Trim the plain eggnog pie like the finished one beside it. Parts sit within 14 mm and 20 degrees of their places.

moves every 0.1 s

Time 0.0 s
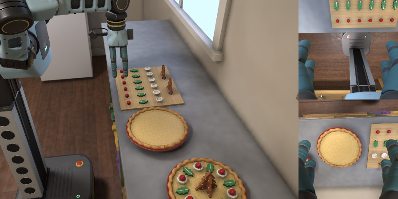C537 R474618459500600500483500599112t519434631i519566631m481566631r481434631e416555410 L466607556500600500517500401112t519566631i519434631m481434631r481566631e410565607

R499499500 L499500500
R499499500500507500500e503502499
R499500500500519500500e505506496
R498500500500533500500e506508495
R498500500500545500500
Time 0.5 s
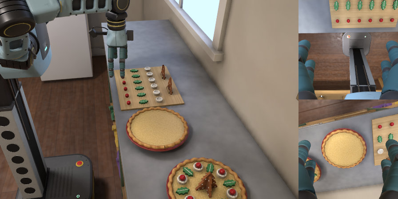C537 R474618459500600500507500600112t519434631i519566631m481566631r481434631e417557409 L466607556500600500517500401112t519566631i519434631m481434631r481566631e410565607

R499499500500548500500e498495505
R499499501500545500500 L498499501
R499499501500533500500
hold
hold
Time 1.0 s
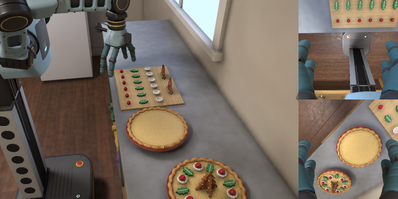C537 R474618459500600500554500584112t519434631i519566631m481566631r481434631e416554411 L466607556500600500517500401112t519566631i519434631m481434631r481566631e410565607

hold
hold
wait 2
R497499501
hold
hold
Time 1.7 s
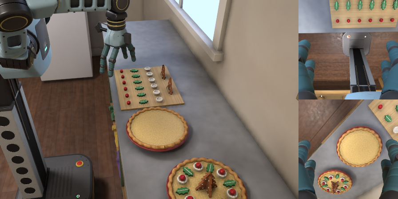C537 R474618459500600500555500584112t519434631i519566631m481566631r481434631e415554411 L466607556500600500517500401112t519566631i519434631m481434631r481566631e410565607

R498499500
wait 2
L494504510500498500500t500493500i500507500m500507500r500493500
L490510522500495500500t500488500i500512500m500512500r500488500
L483518539500491500500t500488500i500512500m500512500r500488500
L478523551500489500500t500489500i500511500m500511500r500489500
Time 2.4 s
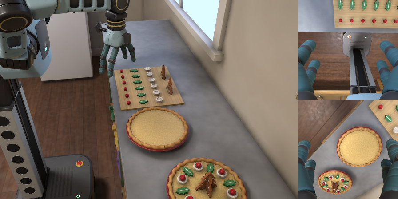C537 R474617459499600500554500584112t519434631i519566631m481566631r481434631e415554411 L464609560500600500520500402098t519557631i519442631m481442631r481558631e407568612

L474527559500487500500t500489500i500511500m500511500r500489500
L473528561500486500500t500489500i500511500m500511500r500489500e459528538
L473529561500486500500t500489500i500511500m500511500r500489500e457531535
L473529561500486500500t500489500i500511500m500511500r500489500e456533530
L473529561501486501500t500489500i500511500m500511500r500489500
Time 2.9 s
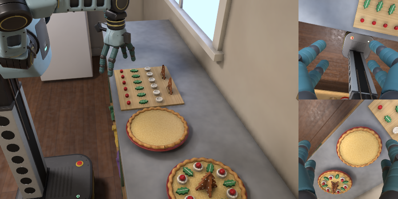C537 R474617459500600500554500584112t519434631i519566631m481566631r481434631e415554411 L453622586501600499540499408062t519538631i519460632m481460632r481540631e389580628

L473528561501486501500t500488500i500511500m500511500r500489500
L473528561501486501500t500490500i500512500m500512500r500488500
L473529561501486500500t500494500i500505500m500505500r500495500
L473529561501486500500i500506500m500506500r500494500
L473528560501487500500t500496499i500505499m500505499r500495499
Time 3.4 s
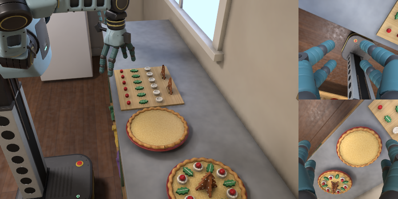C537 R474617459500600500554500584112t519434631i519566631m481566631r481434631e415554411 L443633609501600499556499417037t519525631i519472632m481472632r481528632e371598635

L477524551501489501500t500493498i500511497m500511497r500490497
L482519540501491501500t500500499i500502500m500502500r500498500
L489511524t500503500
Li500497501m500497501
Lt500501501
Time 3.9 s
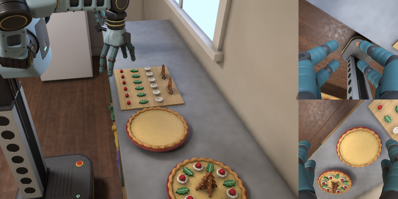C537 R474617460500600500554500584112t519434631i519566631m481566631r481434631e415554411 L435642627500600499567499426030t519523630i519477631m481477631r481523631e362608635

L499499500501499500500
hold
hold
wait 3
L498499499
L498498498
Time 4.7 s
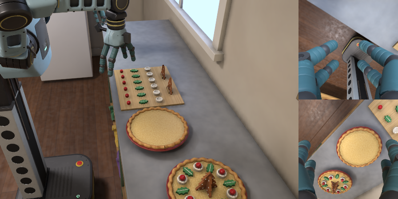C537 R474617460500600500554500584112t519434631i519566631m481566631r481434631e415554411 L435642628500600500568500426031t519524631i519476631m481476631r481524631e362608635

hold
L499499499
hold
hold
B501498497
L499499499 B502492487
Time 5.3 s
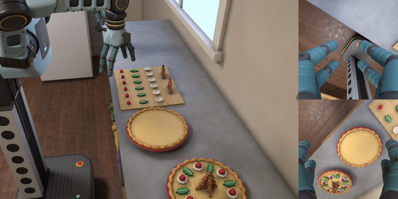C537 R474617459500600500555500584112t519434631i519566631m481566631r481434631e415554411 L436642627500600500567500426031t519524631i519476631m481476631r481524631e362608634

B504482473
B505472458
B507463446
B508457436
B509452428
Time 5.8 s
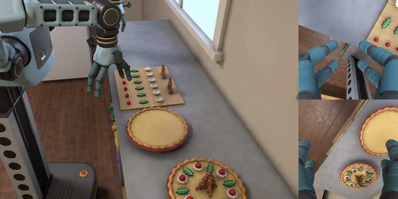C537 R470618423499600500569500573112t519434631i519566631m481566631r481434631e405554389 L462641596500600500553500415031t519524631i519476631m481476631r481524631e387607619

B509449423
B509447422
B509449424
B508452428
B508457435
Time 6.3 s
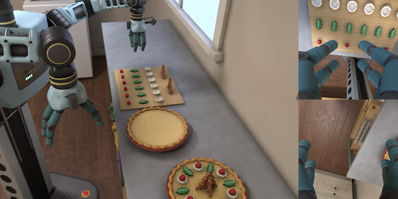C537 R451618372500600500586500552112t519434631i519566631m481566631r481434631e379554358 L490641541500600500529500404031t519524631i519476631m481476631r481524631e424608583

B507463446
B506472458
B504481472
B502491486
hold
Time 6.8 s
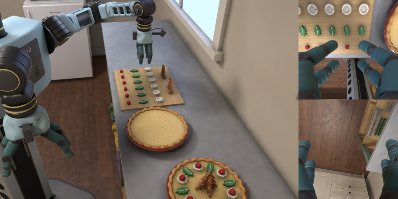C537 R439618353500600501591500542112t519434631i519566631m481566631r481434631e364554344 L496641516500600500518500402031t519524631i519476631m481476631r481524631e438608562

hold
hold
hold
hold
hold
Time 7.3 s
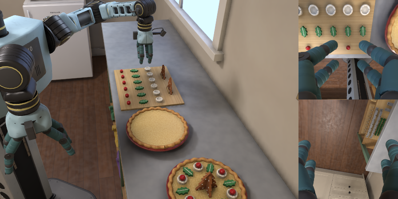C537 R440617354500600500591500542112t519434631i519566631m481566631r481434631e364554344 L497642517500600500518500402031t519524631i519476631m481476631r481524631e438608562

hold
hold
L492514500499499504500
L485529498499498508500
L483548498498497513500
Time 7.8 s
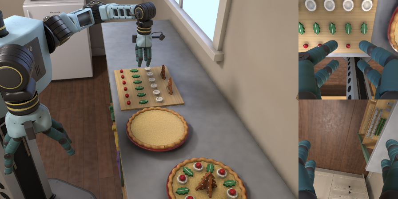C537 R439617354500600500591500542112t519434631i519566631m481566631r481434631e364554344 L494647517495600499519500402031t519524631i519476631m481476631r481524631e437608562

L487558498497496515500
L492565500496496516500
L496566500496496515500
L497560501497496513500
L498550500497496511500
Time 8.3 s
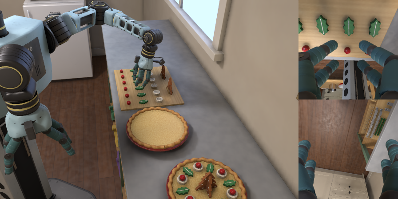C537 R440617354500600500591500542112t519434631i519566631m481566631r481434631e364554344 L491671516474596494524500403031t519524631i519476631m481476631r481524631e441607560

L499532500
L499515500499499503500
hold
hold
hold
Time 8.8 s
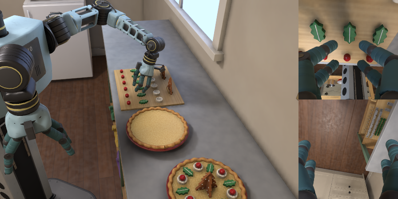C537 R439617354500600500591500542112t519434631i519566631m481566631r481434631e364554344 L491679516468595492526500403031t519524631i519476631m481476631r481524631e445606558

hold
L500512499
L500524498
L500527498
L500520499
L499510500
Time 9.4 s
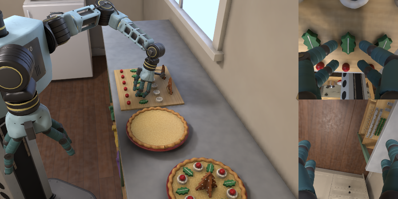C537 R440617354500600500591500542112t519434631i519566631m481566631r481434631e364554344 L491687516468594492526500403031t519524631i519476631m481476631r481524631e448605557

hold
Lt500501500
L499504501
hold
hold
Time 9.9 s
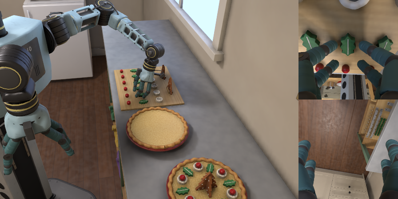C537 R439617354500600500591500542112t519434631i519566631m481566631r481434631e364554344 L491687516469595492526500403031t518524631i519476631m481476631r481524631e448605557

L499503500t500490501i500510501m500510500r500494500
L499502501
L499502501t500495500i500510500m500505500r500494500
Lt500496499m500504500r500494500
Lt500496499i500505498m500503499r500497499
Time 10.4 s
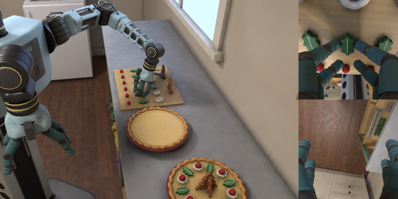C537 R439617354500600500591500542112t519434631i519566631m481566631r481434631e364554344 L491687516469595492526501403021t518517632i519480632m481485631r481516631e448605557

Lt500493498i500509497m500507498r500494498
hold
L498501500
L498492500m500502499
L498481497
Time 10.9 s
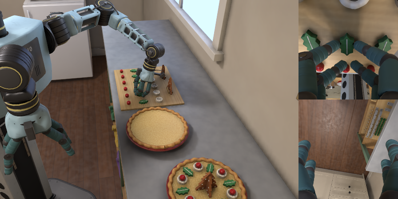C537 R440617354500600500591500542112t519434631i519566631m481566631r481434631e364554344 L491686516469595492526500403020t518516631i519480631m481491629r481511630e448605557

L498468486i500508498m500499500r500501500
L498461472t500496499
Re502500500 L497467457500501500500e515494490
L497477445500502500500
L496488438t500495499
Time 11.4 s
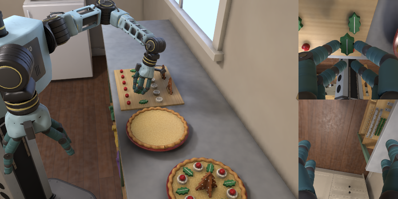C537 R439617354500600500591500542112t519434631i519566631m481566631r481434631e364554344 L491674504469595492525500403020t518516631i519480631m481490629r481512630e450604555

L496494435499502500500t500494498i500509497m500501499r500499499
L496498436
L496499436499501500500m500501500
L497500435499501500500e533492458
L497499435e532492453
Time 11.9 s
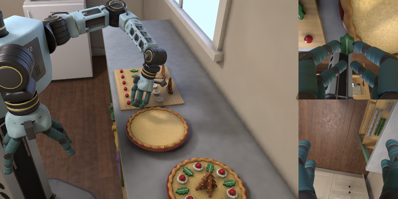C537 R439617354500600500591500542112t519434631i519566631m481566631r481434631e364554344 L490673474468595493522501403020t518516631i519480631m481491629r481511629e464601541

L497499435499501499500
L497499437499501499500
L497500443499501499500
L497500454
L498500470
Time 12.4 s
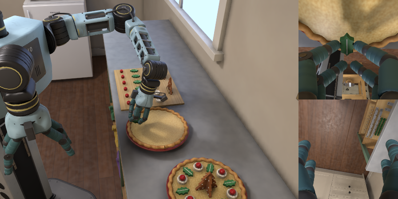C537 R439617354500600500591500542112t519434631i519566631m481566631r481434631e364554344 L489673450468595494521500402020t518516631i519480631m481491629r481511629e475599522

hold
Lt500496499i500507498m500499500r500502501
hold
hold
hold
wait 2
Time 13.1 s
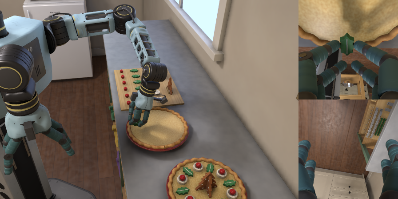C537 R439617354500600500591500542112t519434631i519566631m481566631r481434631e364554344 L489673448469595493521500402020t518516632i519480631m481490629r481513630e476599519

L500500501
L500500502500501500500
hold
L499499501
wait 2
L500510500500499500500
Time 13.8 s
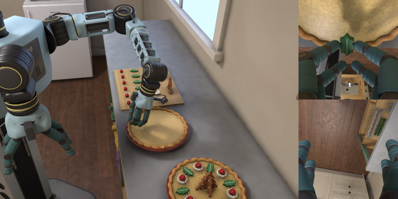C537 R439617354500600500591500542112t519434631i519566631m481566631r481434631e364554344 L489673448469595493520500402020t518516632i519480631m481490629r481513630e476599519

L500519499500498500500
L500521499
L500515499
L499508500
hold
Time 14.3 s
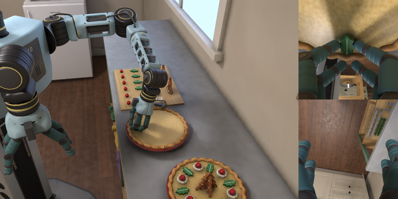C537 R440617354500600500591500542112t519434631i519566631m481566631r481434631e364554344 L490679448469595493522500402020t518516632i519480631m481490629r481513630e476602517

hold
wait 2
Lt500498499i500504499
L499500501t500499500i500499500
Lt500502500i500498500m500498500r500502500
L499499501t500504500i500496500m500495500r500505500
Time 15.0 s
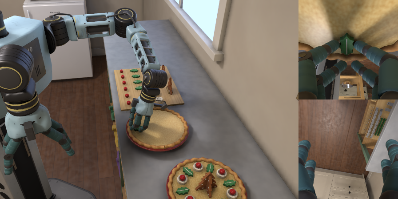C537 R439617354500600500591500542112t519434631i519566631m481566631r481434631e364554344 L490680448469595493522500402023t518517632i519478632m481490629r481513630e476602518

L500490505500500499500t500509500i500493500m500489501r500508501
L500481512501499498500t500507499m500489501r500508501
L501479530501498495500t500503499i500500499m500491501r500506501e490485527
L502484548502498492500m500495501r500504501
L503491563502497490500
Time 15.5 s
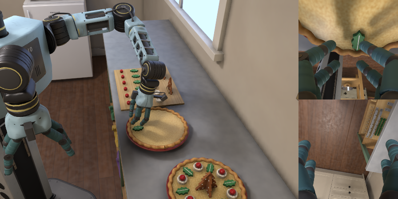C537 R439617354500600500591500542112t519434631i519566631m481566631r481434631e364554344 L490674456474596493524500403034t518524631i519474631m481478630r481522631e473598526

L503496569503497490500i500502500
L503499571503496489500r500501500
L503500571504497489500m500499500
L503502571504497489500
L502506568504497490500
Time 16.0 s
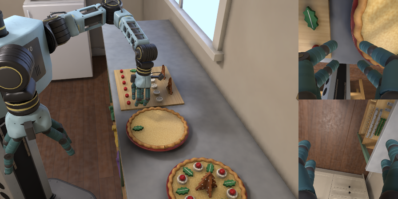C537 R439617354500600500591500542112t519434631i519566631m481566631r481434631e364554344 L492673485490599496528499404032t518524631i519476631m481476631r481524631e457601549

L502514556504497491500
L501522541504497492500
L501519524
L500511511502499497500
hold
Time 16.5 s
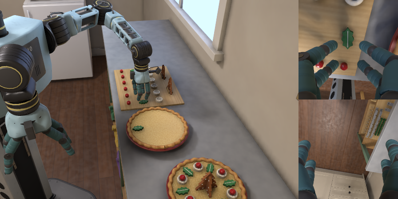C537 R440617354500600500591500542112t519434631i519566631m481566631r481434631e364554344 L493680501499600499532500405032t518524631i519476631m481476631r481524631e446606558

hold
hold
hold
hold
L499513500
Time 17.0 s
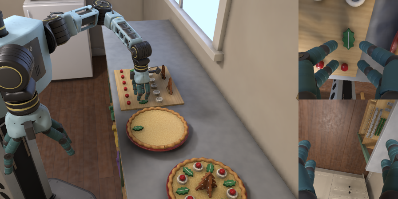C537 R439617354500600500591500542112t519434631i519566631m481566631r481434631e364554344 L493680501500600500532500405032t518524631i519476631m481476631r481524631e445606558

L500525500
L500528500
L500521500
L499511500
hold
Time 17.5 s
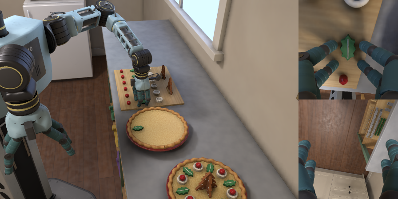C537 R439617354500600500591500542112t519434631i519566631m481566631r481434631e364554344 L494689501500600500531500405032t518524631i519476631m481476631r481524631e448606556

hold
hold
hold
L498502501t500489500i500510500m500510500r500490500
Lt500498500i500504499m500504499r500496499
Lt500497499i500508498m500507498r500492498
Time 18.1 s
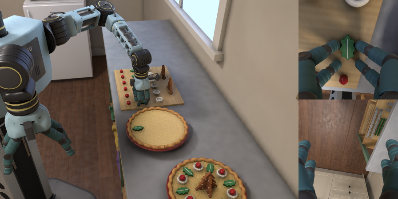C537 R439617354500600500591500542112t519434631i519566631m481566631r481434631e364554344 L493689501500600500532500405023t518519631i519479631m481481631r481520631e448606557

L499503500t500497499i500508498m500506498r500493498
hold
hold
hold
L499500501
L499491500
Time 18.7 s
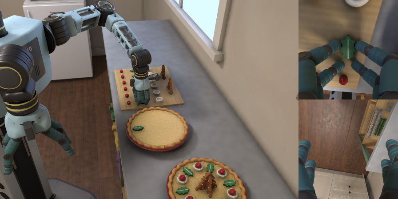C537 R439617354500600500591500542112t519434631i519566631m481566631r481434631e364554344 L494689501500600500532500405021t518518630i519481630m481487629r481513629e448606556

L501480498
L508468489500501500500i500505499
L515462478500502500500i500504500m500499501r500501501
L525467466500503500500
L532476457500504500500i500504499
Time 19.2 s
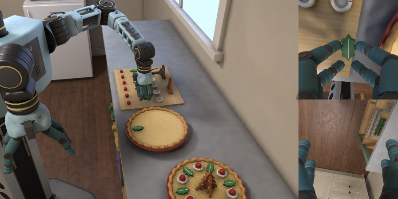C537 R439617354500600500591500542112t519434631i519566631m481566631r481434631e364554344 L497679497500600500530500405021t518518631i519482631m481486629r481513629e452604554

L537487451500504500500i500505498
L538494448500504500500
L538498448500503499500
L538499448500503499500
L538499449500503499500
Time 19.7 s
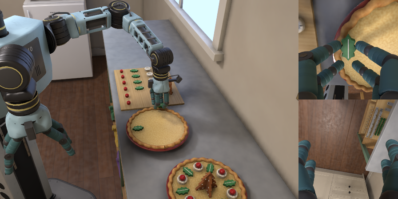C537 R440617354500600500591500542112t519434631i519566631m481566631r481434631e364554344 L514675475499600501525501403021t518518631i519482631m481486630r481514630e469600533

L537500450499503499500i500506498m500502499r500498499
L533500455499503499500t500496499i500507498m500503499r500497499
L527500463
L517499477500502498500
L508500489
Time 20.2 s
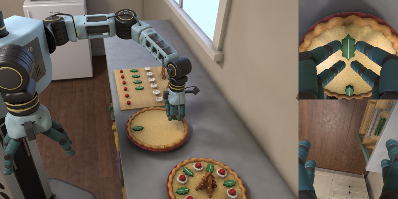C537 R440617354500600500591500542112t519434631i519566631m481566631r481434631e364554344 L528675457499600500521501402020t518518631i519482631m481488629r481512629e477602512

hold
Lt500497500i500505499m500499501r500501501
hold
Lt500497499
L499505501
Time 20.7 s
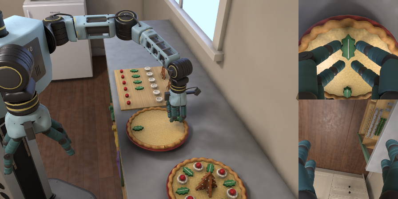C537 R439617354500600500591500542112t519434631i519566631m481566631r481434631e364554344 L528675456500600500521500402021t518519631i519482631m481487630r481512630e478602511

L499514502
L499520502499501500500
L499518502
L499512501
L499505501500500500500
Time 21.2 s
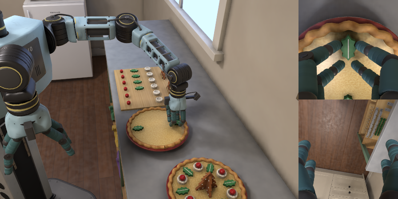C537 R439617354500600500591500542112t519434631i519566631m481566631r481434631e364554344 L529681457500600500520500402021t518518631i519482631m481487630r481513630e478605511

hold
hold
hold
Lt500498500i500503499
L499500501t500500501i500499500
Lt500502500i500498500m500498500r500502500
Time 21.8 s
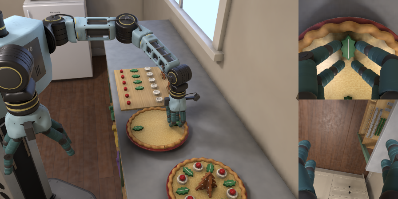C537 R439617354500600500591500542112t519434631i519566631m481566631r481434631e364554344 L529681457500600500520500402022t518519631i519481631m481487630r481513630e478605511

L498499501t500504499i500496500m500495500r500505500
L497490503t500506500i500495500m500491501r500509501
L494482508500500501500t500503500i500496500m500492501r500509501e498488508
L487480523500500503500i500498500m500494501
L479484539499500505500
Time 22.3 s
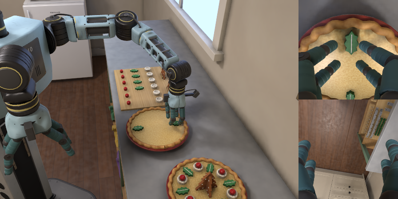C537 R439617354500600500591500542112t519434631i519566631m481566631r481434631e364554344 L527677459499600500520500402032t518524631i519476631m481478631r481522631e477602514

L473490552499499507500m500498500r500502500
L470495558498499507500
L468499560499500508500m500499500
L468500559499500508500
L468500559499500508500
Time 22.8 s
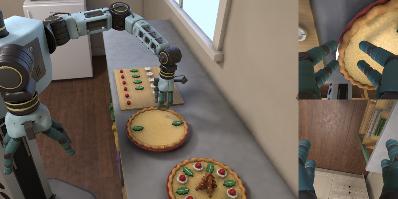C537 R439617354500600500591500542112t519434631i519566631m481566631r481434631e364554344 L515675482490599498520500402032t518524631i519476631m481476631r481524631e468602536

L468500559499500508500
L468500559499500508500
L468499559499500508500
L468499560499499508500
L468499560499500508500
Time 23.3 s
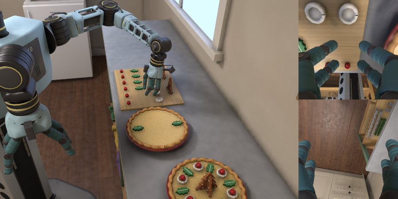C537 R439617354500600500591500542112t519434631i519566631m481566631r481434631e364554344 L502675506480598495521499402032t518524631i519476631m481476631r481524631e453605553

L468500559499500508500
L469501557499500508500
L473507548499500507500
L479513538500500506500
L487512523500500504500
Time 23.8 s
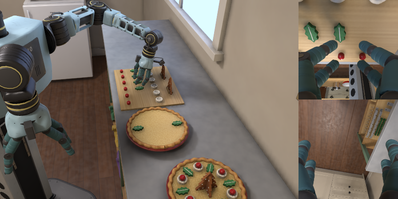C537 R439617354500600500591500542112t519434631i519566631m481566631r481434631e364554344 L490677528470595493521499402032t518524631i519476631m481476631r481524631e438608562

hold
hold
hold
hold
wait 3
L498499499
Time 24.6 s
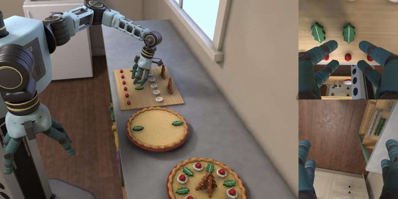C537 R440617354500600500591500542112t519434631i519566631m481566631r481434631e364554344 L489679531468595493521500402032t518524631i519476631m481476631r481524631e437608562

hold
L498499499
hold
hold
L499513499
L499525499
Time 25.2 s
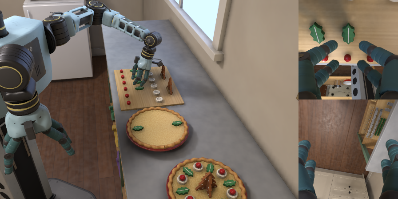C537 R439617354500600500591500542112t519434631i519566631m481566631r481434631e364554344 L488681530468595493521500402032t518524631i519476631m481476631r481524631e437608562

L499528499
L499520500500500500500
L499510500
hold
hold
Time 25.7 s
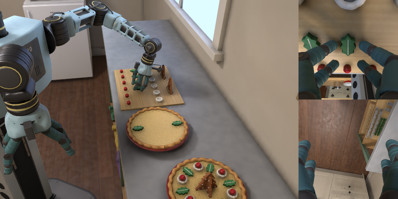C537 R439617354500600500591500542112t519434631i519566631m481566631r481434631e364554344 L488687530468595493521500402032t518524631i519476631m481476631r481524631e440608561

hold
Lt501501500
hold
L499502500t500490500i500511500m500510500r500490500
L499503500t500497500i500504499m500504499r500495499
Lt500496499i500508498m500507498r500493498
Lt500496499i500509498m500507498r500494498
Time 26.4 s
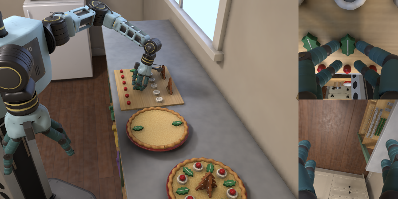C537 R439617354500600500591500542112t519434631i519566631m481566631r481434631e364554344 L488687530469595493521500402023t518519630i519480630m481483630r481517630e440608561

Lm500506499
Li500506499
hold
hold
L499497500
L499487500500502501500
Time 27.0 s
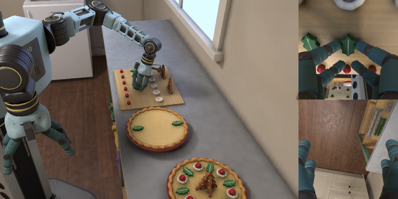C537 R439617354500600500591500542112t519434631i519566631m481566631r481434631e364554344 L489687530469595493521500402020t518518631i519482630m481488629r481513629e440608561

L499475494500507501500t500496499i500506499r500499500
L500465485500513500500t500497499i500504499m500499500r500500501
L501465473500518500500i500505499
L503472463500521500500t500496499
L505481456500523500500i500507498m500501500r500498499
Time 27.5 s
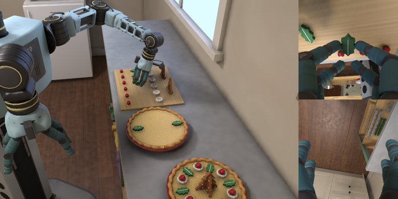C537 R439617354500600500591500542112t519434631i519566631m481566631r481434631e364554344 L490675521468595500500500400020t518518631i519481631m481487629r481513630e442607560

Re501499500 L506489452500523500500i500506498m500501500r500499499e534490479
L505494451500523500500i500505499m500500501
L505497451500522500500t500497499m500499500r500501500
L504499451500522500500
L504499450499522500500
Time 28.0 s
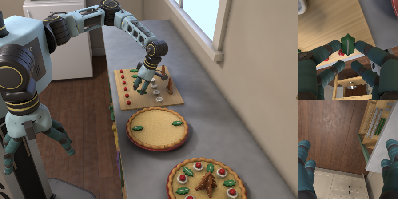C537 R439617354500600500591500542112t519434631i519566631m481566631r481434631e364554344 L492673501469594511467501406020t518518631i519481631m481487629r481512629e456603550

L504499450499522500500
L504499450499522500500
L504500451499522500500
L505500451499523500500
L504500452499522500500
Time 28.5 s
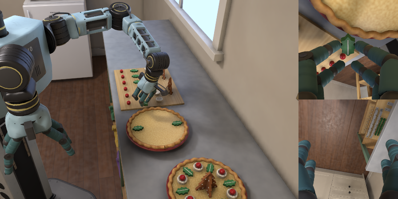C537 R439617354500600500591500542112t519434631i519566631m481566631r481434631e364554344 L495673480474594520438500421020t518518631i519481631m481487629r481513629e469601534

L504499455499520499500i500507498m500501500r500499500
L503499465499516499500t500496499i500508498m500502500e514496466
L501499480
Lt500497499i500505498m500499500r500501500
hold
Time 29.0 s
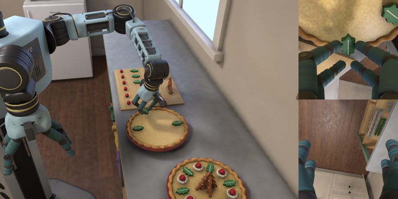C537 R439617354500600500591500542112t519434631i519566631m481566631r481434631e364554344 L496673469478595524425500433020t518518631i519482631m481488629r481512629e475600522

L499500501
hold
L499501500
L500509500
L500518500
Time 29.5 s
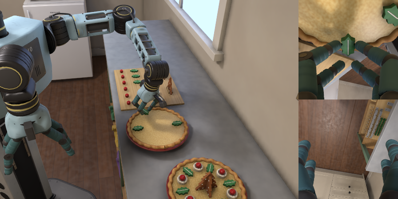C537 R439617354500600500591500542112t519434631i519566631m481566631r481434631e364554344 L497674469478595524426500433020t518518631i519481631m481487629r481513629e475600522

L500520501
L499516501
hold
hold
hold
hold
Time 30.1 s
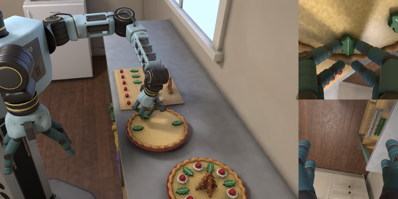C537 R439617354500600500591500542112t519434631i519566631m481566631r481434631e364554344 L497679469478595524426500433020t518518631i519481631m481487629r481513629e475603521

L499500500t500499500i500503499
L499501500t500501500i500500501
Lt500502500i500498500m500498500r500502500
L499499501t500504500i500496500m500495500r500505500
L499490504500499500500i500495499m500495500r500505500
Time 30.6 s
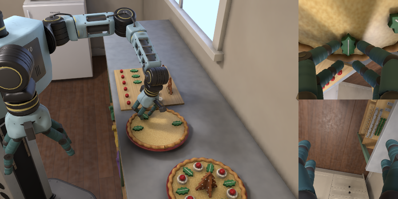C537 R439617354500600500591500542112t519434631i519566631m481566631r481434631e364554344 L497680469478595524426500433026t518521631i519479631m481484629r481516629e475603521

L498482510500497499500t500503500i500497500m500494501r500506501
L496479525498491498500m500494501r500506501
L493484542497485496500t500501500m500495501r500505501
L491490555496480495500t500501500r500504501
L490496560496479495500m500498501
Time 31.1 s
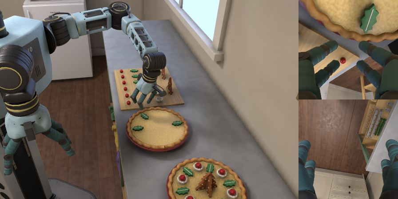C537 R439617354500600500591500542112t519434631i519566631m481566631r481434631e364554344 L495673480479596518436500423031t518523631i519476631m481478630r481522630e469601535

L490498561496478495500
L490499560497478495500
L490499560497478494500m500499500
L490500560498478494500
L489500560498479493500
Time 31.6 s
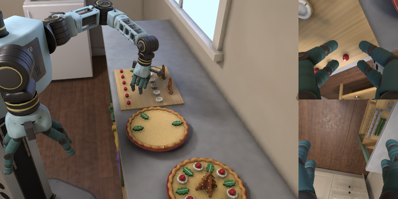C537 R439617354500600500591500542112t519434631i519566631m481566631r481434631e364554344 L491673508485599505466499406031t518524631i519476631m481476631r481523631e448605557

L489500560499479494500
L489499560499478493500
L490500559500478493500e446514517
L489502559500478493500e448515512
L490506556501479493500e455514507
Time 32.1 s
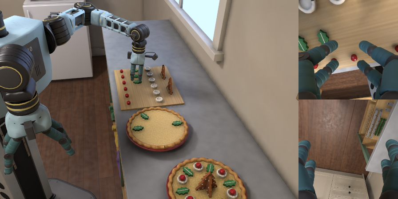C537 R439617354500600500591500542112t519434631i519566631m481566631r481434631e364554344 L487674533494600499498499400031t518524631i519476631m481476631r481523631e424611566

L491515547501481494500
L493521534502484495500
L496518519501489497500
L498510508
hold
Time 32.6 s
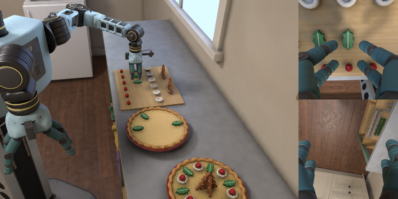C537 R440617354500600500591500542112t519434631i519566631m481566631r481434631e364554344 L485680545499600500516500401031t518524631i519476631m481476631r481523631e413613567

hold
hold
L498512499
L498525499
L499528499e505501500
L499520500500500499500
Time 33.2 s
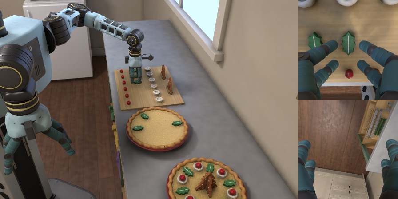C537 R439617354500600500591500542112t519434631i519566631m481566631r481434631e364554344 L485686544499600500516500401031t518524631i519476631m481476631r481523631e415613567

L499510500
hold
Li500499500
hold
hold
L499501500t500495500i500505500m500505500r500495500
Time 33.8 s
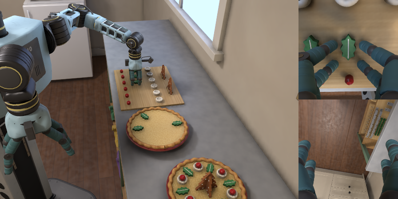C537 R439617354500600500591500542112t519434631i519566631m481566631r481434631e364554344 L485689544500600500516500401031t518524631i519476631m481476631r481523631e415613567

L499502500t500498500i500502500m500502500r500499500
Lt500496499i500507498m500507498r500493498
Lt500496499i500507498m500507498r500493498
Lr500494499
hold
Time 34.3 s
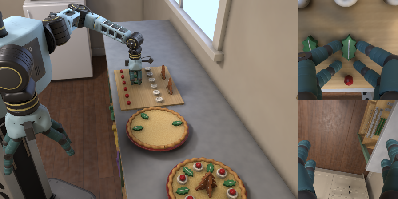C537 R439617354500600500591500542112t519434631i519566631m481566631r481434631e364554344 L485689544500600500516500401022t518520630i519482630m481482629r481517629e415613567

Li500504500m500502500r500498500
L499499501t500497500
L499489500501501501500
L500477496501503501500t500496499i500504499m500502500r500499500
L505465483500507500500m500501500
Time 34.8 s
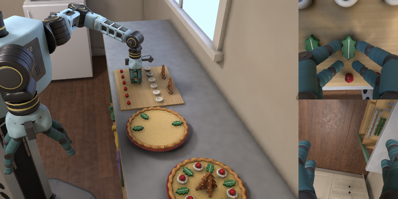C537 R440617354500600500591500542112t519434631i519566631m481566631r481434631e364554344 L485686544500600500515500401021t518519631i519482631m481485629r481514629e415613567

L510461468500512500500t500497500i500504499
L516468452500515500500
L520479441500517500500t500496499i500506498m500501500r500499500
L522490435500518500500t500495499m500502500r500498500
L522496434500518500500t500496499m500501500r500499500
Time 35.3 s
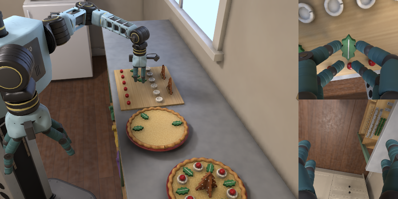C537 R440617354500600500591500542112t519434631i519566631m481566631r481434631e364554344 L492675525500600501494501400020t518519631i519482631m481486629r481513629e428610566

L522499433499518500500t500496499i500507498m500501500r500499500
L521499433499517500500
L522499433499517500500e557485464
L522499433499517500500e555484459
L523500433499518499500e553484453
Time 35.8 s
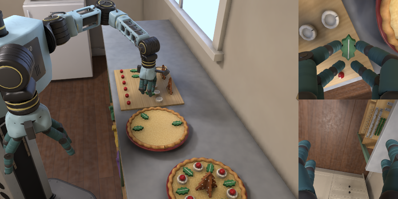C537 R440617354500600500591500542112t519434631i519566631m481566631r481434631e364553344 L502674498499600501469500405020t518518631i519482631m481487629r481512629e452604553

L523500433499518499500
L523500434499518499500
L523499433499517499500
L523499433499517499500
L523500433499517499500
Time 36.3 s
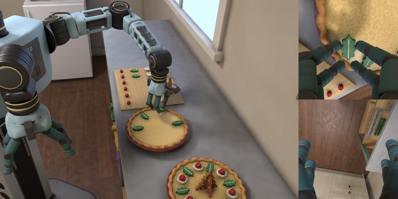C537 R439617354500600500591500542112t519434631i519566631m481566631r481434631e364554344 L512675470499600501446500416020t518518631i519482631m481487629r481512629e471600531

L523500433499518499500
L523500435499517499500
L520500442499516499500
L517499452499513499500
L510499469
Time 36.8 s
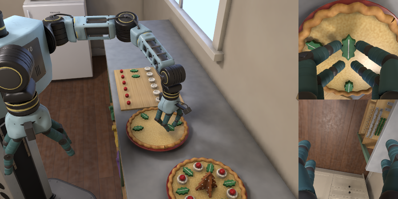C537 R440617354500600500591500542112t519434631i519566631m481566631r481434631e364554344 L521675444499600501428500431020t518518631i519482631m481487629r481512629e478602505

L505499485499504499500
hold
Lt500497499i500505499m500499501r500501501
hold
Lr500501500
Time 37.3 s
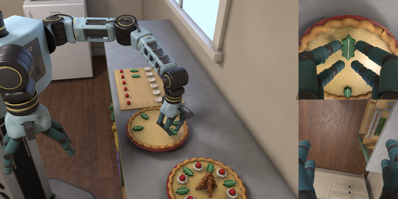C537 R439617354500600500591500542112t519434631i519566631m481566631r481434631e364554344 L523675440500600500426500433020t518518631i519482631m481486630r481513630e479603501

hold
hold
L500500502
hold
hold
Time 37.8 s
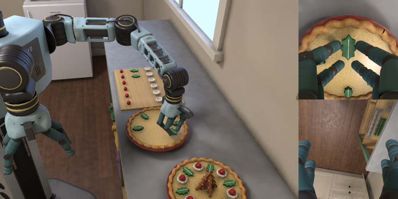C537 R439617354500600500591500542112t519434631i519566631m481566631r481434631e364554344 L523675440500600500426500433020t518518631i519482631m481486630r481513629e479603501

hold
hold
L499509501500499500500
L499518501500498500500
L499520501
L499515500
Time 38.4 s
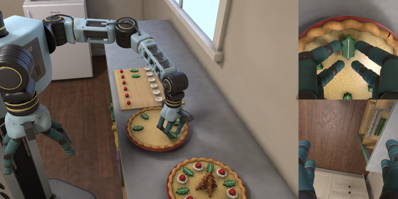C537 R439617354500600500591500542112t519434631i519566631m481566631r481434631e364554344 L523679440500600500427500432020t518518631i519482631m481486630r481513629e479605500

L499508500
L499503501500500499500
hold
hold
hold
hold
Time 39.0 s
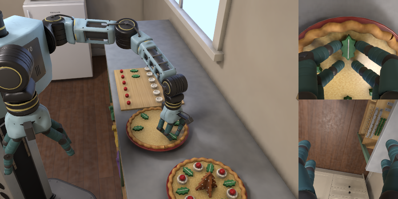C537 R439617354500600500591500542112t519434631i519566631m481566631r481434631e364554344 L523681440500600500427500432020t518518631i519482631m481486630r481513629e479606500

L499500500t500499500i500503499
Lt500499500i500499500
Lt500502500i500498500m500498500r500502500
L498499502t500504500i500496500m500495500r500505500
L497490505500499500500t500505500i500496500m500494500r500505500
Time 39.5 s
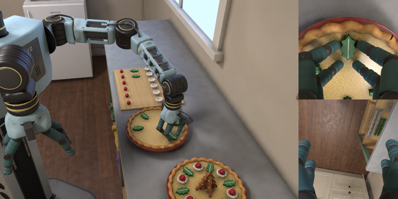C537 R439617354500600500591500542112t519434631i519566631m481566631r481434631e364554344 L523681440500600500427500432027t518522631i519479631m481483630r481516629e479606500

L495481512500497500500t500503500m500493501r500506501e499487513
L490479528500494500500i500498500r500506501e498483530
L484484547500490500500m500496501r500505501
L479491560500487500500r500504501
L477496567500486501500m500498500
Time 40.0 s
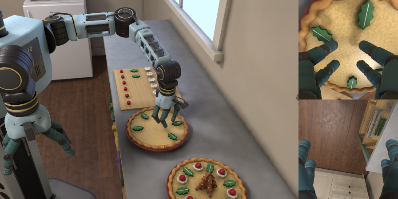C537 R439617354500600500591500542112t519434631i519566631m481566631r481434631e364554344 L518675455501600500435501424031t518524631i519476631m481477631r481523631e477601515

L476498568500485501500
L476500568500485501500
L476500568501485501500
L476500568501485501500
L476499568501485501500
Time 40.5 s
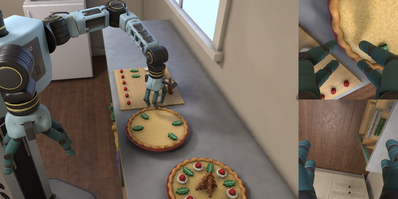C537 R439617354500600500591500542112t519434631i519566631m481566631r481434631e364554344 L509675481501600500451500413031t518524631i519476631m481476631r481523631e465601541

L476499568500485501500
L476500568500485501500
L476500568501485501500
L476500568501485501500
L476500568501485500500e443517528
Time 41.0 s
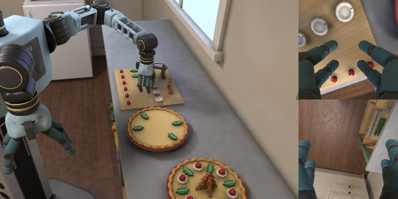C537 R439617354500600500591500542112t519434631i519566631m481566631r481434631e364554344 L499675512500600499473499404031t518524631i519476631m481476631r481524631e443606559

L476500568501485500500e443518523
L476500568501485500500e443518518
L476499568501485501500e448515512
L476499569501485501500e450512508
L477500569501485501500e453510505
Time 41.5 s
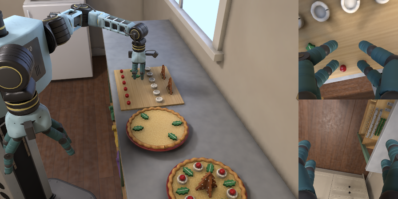C537 R439617354500600500591500542112t519434631i519566631m481566631r481434631e364554344 L490675537500600499492499400031t518524631i519476631m481476631r481524631e419613567

L477503566501486500500e459508502
L480510556501487500500e470506500
L484516542501489500500e481505499
L490515525501493501500e491503499
L495509512e496500500
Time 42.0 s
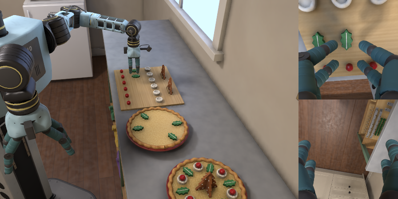C537 R439617354500600500591500542112t519434631i519566631m481566631r481434631e364554344 L482680559500600499510499401031t518524631i519476631m481476631r481524631e407616567

hold
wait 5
L498499499
hold
hold
hold
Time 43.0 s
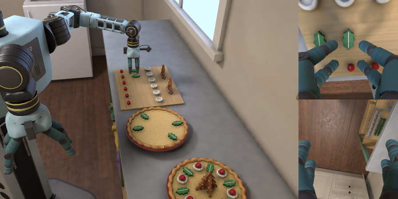C537 R440617354500600500591500542112t519434631i519566631m481566631r481434631e364554344 L482680559500600500510500401031t518524631i519476631m481476631r481524631e407615567

L499513499
L499525499500499499500
L499528499
L499520500
L499510500
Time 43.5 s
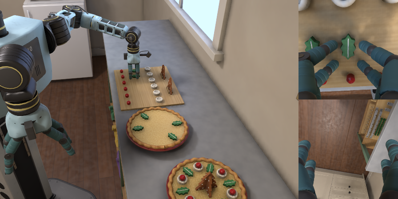C537 R440617354500600500591500542112t519434631i519566631m481566631r481434631e364554344 L482688559500600500511500401031t518524631i519476631m481476631r481524631e408615567

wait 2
Lt500501500
Lr500501500
hold
Lt500490500i500510500m500510500r500490500
L498501500t500497499i500505499m500504499r500496499
L499502500t500495499i500508498m500507498r500493498
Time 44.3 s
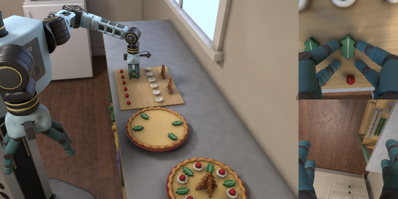C537 R439617354500600500591500542112t519434631i519566631m481566631r481434631e364554344 L482689559501600500511500401022t518519631i519480631m481481631r481519631e408615567

Lt500496499i500507498m500506498r500494498e501505499
hold
hold
hold
hold
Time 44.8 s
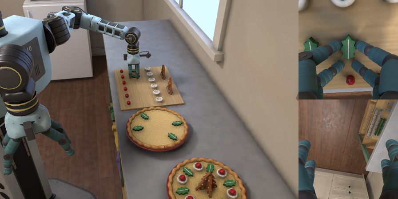C537 R439617354500600500591500542112t519434631i519566631m481566631r481434631e364554344 L482689559501600500511500401020t518519631i519482630m481486629r481513629e408616567

L499495500500499501500
L499484499500498501500
L502472491500494501500
L507462478501488500500i500504499m500499501r500501501
L513463462501482500500m500500501r500500501e518499500
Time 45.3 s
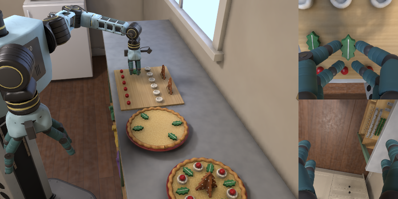C537 R440617354500600500591500542112t519434631i519566631m481566631r481434631e364554344 L484680555500600500520500402021t518518631i519482631m481486629r481514629e408615567

L518472448500479500500i500505499m500501500r500499500
L522484441500478500500t500496499i500507499m500502500r500498500
L523493437500478500500t500495499i500507498m500502499r500498499
L523497436500478500500
L522499435499477500500i500507498
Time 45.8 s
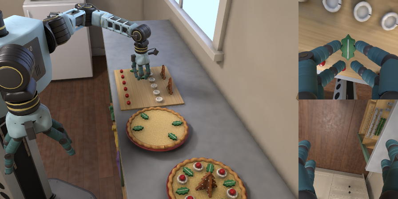C537 R440617354500600500591500542112t519434631i519566631m481566631r481434631e364554344 L493675530500600501549501413020t518518631i519482631m481488629r481512629e424612566

L522499435499477499500
L523500435499477499500
L523500435499478499500
L523500435499478499500
L523499435499477499500
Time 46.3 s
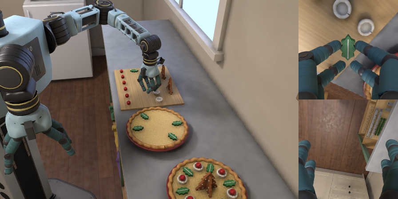C537 R440617354500600500591500542112t519434631i519566631m481566631r481434631e364554344 L504675503500600501575501433020t518518631i519482631m481488629r481511629e448605557

L524499435499477499500e550483456
L524499435499477500500
L524499436500478499500
L522499440500479499500
L519499447500482499500
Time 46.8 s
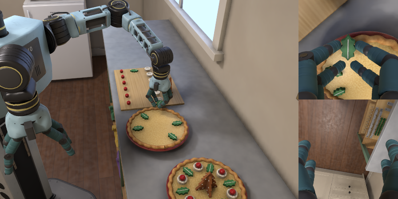C537 R440617354500600500591500542112t519434631i519566631m481566631r481434631e364554344 L514675477499600501592501460020t518518631i519482631m481488629r481511629e467599537

L514499461499486499500
L507499478
L503499491
L500500499t500497499i500506498m500498501r500502501
hold
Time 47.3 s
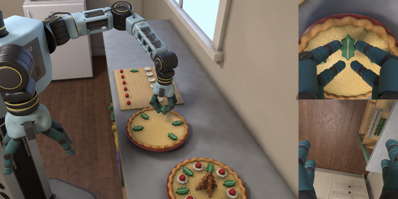C537 R439617354500600500591500542112t519434631i519566631m481566631r481434631e364554344 L517674469500600501595500469020t518518631i519482631m481487629r481512629e472599528

Lm500499501
hold
hold
L499499501
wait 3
L499510501
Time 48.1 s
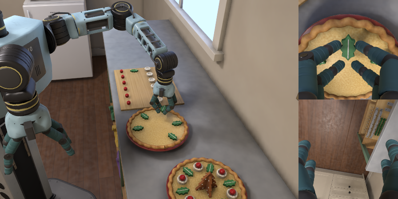C537 R439617354500600500591500542112t519434631i519566631m481566631r481434631e364554344 L517675469500600500595500469020t518518631i519482631m481487630r481513630e472599528

L499519502500499500500
L499521502
L499515501
hold
hold
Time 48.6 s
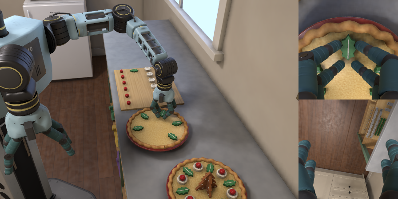C537 R440617354500600500591500542112t519434631i519566631m481566631r481434631e364554344 L517681470500600501595500470020t518518631i519482631m481487630r481513630e473601527

L499500500
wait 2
L499500500t500498499i500503499
Lt500499500i500499500
L499500500t500502500i500498500m500498500r500502500
L499498501t500505500i500496500m500495500r500505500
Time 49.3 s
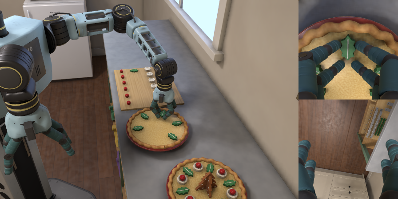C537 R439617354500600500591500542112t519434631i519566631m481566631r481434631e364554344 L517681470500600501595500470023t518519631i519480631m481486630r481513630e473601527

L498490504500502500500t500506500i500495500m500492501r500508501
L496482510499504500500t500504500i500497500m500492501r500508501
L490480526497509501500m500494501r500506501
L484484544496514502500
L479491558495519503500m500498500r500502500
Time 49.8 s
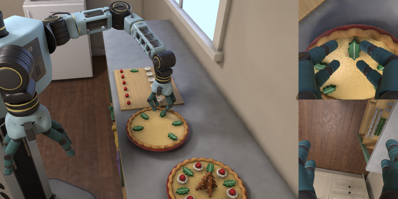C537 R440617354500600500591500542112t519434631i519566631m481566631r481434631e364554344 L514676476499600498592500462032t518524631i519476631m481478631r481522631e468600535

L477496564495521503500r500502500
L477499566495521503500m500499500
L477499565496521503500
L477499565496521504500
L477500565497522505500
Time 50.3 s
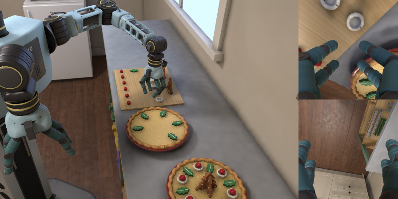C537 R439617354500600500591500542112t519434631i519566631m481566631r481434631e364554344 L505675503494599492577499436032t518524631i519476631m481476631r481524631e450604555

L477500565497522505500
L477500566497522505500
L476500566497522505500e464512515
L477500565497522505500
L477500565497522506500
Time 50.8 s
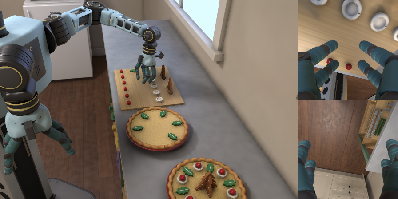C537 R439617354500600500591500542112t519434631i519566631m481566631r481434631e364554344 L496675530485598490553499415032t518524631i519476631m481476631r481524631e433609564

L477500565498521506500
L476500565499521506500
L476499565499522506500
L477499564499522506500e486503503
L478500563500521506500e490502502
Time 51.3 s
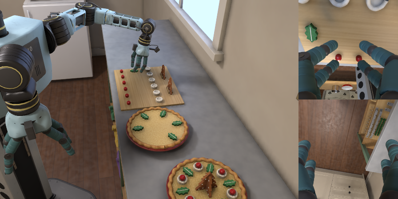C537 R439617354500600500591500542112t519434631i519566631m481566631r481434631e364554344 L486675557474596492525499403032t518524631i519476631m481476631r481524631e424611566

L481507554500519505500e496501501
L484512542501516505500
L490511525501511503500
L495506512
hold
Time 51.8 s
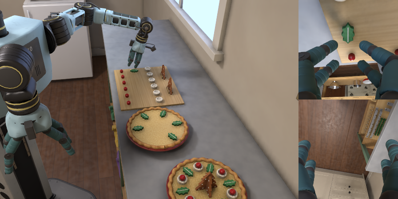C537 R440617354500600500591500542112t519434631i519566631m481566631r481434631e364554344 L480679574468595498505500400032t518524631i519476631m481476631r481524631e423611566

hold
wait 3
L499499499
L499499498
hold
hold
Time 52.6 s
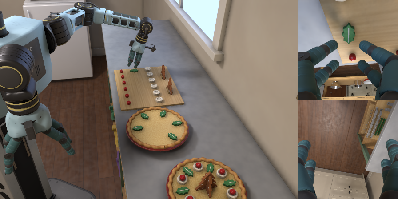C537 R440617354500600500591500542112t519434631i519566631m481566631r481434631e364554344 L480679573468595499504500400032t518524631i519476631m481476631r481524631e423611566

hold
L498512500500499500500
L498524499
L498528499
L499520499500499500500
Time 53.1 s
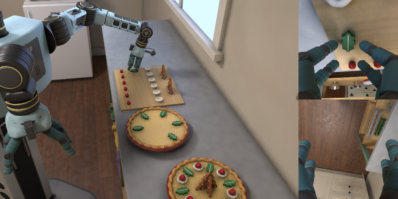C537 R440617354500600500591500542112t519434631i519566631m481566631r481434631e364554344 L480686573467594498505500400032t518524631i519476631m481476631r481524631e425611566

L499510500
hold
L498502500
hold
hold
Lt500494500i500506500m500505500r500495500
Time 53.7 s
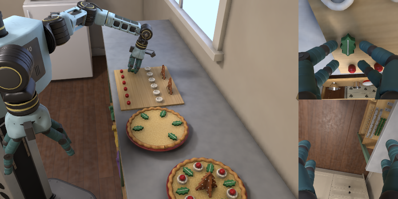C537 R439617354500600500591500542112t519434631i519566631m481566631r481434631e364554344 L480687573468595498506500400032t518524631i519476631m481476631r481524631e426611566

L499503500t500498500i500502500m500502500r500499500
Lt500495499i500508499m500507499r500494499
Lt500496499i500509498m500507498r500494499
hold
Lt500497499r500496499
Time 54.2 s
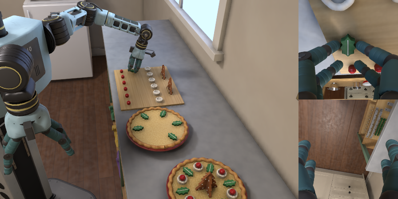C537 R439617354500600500591500542112t519434631i519566631m481566631r481434631e364554344 L480687573468595498506500400022t518519630i519481630m481484629r481517630e426611566

Li500506499m500502500r500497499
L498500500
L498490499e497503501
L499478496499498501500e493504501
L502465484500493500500i500504499
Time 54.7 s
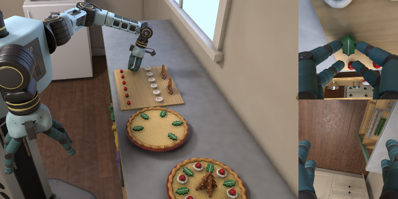C537 R440617354499600500591500542112t519434631i519566631m481566631r481434631e364554344 L480685573467595498506500400021t518519630i519482630m481486629r481515629e425611566

L504460469500488500500t501498500i500503499m500499500r500501500
L506467452500486500500m500499500r500500501
L508477440500484501500t500497500i500504499m500501500r500499500
L510488434500484501500t500496499i500505499
L510495432500484501500m500502500r500498500
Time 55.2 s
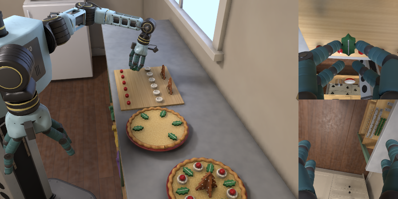C537 R440617354500600500591500542112t519434631i519566631m481566631r481434631e364554344 L484673551469595492527501404020t519518630i519482630m481487629r481514629e425611566

L510498431499484500500t500496499i500506499
L509499431499483500500
L509499430499483500500t500496499
L509499430499483500500
L510500430499483500500
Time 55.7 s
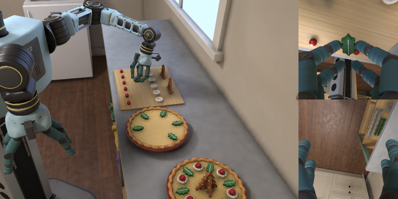C537 R439617354500600500591500542112t519434631i519566631m481566631r481434631e364554344 L488673526471595486547501412020t519518630i519482631m481488629r481513629e435608563

L510500430499483499500
L510499430499483499500
L509499430499484500500
Re501500500 L509499430499484500500e537488476
L509499431499483500500
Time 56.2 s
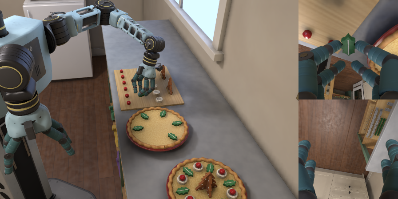C537 R439617354500600500591500542112t519434631i519566631m481566631r481434631e364554344 L494673494475594479567501426020t519518630i519482631m481488629r481513629e449605556

L510499431499483499500i501507498m500501500
L510499431499483499500
L510499431499483499500
L510499430499483500500
L509499430499483500500e532491454
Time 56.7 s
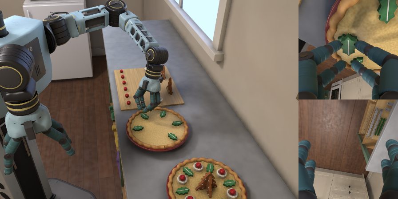C537 R439617354500600500591500542112t519434631i519566631m481566631r481434631e364554344 L498673468481595474582501443020t519518630i519482631m481488629r481513629e464601542

L509499430499484500500
L510499431499484499500i501507498
L510499432499484499500i501507498
L508499438499485499500i501507498
L506500448499487499500i502507498
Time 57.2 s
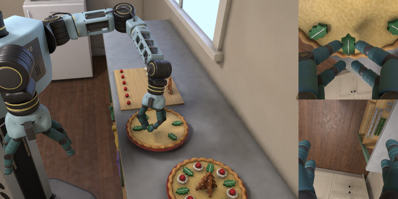C537 R439617354500600500591500542112t519434631i519566631m481566631r481434631e364554344 L503673440487595470593501462020t519518630i519482631m481489629r481513629e475598521

L503500467i502507498
L501499483i502507498
L500499495i502507498
Lt500497500i502505498m500498500r500501500
Li502505498
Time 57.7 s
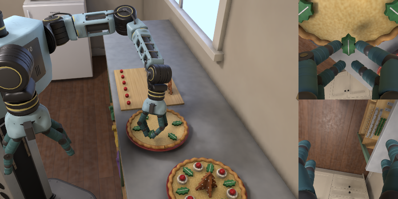C537 R439617354500600500591500542112t519434631i519566631m481566631r481434631e364554344 L504673432490594469595500469020t519518631i519482631m481488629r481513630e477598514

Li502505498
Li502505498
Li502505499
L499500502i502505499
Li502505499
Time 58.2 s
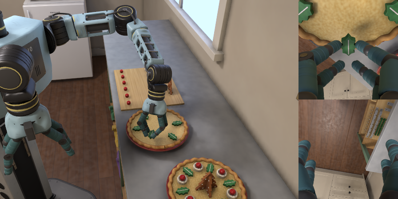C537 R439617354500600500591500542112t519434631i519566631m481566631r481434631e364554344 L504673432490594469595500469020t519518631i519482631m481487629r481514630e477598514

Li502505499
Li502505498
Li502505498
Li502505498
Li502505499
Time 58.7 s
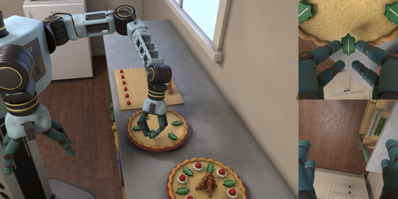C537 R439617354500600500591500542112t519434631i519566631m481566631r481434631e364554344 L504673432490594469595500469020t519518631i519482631m481487629r481514630e477598514

L499504501i502505499
L498514501500501500500i502505499
L498520501501502500500i502505498
L498518501i502505498
L499511500i502505498
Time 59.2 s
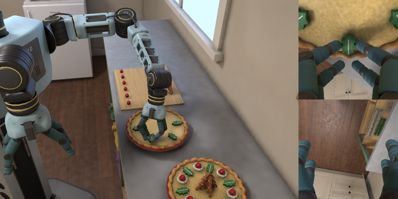C537 R439617354500600500591500542112t519434631i519566631m481566631r481434631e364554344 L504679432489595470594501467020t519518631i519482631m481487629r481514630e477601513

Li502505499
Li503505499
Li503505499
Li503505499
Li503505498
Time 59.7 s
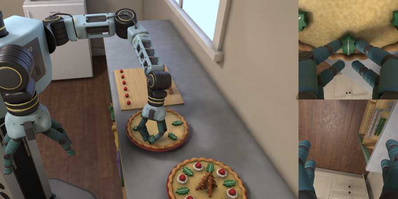C537 R439617354500600500591500542112t519434631i519566631m481566631r481434631e364554344 L504679432489595470594500467020t519518631i519482631m481487629r481514630e477601513

Lt500498499i502504499
L499500501t500499500i501501500
L499501501t500501500i500499500m500499500r500501500
Lt500503500i500497500m500496500r500504500
L499499501t500505500i500495500m500494500r500506500
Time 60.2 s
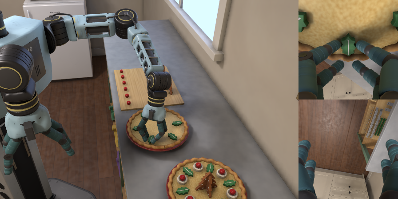C537 R439617354500600500591500542112t519434631i519566631m481566631r481434631e364554344 L504680432489595470594500467023t519520631i519480631m481486629r481515630e477601513

L500490504500499500500t500506500i500495500m500493501r500507501
L501481511501498499500i500497500m500494501r500506501
L503479528503494499500t500501500m500495501
L505484546505491498500r500503501e490485531
L507491559507488499500t500499500
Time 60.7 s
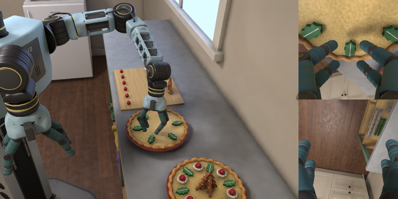C537 R439617354500600500591500542112t519434631i519566631m481566631r481434631e364554344 L506674442493596473597500474032t519525631i519476631m481477630r481523631e475598519

L508496565508487498500
L508499567508487499500
L509500568509487499500
L509499568509486499500
L508499568509486500500
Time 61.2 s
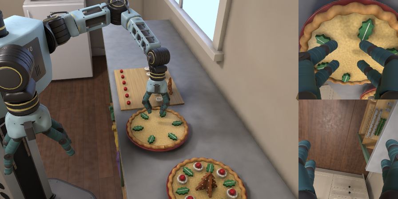C537 R439617354500600500591500542112t519434631i519566631m481566631r481434631e364554344 L510673470499598483600500493032t519524631i519476631m481477631r481523631e467596537

L508500568509486500500
L509500569509487500500
L509502569510487500500
L509504566510487501500
L507512554509488501500
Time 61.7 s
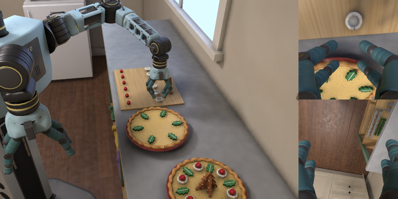C537 R439617354500600500591500542112t519434631i519566631m481566631r481434631e364554344 L513674498501600495599500512032t519524631i519476631m481477631r481523631e457599549

L505518540507490501500e494510507
L502517524505493501500e499510502
hold
hold
hold
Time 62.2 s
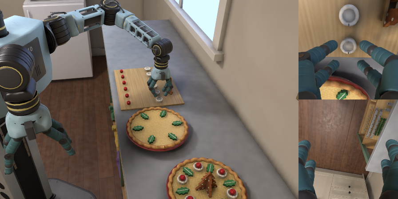C537 R440617354500600500591500542112t519434631i519566631m481566631r481434631e364554344 L515679506500600500598500520032t519524631i519476631m481477631r481523631e456603551

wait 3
L499499499
hold
hold
L499512499t500498499i500503499m500501500r500497499
L499524499t500495499i500508498m500506499r500493498
L499527499t500499500i500502500m500501500r500498500
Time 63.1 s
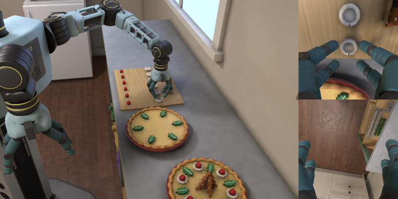C537 R439617354500600500591500542112t519434631i519566631m481566631r481434631e364554344 L514682506499600500598501520027t519522631i519479631m481478630r481521630e457603550

L500520500500500499500t500496499i500506499m500505499r500495499
L499510500t500499500i500501500m500501500r500500501
L499504500t500496499i500505499m500505499r500495499
Lt500500501i500501500m500500501r500499500
Lt500501501i500497501m500498501r500502501
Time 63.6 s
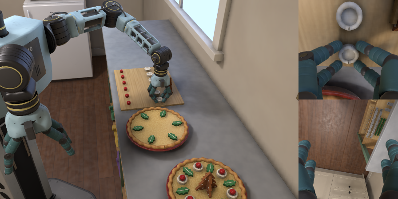C537 R439617354500600500591500542112t519434631i519566631m481566631r481434631e364554344 L515688506500600500598500520019t519519631i519484630m481482630r481517630e458604549

hold
Lr500503501
Lt500495500i500504500m500504500r500496500
Lr500495500
L499500500t500495500r500495500
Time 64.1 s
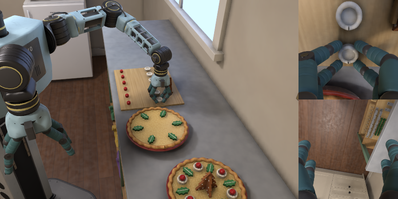C537 R440617354500600500591500542112t519434631i519566631m481566631r481434631e364554344 L515688506500600500598500520017t519517631i519483631m481483631r481516631e458604549

Lt500495500i500504500m500504500r500495500
Li500504500m500504500
Lt500499500i500501500m500501500r500499500
Lt500500499r500499499
hold
L499494499
L499483498
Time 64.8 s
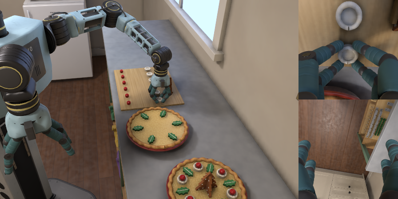C537 R439617354500600500591500542112t519434631i519566631m481566631r481434631e364554344 L515688506500600500598500520012t519514631i519485631m481485631r481513631e458604549

L499471490
L498464476
L498466460
L499475446i500501499e523485473
L499485438e529487464
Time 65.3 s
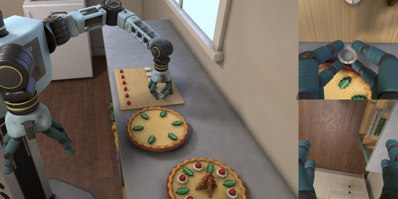C537 R439617354500600500591500542112t519434631i519566631m481566631r481434631e364554344 L515676497500600500598500520012t519514631i519485631m481485631r481513631e461601546

L499493434e530488458
L499497433
L498499433
L498499433m500501499
L498499433
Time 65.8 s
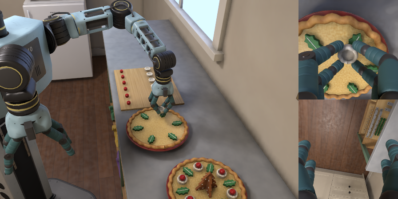C537 R440617354500600500591500542112t519434631i519566631m481566631r481434631e364554344 L515674467500600501598500520012t519514631i519485630m481485631r481513631e472597527

L499500433
L499500433
L499500438499499500500
L498499445
L499499461
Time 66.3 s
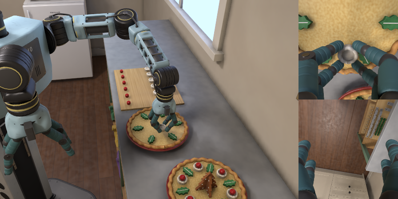C537 R439617354500600500591500542112t519434631i519566631m481566631r481434631e364554344 L515674442499600501598500520012t519514631i519485630m481485630r481513631e478599504

L499499478
hold
hold
hold
hold
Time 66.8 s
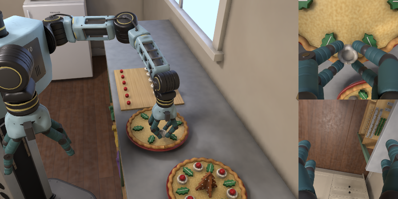C537 R439617354500600500591500542112t519434631i519566631m481566631r481434631e364554344 L515674434500600500598500521012t519514631i519485630m481485630r481513631e478600499

hold
hold
hold
L500499502
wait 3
L499510501
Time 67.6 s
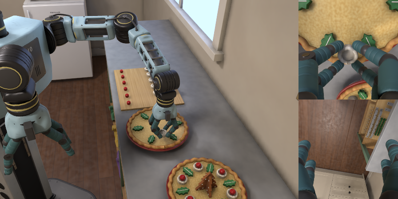C537 R439617354500600500591500542112t519434631i519566631m481566631r481434631e364554344 L515674434500600500598500521012t519514631i519485630m481485630r481513631e478600499

L499519501
L499521502
L499515502
L499508501
hold
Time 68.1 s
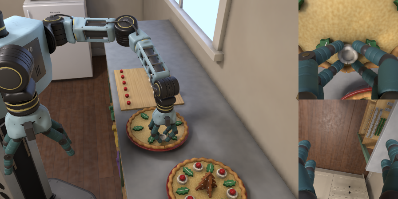C537 R439617354500600500591500542112t519434631i519566631m481566631r481434631e364554344 L515680435500600500598500521012t519514631i519485630m481485630r481513631e479603498

hold
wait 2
L499500501r500499500
Lt500501500i500499500m500499500r500501500
Lt500503500i500497500m500497500r500503500
hold
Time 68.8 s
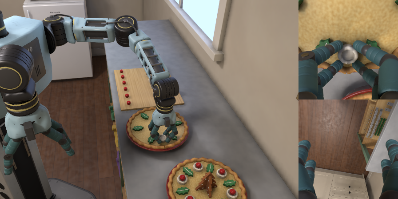C537 R439617354500600500591500542112t519434631i519566631m481566631r481434631e364554344 L515681435500600500598500521016t519515631i519484630m481483630r481515631e479603498

L499498501m500499500
L499488502t500502500r500502500
L499478506m500500501r500502500
L498475524e498482524
L498479544m500499500e496483540
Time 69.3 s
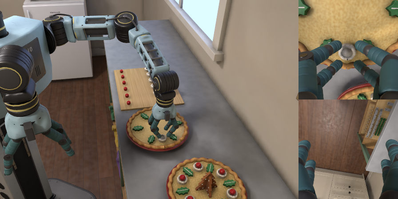C537 R439617353500600500591500542112t519434631i519566631m481566631r481434631e364554344 L515675438500600500598500521019t519518631i519483630m481483631r481518631e478600501

L497487560m500499500
L497493568
L497497570
L497499571
L496500571i500499500
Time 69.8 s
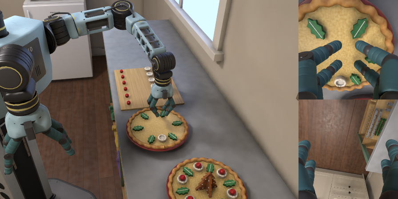C537 R439617354500600500591500542112t519434631i519566631m481566631r481434631e364554344 L514672466500600499598500521019t519518631i519483630m481482631r481518631e473597525

L496500571501501500500
L496500571
L497500571
L497500571
L496500570
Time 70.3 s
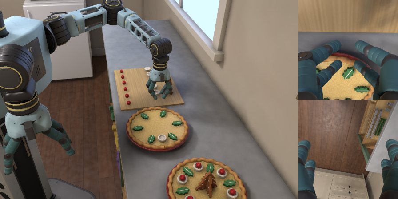C537 R439617354500600500591500542112t519434631i519566631m481566631r481434631e364554344 L513672495501600499598500520020t519518631i519482630m481482631r481518631e460600546

L496502570
L496506567
L497514556
L498521541
L498518523
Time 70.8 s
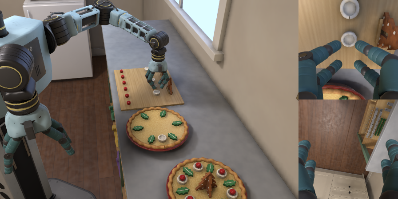C537 R439617354500600500591500542112t519434631i519566631m481566631r481434631e364554344 L512677519500600499598500520020t519518631i519482630m481482631r481518631e448605557

L499510510
hold
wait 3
L499499500
L499499499
hold
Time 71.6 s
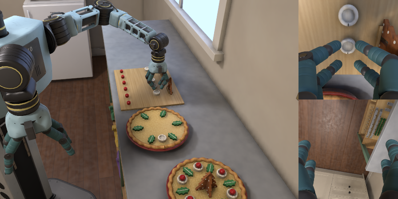C537 R440617354500600500591500542112t519434631i519566631m481566631r481434631e364554344 L512679520500600500598500520020t519518631i519482630m481482631r481518631e447606557

hold
L499512499t500503500i500498500m500497500r500503500
L499523499
L499527499m500498500
L499520499
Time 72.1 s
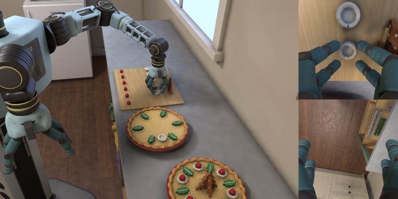C537 R440617354500600500591500542112t519434631i519566631m481566631r481434631e364554344 L512686520500600500598500520025t519521631i519480631m481479631r481521631e449606556

L498511500
hold
hold
hold
hold
Lt500495500i500504500m500505500r500496500
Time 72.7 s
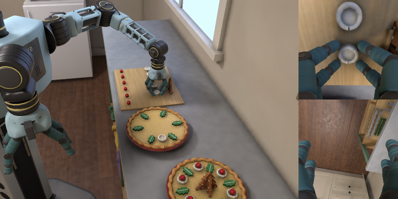C537 R439617354500600500591500542112t519434631i519566631m481566631r481434631e364554344 L512688520500600500598500520025t519521631i519480631m481479631r481521631e449606556

L499500499t500491500
Lt500496500m500505500r500496500
Lt500496500i500504500m500505500r500496500
Lt500497500m500505500r500496500
Li500504500r500496500
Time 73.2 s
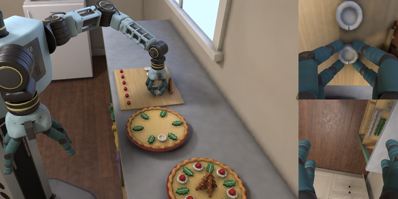C537 R439617354500600500591500542112t519434631i519566631m481566631r481434631e364554344 L512688520500600500598500520012t519513631i519485631m481486631r481515631e449606556

Lt500499500i500501500m500502499r500499500
L499497500
L499488499
L499477496
L497468484
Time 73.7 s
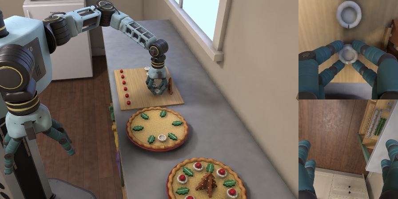C537 R440617354500600500591500542112t519434631i519566631m481566631r481434631e364554344 L512685520500600500598500520012t519513631i519485631m481487631r481515631e449606556

L496464469
L494470453e515489487
L493479442e524488481
L492490436e529487475
L492496434e532488469
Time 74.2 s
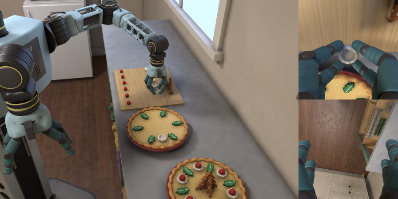C537 R439617354500600500591500542112t519434631i519566631m481566631r481434631e364554344 L511674504501600500598499520012t519513631i519485631m481487631r481515631e455602551

L492498434
L492499435
L492499442
L493499452
L495499469
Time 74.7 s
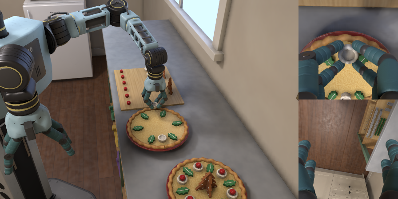C537 R440617354500600500591500542112t519434631i519566631m481566631r481434631e364554345 L508674476500600501598500520012t519513631i519485631m481487631r481515631e467599537

hold
L498500496
hold
L499500501499500500500
hold
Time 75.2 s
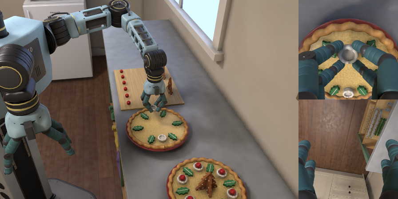C537 R439617354500600500591500542112t519434631i519566631m481566631r481434631e364554344 L507674472500600500598500520012t519513631i519485631m481487631r481515631e468598535

L499505500
L499514501
L499520501
L499518501
L499511500
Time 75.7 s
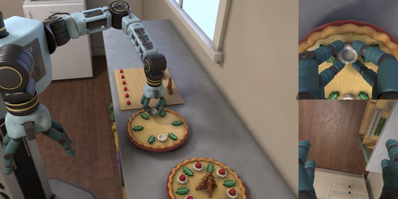C537 R439617354500600500591500542112t519434631i519566631m481566631r481434631e364554344 L507679472500600500598500520012t519513631i519485631m481487631r481515631e469600534

L499505500
L499501500
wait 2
L499500500m500501500
Lt500499500i500499500m500499500
Lt500502500i500498500m500498500r500502500
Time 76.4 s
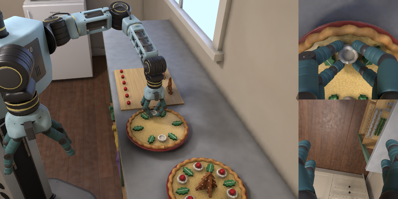C537 R439617354500600500591500542112t519434631i519566631m481566631r481434631e364554344 L507681472500600500598500520012t519513631i519485631m481486631r481515631e469601534

L499500500t500504500i500496500m500496500r500505500
Lt500504500r500504500
L499498501t500503500i500499500r500502500
L499489502t500502500
L499480506500501500500m500499500
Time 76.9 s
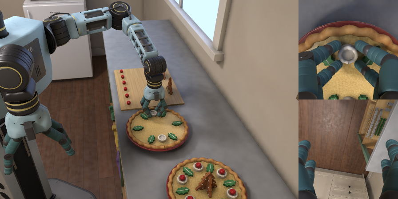C537 R439617354500600500591500542112t519434631i519566631m481566631r481434631e364554344 L507680472500600500598500520020t519518631i519482631m481482631r481519631e469601534

L500479518500507500500
L500485533500514500500
L500492544500520500500
L501497549500522500500
L501499549500523500500e477504527
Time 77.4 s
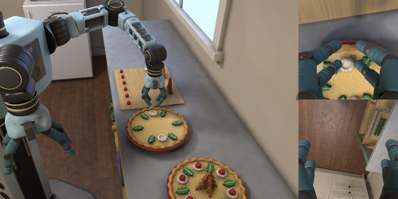C537 R439617354500600500591500542112t519434631i519566631m481566631r481434631e364554344 L508674485500600499600500501020t519518631i519482631m481482631r481519631e462601544

L501500549501523500500
L501499548501523500500
L500500549501523500500
L500499549501523500500
L500500549501523500500
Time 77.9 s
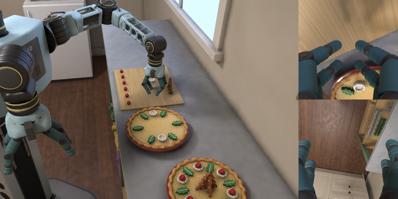C537 R439617354500600500591500542112t519434631i519566631m481566631r481434631e364553344 L508674505500600499595500468020t519518631i519482631m481482631r481519631e451603554

L500499549501523500500
L501500548500523500500
L501500548500523500500
L500502547500523500500
L500508542501522500500
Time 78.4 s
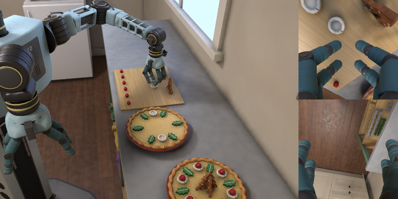C537 R439617354500600500591500542112t519434631i519566631m481566631r481434631e364553344 L509675526499600499579500439020t519518631i519482631m481482631r481519631e442606560

L500514533501520499500
L500513520501514499500
L499508510
hold
hold
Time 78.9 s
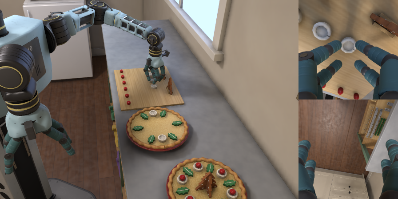C537 R440617354500600500591500542112t519434631i519566631m481566631r481434631e364553344 L509679535500600500566500425020t519518631i519482631m481482631r481519631e439607561

hold
L499511499t500502500i500498500m500498500r500502500
L499523499
L499526499i500498500
L499520499
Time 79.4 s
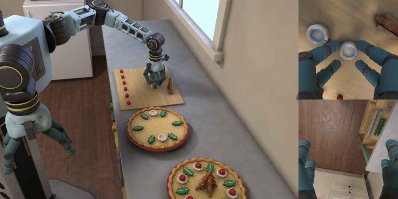C537 R440617354500600500591500542112t519434631i519566631m481566631r481434631e364553344 L509686534500600500566500425024t519520631i519480631m481480631r481520631e441607561

L499510499500500500500
hold
hold
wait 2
L499500500t500495500i500505500m500505500r500495500
hold
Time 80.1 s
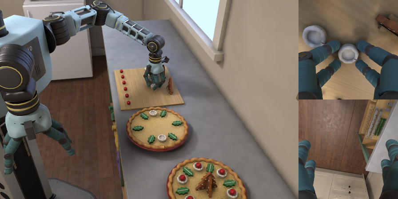C537 R440617354500600500591500542112t519434631i519566631m481566631r481434631e364553344 L509688534500600500566500425024t519520631i519480631m481480631r481520631e442607560

Lt500495500i500505500m500505500r500495500
L499500499t500495500i500505500m500505500r500495500
Lt500498499i500502499m500502499r500498499
Lt500499499i500502499m500502499r500498499
hold
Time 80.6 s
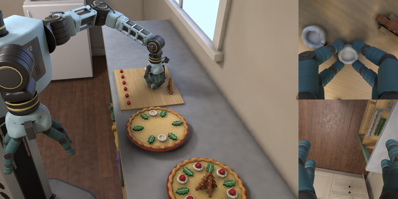C537 R440617354500600500591500542112t519434631i519566631m481566631r481434631e364553344 L509688534500600500566500425012t519514631i519486631m481486631r481514631e442607560

L499497500i500501500
L499488499
L500477496
L502467484
L506463470
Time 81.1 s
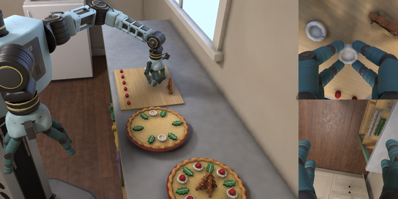C537 R439617354500600500591500542112t519434631i519566631m481566631r481434631e364553344 L510681532500600500566500425012t519514631i519486631m481486631r481514631e441607561

L509470454
L512480444
Re501501500 L514489437e537487474
L514495436e540487469
L514497436e539485465
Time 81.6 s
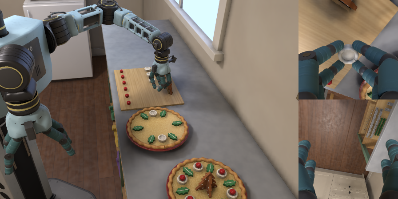C537 R440617354500600500591500542112t519434631i519566631m481566631r481434631e364554344 L516674508500600501566501425012t519514631i519486631m481486631r481514631e453603553

L513499436
L513499435
L513499435499499499500
L514499435
L513499437
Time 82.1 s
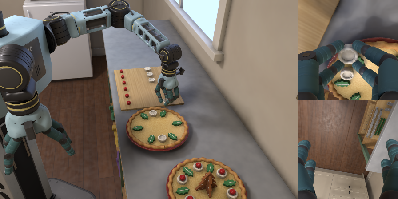C537 R440617354500600500591500542112t519434631i519566631m481566631r481434631e364554344 L522674481500600501567501426012t519514631i519486631m481486631r481514631e468599535

L512499443
L509499453
L506499470
hold
hold
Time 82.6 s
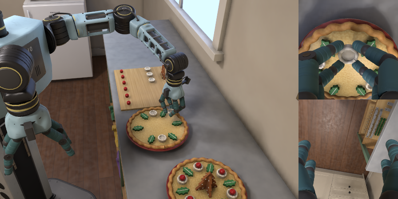C537 R439617354500600500591500542112t519434631i519566631m481566631r481434631e364554344 L525674466500600500567500426012t519514631i519486631m481486631r481514631e475600521

hold
hold
hold
hold
L499510500e501501496
L499519501
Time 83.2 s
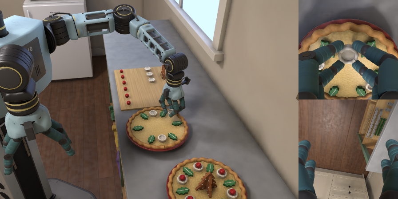C537 R439617354500600500591500542112t519434631i519566631m481566631r481434631e364554344 L526675466500600500567500426012t519514631i519486631m481486631r481514631e475600521

L499521501
L500515501
L499508500
hold
hold
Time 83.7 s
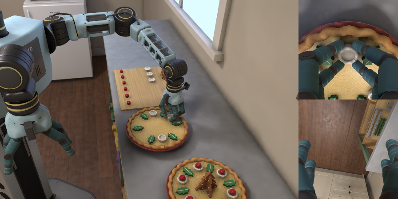C537 R439617354500600500591500542112t519434631i519566631m481566631r481434631e364554344 L526681466500600500567500426012t519514631i519486631m481486631r481514631e476602519

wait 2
Lm500501500r500499500
L499500501i500500501m500499500r500499500
Lt500502500i500498500m500498500r500502500
Lt500503500i500497500m500497500r500503500
Lt500503500
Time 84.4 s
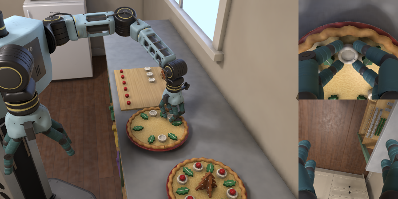C537 R439617354500600500591500542112t519434631i519566631m481566631r481434631e364554344 L526681466500600500567500426015t519515631i519484631m481484631r481516631e476602519

L499498500i500498500
L499489501t500501500m500499500r500501500
L498480506t500501500i500499500m500499500r500501500
L494479523
L489484543
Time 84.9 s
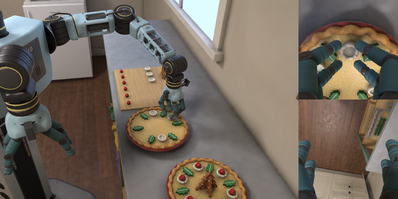C537 R440617354500600500591500542112t519434631i519566631m481566631r481434631e364554344 L525676468500600500567500426019t519518631i519482631m481482631r481518631e475600522

L486492558
L484496565
L484499567
L484500567
L484500566
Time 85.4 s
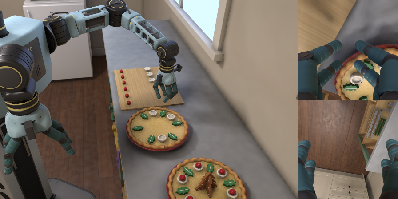C537 R439617354500600500591500542112t519434631i519566631m481566631r481434631e364554344 L519674494501600499567499426020t519518631i519482631m481482631r481518631e463600543

L484500566
L483499566501501501500
L483500566
L484500566
L484500566
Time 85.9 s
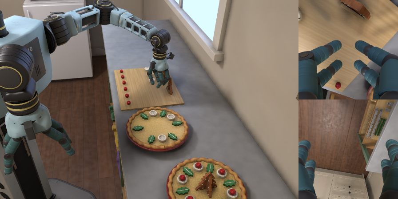C537 R439617354500600500591500542112t519434631i519566631m481566631r481434631e364554344 L513674519500600499566500425020t519518631i519482631m481482631r481518631e446605558

L484500566
L484502564
L487508553e475510509
L489515540
L494513523
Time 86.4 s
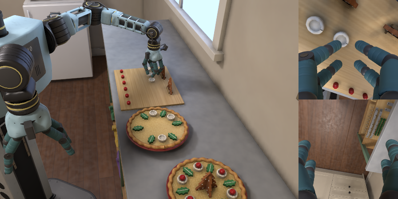C537 R439617354500600500591500542112t519434631i519566631m481566631r481434631e364554344 L507677546500600499566500425020t519518631i519482631m481482631r481518631e434609564

L496508511
hold
hold
L499499499
hold
L499506499t500503501i500498500m500498500r500502500
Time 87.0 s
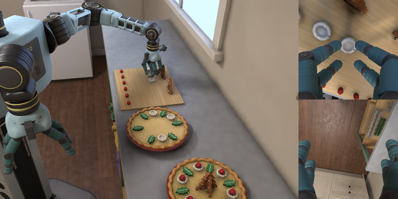C537 R439617354500600500591500542112t519434631i519566631m481566631r481434631e364554344 L506679549500600500566500425020t519518631i519482631m481482631r481518631e433610564

L499518499
L498525499t500502500r500502500
L498523499
L499515499
hold
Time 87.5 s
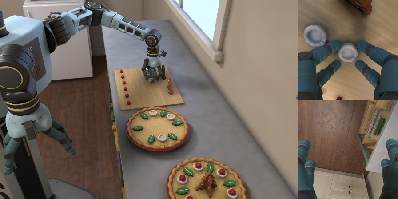C537 R440617354500600500591500542112t519434631i519566631m481566631r481434631e364554344 L506687549499600500566500425024t519520631i519480631m481480631r481520631e435609563

L499501500
hold
hold
L499500499t500496500i500506500m500505500r500495500
hold
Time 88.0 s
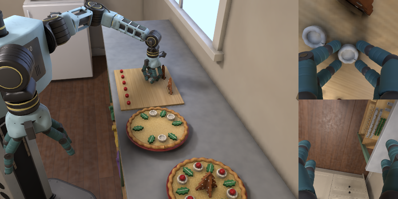C537 R439617354500600500591500542112t519434631i519566631m481566631r481434631e364554344 L506688549500600500566500425022t519519631i519481631m481481631r481519631e435609563

Lt500496500i500506500m500505500r500495500
Lt500496500i500505500m500505500r500495500
Lt500496500r500496500
Lt500499500i500502499m500502499r500498499
Lt500501500i500502499
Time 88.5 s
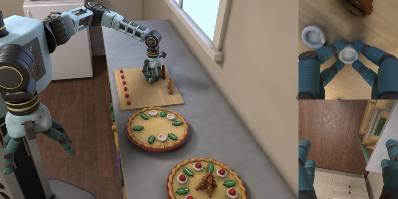C537 R439617354500600500591500542112t519434631i519566631m481566631r481434631e364554344 L506688548500600500566500425011t519514631i519487632m481486631r481514631e435609563

L499498500
L498488499
L498476495
L497466482
L496463466
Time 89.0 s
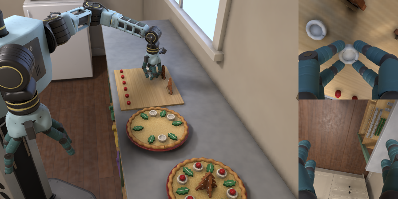C537 R440617354500600500591500542112t519434631i519566631m481566631r481434631e364554344 L506680546500600500566500425012t519516631i519487631m481486630r481515631e433609564

L494470449
L493481439
L493491433
L493497431
L493498431
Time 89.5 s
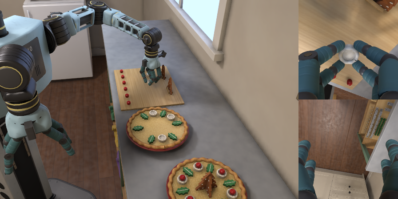C537 R440617354500600500591500542112t519434631i519566631m481566631r481434631e364554344 L504674520500600501566501425012t519516631i519487631m481486630r481515631e439607561

L492499431
L492499431e535488476
L492500431e538486472
L492500431e540484466
L492499431
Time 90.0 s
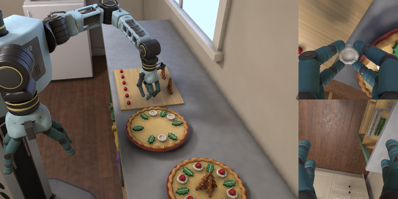C537 R440617354500600500591500542112t519434631i519566631m481566631r481434631e364553344 L502674491500600501566501425012t519516631i519487631m481486630r481515631e455602551

L492499431
L492499431
L492500431
L493499431e530492448
L493499431e527493443
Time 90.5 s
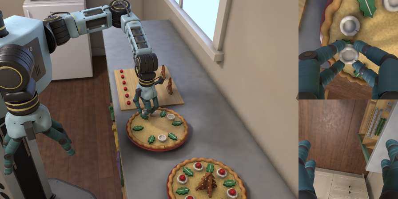C537 R439617354500600500591500542112t519434631i519566631m481566631r481434631e364554344 L499674465500600501566501425012t519516631i519487631m481486630r481515631e470598532

L493499432
L493499439499499499500
L494500450
L496499468
hold
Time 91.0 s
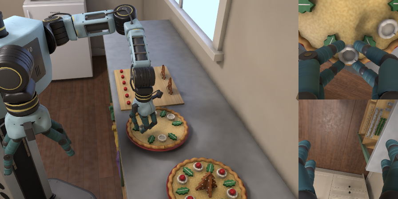C537 R439617354500600500591500542112t519434631i519566631m481566631r481434631e364554344 L497674441500600501567501426012t519516631i519487631m481486630r481515631e477597512

L499499496499500500500
hold
hold
hold
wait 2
L500500502
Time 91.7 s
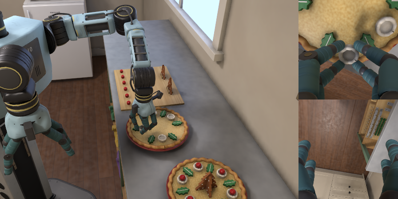C537 R439617354500600500591500542112t519434631i519566631m481566631r481434631e364554344 L497674440500600500567500426012t519516631i519487631m481486630r481515631e477597511

hold
hold
hold
hold
L499510501
L498519501
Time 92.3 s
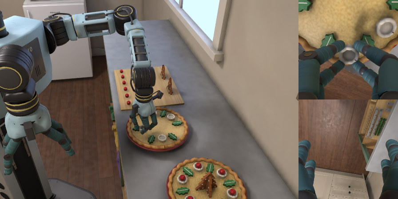C537 R439617354500600500591500542112t519434631i519566631m481566631r481434631e364554344 L497674440500600500567500426012t519516631i519487631m481486630r481515631e477597511

L498521501
L499515501
L499508501
L499503501
hold
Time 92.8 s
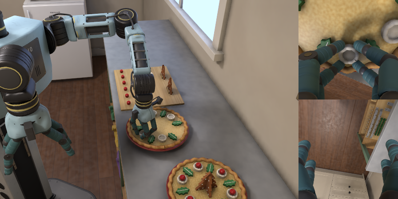C537 R439617354500600500591500542112t519434631i519566631m481566631r481434631e364554344 L497681440500600500567500426012t519516631i519487631m481486630r481515631e478600510

hold
hold
L500500500i500500499m500499500r500499500
Lt500502500i500497500m500497500r500502500
Lt500503500i500495500m500496500r500503500
L499500501i500495500r500503500
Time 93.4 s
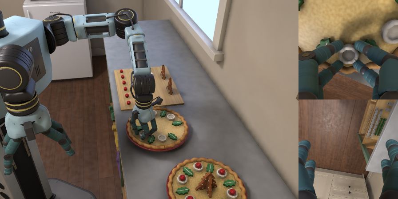C537 R439617354500600500591500542112t519434631i519566631m481566631r481434631e364554344 L497681440500600500567500426018t519518631i519484631m481483631r481517631e478600510

L499498501
L499489503
L499480507500498500500
L500479520500492500500
L501485534500485500500
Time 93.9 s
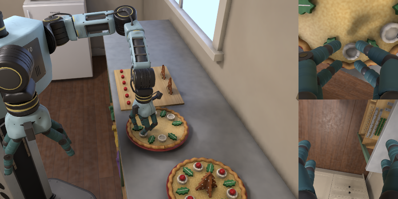C537 R439617354500600500591500542112t519434631i519566631m481566631r481434631e364554344 L497676444500600500570500429021t519519631i519482631m481482631r481518631e477598513

L502493546500479500500e489494538
L502497550500476500500
L502499551500476500500
L502500550500476501500
L502500549500476501500
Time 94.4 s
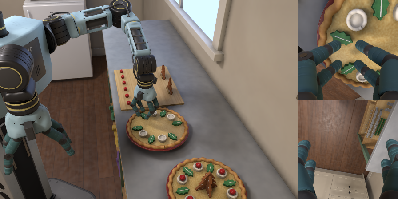C537 R439617354500600500591500542112t519434631i519566631m481566631r481434631e364554344 L498675464500600499590499456021t519519631i519482631m481482631r481518631e471597531

L502500549501476500500
L502499550501476500500
L502499550501476500500
L502499550500476500500
L502500549500476500500
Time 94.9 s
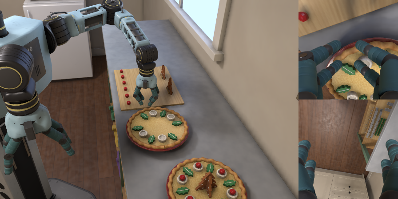C537 R439617354500600500591500542112t519434631i519566631m481566631r481434631e364554344 L500674485500600499600500490021t519519631i519482631m481482631r481518631e460600546

L502500549501476500500
L502500549501476501500
L502500549501476501500
L502500550501476500500
L502500550501477500500
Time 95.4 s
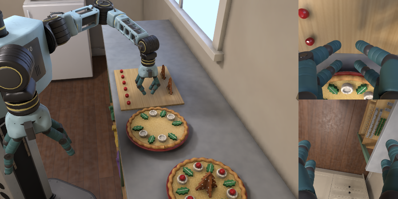C537 R439617354500600500591500542112t519434631i519566631m481566631r481434631e364554344 L501675506500600499597500525021t519519631i519482631m481482631r481518631e447605557

L502499550501476500500
L502499549501476500500
L502499549500476500500
L502500549501476500500e477511508
L501500549501476500500e479510508
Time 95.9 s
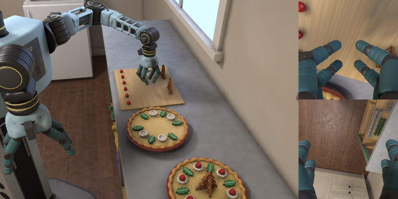C537 R439617354500600500591500542112t519434631i519566631m481566631r481434631e364554344 L502675525500600499584501554021t519519631i519482631m481482631r481518631e436608563

L502500548501476500500
L501499549500476500500
L502499549500476500500
L502499549501477500500
L502500549501477500500
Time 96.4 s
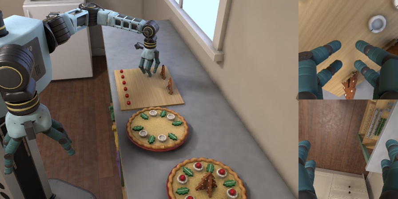C537 R439617354500600500591500542112t519434631i519566631m481566631r481434631e364554344 L503675548500600499558501581021t519519631i519482631m481482631r481518631e429611565

L502502547501477500500
L501508542501477500500
L501514534501479499500e500502500
L500513522501486499500e500503500
hold
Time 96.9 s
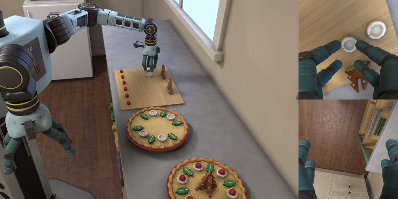C537 R440617354500600500591500542112t519434631i519566631m481566631r481434631e364554344 L504679563500600499533501594021t519519631i519482631m481482631r481518631e428612565

hold
L499499500501499500500
L499499499
hold
hold
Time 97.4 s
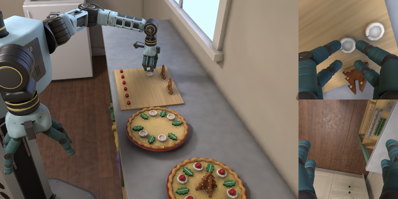C537 R440617354500600500591500542112t519434631i519566631m481566631r481434631e364554344 L504679563500600500531500595021t519519631i519482631m481482631r481518631e428612565

L498512499t500502500i500498500m500497500r500502500
L498523499
L498526499
L498519500
L498510500
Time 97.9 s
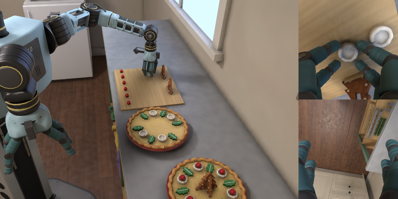C537 R440617354500600500591500542112t519434631i519566631m481566631r481434631e364554344 L504687563500600500531500595025t519520631i519480631m481479631r481520631e430611565

hold
hold
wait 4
L499499499
L499498498
hold
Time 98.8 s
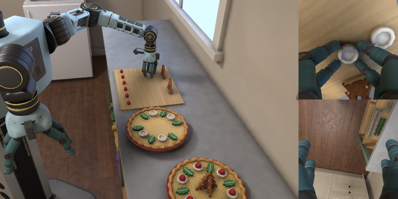C537 R440617354500600500591500542112t519434631i519566631m481566631r481434631e364554344 L504688563500600500531500595025t519520631i519480631m481479631r481520631e430611565

hold
hold
L498500500t500495500i500505500m500505500r500495500
Lm500509500
Lt500495500i500505500m500504500r500495500
L499500499t500495500i500505500m500504500r500495500
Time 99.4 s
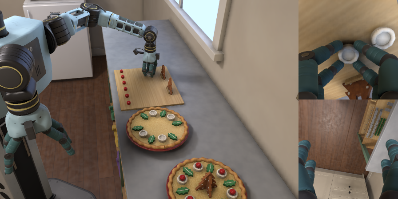C537 R440617354500600500591500542112t519434631i519566631m481566631r481434631e364554344 L503688563500600500531500595016t519516631i519484631m481485631r481516631e430611565

Lt500499500i500501500m500501500r500499500
Lt500499499i500501499r500499499
hold
L499497500m500501500
L499488499i500501500r500499500
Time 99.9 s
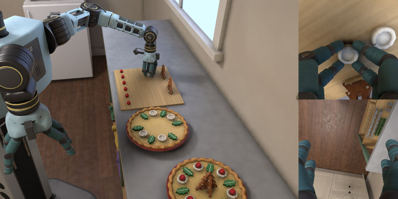C537 R440617354500600500591500542112t519434631i519566631m481566631r481434631e364554344 L504688563500600500531500595012t519514630i519485630m481486631r481514630e430611565

L499476496
L502466482
L506463467
L510470451
L512480441
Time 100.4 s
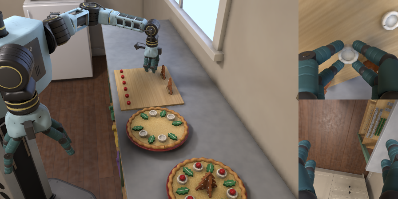C537 R439617354500600500591500542112t519434631i519566631m481566631r481434631e364554344 L506675551500600500531500595012t519514630i519485631m481486631r481514631e430610565

L513490436
L513496434
L512498433
L512499433
Re501499500 L513499433e539484476
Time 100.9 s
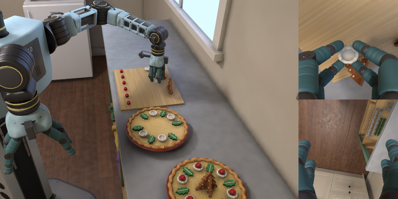C537 R440617354500600500591500542112t519434631i519566631m481566631r481434631e364554344 L512674524500600501531499595012t519514630i519485631m481486631r481514631e443606559

L513499433
L514498433
L513499433m500502499
L513499433
L513499433
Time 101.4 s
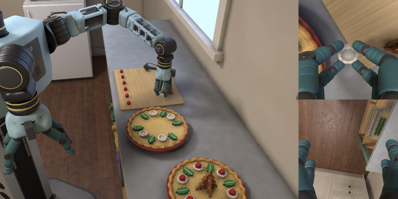C537 R440617354500600500591500542112t519434631i519566631m481566631r481434631e364554344 L518674496500600501531499595012t519514630i519485631m481486631r481514631e461600546

L513499434e533491453
L513499433m500501500e531494449
L514499434e528497446
L514499433e524500443
L513499433e521502439
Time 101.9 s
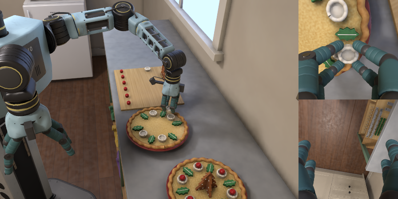C537 R440617354500600500591500542112t519434631i519566631m481566631r481434631e364554344 L525674468499600501531500595012t519514630i519485631m481486631r481514631e474598524

L513499435
L512499442
L510499452
L506499469
hold
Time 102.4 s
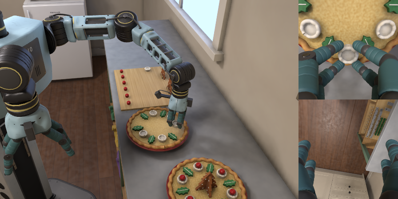C537 R439617354500600500591500542112t519434631i519566631m481566631r481434631e364554344 L529674447499600501531500595012t519514630i519485631m481486631r481514631e478600502

hold
hold
hold
hold
hold
hold
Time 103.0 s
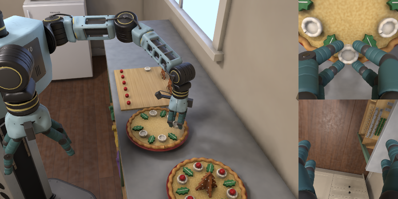C537 R439617354500600500591500542112t519434631i519566631m481566631r481434631e364554344 L529674447500600500531500595012t519514630i519485631m481486631r481514631e478600501

L499500502
hold
hold
hold
hold
L500509501
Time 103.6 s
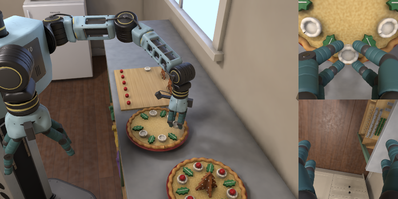C537 R439617354500600500591500542112t519434631i519566631m481566631r481434631e364554344 L529674447500600500531500595012t519514630i519485631m481486631r481514631e478600501

L500518501
L499521501
L499515501
L499508501
hold
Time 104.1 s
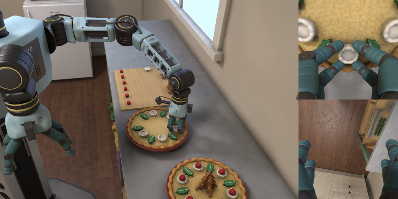C537 R440617354500600500591500542112t519434631i519566631m481566631r481434631e364554344 L530680447500600500531500595012t519514630i519485631m481486631r481514631e479603500

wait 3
L499500500m500501500
Lt500501500i500499500m500499500r500501500
Lt500503500i500497500m500497500r500503500
hold
L498498501
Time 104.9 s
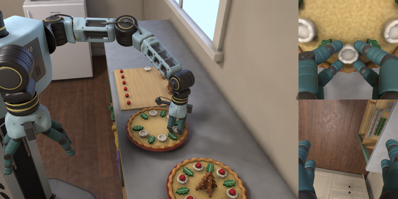C537 R439617354500600500591500542112t519434631i519566631m481566631r481434631e364554344 L530681447500600500531500595016t519516630i519484631m481484631r481516631e479604500

L498489503t500501500m500498500r500502500
L497480508i500499500
L494479525t500501500
L490484544
L486492560
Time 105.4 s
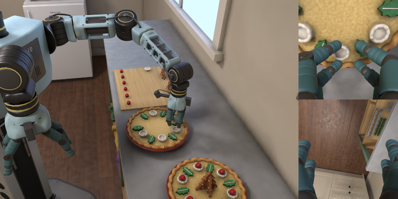C537 R439617354500600500591500542112t519434631i519566631m481566631r481434631e364554344 L529676451500600500531500595019t519518630i519482631m481482631r481518631e478600508

L485497567
L484499569
L484500569
L484500568
L484500568e470501549
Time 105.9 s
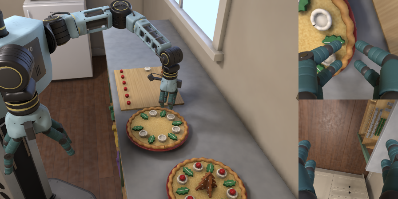C537 R439617354500600500591500542112t519434631i519566631m481566631r481434631e364554344 L522674481501600500531500595020t519518631i519482631m481482631r481518631e469598534

L484500568
L484500569
L484500569
L484500569
L484500568
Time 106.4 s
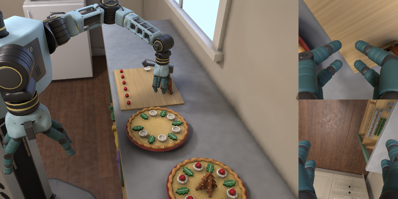C537 R439617354500600500591500542112t519434631i519566631m481566631r481434631e364554344 L516674509500600499531501595020t519518631i519482631m481482631r481518631e454602552

L484500568
L484500568
L484500568
L484500569
L484500569
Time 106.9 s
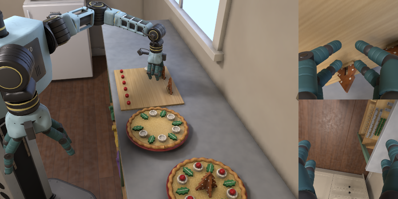C537 R439617354500600500591500542112t519434631i519566631m481566631r481434631e364554344 L509675537500600499532501595020t519518631i519482631m481482631r481518631e437609562

L485499569
L484499568
L484500568e479510505
L484502566
L486509556
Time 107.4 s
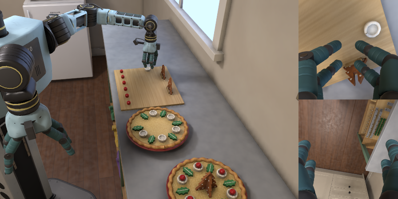C537 R440617354500600500591500542112t519434631i519566631m481566631r481434631e364554344 L503675566500600499532501595020t519518631i519482631m481482631r481518631e427613566

L489515543
L493514526
hold
hold
hold
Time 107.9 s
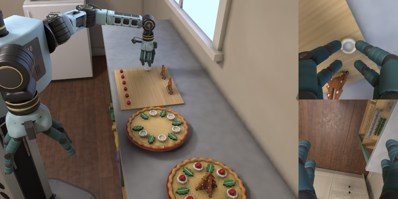C537 R440617354500600500591500542112t519434631i519566631m481566631r481434631e364554344 L500679577500600499532501595020t519518631i519482631m481482631r481518631e425613566

L499499500
hold
L499506500t500503500i500497500m500497500r500502500
L499518500
L499525500i500498500m500498500r500502500
L499522500
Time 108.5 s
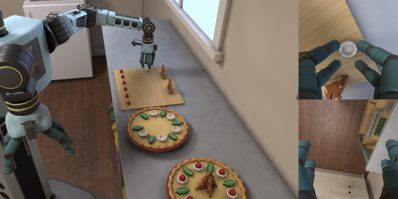C537 R439617354500600500591500542112t519434631i519566631m481566631r481434631e364554344 L500684577500600500532500595025t519521631i519480631m481480631r481520631e427613565

L499514500
L499506500
hold
hold
L499499499
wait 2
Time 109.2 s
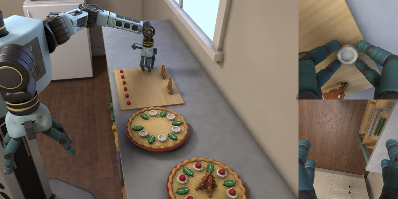C537 R440617354500600500591500542112t519434631i519566631m481566631r481434631e364554344 L501688577500600500531500595025t519521631i519480631m481480631r481520631e428613565

hold
hold
L498498498
hold
hold
L499499499
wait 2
L499500500t500491500i500505500m500505500r500495500
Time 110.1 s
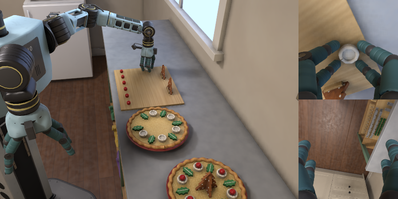C537 R440617354500600500591500542112t519434631i519566631m481566631r481434631e364554344 L501688577500600500531500595025t519520631i519480631m481480631r481520631e427613565

hold
Lt500496500m500505500r500495500
Lt500497500i500505500m500505500r500495500
Lm500505500r500496500
Lt500499500i500501499m500501499r500499499
Li500500499
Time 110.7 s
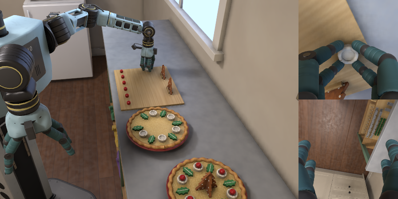C537 R440617354500600500591500542112t519434631i519566631m481566631r481434631e364554344 L501688577500600500531500595011t519513631i519486631m481486631r481514631e428612565

L499498499
L499488498
L498477495e492505501
L497467482
L496463467
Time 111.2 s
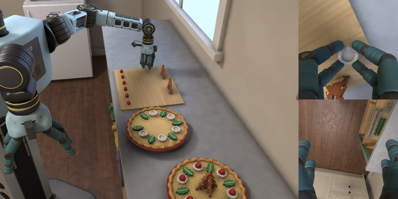C537 R440617354500600500591500542112t519434631i519566631m481566631r481434631e364553344 L500682575500600500531500595012t519513631i519485630m481485631r481515630e425614566

L495470451
L494479440
L494490434e501500500
L494496432e506499499
L494498431e511498498
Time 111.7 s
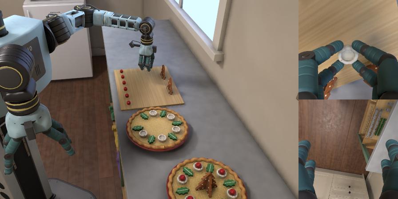C537 R439617354499600500591500542112t519434631i519566631m481566631r481434631e364554344 L499674552500600501531499595012t519513631i519485630m481485631r481515630e424614566

L494499431
L493499430
L493500430
L493500430
L493500431
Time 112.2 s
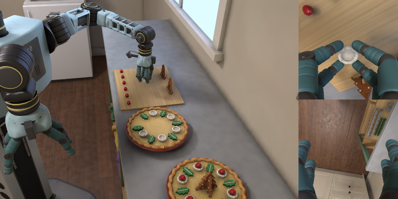C537 R439617354500600500591500542112t519434631i519566631m481566631r481434631e364554344 L497674523500600501531499595012t519513631i519485630m481485631r481515630e433610564

L493500431m500501500
L493500431
L494500431
L493500430e545481468
L493500430e546480462
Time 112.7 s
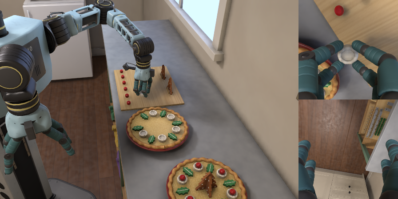C537 R440617354500600500591500542112t519434631i519566631m481566631r481434631e364554344 L496674498500600501531499595012t519513631i519485630m481485631r481515630e451603555

L493499431e544480457
L493499431
L494499432
L494500439
L495500449
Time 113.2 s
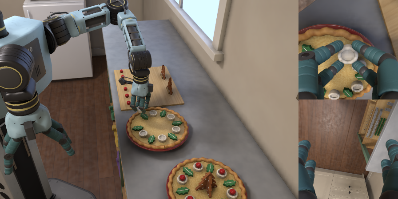C537 R439617354500600500591500542112t519434631i519566631m481566631r481434631e364554345 L494674469500600501531499595012t519513631i519485630m481485631r481515630e468596535

L496500467
hold
L498500495
hold
hold
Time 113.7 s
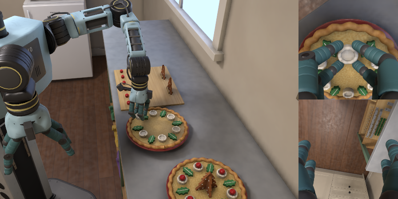C537 R439617354500600500591500542112t519434631i519566631m481566631r481434631e364554344 L493674459500600500531500595012t519513631i519485630m481485631r481515630e471596528

hold
hold
hold
L499500502
hold
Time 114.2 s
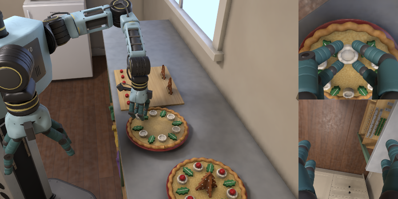C537 R439617354500600500591500542112t519434631i519566631m481566631r481434631e364554344 L493674459500600500531500595012t519513631i519485630m481485631r481515630e471596528

hold
hold
hold
L499509501
L499518501
L499521501500499500500
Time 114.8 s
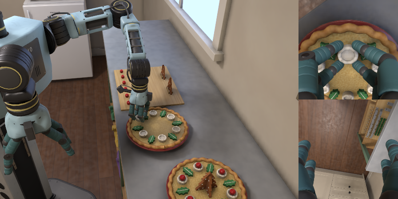C537 R439617354500600500591500542112t519434631i519566631m481566631r481434631e364554344 L493676459500600500532500595012t519513631i519485630m481485631r481515630e472597528

L499516501
hold
L499503501
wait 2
L499500500
Lm500501500
L499501500t500501500i500499500m500499500r500501500
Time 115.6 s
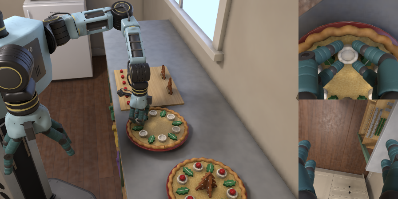C537 R439617354500600500591500542112t519434631i519566631m481566631r481434631e364554344 L493681459500600500531500595012t519513631i519485630m481485631r481515630e472599528

Lt500503500i500497500m500497500r500503500
Lt500503500i500497500r500503500
L499498501i500499500r500501500
L499489502t500503500r500501500
L498480507i500500501
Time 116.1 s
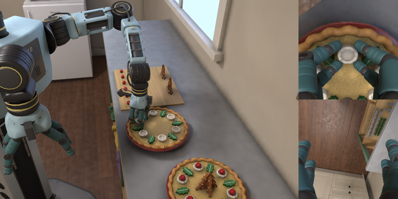C537 R439617354500600500591500542112t519434631i519566631m481566631r481434631e364554344 L493680459500600500531500595018t519516631i519483630m481482631r481517630e472599528

L494479523e487492524
L489484543500501500500i500499500
L485492558i500499500r500501501
L484497565
L484500566500501500500
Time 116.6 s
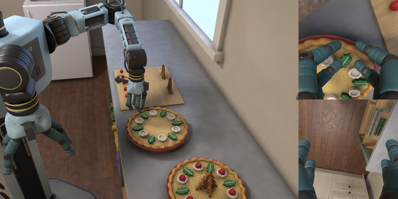C537 R439617354500600500591500542112t519434631i519566631m481566631r481434631e364554344 L490674473500600499531501595020t519518631i519482631m481482631r481518631e461599545

L484503564
L486509553501501500500
L489515541
L493514524
L496508512
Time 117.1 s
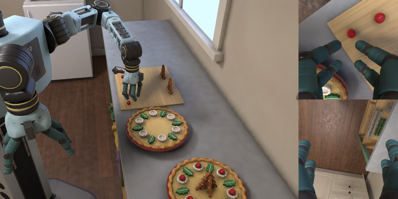C537 R439617354500600500591500542112t519434631i519566631m481566631r481434631e364554344 L484678496500600499533501595020t519518631i519482631m481482631r481519631e443606559

hold
hold
hold
L499511500t500503500i500497500m500497500r500503500
L499522500500501500500
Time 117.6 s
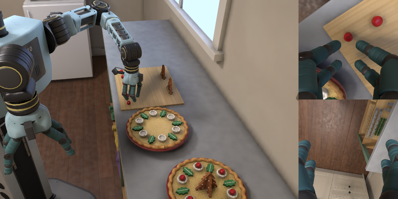C537 R439617354500600500591500542112t519434631i519566631m481566631r481434631e364554344 L484681497500600500533500595023t519520631i519481631m481481631r481520631e443607560

L499525500r500502500
L499519500
L499510500
hold
hold
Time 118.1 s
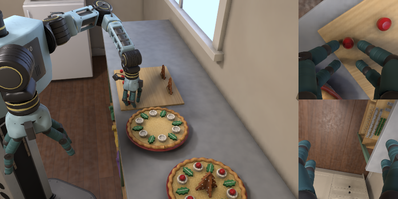C537 R439617354500600500591500542112t519434631i519566631m481566631r481434631e364554344 L484687497500600500533500594026t519521631i519479631m481479631r481521631e445607558

hold
hold
L499500500t500495500i500505500m500504500r500494500
hold
L499501500t500495500i500505500m500504500r500494500
Lt500495500i500505500m500504500r500495500
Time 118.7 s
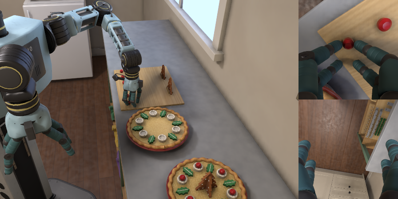C537 R439617354500600500591500542112t519434631i519566631m481566631r481434631e364554344 L484687497500600500533500594017t519516631i519483631m481483631r481516631e445607558

Li500504500m500504500
L499497500t500499499i500503499m500502499r500496498
L500488499m500501499
L501476497t500497499i500505498m500502499r500496499
L509463490i500504499
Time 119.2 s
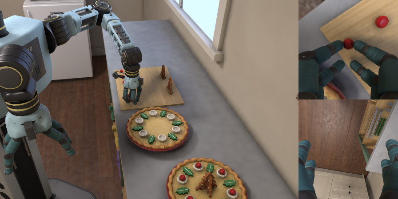C537 R440617354500600500591500542112t519434631i519566631m481566631r481434631e364554344 L484683497500600500533500594013t519515631i519485631m481487630r481510630e444607559

L518457480
L530462468
L539473458
L544485452
L546493450
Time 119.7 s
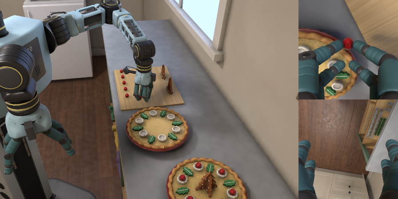C537 R440617354500600500591500542112t519434631i519566631m481566631r481434631e364554344 L497671484500600500533500594013t519514631i519485631m481487630r481508630e458601548

L546498450
L547499450
L547500449
L547500449
L547500449
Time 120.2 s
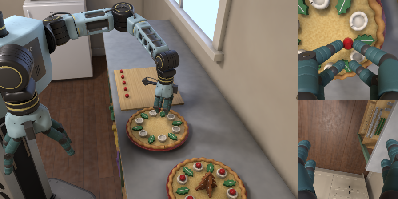C537 R439617354500600500591500542112t519434631i519566631m481566631r481434631e364554344 L519670461499600500533500594013t519514631i519485631m481487630r481508630e474599524

L546500451
L542500457
L535500464
L522500477
hold
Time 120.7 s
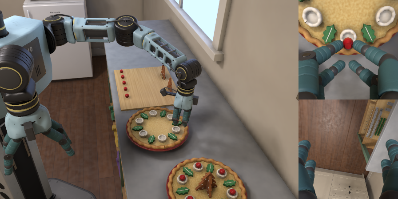C537 R439617354500600500591500542112t519434631i519566631m481566631r481434631e364554344 L534670445499600500533500594013t519514631i519485631m481487630r481508630e479602498

hold
hold
hold
hold
hold
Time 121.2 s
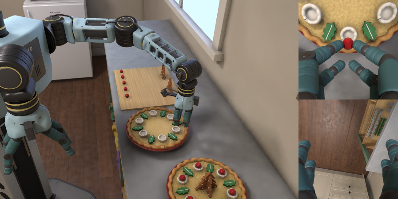C537 R439617354500600500591500542112t519434631i519566631m481566631r481434631e364554344 L534670445500600500533500594013t519514631i519485631m481487630r481508630e479603497

L499511501
L498520502
L498523502
L499516501
L499508501
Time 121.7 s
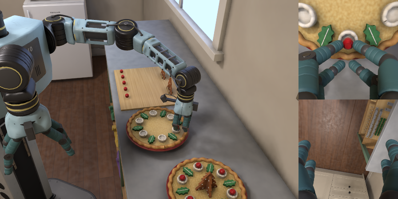C537 R439617354500600500591500542112t519434631i519566631m481566631r481434631e364554344 L534677445500600500533500594013t519514631i519485631m481487630r481508630e479606496

hold
hold
hold
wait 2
L498500500t500499500i500502499
L498501500t500499500i500499500
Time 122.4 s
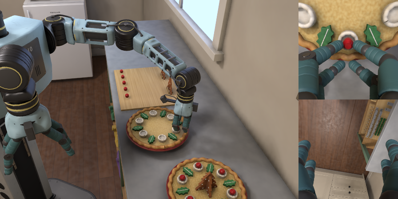C537 R439617354500600500591500542112t519434631i519566631m481566631r481434631e364554344 L534678445500600500533500594013t519514631i519485631m481487630r481508630e479606496

Lt500502500i500498500m500498500r500502500
L499498501t500504500i500496500m500495500r500505500
L497490504t500507500i500495500m500494501r500510501
L493481509t500505500i500496500m500495501r500509501
L482479523i500498500m500496501r500507501e500482534
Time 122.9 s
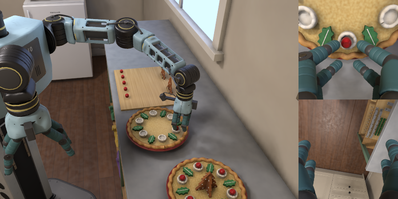C537 R440617354500600500591500542112t519434631i519566631m481566631r481434631e364554344 L534676446500600500533500594025t519520631i519480631m481482630r481516631e479605498

L470483537r500504500e496479552
L461491548e490483564
L457496553
L456499555
L456500555
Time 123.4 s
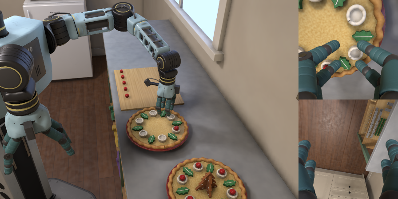C537 R439617354500600500591500542112t519434631i519566631m481566631r481434631e364554344 L519671464501600499533500594026t519521631i519479631m481480631r481520631e474598524

L456499554
L456499554
L456500554
L456500554
L456500554
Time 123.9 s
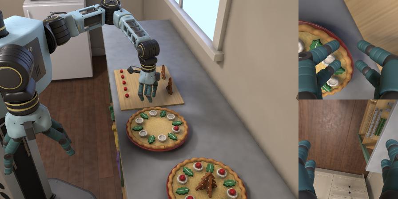C537 R439617354500600500591500542112t519434631i519566631m481566631r481434631e364554344 L501671486501600499533500594026t519521631i519479631m481480631r481520631e458601548

L456500554
L456503554
L458508552
L466517542
L475524530e465512511
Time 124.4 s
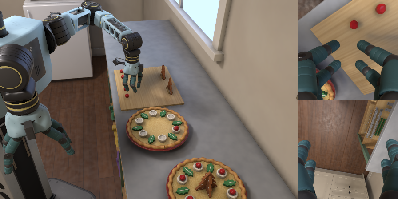C537 R439617354500600500591500542112t519434631i519566631m481566631r481434631e364554344 L483674509501600499533501594026t519521631i519479631m481480631r481520631e432609564

L486521517e482507505
Le492505502
hold
L498500500501499500500
L498499500
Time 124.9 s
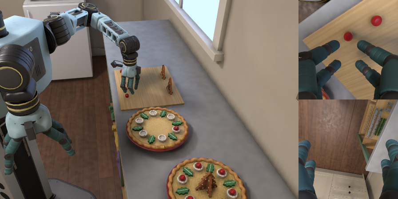C537 R440617354500600500591500542112t519434631i519566631m481566631r481434631e364554344 L481679512500600500533500594026t519521631i519479631m481480631r481520631e428611565

hold
L499499500500500500500
L499506500
L499518500
L499524500
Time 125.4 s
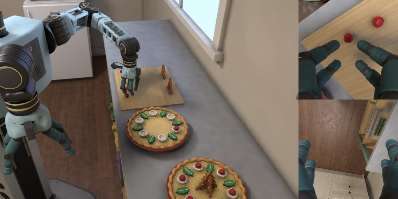C537 R439617354500600500591500542112t519434631i519566631m481566631r481434631e364554344 L481682512500600500533500594026t519521631i519479631m481480631r481520631e428611565

L499522500
L499514500
hold
L499502500
hold
hold
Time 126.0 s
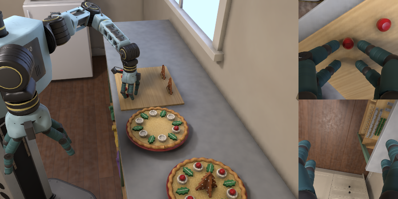C537 R439617354500600500591500542112t519434631i519566631m481566631r481434631e364554344 L481687512500600500533500594026t519521631i519479631m481480631r481520631e430610565

Lt500495500i500506500m500505500r500495500
L499500500
Lt500495500i500506500
Lt500495500i500505500m500504500r500495500
Lt500498499i500504498m500503499r500497499
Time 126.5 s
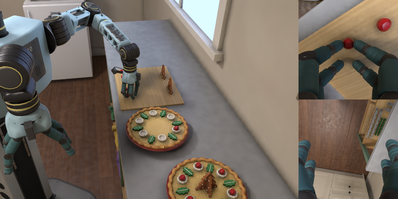C537 R439617354500600500591500542112t519434631i519566631m481566631r481434631e364554344 L481687512500600500533500594014t519515631i519485632m481486631r481514631e430610565

L499498500i500504498
L499488499
L501475496i500503499
L506462486
L512456473
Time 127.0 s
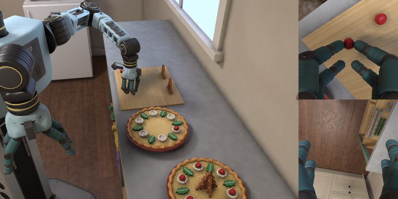C537 R439617354500600500591500542112t519434631i519566631m481566631r481434631e364554344 L482681510500600500533500594014t519516631i519486631m481487630r481513630e430610565

L520462457
L525474445
L529487438
L530494436e562476454
L530498435e558477447
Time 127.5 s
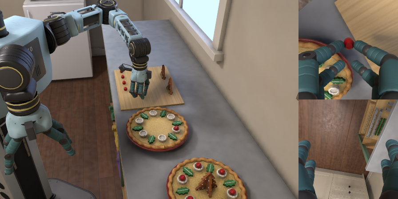C537 R440617354500600500591500542112t519434631i519566631m481566631r481434631e364554344 L494670486499600501533499594014t519516631i519486631m481487630r481513630e453603553

L530499435
L530500435
L530500435
L530500435
L530500435
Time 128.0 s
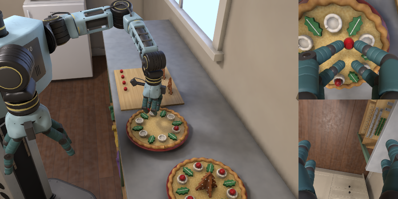C537 R440617354500600500591500542112t519434631i519566631m481566631r481434631e364554344 L507670459499600501533499594014t519516631i519486631m481487630r481513630e472597528

L530500435
L530500437
L527500443
L522500453
L514500470
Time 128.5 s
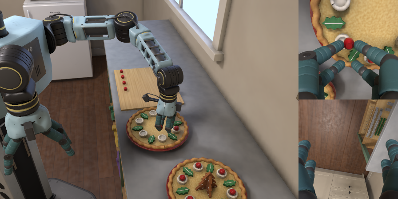C537 R439617354500600500591500542112t519434631i519566631m481566631r481434631e364554344 L517670437499600501533500594014t519516631i519486631m481487630r481513630e478600500

L507500486
L502500497
hold
hold
hold
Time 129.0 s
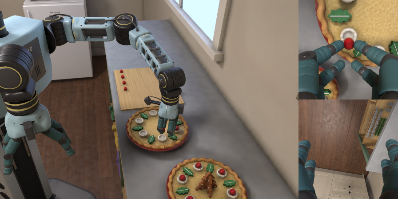C537 R439617354500600500591500542112t519434631i519566631m481566631r481434631e364554344 L519670433500600500533500594014t519516631i519486631m481487630r481513630e478600496

hold
L500511501
L500520501
L500523501
L500516501
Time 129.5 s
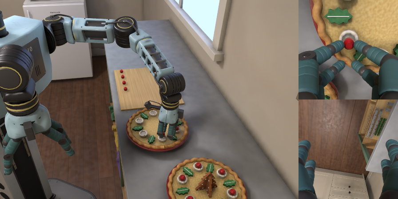C537 R439617354500600500591500542112t519434631i519566631m481566631r481434631e364554344 L520676433500600500533500594014t519516631i519486631m481487630r481513630e478603495

L499508501
hold
hold
hold
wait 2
L499500501i500501500
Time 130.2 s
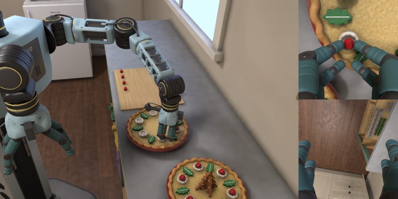C537 R439617354500600500591500542112t519434631i519566631m481566631r481434631e364554344 L520678433500600500533500594014t519516631i519486631m481487630r481513630e478604495

L499501501t500499500i500499500
Lt500502500i500498500m500498500r500502500
L499498501t500505500i500496500m500496500r500504500
L497489505t500504500m500496500r500504500
L494480511i500496500m500496500r500504500
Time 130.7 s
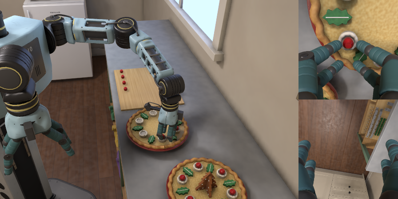C537 R439617354500600500591500542112t519434631i519566631m481566631r481434631e364554344 L519676433500600500533500594022t519520631i519482631m481484630r481516630e479604496

L487479528m500496501r500504501e499483533
L480484546e496484551
L474492560e491487564
L471497566m500498500e486491566
L470499567r500501500e480495566
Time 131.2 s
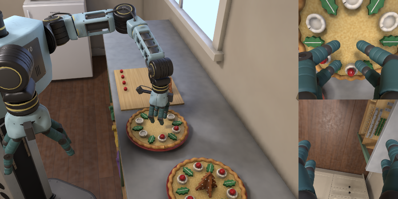C537 R439617354500600500591500542112t519434631i519566631m481566631r481434631e364554344 L511671453501600500533500594024t519520631i519480631m481480631r481519631e476597516

L470500566m500499500
L469500566
L469500566
L469500566
L470500567
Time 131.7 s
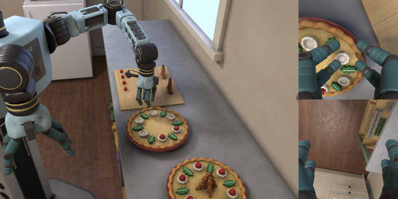C537 R439617354500600500591500542112t519434631i519566631m481566631r481434631e364554344 L499671481501600499533500594024t519520631i519480631m481480631r481520631e462599543

L470500566
L470500566
L469500566
L469501566
L469503566
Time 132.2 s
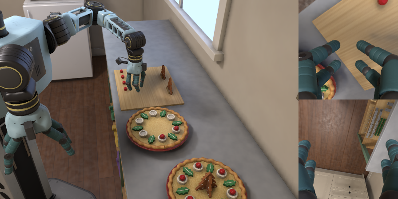C537 R439617354500600500591500542112t519434631i519566631m481566631r481434631e364554344 L486671508501600499533501594024t519520631i519480631m481480631r481520631e436608563

L471508563e432522517
L476517552e446517509
L482524538e463510504
L489521521e481505501
L495512510
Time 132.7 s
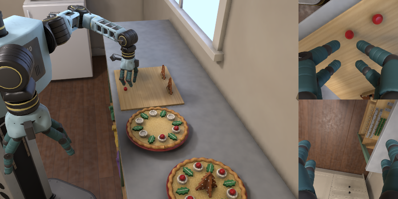C537 R439617354500600500591500542112t519434631i519566631m481566631r481434631e364554344 L478678525500600499533500594024t519520631i519480631m481480631r481520631e415615567

hold
hold
hold
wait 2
L499511500
L499522500
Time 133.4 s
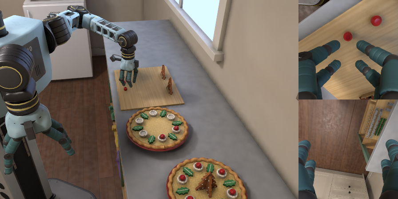C537 R439617354500600500591500542112t519434631i519566631m481566631r481434631e364554344 L478679526500600500533500594024t519520631i519480631m481480631r481520631e414615567

L498525500
L498519500
L498510500
hold
hold
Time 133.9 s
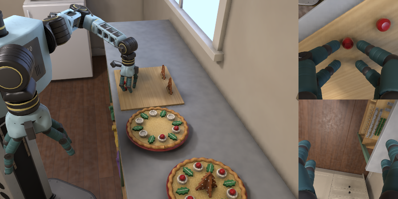C537 R439617354500600500591500542112t519434631i519566631m481566631r481434631e364554344 L478687526500600500533500594024t519520631i519480631m481480631r481520631e416614567

hold
L500500500t500496500i500505500m500504500r500496500
hold
Lt500496500i500505500m500504500r500496500
L499500499t500496500i500504500m500504500r500496500
Lt500496500i500503500m500504500r500496500
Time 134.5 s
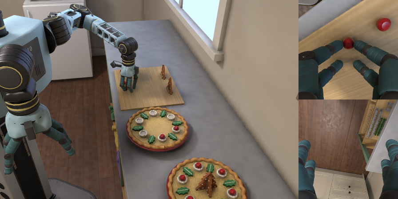C537 R439617354500600500591500542112t519434631i519566631m481566631r481434631e364554344 L478687526500600500533500594015t519515631i519485631m481484631r481516631e416614567

L499498499t500499499i500503498m500502499r500498499
L499489500t500500499i500503498
L501477498t500498499i500505498m500502499r500498499
L507464490i500504500e507502499
L514457481
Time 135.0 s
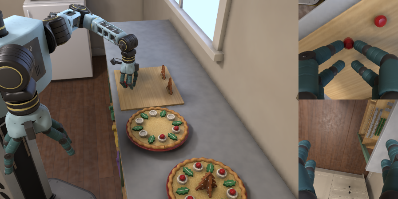C537 R440617354500600500591500542112t519434631i519566631m481566631r481434631e364554344 L479683526500600500533500594013t519515631i519486630m481487630r481513630e416614567

L525462468
L533472459
L539485452
L541493449
L541497448
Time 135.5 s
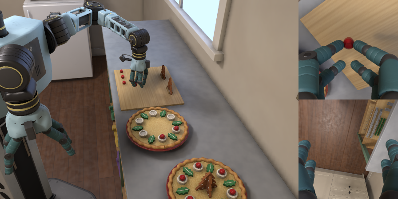C537 R440617354500600500591500542112t519434631i519566631m481566631r481434631e364554344 L491671511500600501533500594013t519515631i519486632m481488630r481512630e438608562

L541499447
L542499447e557477455
L542499447
L542499448
L542499448
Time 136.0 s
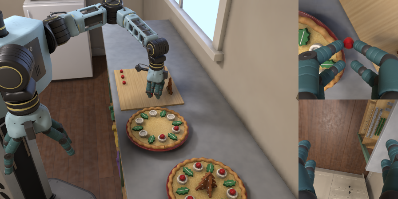C537 R440617354500600500591500542112t519434631i519566631m481566631r481434631e364554344 L509670489499600501533500594013t519515631i519486632m481488630r481512630e462599544

L542500448
L541500450
L536500455
L530500463
L519499476
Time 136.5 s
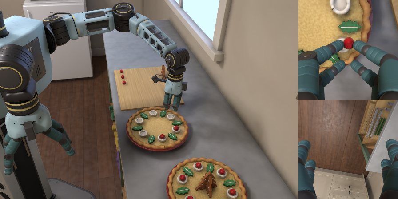C537 R440617354500600500591500542112t519434631i519566631m481566631r481434631e364554344 L527670467499600501533500594013t519515631i519486632m481488630r481512630e475598520

hold
hold
L500500501
hold
Lt500498500i500505498
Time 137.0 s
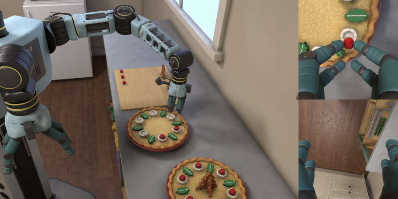C537 R439617354500600500591500542112t519434631i519566631m481566631r481434631e364554344 L530670464500600500533500594013t519515631i519486632m481488630r481512630e476599517

L500506500
L500516501
L500521501
L500519501
L500512501
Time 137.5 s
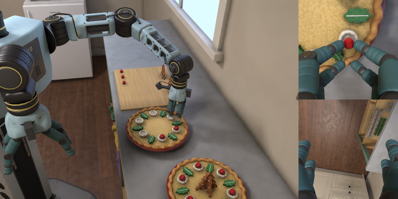C537 R439617354500600500591500542112t519434631i519566631m481566631r481434631e364554344 L530676464500600500533500594013t519515631i519486631m481488630r481512630e477601516

hold
hold
hold
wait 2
L499500500t500499499i500502499
Lt500499500i500499500
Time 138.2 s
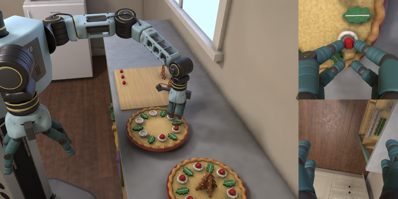C537 R439617354500600500591500542112t519434631i519566631m481566631r481434631e364554344 L530678464500600500533500594013t519516631i519486631m481488630r481512630e477602516

Lt500502500i500498500m500498500r500502500
L498499501t500504500i500496500m500495500r500505500
L496491503t500505500i500496500r500505500
L493482508i500495500m500496501r500504501
L484479522m500497501r500504501e492487526
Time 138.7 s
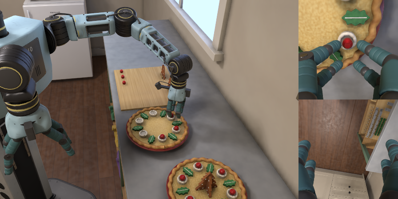C537 R440617354500600500591500542112t519434631i519566631m481566631r481434631e364554344 L529675466500600500533500594024t519521631i519481631m481483630r481517630e476601517

L474483536m500497501e484486542
L466490548r500503501
L461496553
L460499554m500498500
L460500554
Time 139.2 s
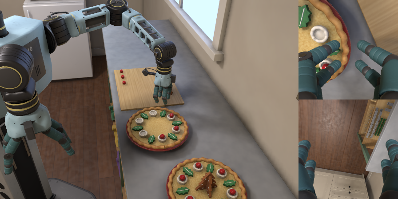C537 R439617354500600500591500542112t519434631i519566631m481566631r481434631e364554344 L515671485501600500533500594026t519521631i519479631m481480631r481520631e466598538

L460500554
L460500555
L459500555
L459500555
L459500555
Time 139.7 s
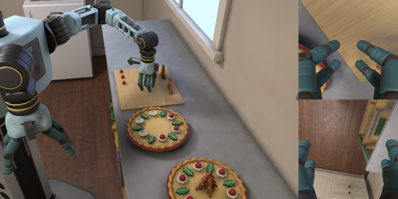C537 R439617354500600500591500542112t519434631i519566631m481566631r481434631e364554344 L501671506501600499533500594026t519521631i519479631m481479631r481520631e445605558

L460499555
L460500555e436525520
L460500554e435524514
L460504553e436522508
L462509551e439517503
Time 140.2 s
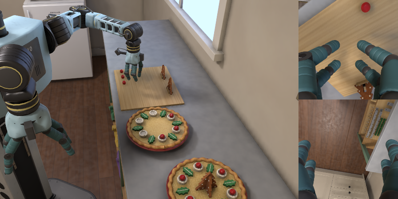C537 R439617354500600500591500542112t519434631i519566631m481566631r481434631e364554344 L483672530501600499533500594026t519521631i519479631m481479631r481520631e418615567

L469517542e451511500
L477523530e468506498
L487520517
hold
hold
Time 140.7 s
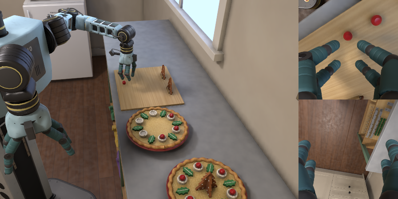C537 R440617354500600500591500542112t519434631i519566631m481566631r481434631e364554344 L476679540500600500533500594026t519521631i519479631m481479631r481520631e404618566

hold
hold
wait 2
L498511500500501500500
L498522500
L498525500
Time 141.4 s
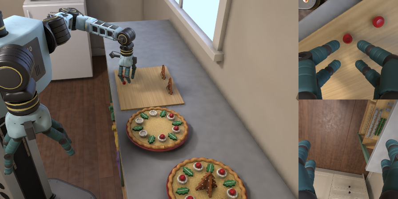C537 R439617354500600500591500542112t519434631i519566631m481566631r481434631e364554344 L475683540500600500534500594026t519521631i519479631m481479631r481520631e404618567

L498519500500500500500
L498510500
hold
hold
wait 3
L499500499t500495500i500505500m500504500r500495500
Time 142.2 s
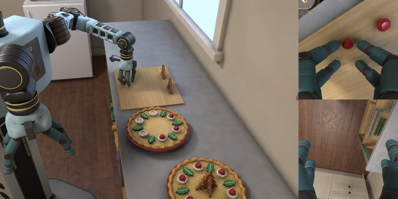C537 R440617354500600500591500542112t519434631i519566631m481566631r481434631e364554344 L475687540500600500533500594026t519521631i519479631m481479631r481520631e405617567

hold
Lt500494500i500505500m500504501r500494500
L499500500t500495500i500505500m500504501r500496500
Lm500505500r500497500
L499498500t500498499i500504499m500503499r500497499
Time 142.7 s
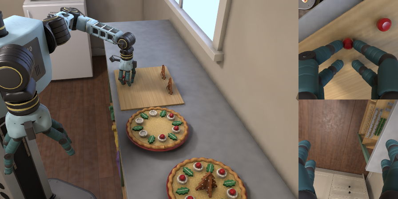C537 R440617354500600500591500542112t519434631i519566631m481566631r481434631e364554344 L475687540500600500533500594014t519514632i519484632m481484632r481514631e405617567

L499488499i500504498e497504499
L500477497
L502464488
L505457475
L509462459
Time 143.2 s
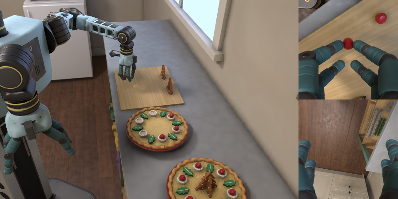C537 R439617354500600500591500542112t519434631i519566631m481566631r481434631e364554344 L476678537500600500533500594013t519515631i519485631m481487630r481512630e406617567

L513472446e542493501
L515485438e553490498
L516493435
L515497433
L515499433
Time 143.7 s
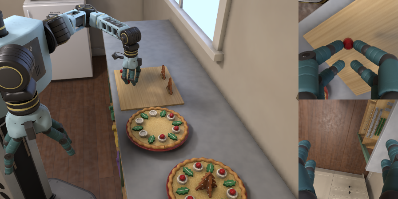C537 R440617354500600500591500542112t519434631i519566631m481566631r481434631e364554344 L483670513500600501533499594013t519515631i519485631m481487630r481512630e428612565

L514499433
L515500433
L515500433
L515500433e557474453
L515499433
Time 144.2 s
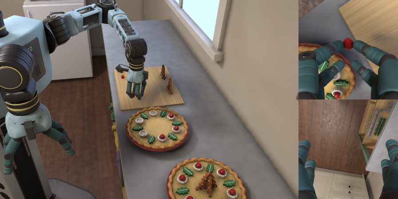C537 R440617354500600500591500542112t519434631i519566631m481566631r481434631e364554344 L489670485499600501533499594013t519515631i519485631m481487630r481512630e455601551

L516499433
L516499433
L515500433
L515500433
L515500434
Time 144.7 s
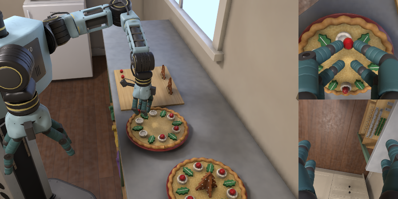C537 R439617354500600500591500542112t519434631i519566631m481566631r481434631e364554344 L497670457499600501533499594013t519515631i519485631m481487630r481512630e472595526

L513499441
L511499451
L507499468
hold
hold
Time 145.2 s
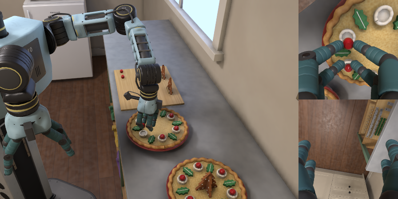C537 R439617354500600500591500542112t519434631i519566631m481566631r481434631e364554344 L501670439499600501533499594013t519515631i519485631m481487630r481512630e477596509

hold
hold
hold
L500511500
L500521500
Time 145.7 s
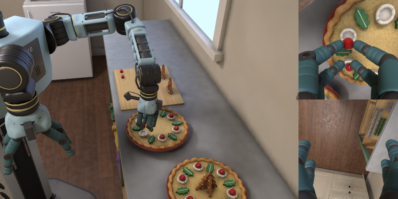C537 R439617354500600500591500542112t519434631i519566631m481566631r481434631e364554344 L501671439500600500533500594013t519515631i519485631m481487630r481512630e477596509

L500523500
L500517501
hold
L499503501
hold
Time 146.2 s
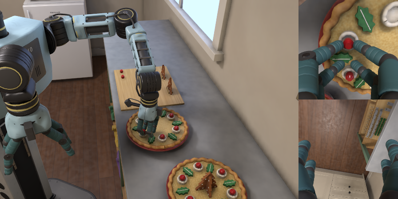C537 R439617354500600500591500542112t519434631i519566631m481566631r481434631e364554344 L502677438500600500533500594013t519515631i519485631m481487630r481512630e478599508

hold
L499500501t500499500i500501500
L499501501t500499500i500499500
Lt500502500i500498500m500498500r500502500
L499498501t500505500i500496500m500495500r500505500
L499489502t500506500i500495500m500494500r500508500
L498480507i500497500
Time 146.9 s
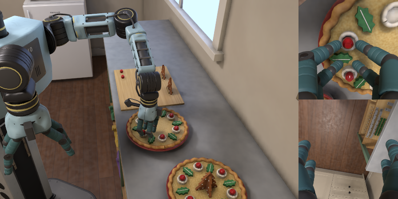C537 R439617354500600500591500542112t519434631i519566631m481566631r481434631e364554344 L502677439500600500533500594022t519519631i519481631m481483631r481516630e478599508

L493479524i500498500e494486526
L488485544m500498501r500502501
L485492559
L483497566
L483499568
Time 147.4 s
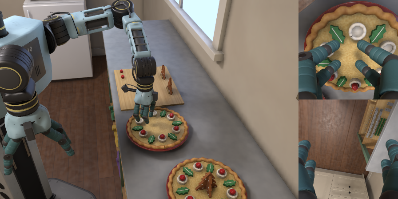C537 R439617354500600500591500542112t519434631i519566631m481566631r481434631e364554344 L497671455501600499533500594025t519521631i519479631m481479631r481520631e473595525

L482500568
L482500567
L482500567
L483500567
L482501568
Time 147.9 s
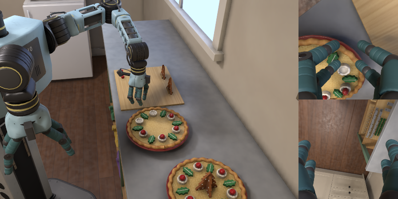C537 R439617354500600500591500542112t519434631i519566631m481566631r481434631e364554344 L491671480500600499533501594026t519521631i519479631m481479631r481520631e456601550

L482501568
L482500568
L482500568e434528528
L482500568e433528521
L482501567e435526514
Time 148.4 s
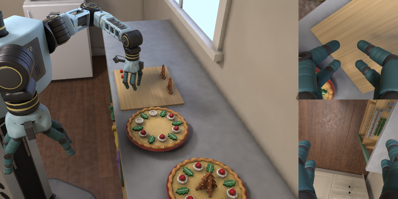C537 R439617354500600500591500542112t519434631i519566631m481566631r481434631e364554344 L483671511500600499533501594026t519521631i519479631m481479631r481520631e428612565

L482501567e440521507
L482501568e443515503
L482501568e449512499
L482503568e453508497
L483508565e462507495
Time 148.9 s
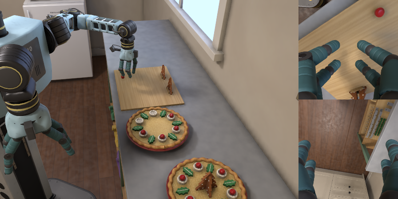C537 R439617354500600500591500542112t519434631i519566631m481566631r481434631e364554344 L477672536500600499534501594026t519521631i519479631m481479631r481520631e405619566

L486517553
L490524538
L494520521501500500500
L497511510
L498503503
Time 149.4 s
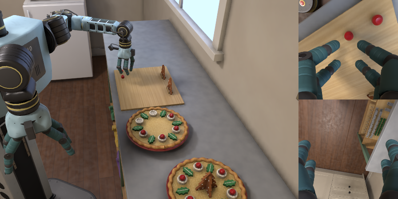C537 R439617354500600500591500542112t519434631i519566631m481566631r481434631e364554344 L473679554500600499533501594026t519521631i519479631m481479631r481520631e397620565

hold
hold
hold
L499511500
L498522500
L498525500e501502500
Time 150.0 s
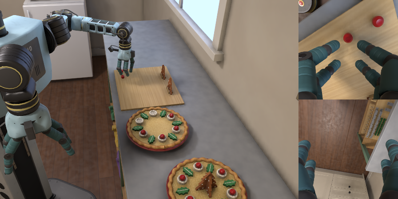C537 R439617354500600500591500542112t519434631i519566631m481566631r481434631e364554344 L472681554500600500533500594026t519521631i519479631m481479631r481520631e397620565

L499519500e501505499
Le500505499
hold
hold
hold
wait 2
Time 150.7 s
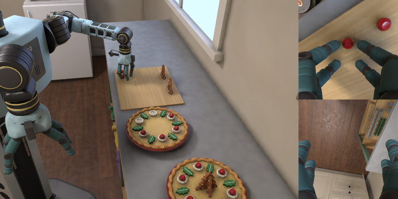C537 R439617354500600500591500542112t519434631i519566631m481566631r481434631e364554344 L472687554500600500533500594026t519521631i519479631m481479631r481520631e397621565

L499500500t500494500i500505500m500506500r500494500
L499501500
Lt500494500i500505500m500506500r500494500
Lt500499499i500501499m500502499r500498499
Lt500497499i500504499m500504499r500496499
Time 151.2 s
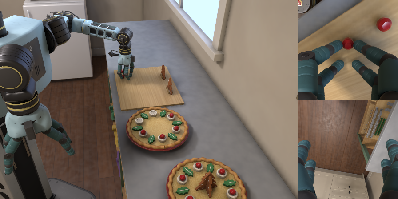C537 R439617354500600500591500542112t519434631i519566631m481566631r481434631e364554344 L472688554500600500533500594015t519515631i519484631m481486631r481514631e398621565

L498498499
L499488499m500503499r500497499
L500476497
L504463488
L509458476e514497503
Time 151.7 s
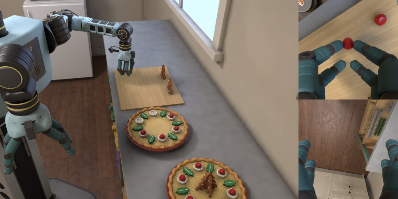C537 R439617354500600500591500542112t519434631i519566631m481566631r481434631e364554344 L473681553500600500533500594014t519514631i519485631m481489630r481511630e397620565

L516462461e528497504
L523472450e539495505
L526484443e549490504
L527493439e555487501
L527498438e559484497
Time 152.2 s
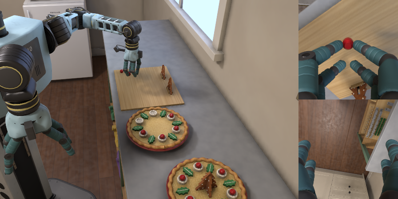C537 R440617354500600500591500542112t519434631i519566631m481566631r481434631e364554344 L483671531500600500533500594014t519514631i519485631m481489630r481511630e413617567

L527499438
L527499438
L527499438
L528499437
L528500437
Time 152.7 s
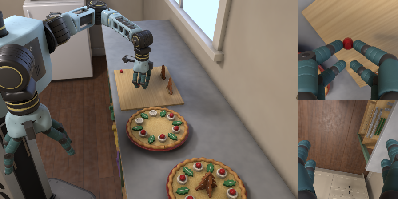C537 R440617354500600500591500542112t519434631i519566631m481566631r481434631e364554344 L495670506499600501533500594014t519514631i519485631m481489630r481511630e440607561

L528500437
L527500438e554476455
L527499438e549479451
L527499439e543482449
L524499445
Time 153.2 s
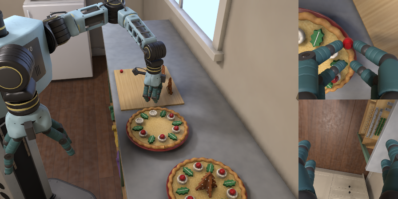C537 R440617354500600500591500542112t519434631i519566631m481566631r481434631e364554344 L506671482499600501533500594014t519514631i519485631m481489630r481511630e463597542

L520499454
L512499470
hold
hold
hold
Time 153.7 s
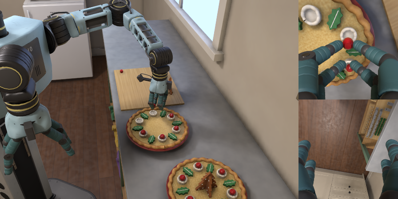C537 R439617354500600500591500542112t519434631i519566631m481566631r481434631e364554344 L512670470500600500533500594014t519514631i519485631m481489630r481511630e470596531

hold
L500500500
hold
hold
L499510501
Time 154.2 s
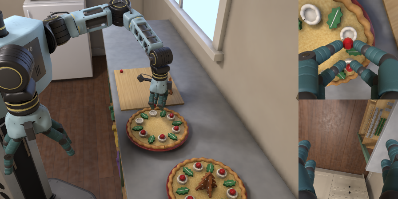C537 R439617354500600500591500542112t519434631i519566631m481566631r481434631e364554344 L512671470500600500533500594014t519514631i519485631m481489630r481511630e470596531

L498520502
L498522502
L499516501
L500508500
L499503500
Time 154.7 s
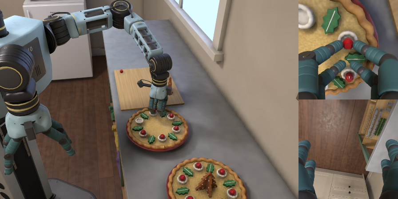C537 R440617354500600500591500542112t519434631i519566631m481566631r481434631e364554344 L512678470500600500533500594014t519514631i519485631m481489630r481511630e471598531

hold
hold
hold
hold
L499500500t500499500i500502499
Lt500501500i500501500
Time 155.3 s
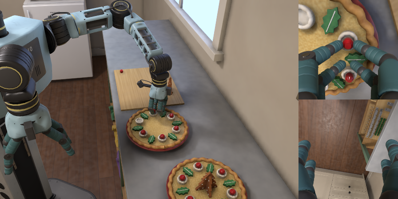C537 R439617354500600500591500542112t519434631i519566631m481566631r481434631e364554344 L512678470500600500533500594014t519515631i519485631m481489630r481511630e471598531

Lt500502500i500498500m500498500r500502500
L499498501t500504500i500495500m500495500r500505500
L498490504t500505500i500494500m500493501r500508501
L495482509i500497500m500493501r500507501
L489480525r500505501
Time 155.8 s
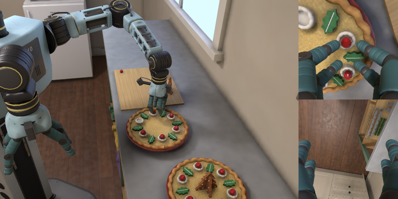C537 R440617354500600500591500542112t519434631i519566631m481566631r481434631e364554344 L511676471500600500533500594024t519520631i519480631m481483631r481517631e470598532

L481484541
L476491555r500502500
L473496561m500499500
L473499563
L472500562
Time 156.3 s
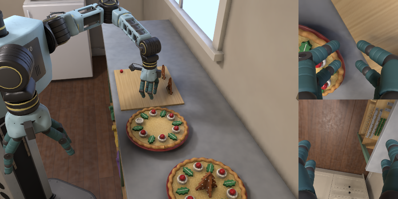C537 R439617354500600500591500542112t519434631i519566631m481566631r481434631e364554344 L501671495501600499533501594025t519521631i519480631m481480631r481520631e455601551

L472500562
L472500562
L472499563e440528526
L472500563
L472500563
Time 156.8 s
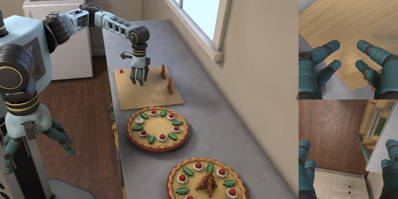C537 R439617354500600500591500542112t519434631i519566631m481566631r481434631e364554344 L491671518501600499533501594025t519521631i519480631m481480631r481520631e430612565

L472500563
L472500563e444519504
L472500563e448516500
L472500563e453513497
L472500563e456507496
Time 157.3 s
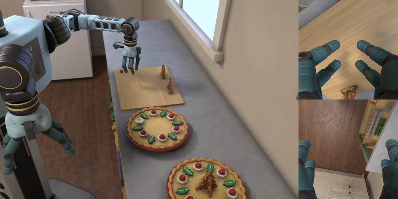C537 R439617354500600500591500542112t519434631i519566631m481566631r481434631e364554344 L479671546500600499533501594025t519521631i519480631m481480631r481520631e407620566

L472503563502499500500e461506494
L473508561
L478517549
L484523535
L491520519
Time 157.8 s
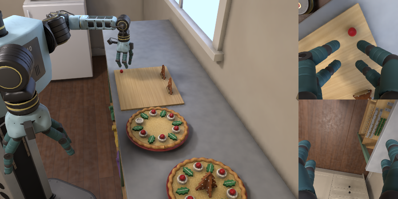C537 R439617354500600500591500542112t519434631i519566631m481566631r481434631e364554344 L470676566501600499533500595025t519521631i519480631m481480631r481520631e394621564

L495511509
hold
hold
hold
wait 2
L500511499e500505499
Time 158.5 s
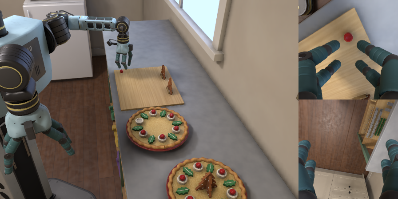C537 R439617354500600500591500542112t519434631i519566631m481566631r481434631e364554344 L469679569500600500533500595025t519521631i519480631m481480631r481520631e393621564

L500522499
L500525500
L499519500
L499510500
hold
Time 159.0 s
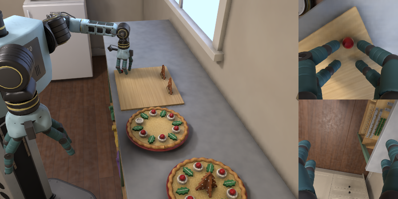C537 R440617354500600500591500542112t519434631i519566631m481566631r481434631e364554344 L470687568500600500533500595025t519521631i519480631m481480631r481520631e394623564

hold
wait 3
L499500500t500495500i500505500m500505500r500496500
hold
Lt500495500i500505500m500505500r500496500
Lt500496500i500505500m500505500r500496500
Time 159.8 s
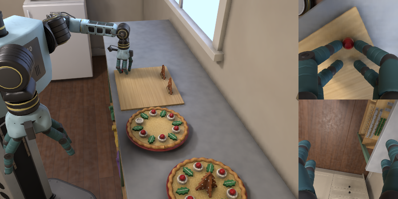C537 R439617354500600500591500542112t519434631i519566631m481566631r481434631e364554344 L470687569500600500533500595016t519516631i519484631m481484631r481517631e394623564

Lt500499500i500501500m500501500r500499500
L499498499t500498499i500503499m500502499r500498499
L499489499
L499477497t500497499i500505498m500503499r500497499e499498500
L502464488e501497501
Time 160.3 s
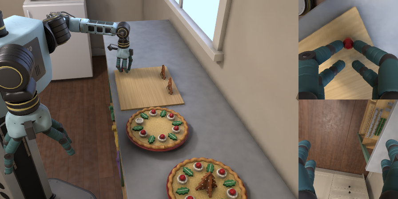C537 R440617354500600500591500542112t519434631i519566631m481566631r481434631e364554344 L470685568500600500533500595013t519515631i519485631m481487630r481514630e393622564

L505457475e505497502
L509462459i500504499e512496504
L512472447e519497505
L514485439e527497505
L515493435e533496505
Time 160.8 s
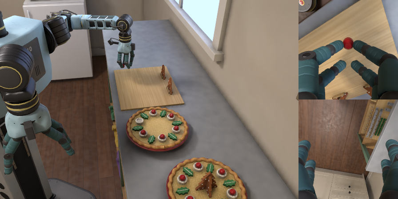C537 R439617354500600500591500542112t519434631i519566631m481566631r481434631e364554344 L474671552501600501533499595013t519514631i519485631m481489630r481512630e398621565

L515497434e538494505
L515499433e544491504
L515499433e549489502
L515500433e555485498
L514499434e558481494
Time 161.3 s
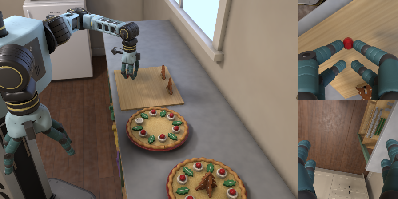C537 R440617354500600500591500542112t519434631i519566631m481566631r481434631e364554344 L481670525500600501533499595013t519514631i519485631m481489630r481512630e417617567

L514500434e561477489
L514499434
L515499433
L515499433
L515500433498500500500
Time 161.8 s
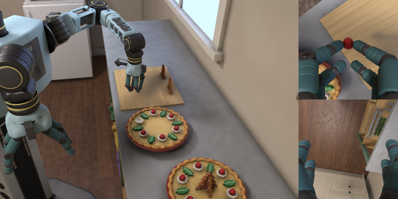C537 R440617354500600500591500542112t519434631i519566631m481566631r481434631e364554344 L487670500500600501533499594013t519514631i519485631m481489630r481512630e444605559

L514500433
L514500433
L514499433
L514500435
L513499441
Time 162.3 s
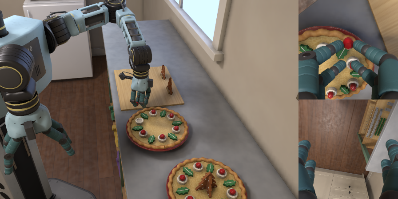C537 R439617354500600500591500542112t519434631i519566631m481566631r481434631e364554344 L494670470500600501533499594013t519514631i519485631m481489630r481512630e466595538

L511500451e524491453
L506500468e514495470
Le507497483
L500499496
hold
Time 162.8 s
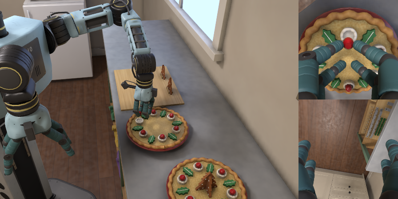C537 R439617354500600500591500542112t519434631i519566631m481566631r481434631e364554344 L497670457500600500533500594013t519514631i519485631m481489630r481512630e472593526

hold
hold
L499511500
L499521500
L499523501
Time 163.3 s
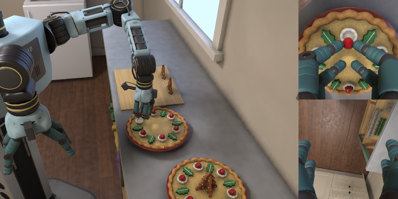C537 R439617354500600500591500542112t519434631i519566631m481566631r481434631e364554344 L498673457500600500533500594013t519514631i519485631m481489630r481512630e472594526

L499516501
L499508501
hold
hold
hold
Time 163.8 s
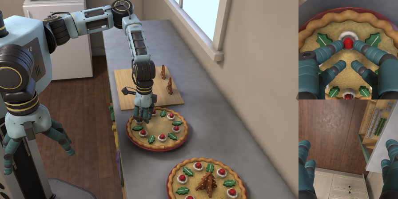C537 R439617354500600500591500542112t519434631i519566631m481566631r481434631e364554344 L497678457500600500533500594013t519514631i519485631m481489630r481512630e473596525

hold
Lt500499500i500502499
L499500500t500499500i500499500
Lt500502500i500498500m500498500r500502500
L499499501t500504500i500496500m500495500r500505500
L500490503500501500500t500505500i500496500m500494500
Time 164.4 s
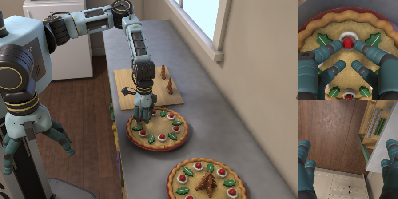C537 R439617354500600500591500542112t519434631i519566631m481566631r481434631e364554344 L497678457500600500533500595017t519517631i519483631m481487630r481514630e473596525

L501480508500503500500i500496500m500494501r500504501
L505476524500508500500t500502500m500495501r500504501
L509479541500513500500
L512487556500516500500
L514494562500517500500
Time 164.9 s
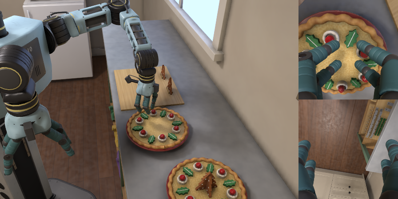C537 R439617354500600500591500542112t519434631i519566631m481566631r481434631e364554344 L500670468500600499544501590025t519520631i519479631m481481631r481519631e468595535

L514498565501518500500m500499500r500501500
L515500565501518500500e472510535
L514500565501519500500e472510531
L515500565501519500500e472508527
L514500565501519500500
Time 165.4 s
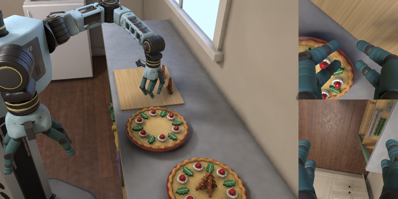C537 R439617354500600500591500542112t519434631i519566631m481566631r481434631e364554344 L506670495500600499566501575025t519520631i519479631m481480631r481520631e455600551

L514500565501518500500
L514500565501518500500
L515500566501518499500
L515499566501519499500
L515499566501519499500
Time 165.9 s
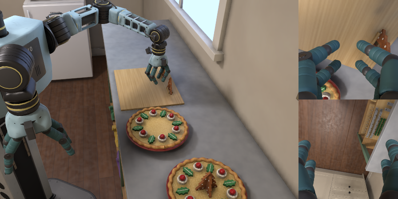C537 R439617354500600500591500542112t519434631i519566631m481566631r481434631e364554344 L513670522500600499583501555025t519520631i519479631m481480631r481520631e445605558

L515499565501518499500
L514500565502518500500
L514500565502518500500
L514499564501518499500
L513499557501516499500
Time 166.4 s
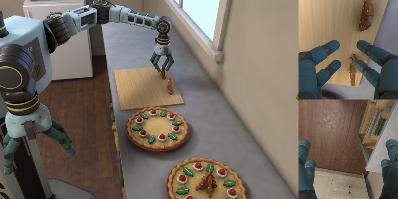C537 R440617354500600500591500542112t519434631i519566631m481566631r481434631e364554344 L519670549499600499595501531025t519520631i519479631m481480631r481520631e444606559

L510499547501514499500
L507499530
L503499515
hold
hold
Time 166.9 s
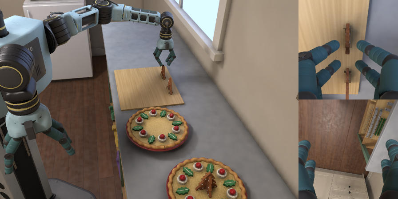C537 R440617354500600500591500542112t519434631i519566631m481566631r481434631e364554344 L522670562500600499598500519025t519520631i519479631m481480631r481520631e446605558

hold
hold
hold
L499498499
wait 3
L498513499
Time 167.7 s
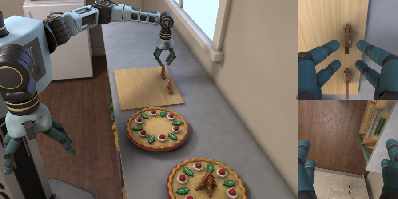C537 R440617354500600500591500542112t519434631i519566631m481566631r481434631e364554344 L522670562500600500598500519025t519520631i519479631m481480631r481520631e446605558

L497527499
L497534499
L498531499
L498522500
L498515500
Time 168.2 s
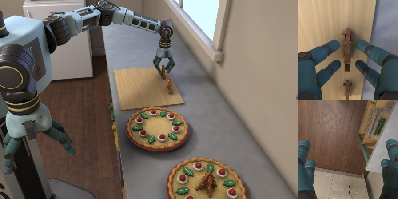C537 R440617354500600500591500542112t519434631i519566631m481566631r481434631e364554344 L522682562500600500598500519025t519520631i519479631m481480631r481520631e448606557

hold
hold
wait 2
L499500499t500495500i500506500m500504500r500496500
hold
Lt500495500i500506500m500504500r500496500
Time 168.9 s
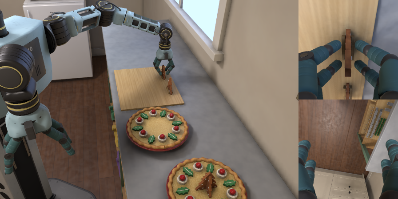C537 R440617354500600500591500542112t519434631i519566631m481566631r481434631e364554344 L522684562500600500598500519018t519517631i519483631m481482631r481518631e448606556

Lt500495500i500506500m500504501r500496501
Lt500495500i500506500m500504501r500496501
Lt500494500i500506500m500505500r500495500
Lt500494500i500506500m500506500r500494500
L499497500t500499500i500501500m500506500r500494500
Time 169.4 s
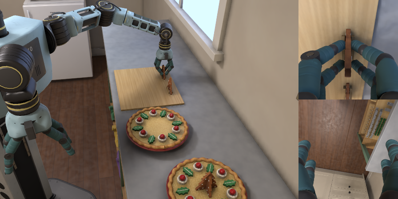C537 R440617354500600500591500542112t519434631i519566631m481566631r481434631e364554344 L522684562500600500598500519005t519510632i519489632m481488631r481511631e448606556

L498487500m500501500r500495500
L498475497t500495498i500507497m500505498r500496498
L497463485t500493498i500509497m500506497r500495497
L496457470m500507497
L494463453t500495498i500508497
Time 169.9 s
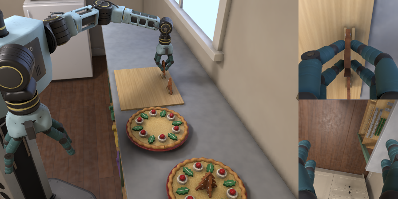C537 R440617354500600500591500542112t519434631i519566631m481566631r481434631e364554344 L521674558500600500598500520004t519509632i519489632m481490632r481510631e445606558

L493474441
L492487433m500505498
L492494429
L491498428
Re502500500 L490499428e519491487
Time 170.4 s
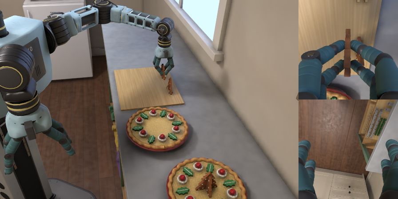C537 R440617354499600500591500542112t519434631i519566631m481566631r481434631e364554344 L519667532501600501598499520004t519509632i519489632m481490631r481510631e447604557

L490500428
L491499428
L491500428
L491500428
L491500428
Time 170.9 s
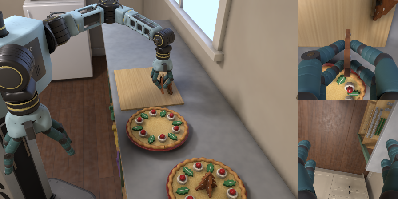C537 R440617354500600500591500542112t519434631i519566631m481566631r481434631e364554344 L516667502500600501598500520004t519509632i519489632m481490631r481510631e457600549

L490500428e530488465
L491500428499499500500e531488459
L491500428e529488456
L491500429
L491499430
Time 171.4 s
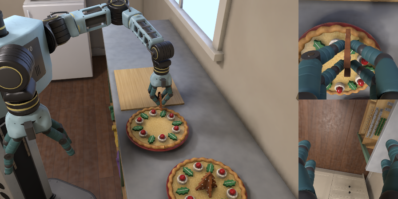C537 R439617354500600500591500542112t519434631i519566631m481566631r481434631e364554344 L513667476500600501598500520004t519509632i519489632m481490631r481510631e469596533

L491499437
L493499447
L495500466
hold
hold
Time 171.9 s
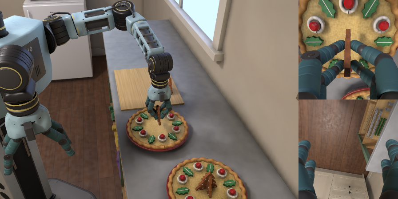C537 R439617354500600500591500542112t519434631i519566631m481566631r481434631e364554344 L511667453500600501598500520004t519509632i519489632m481490631r481510631e475595518

hold
hold
hold
hold
hold
L499500501
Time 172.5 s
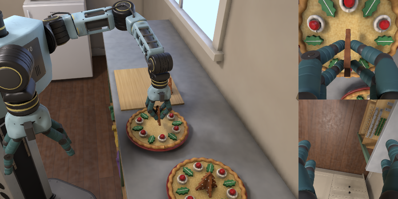C537 R439617354500600500591500542112t519434631i519566631m481566631r481434631e364554344 L511667453500600500598500520004t519509632i519489632m481490631r481510631e475595519

hold
hold
L500510501500501501500
L500520501500502503500
L500525501
L500521501
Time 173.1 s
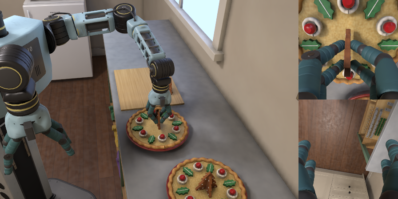C537 R439617354500600500591500542112t519434631i519566631m481566631r481434631e364554344 L511674453497600500598503519004t519509632i519489632m481490631r481510631e476597517

L499514501
L499508501
hold
hold
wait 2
L499500500t500498499i500504498m500503499r500498499
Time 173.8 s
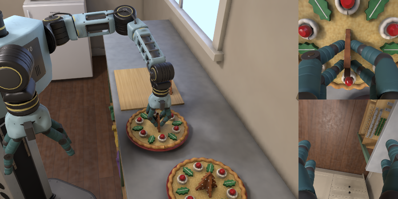C537 R439617354500600500591500542112t519434631i519566631m481566631r481434631e364554344 L511677453497600500598503519004t519509632i519489632m481490631r481510631e476599517

Lt500499500i500499500m500499500r500499500
Lt500502500i500498500m500498500r500502500
Lt500504500i500496500m500496500r500504500
Lt500511499i500490499m500490499r500511499
L499498501i500492499m500492499r500509499
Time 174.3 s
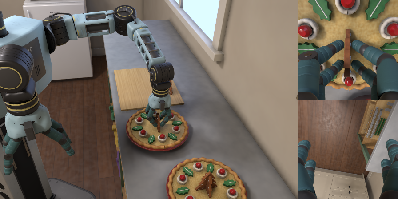C537 R439617354500600500591500542112t519434631i519566631m481566631r481434631e364554344 L511677453497600500598502519014t519515632i519484632m481485631r481515631e476599517

L499488501i500495499m500495500r500505500
L499475502t500502500
L500458505
L501450512t500499500e493480513
L506456530e489483524
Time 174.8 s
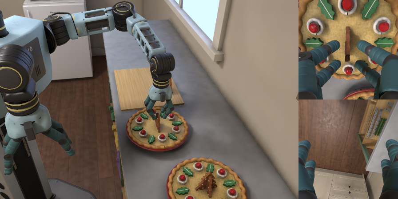C537 R439617354500600500591500542112t519434631i519566631m481566631r481434631e364554344 L512666454498600500598502519025t519521631i519479631m481480631r481520631e475595520

L510471549500500500500
L514486563
L515494569
L516498570
L515500570501500499500
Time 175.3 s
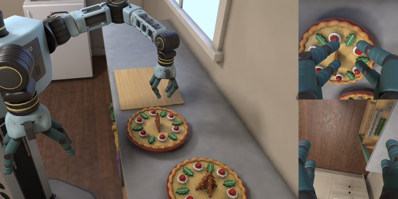C537 R439617354500600500591500542112t519434631i519566631m481566631r481434631e364554344 L517658478498600499598502519024t519520631i519479631m481480631r481520631e467594536

L515500569
L515500569
L515500569
L515501570501499499500
L515505569e486506515
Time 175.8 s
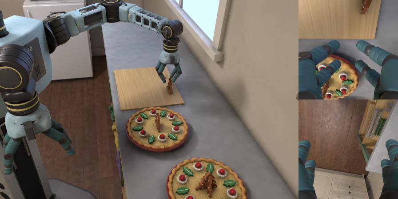C537 R439617354500600500591500542112t519434631i519566631m481566631r481434631e364554344 L524658507499600499598501519024t519520631i519479631m481480631r481520631e459598547

L514511565e488503511
L511521552501500499500
L508527536
L504523519
hold
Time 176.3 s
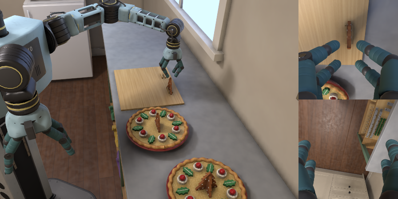C537 R440617354500600500591500542112t519434631i519566631m481566631r481434631e364554344 L528667528499600499598501519024t519520631i519479631m481480631r481520631e456601550

hold
hold
L498499500
hold
L499499500
hold
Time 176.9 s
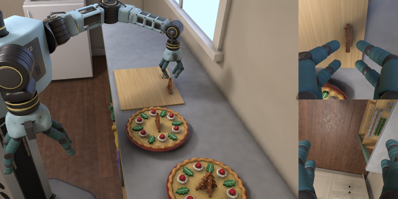C537 R440617354500600500591500542112t519434631i519566631m481566631r481434631e364554344 L528668528500600500598500519024t519520631i519479631m481480631r481520631e456601550

L499498499
hold
hold
L498504499
L498510499
L498522499
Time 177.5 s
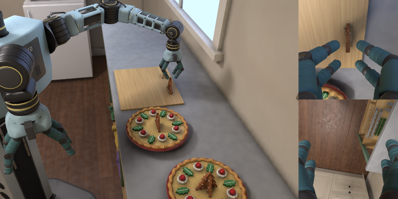C537 R439617354500600500591500542112t519434631i519566631m481566631r481434631e364554344 L528668528500600500598500519024t519520631i519479631m481480631r481520631e456601550

L499532499
L498535499
L498531500
L499522500500500499500
L499514500
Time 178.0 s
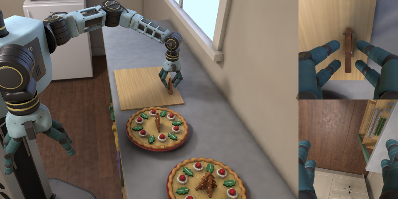C537 R440617354500600500591500542112t519434631i519566631m481566631r481434631e364554344 L528682528499600500598501519024t519520631i519479631m481480631r481520631e458604548

L499507500
hold
hold
hold
L499500499t500495500i500505500m500506500r500495500
hold
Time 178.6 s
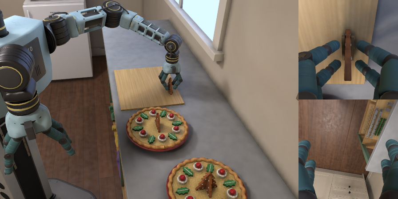C537 R440617354500600500591500542112t519434631i519566631m481566631r481434631e364554344 L528684528500600500598500519022t519519631i519480631m481481631r481519631e458604548

Lt500495500i500505500m500506500r500495500
Lt500495500i500505500m500506500r500495500
L498499500t500495500i500505500m500506500r500495500
Lt500495500i500505500m500506500r500495500
Lt500495500i500505500m500506500r500495500
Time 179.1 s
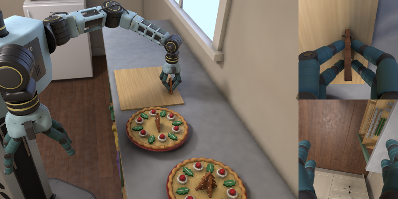C537 R440617354500600500591500542112t519434631i519566631m481566631r481434631e364554344 L528684528500600500598500519007t519511631i519488631m481490632r481512631e458604548

L499497500t500499500i500502500m500501500r500499500
L499488500t500497499i500505498m500506497r500494498
L499476499500502500500t500497498r500494497
L498463497500509500500
L497456493500517500500
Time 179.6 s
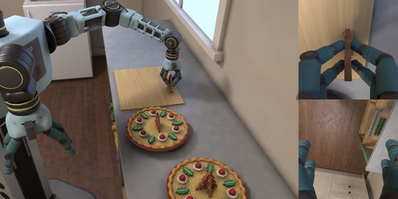C537 R440617354500600500591500542112t519434631i519566631m481566631r481434631e364554344 L528678527500600500599500516005t519510631i519489631m481491631r481511631e457603549

L495454487500522500500
L494457481500524500500
L492463472500524500500
L491471465500525500500
L490479459500525500500e507490492
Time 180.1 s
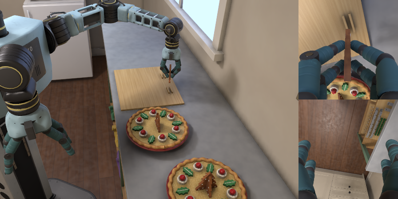C537 R440617354500600500591500542112t519434631i519566631m481566631r481434631e364554344 L526661519501600500599499483005t519510631i519489631m481491631r481511631e456600550

L488487456500525501500
L487493454500524501500
L487497453500524500500
L487499453500524500500
L488499453500524500500
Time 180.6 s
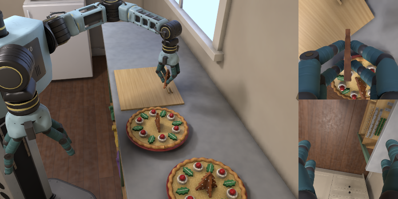C537 R440617354500600500591500542112t519434631i519566631m481566631r481434631e364554344 L522658502500600500588500453005t519510631i519489631m481491631r481511631e460597545

L488499452499524500500
L487499452499524500500
L487500453499524500500e515493478
L487499453500525500500e516491474
L488499453500525500500
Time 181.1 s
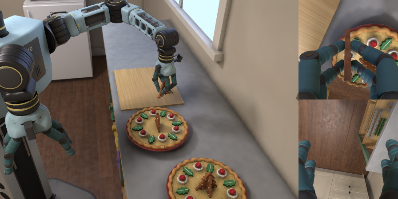C537 R440617354500600500591500542112t519434631i519566631m481566631r481434631e364554344 L517658480500600500563500423005t519510631i519489631m481491631r481511631e466595537

L488499453500525500500
L487499454499524500500
L487499454499524500500
L488499456499523500500
L489500460499521500500
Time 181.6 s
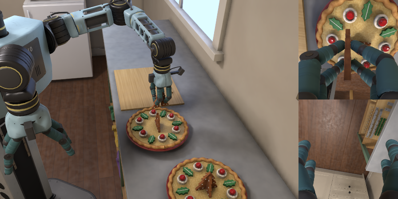C537 R439617354500600500591500542112t519434631i519566631m481566631r481434631e364554344 L513658460500600500532500405005t519510631i519489631m481491631r481511631e473593525

L492500472499514500500
hold
L498499496500502500500
hold
hold
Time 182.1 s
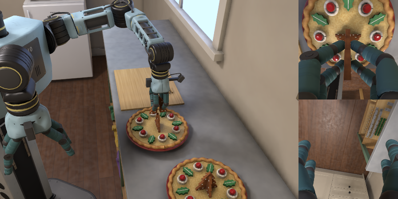C537 R439617354500600500591500542112t519434631i519566631m481566631r481434631e364554344 L511658453500600500520500402005t519510631i519489631m481491631r481511631e474593520

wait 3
L499500501
hold
hold
L499502501501503500500
L498506501502505500500
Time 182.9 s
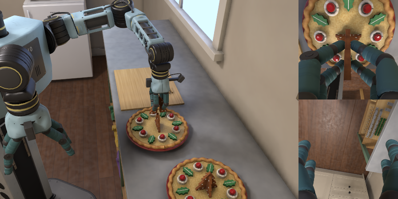C537 R439617354500600500591500542112t519434631i519566631m481566631r481434631e364554344 L511658453500600501519501402005t519510631i519489631m481491631r481511631e474593520

L498512501
L499517500
L499520501
L499520501
L499518501
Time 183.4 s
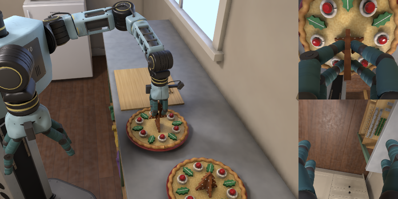C537 R439617354500600500591500542112t519434631i519566631m481566631r481434631e364554344 L511666453500600502516502401005t519510631i519489631m481491631r481511631e475595519

L499517500
L499517500
L499518500e502505495
L499519501e502505495
L499518501
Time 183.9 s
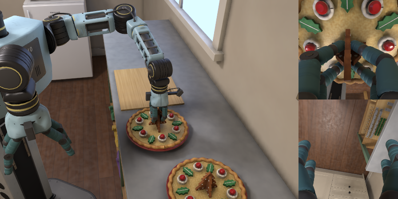C537 R439617354500600500591500542112t519434631i519566631m481566631r481434631e364554344 L511673453500600502516502401005t519510631i519489631m481491631r481511631e476598517

L499513501
L499508501
hold
L499501500
hold
hold
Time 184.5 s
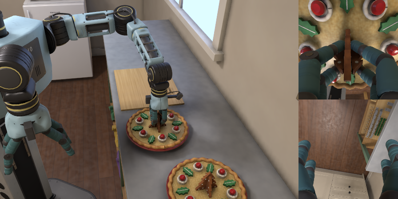C537 R439617354500600500591500542112t519434631i519566631m481566631r481434631e364554344 L511677453500600502516502401005t519510631i519489631m481491631r481511631e476599517

hold
L499500501t500498499m500504498r500496498
Lt500499500i500501500m500501500r500499500
L499501501t500501500i500499500m500499500r500501500
L499498501t500503500i500497500m500497500r500503500
L499490501t500505500i500495500m500495500r500505500
L499478500t500513500i500487500m500486500r500513500
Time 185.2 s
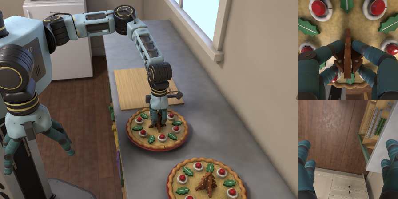C537 R439617354500600500591500542112t519434631i519566631m481566631r481434631e364554344 L511675453500600502516502401013t519514631i519485631m481486632r481515631e476599517

L499462500i500490500m500488500r500510500
L498449502
L495443511m500497499
L491445523
L486458539499500500500
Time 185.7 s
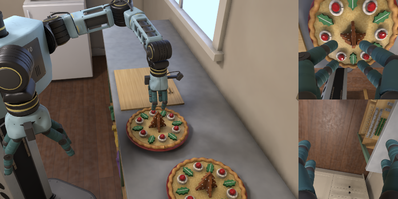C537 R439617354500600500591500542112t519434631i519566631m481566631r481434631e364554344 L509655457501600502516501401032t519524631i519476631m481476631r481524631e473592522

L481473552
L478487561499500501500e470502554
L478495562e466509554
L480499556
L483500546500500501500
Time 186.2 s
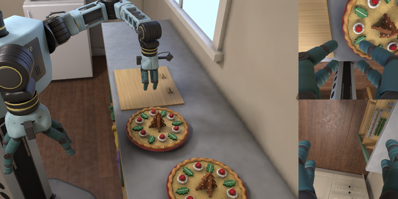C537 R439617354500600500591500542112t519434631i519566631m481566631r481434631e364554344 L502650479501600500516499401032t519524631i519476631m481476631r481524631e461594544

L488500530
hold
hold
hold
hold
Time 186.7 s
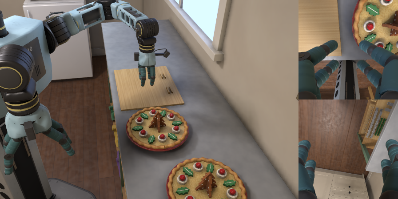C537 R440617354500600500591500542112t519434631i519566631m481566631r481434631e364554344 L499650486500600500516500401032t519524631i519476631m481476631r481524631e456597550

hold
hold
hold
hold
hold
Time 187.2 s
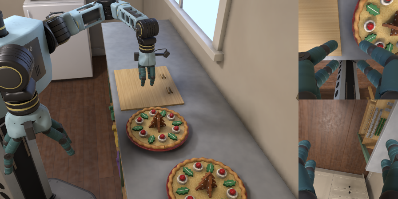C537 R439617354500600500591500542112t519434631i519566631m481566631r481434631e364554344 L499650486500600500516500401032t519524631i519476631m481476631r481524631e456597550

hold
hold
hold
hold
hold
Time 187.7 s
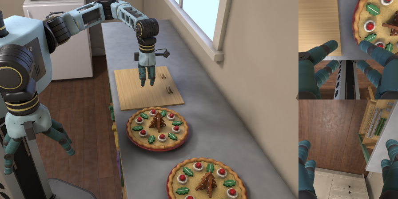C537 R439617354500600500591500542112t519434631i519566631m481566631r481434631e364554344 L499650486500600500516500401032t519524631i519476631m481476631r481524631e456597550

done
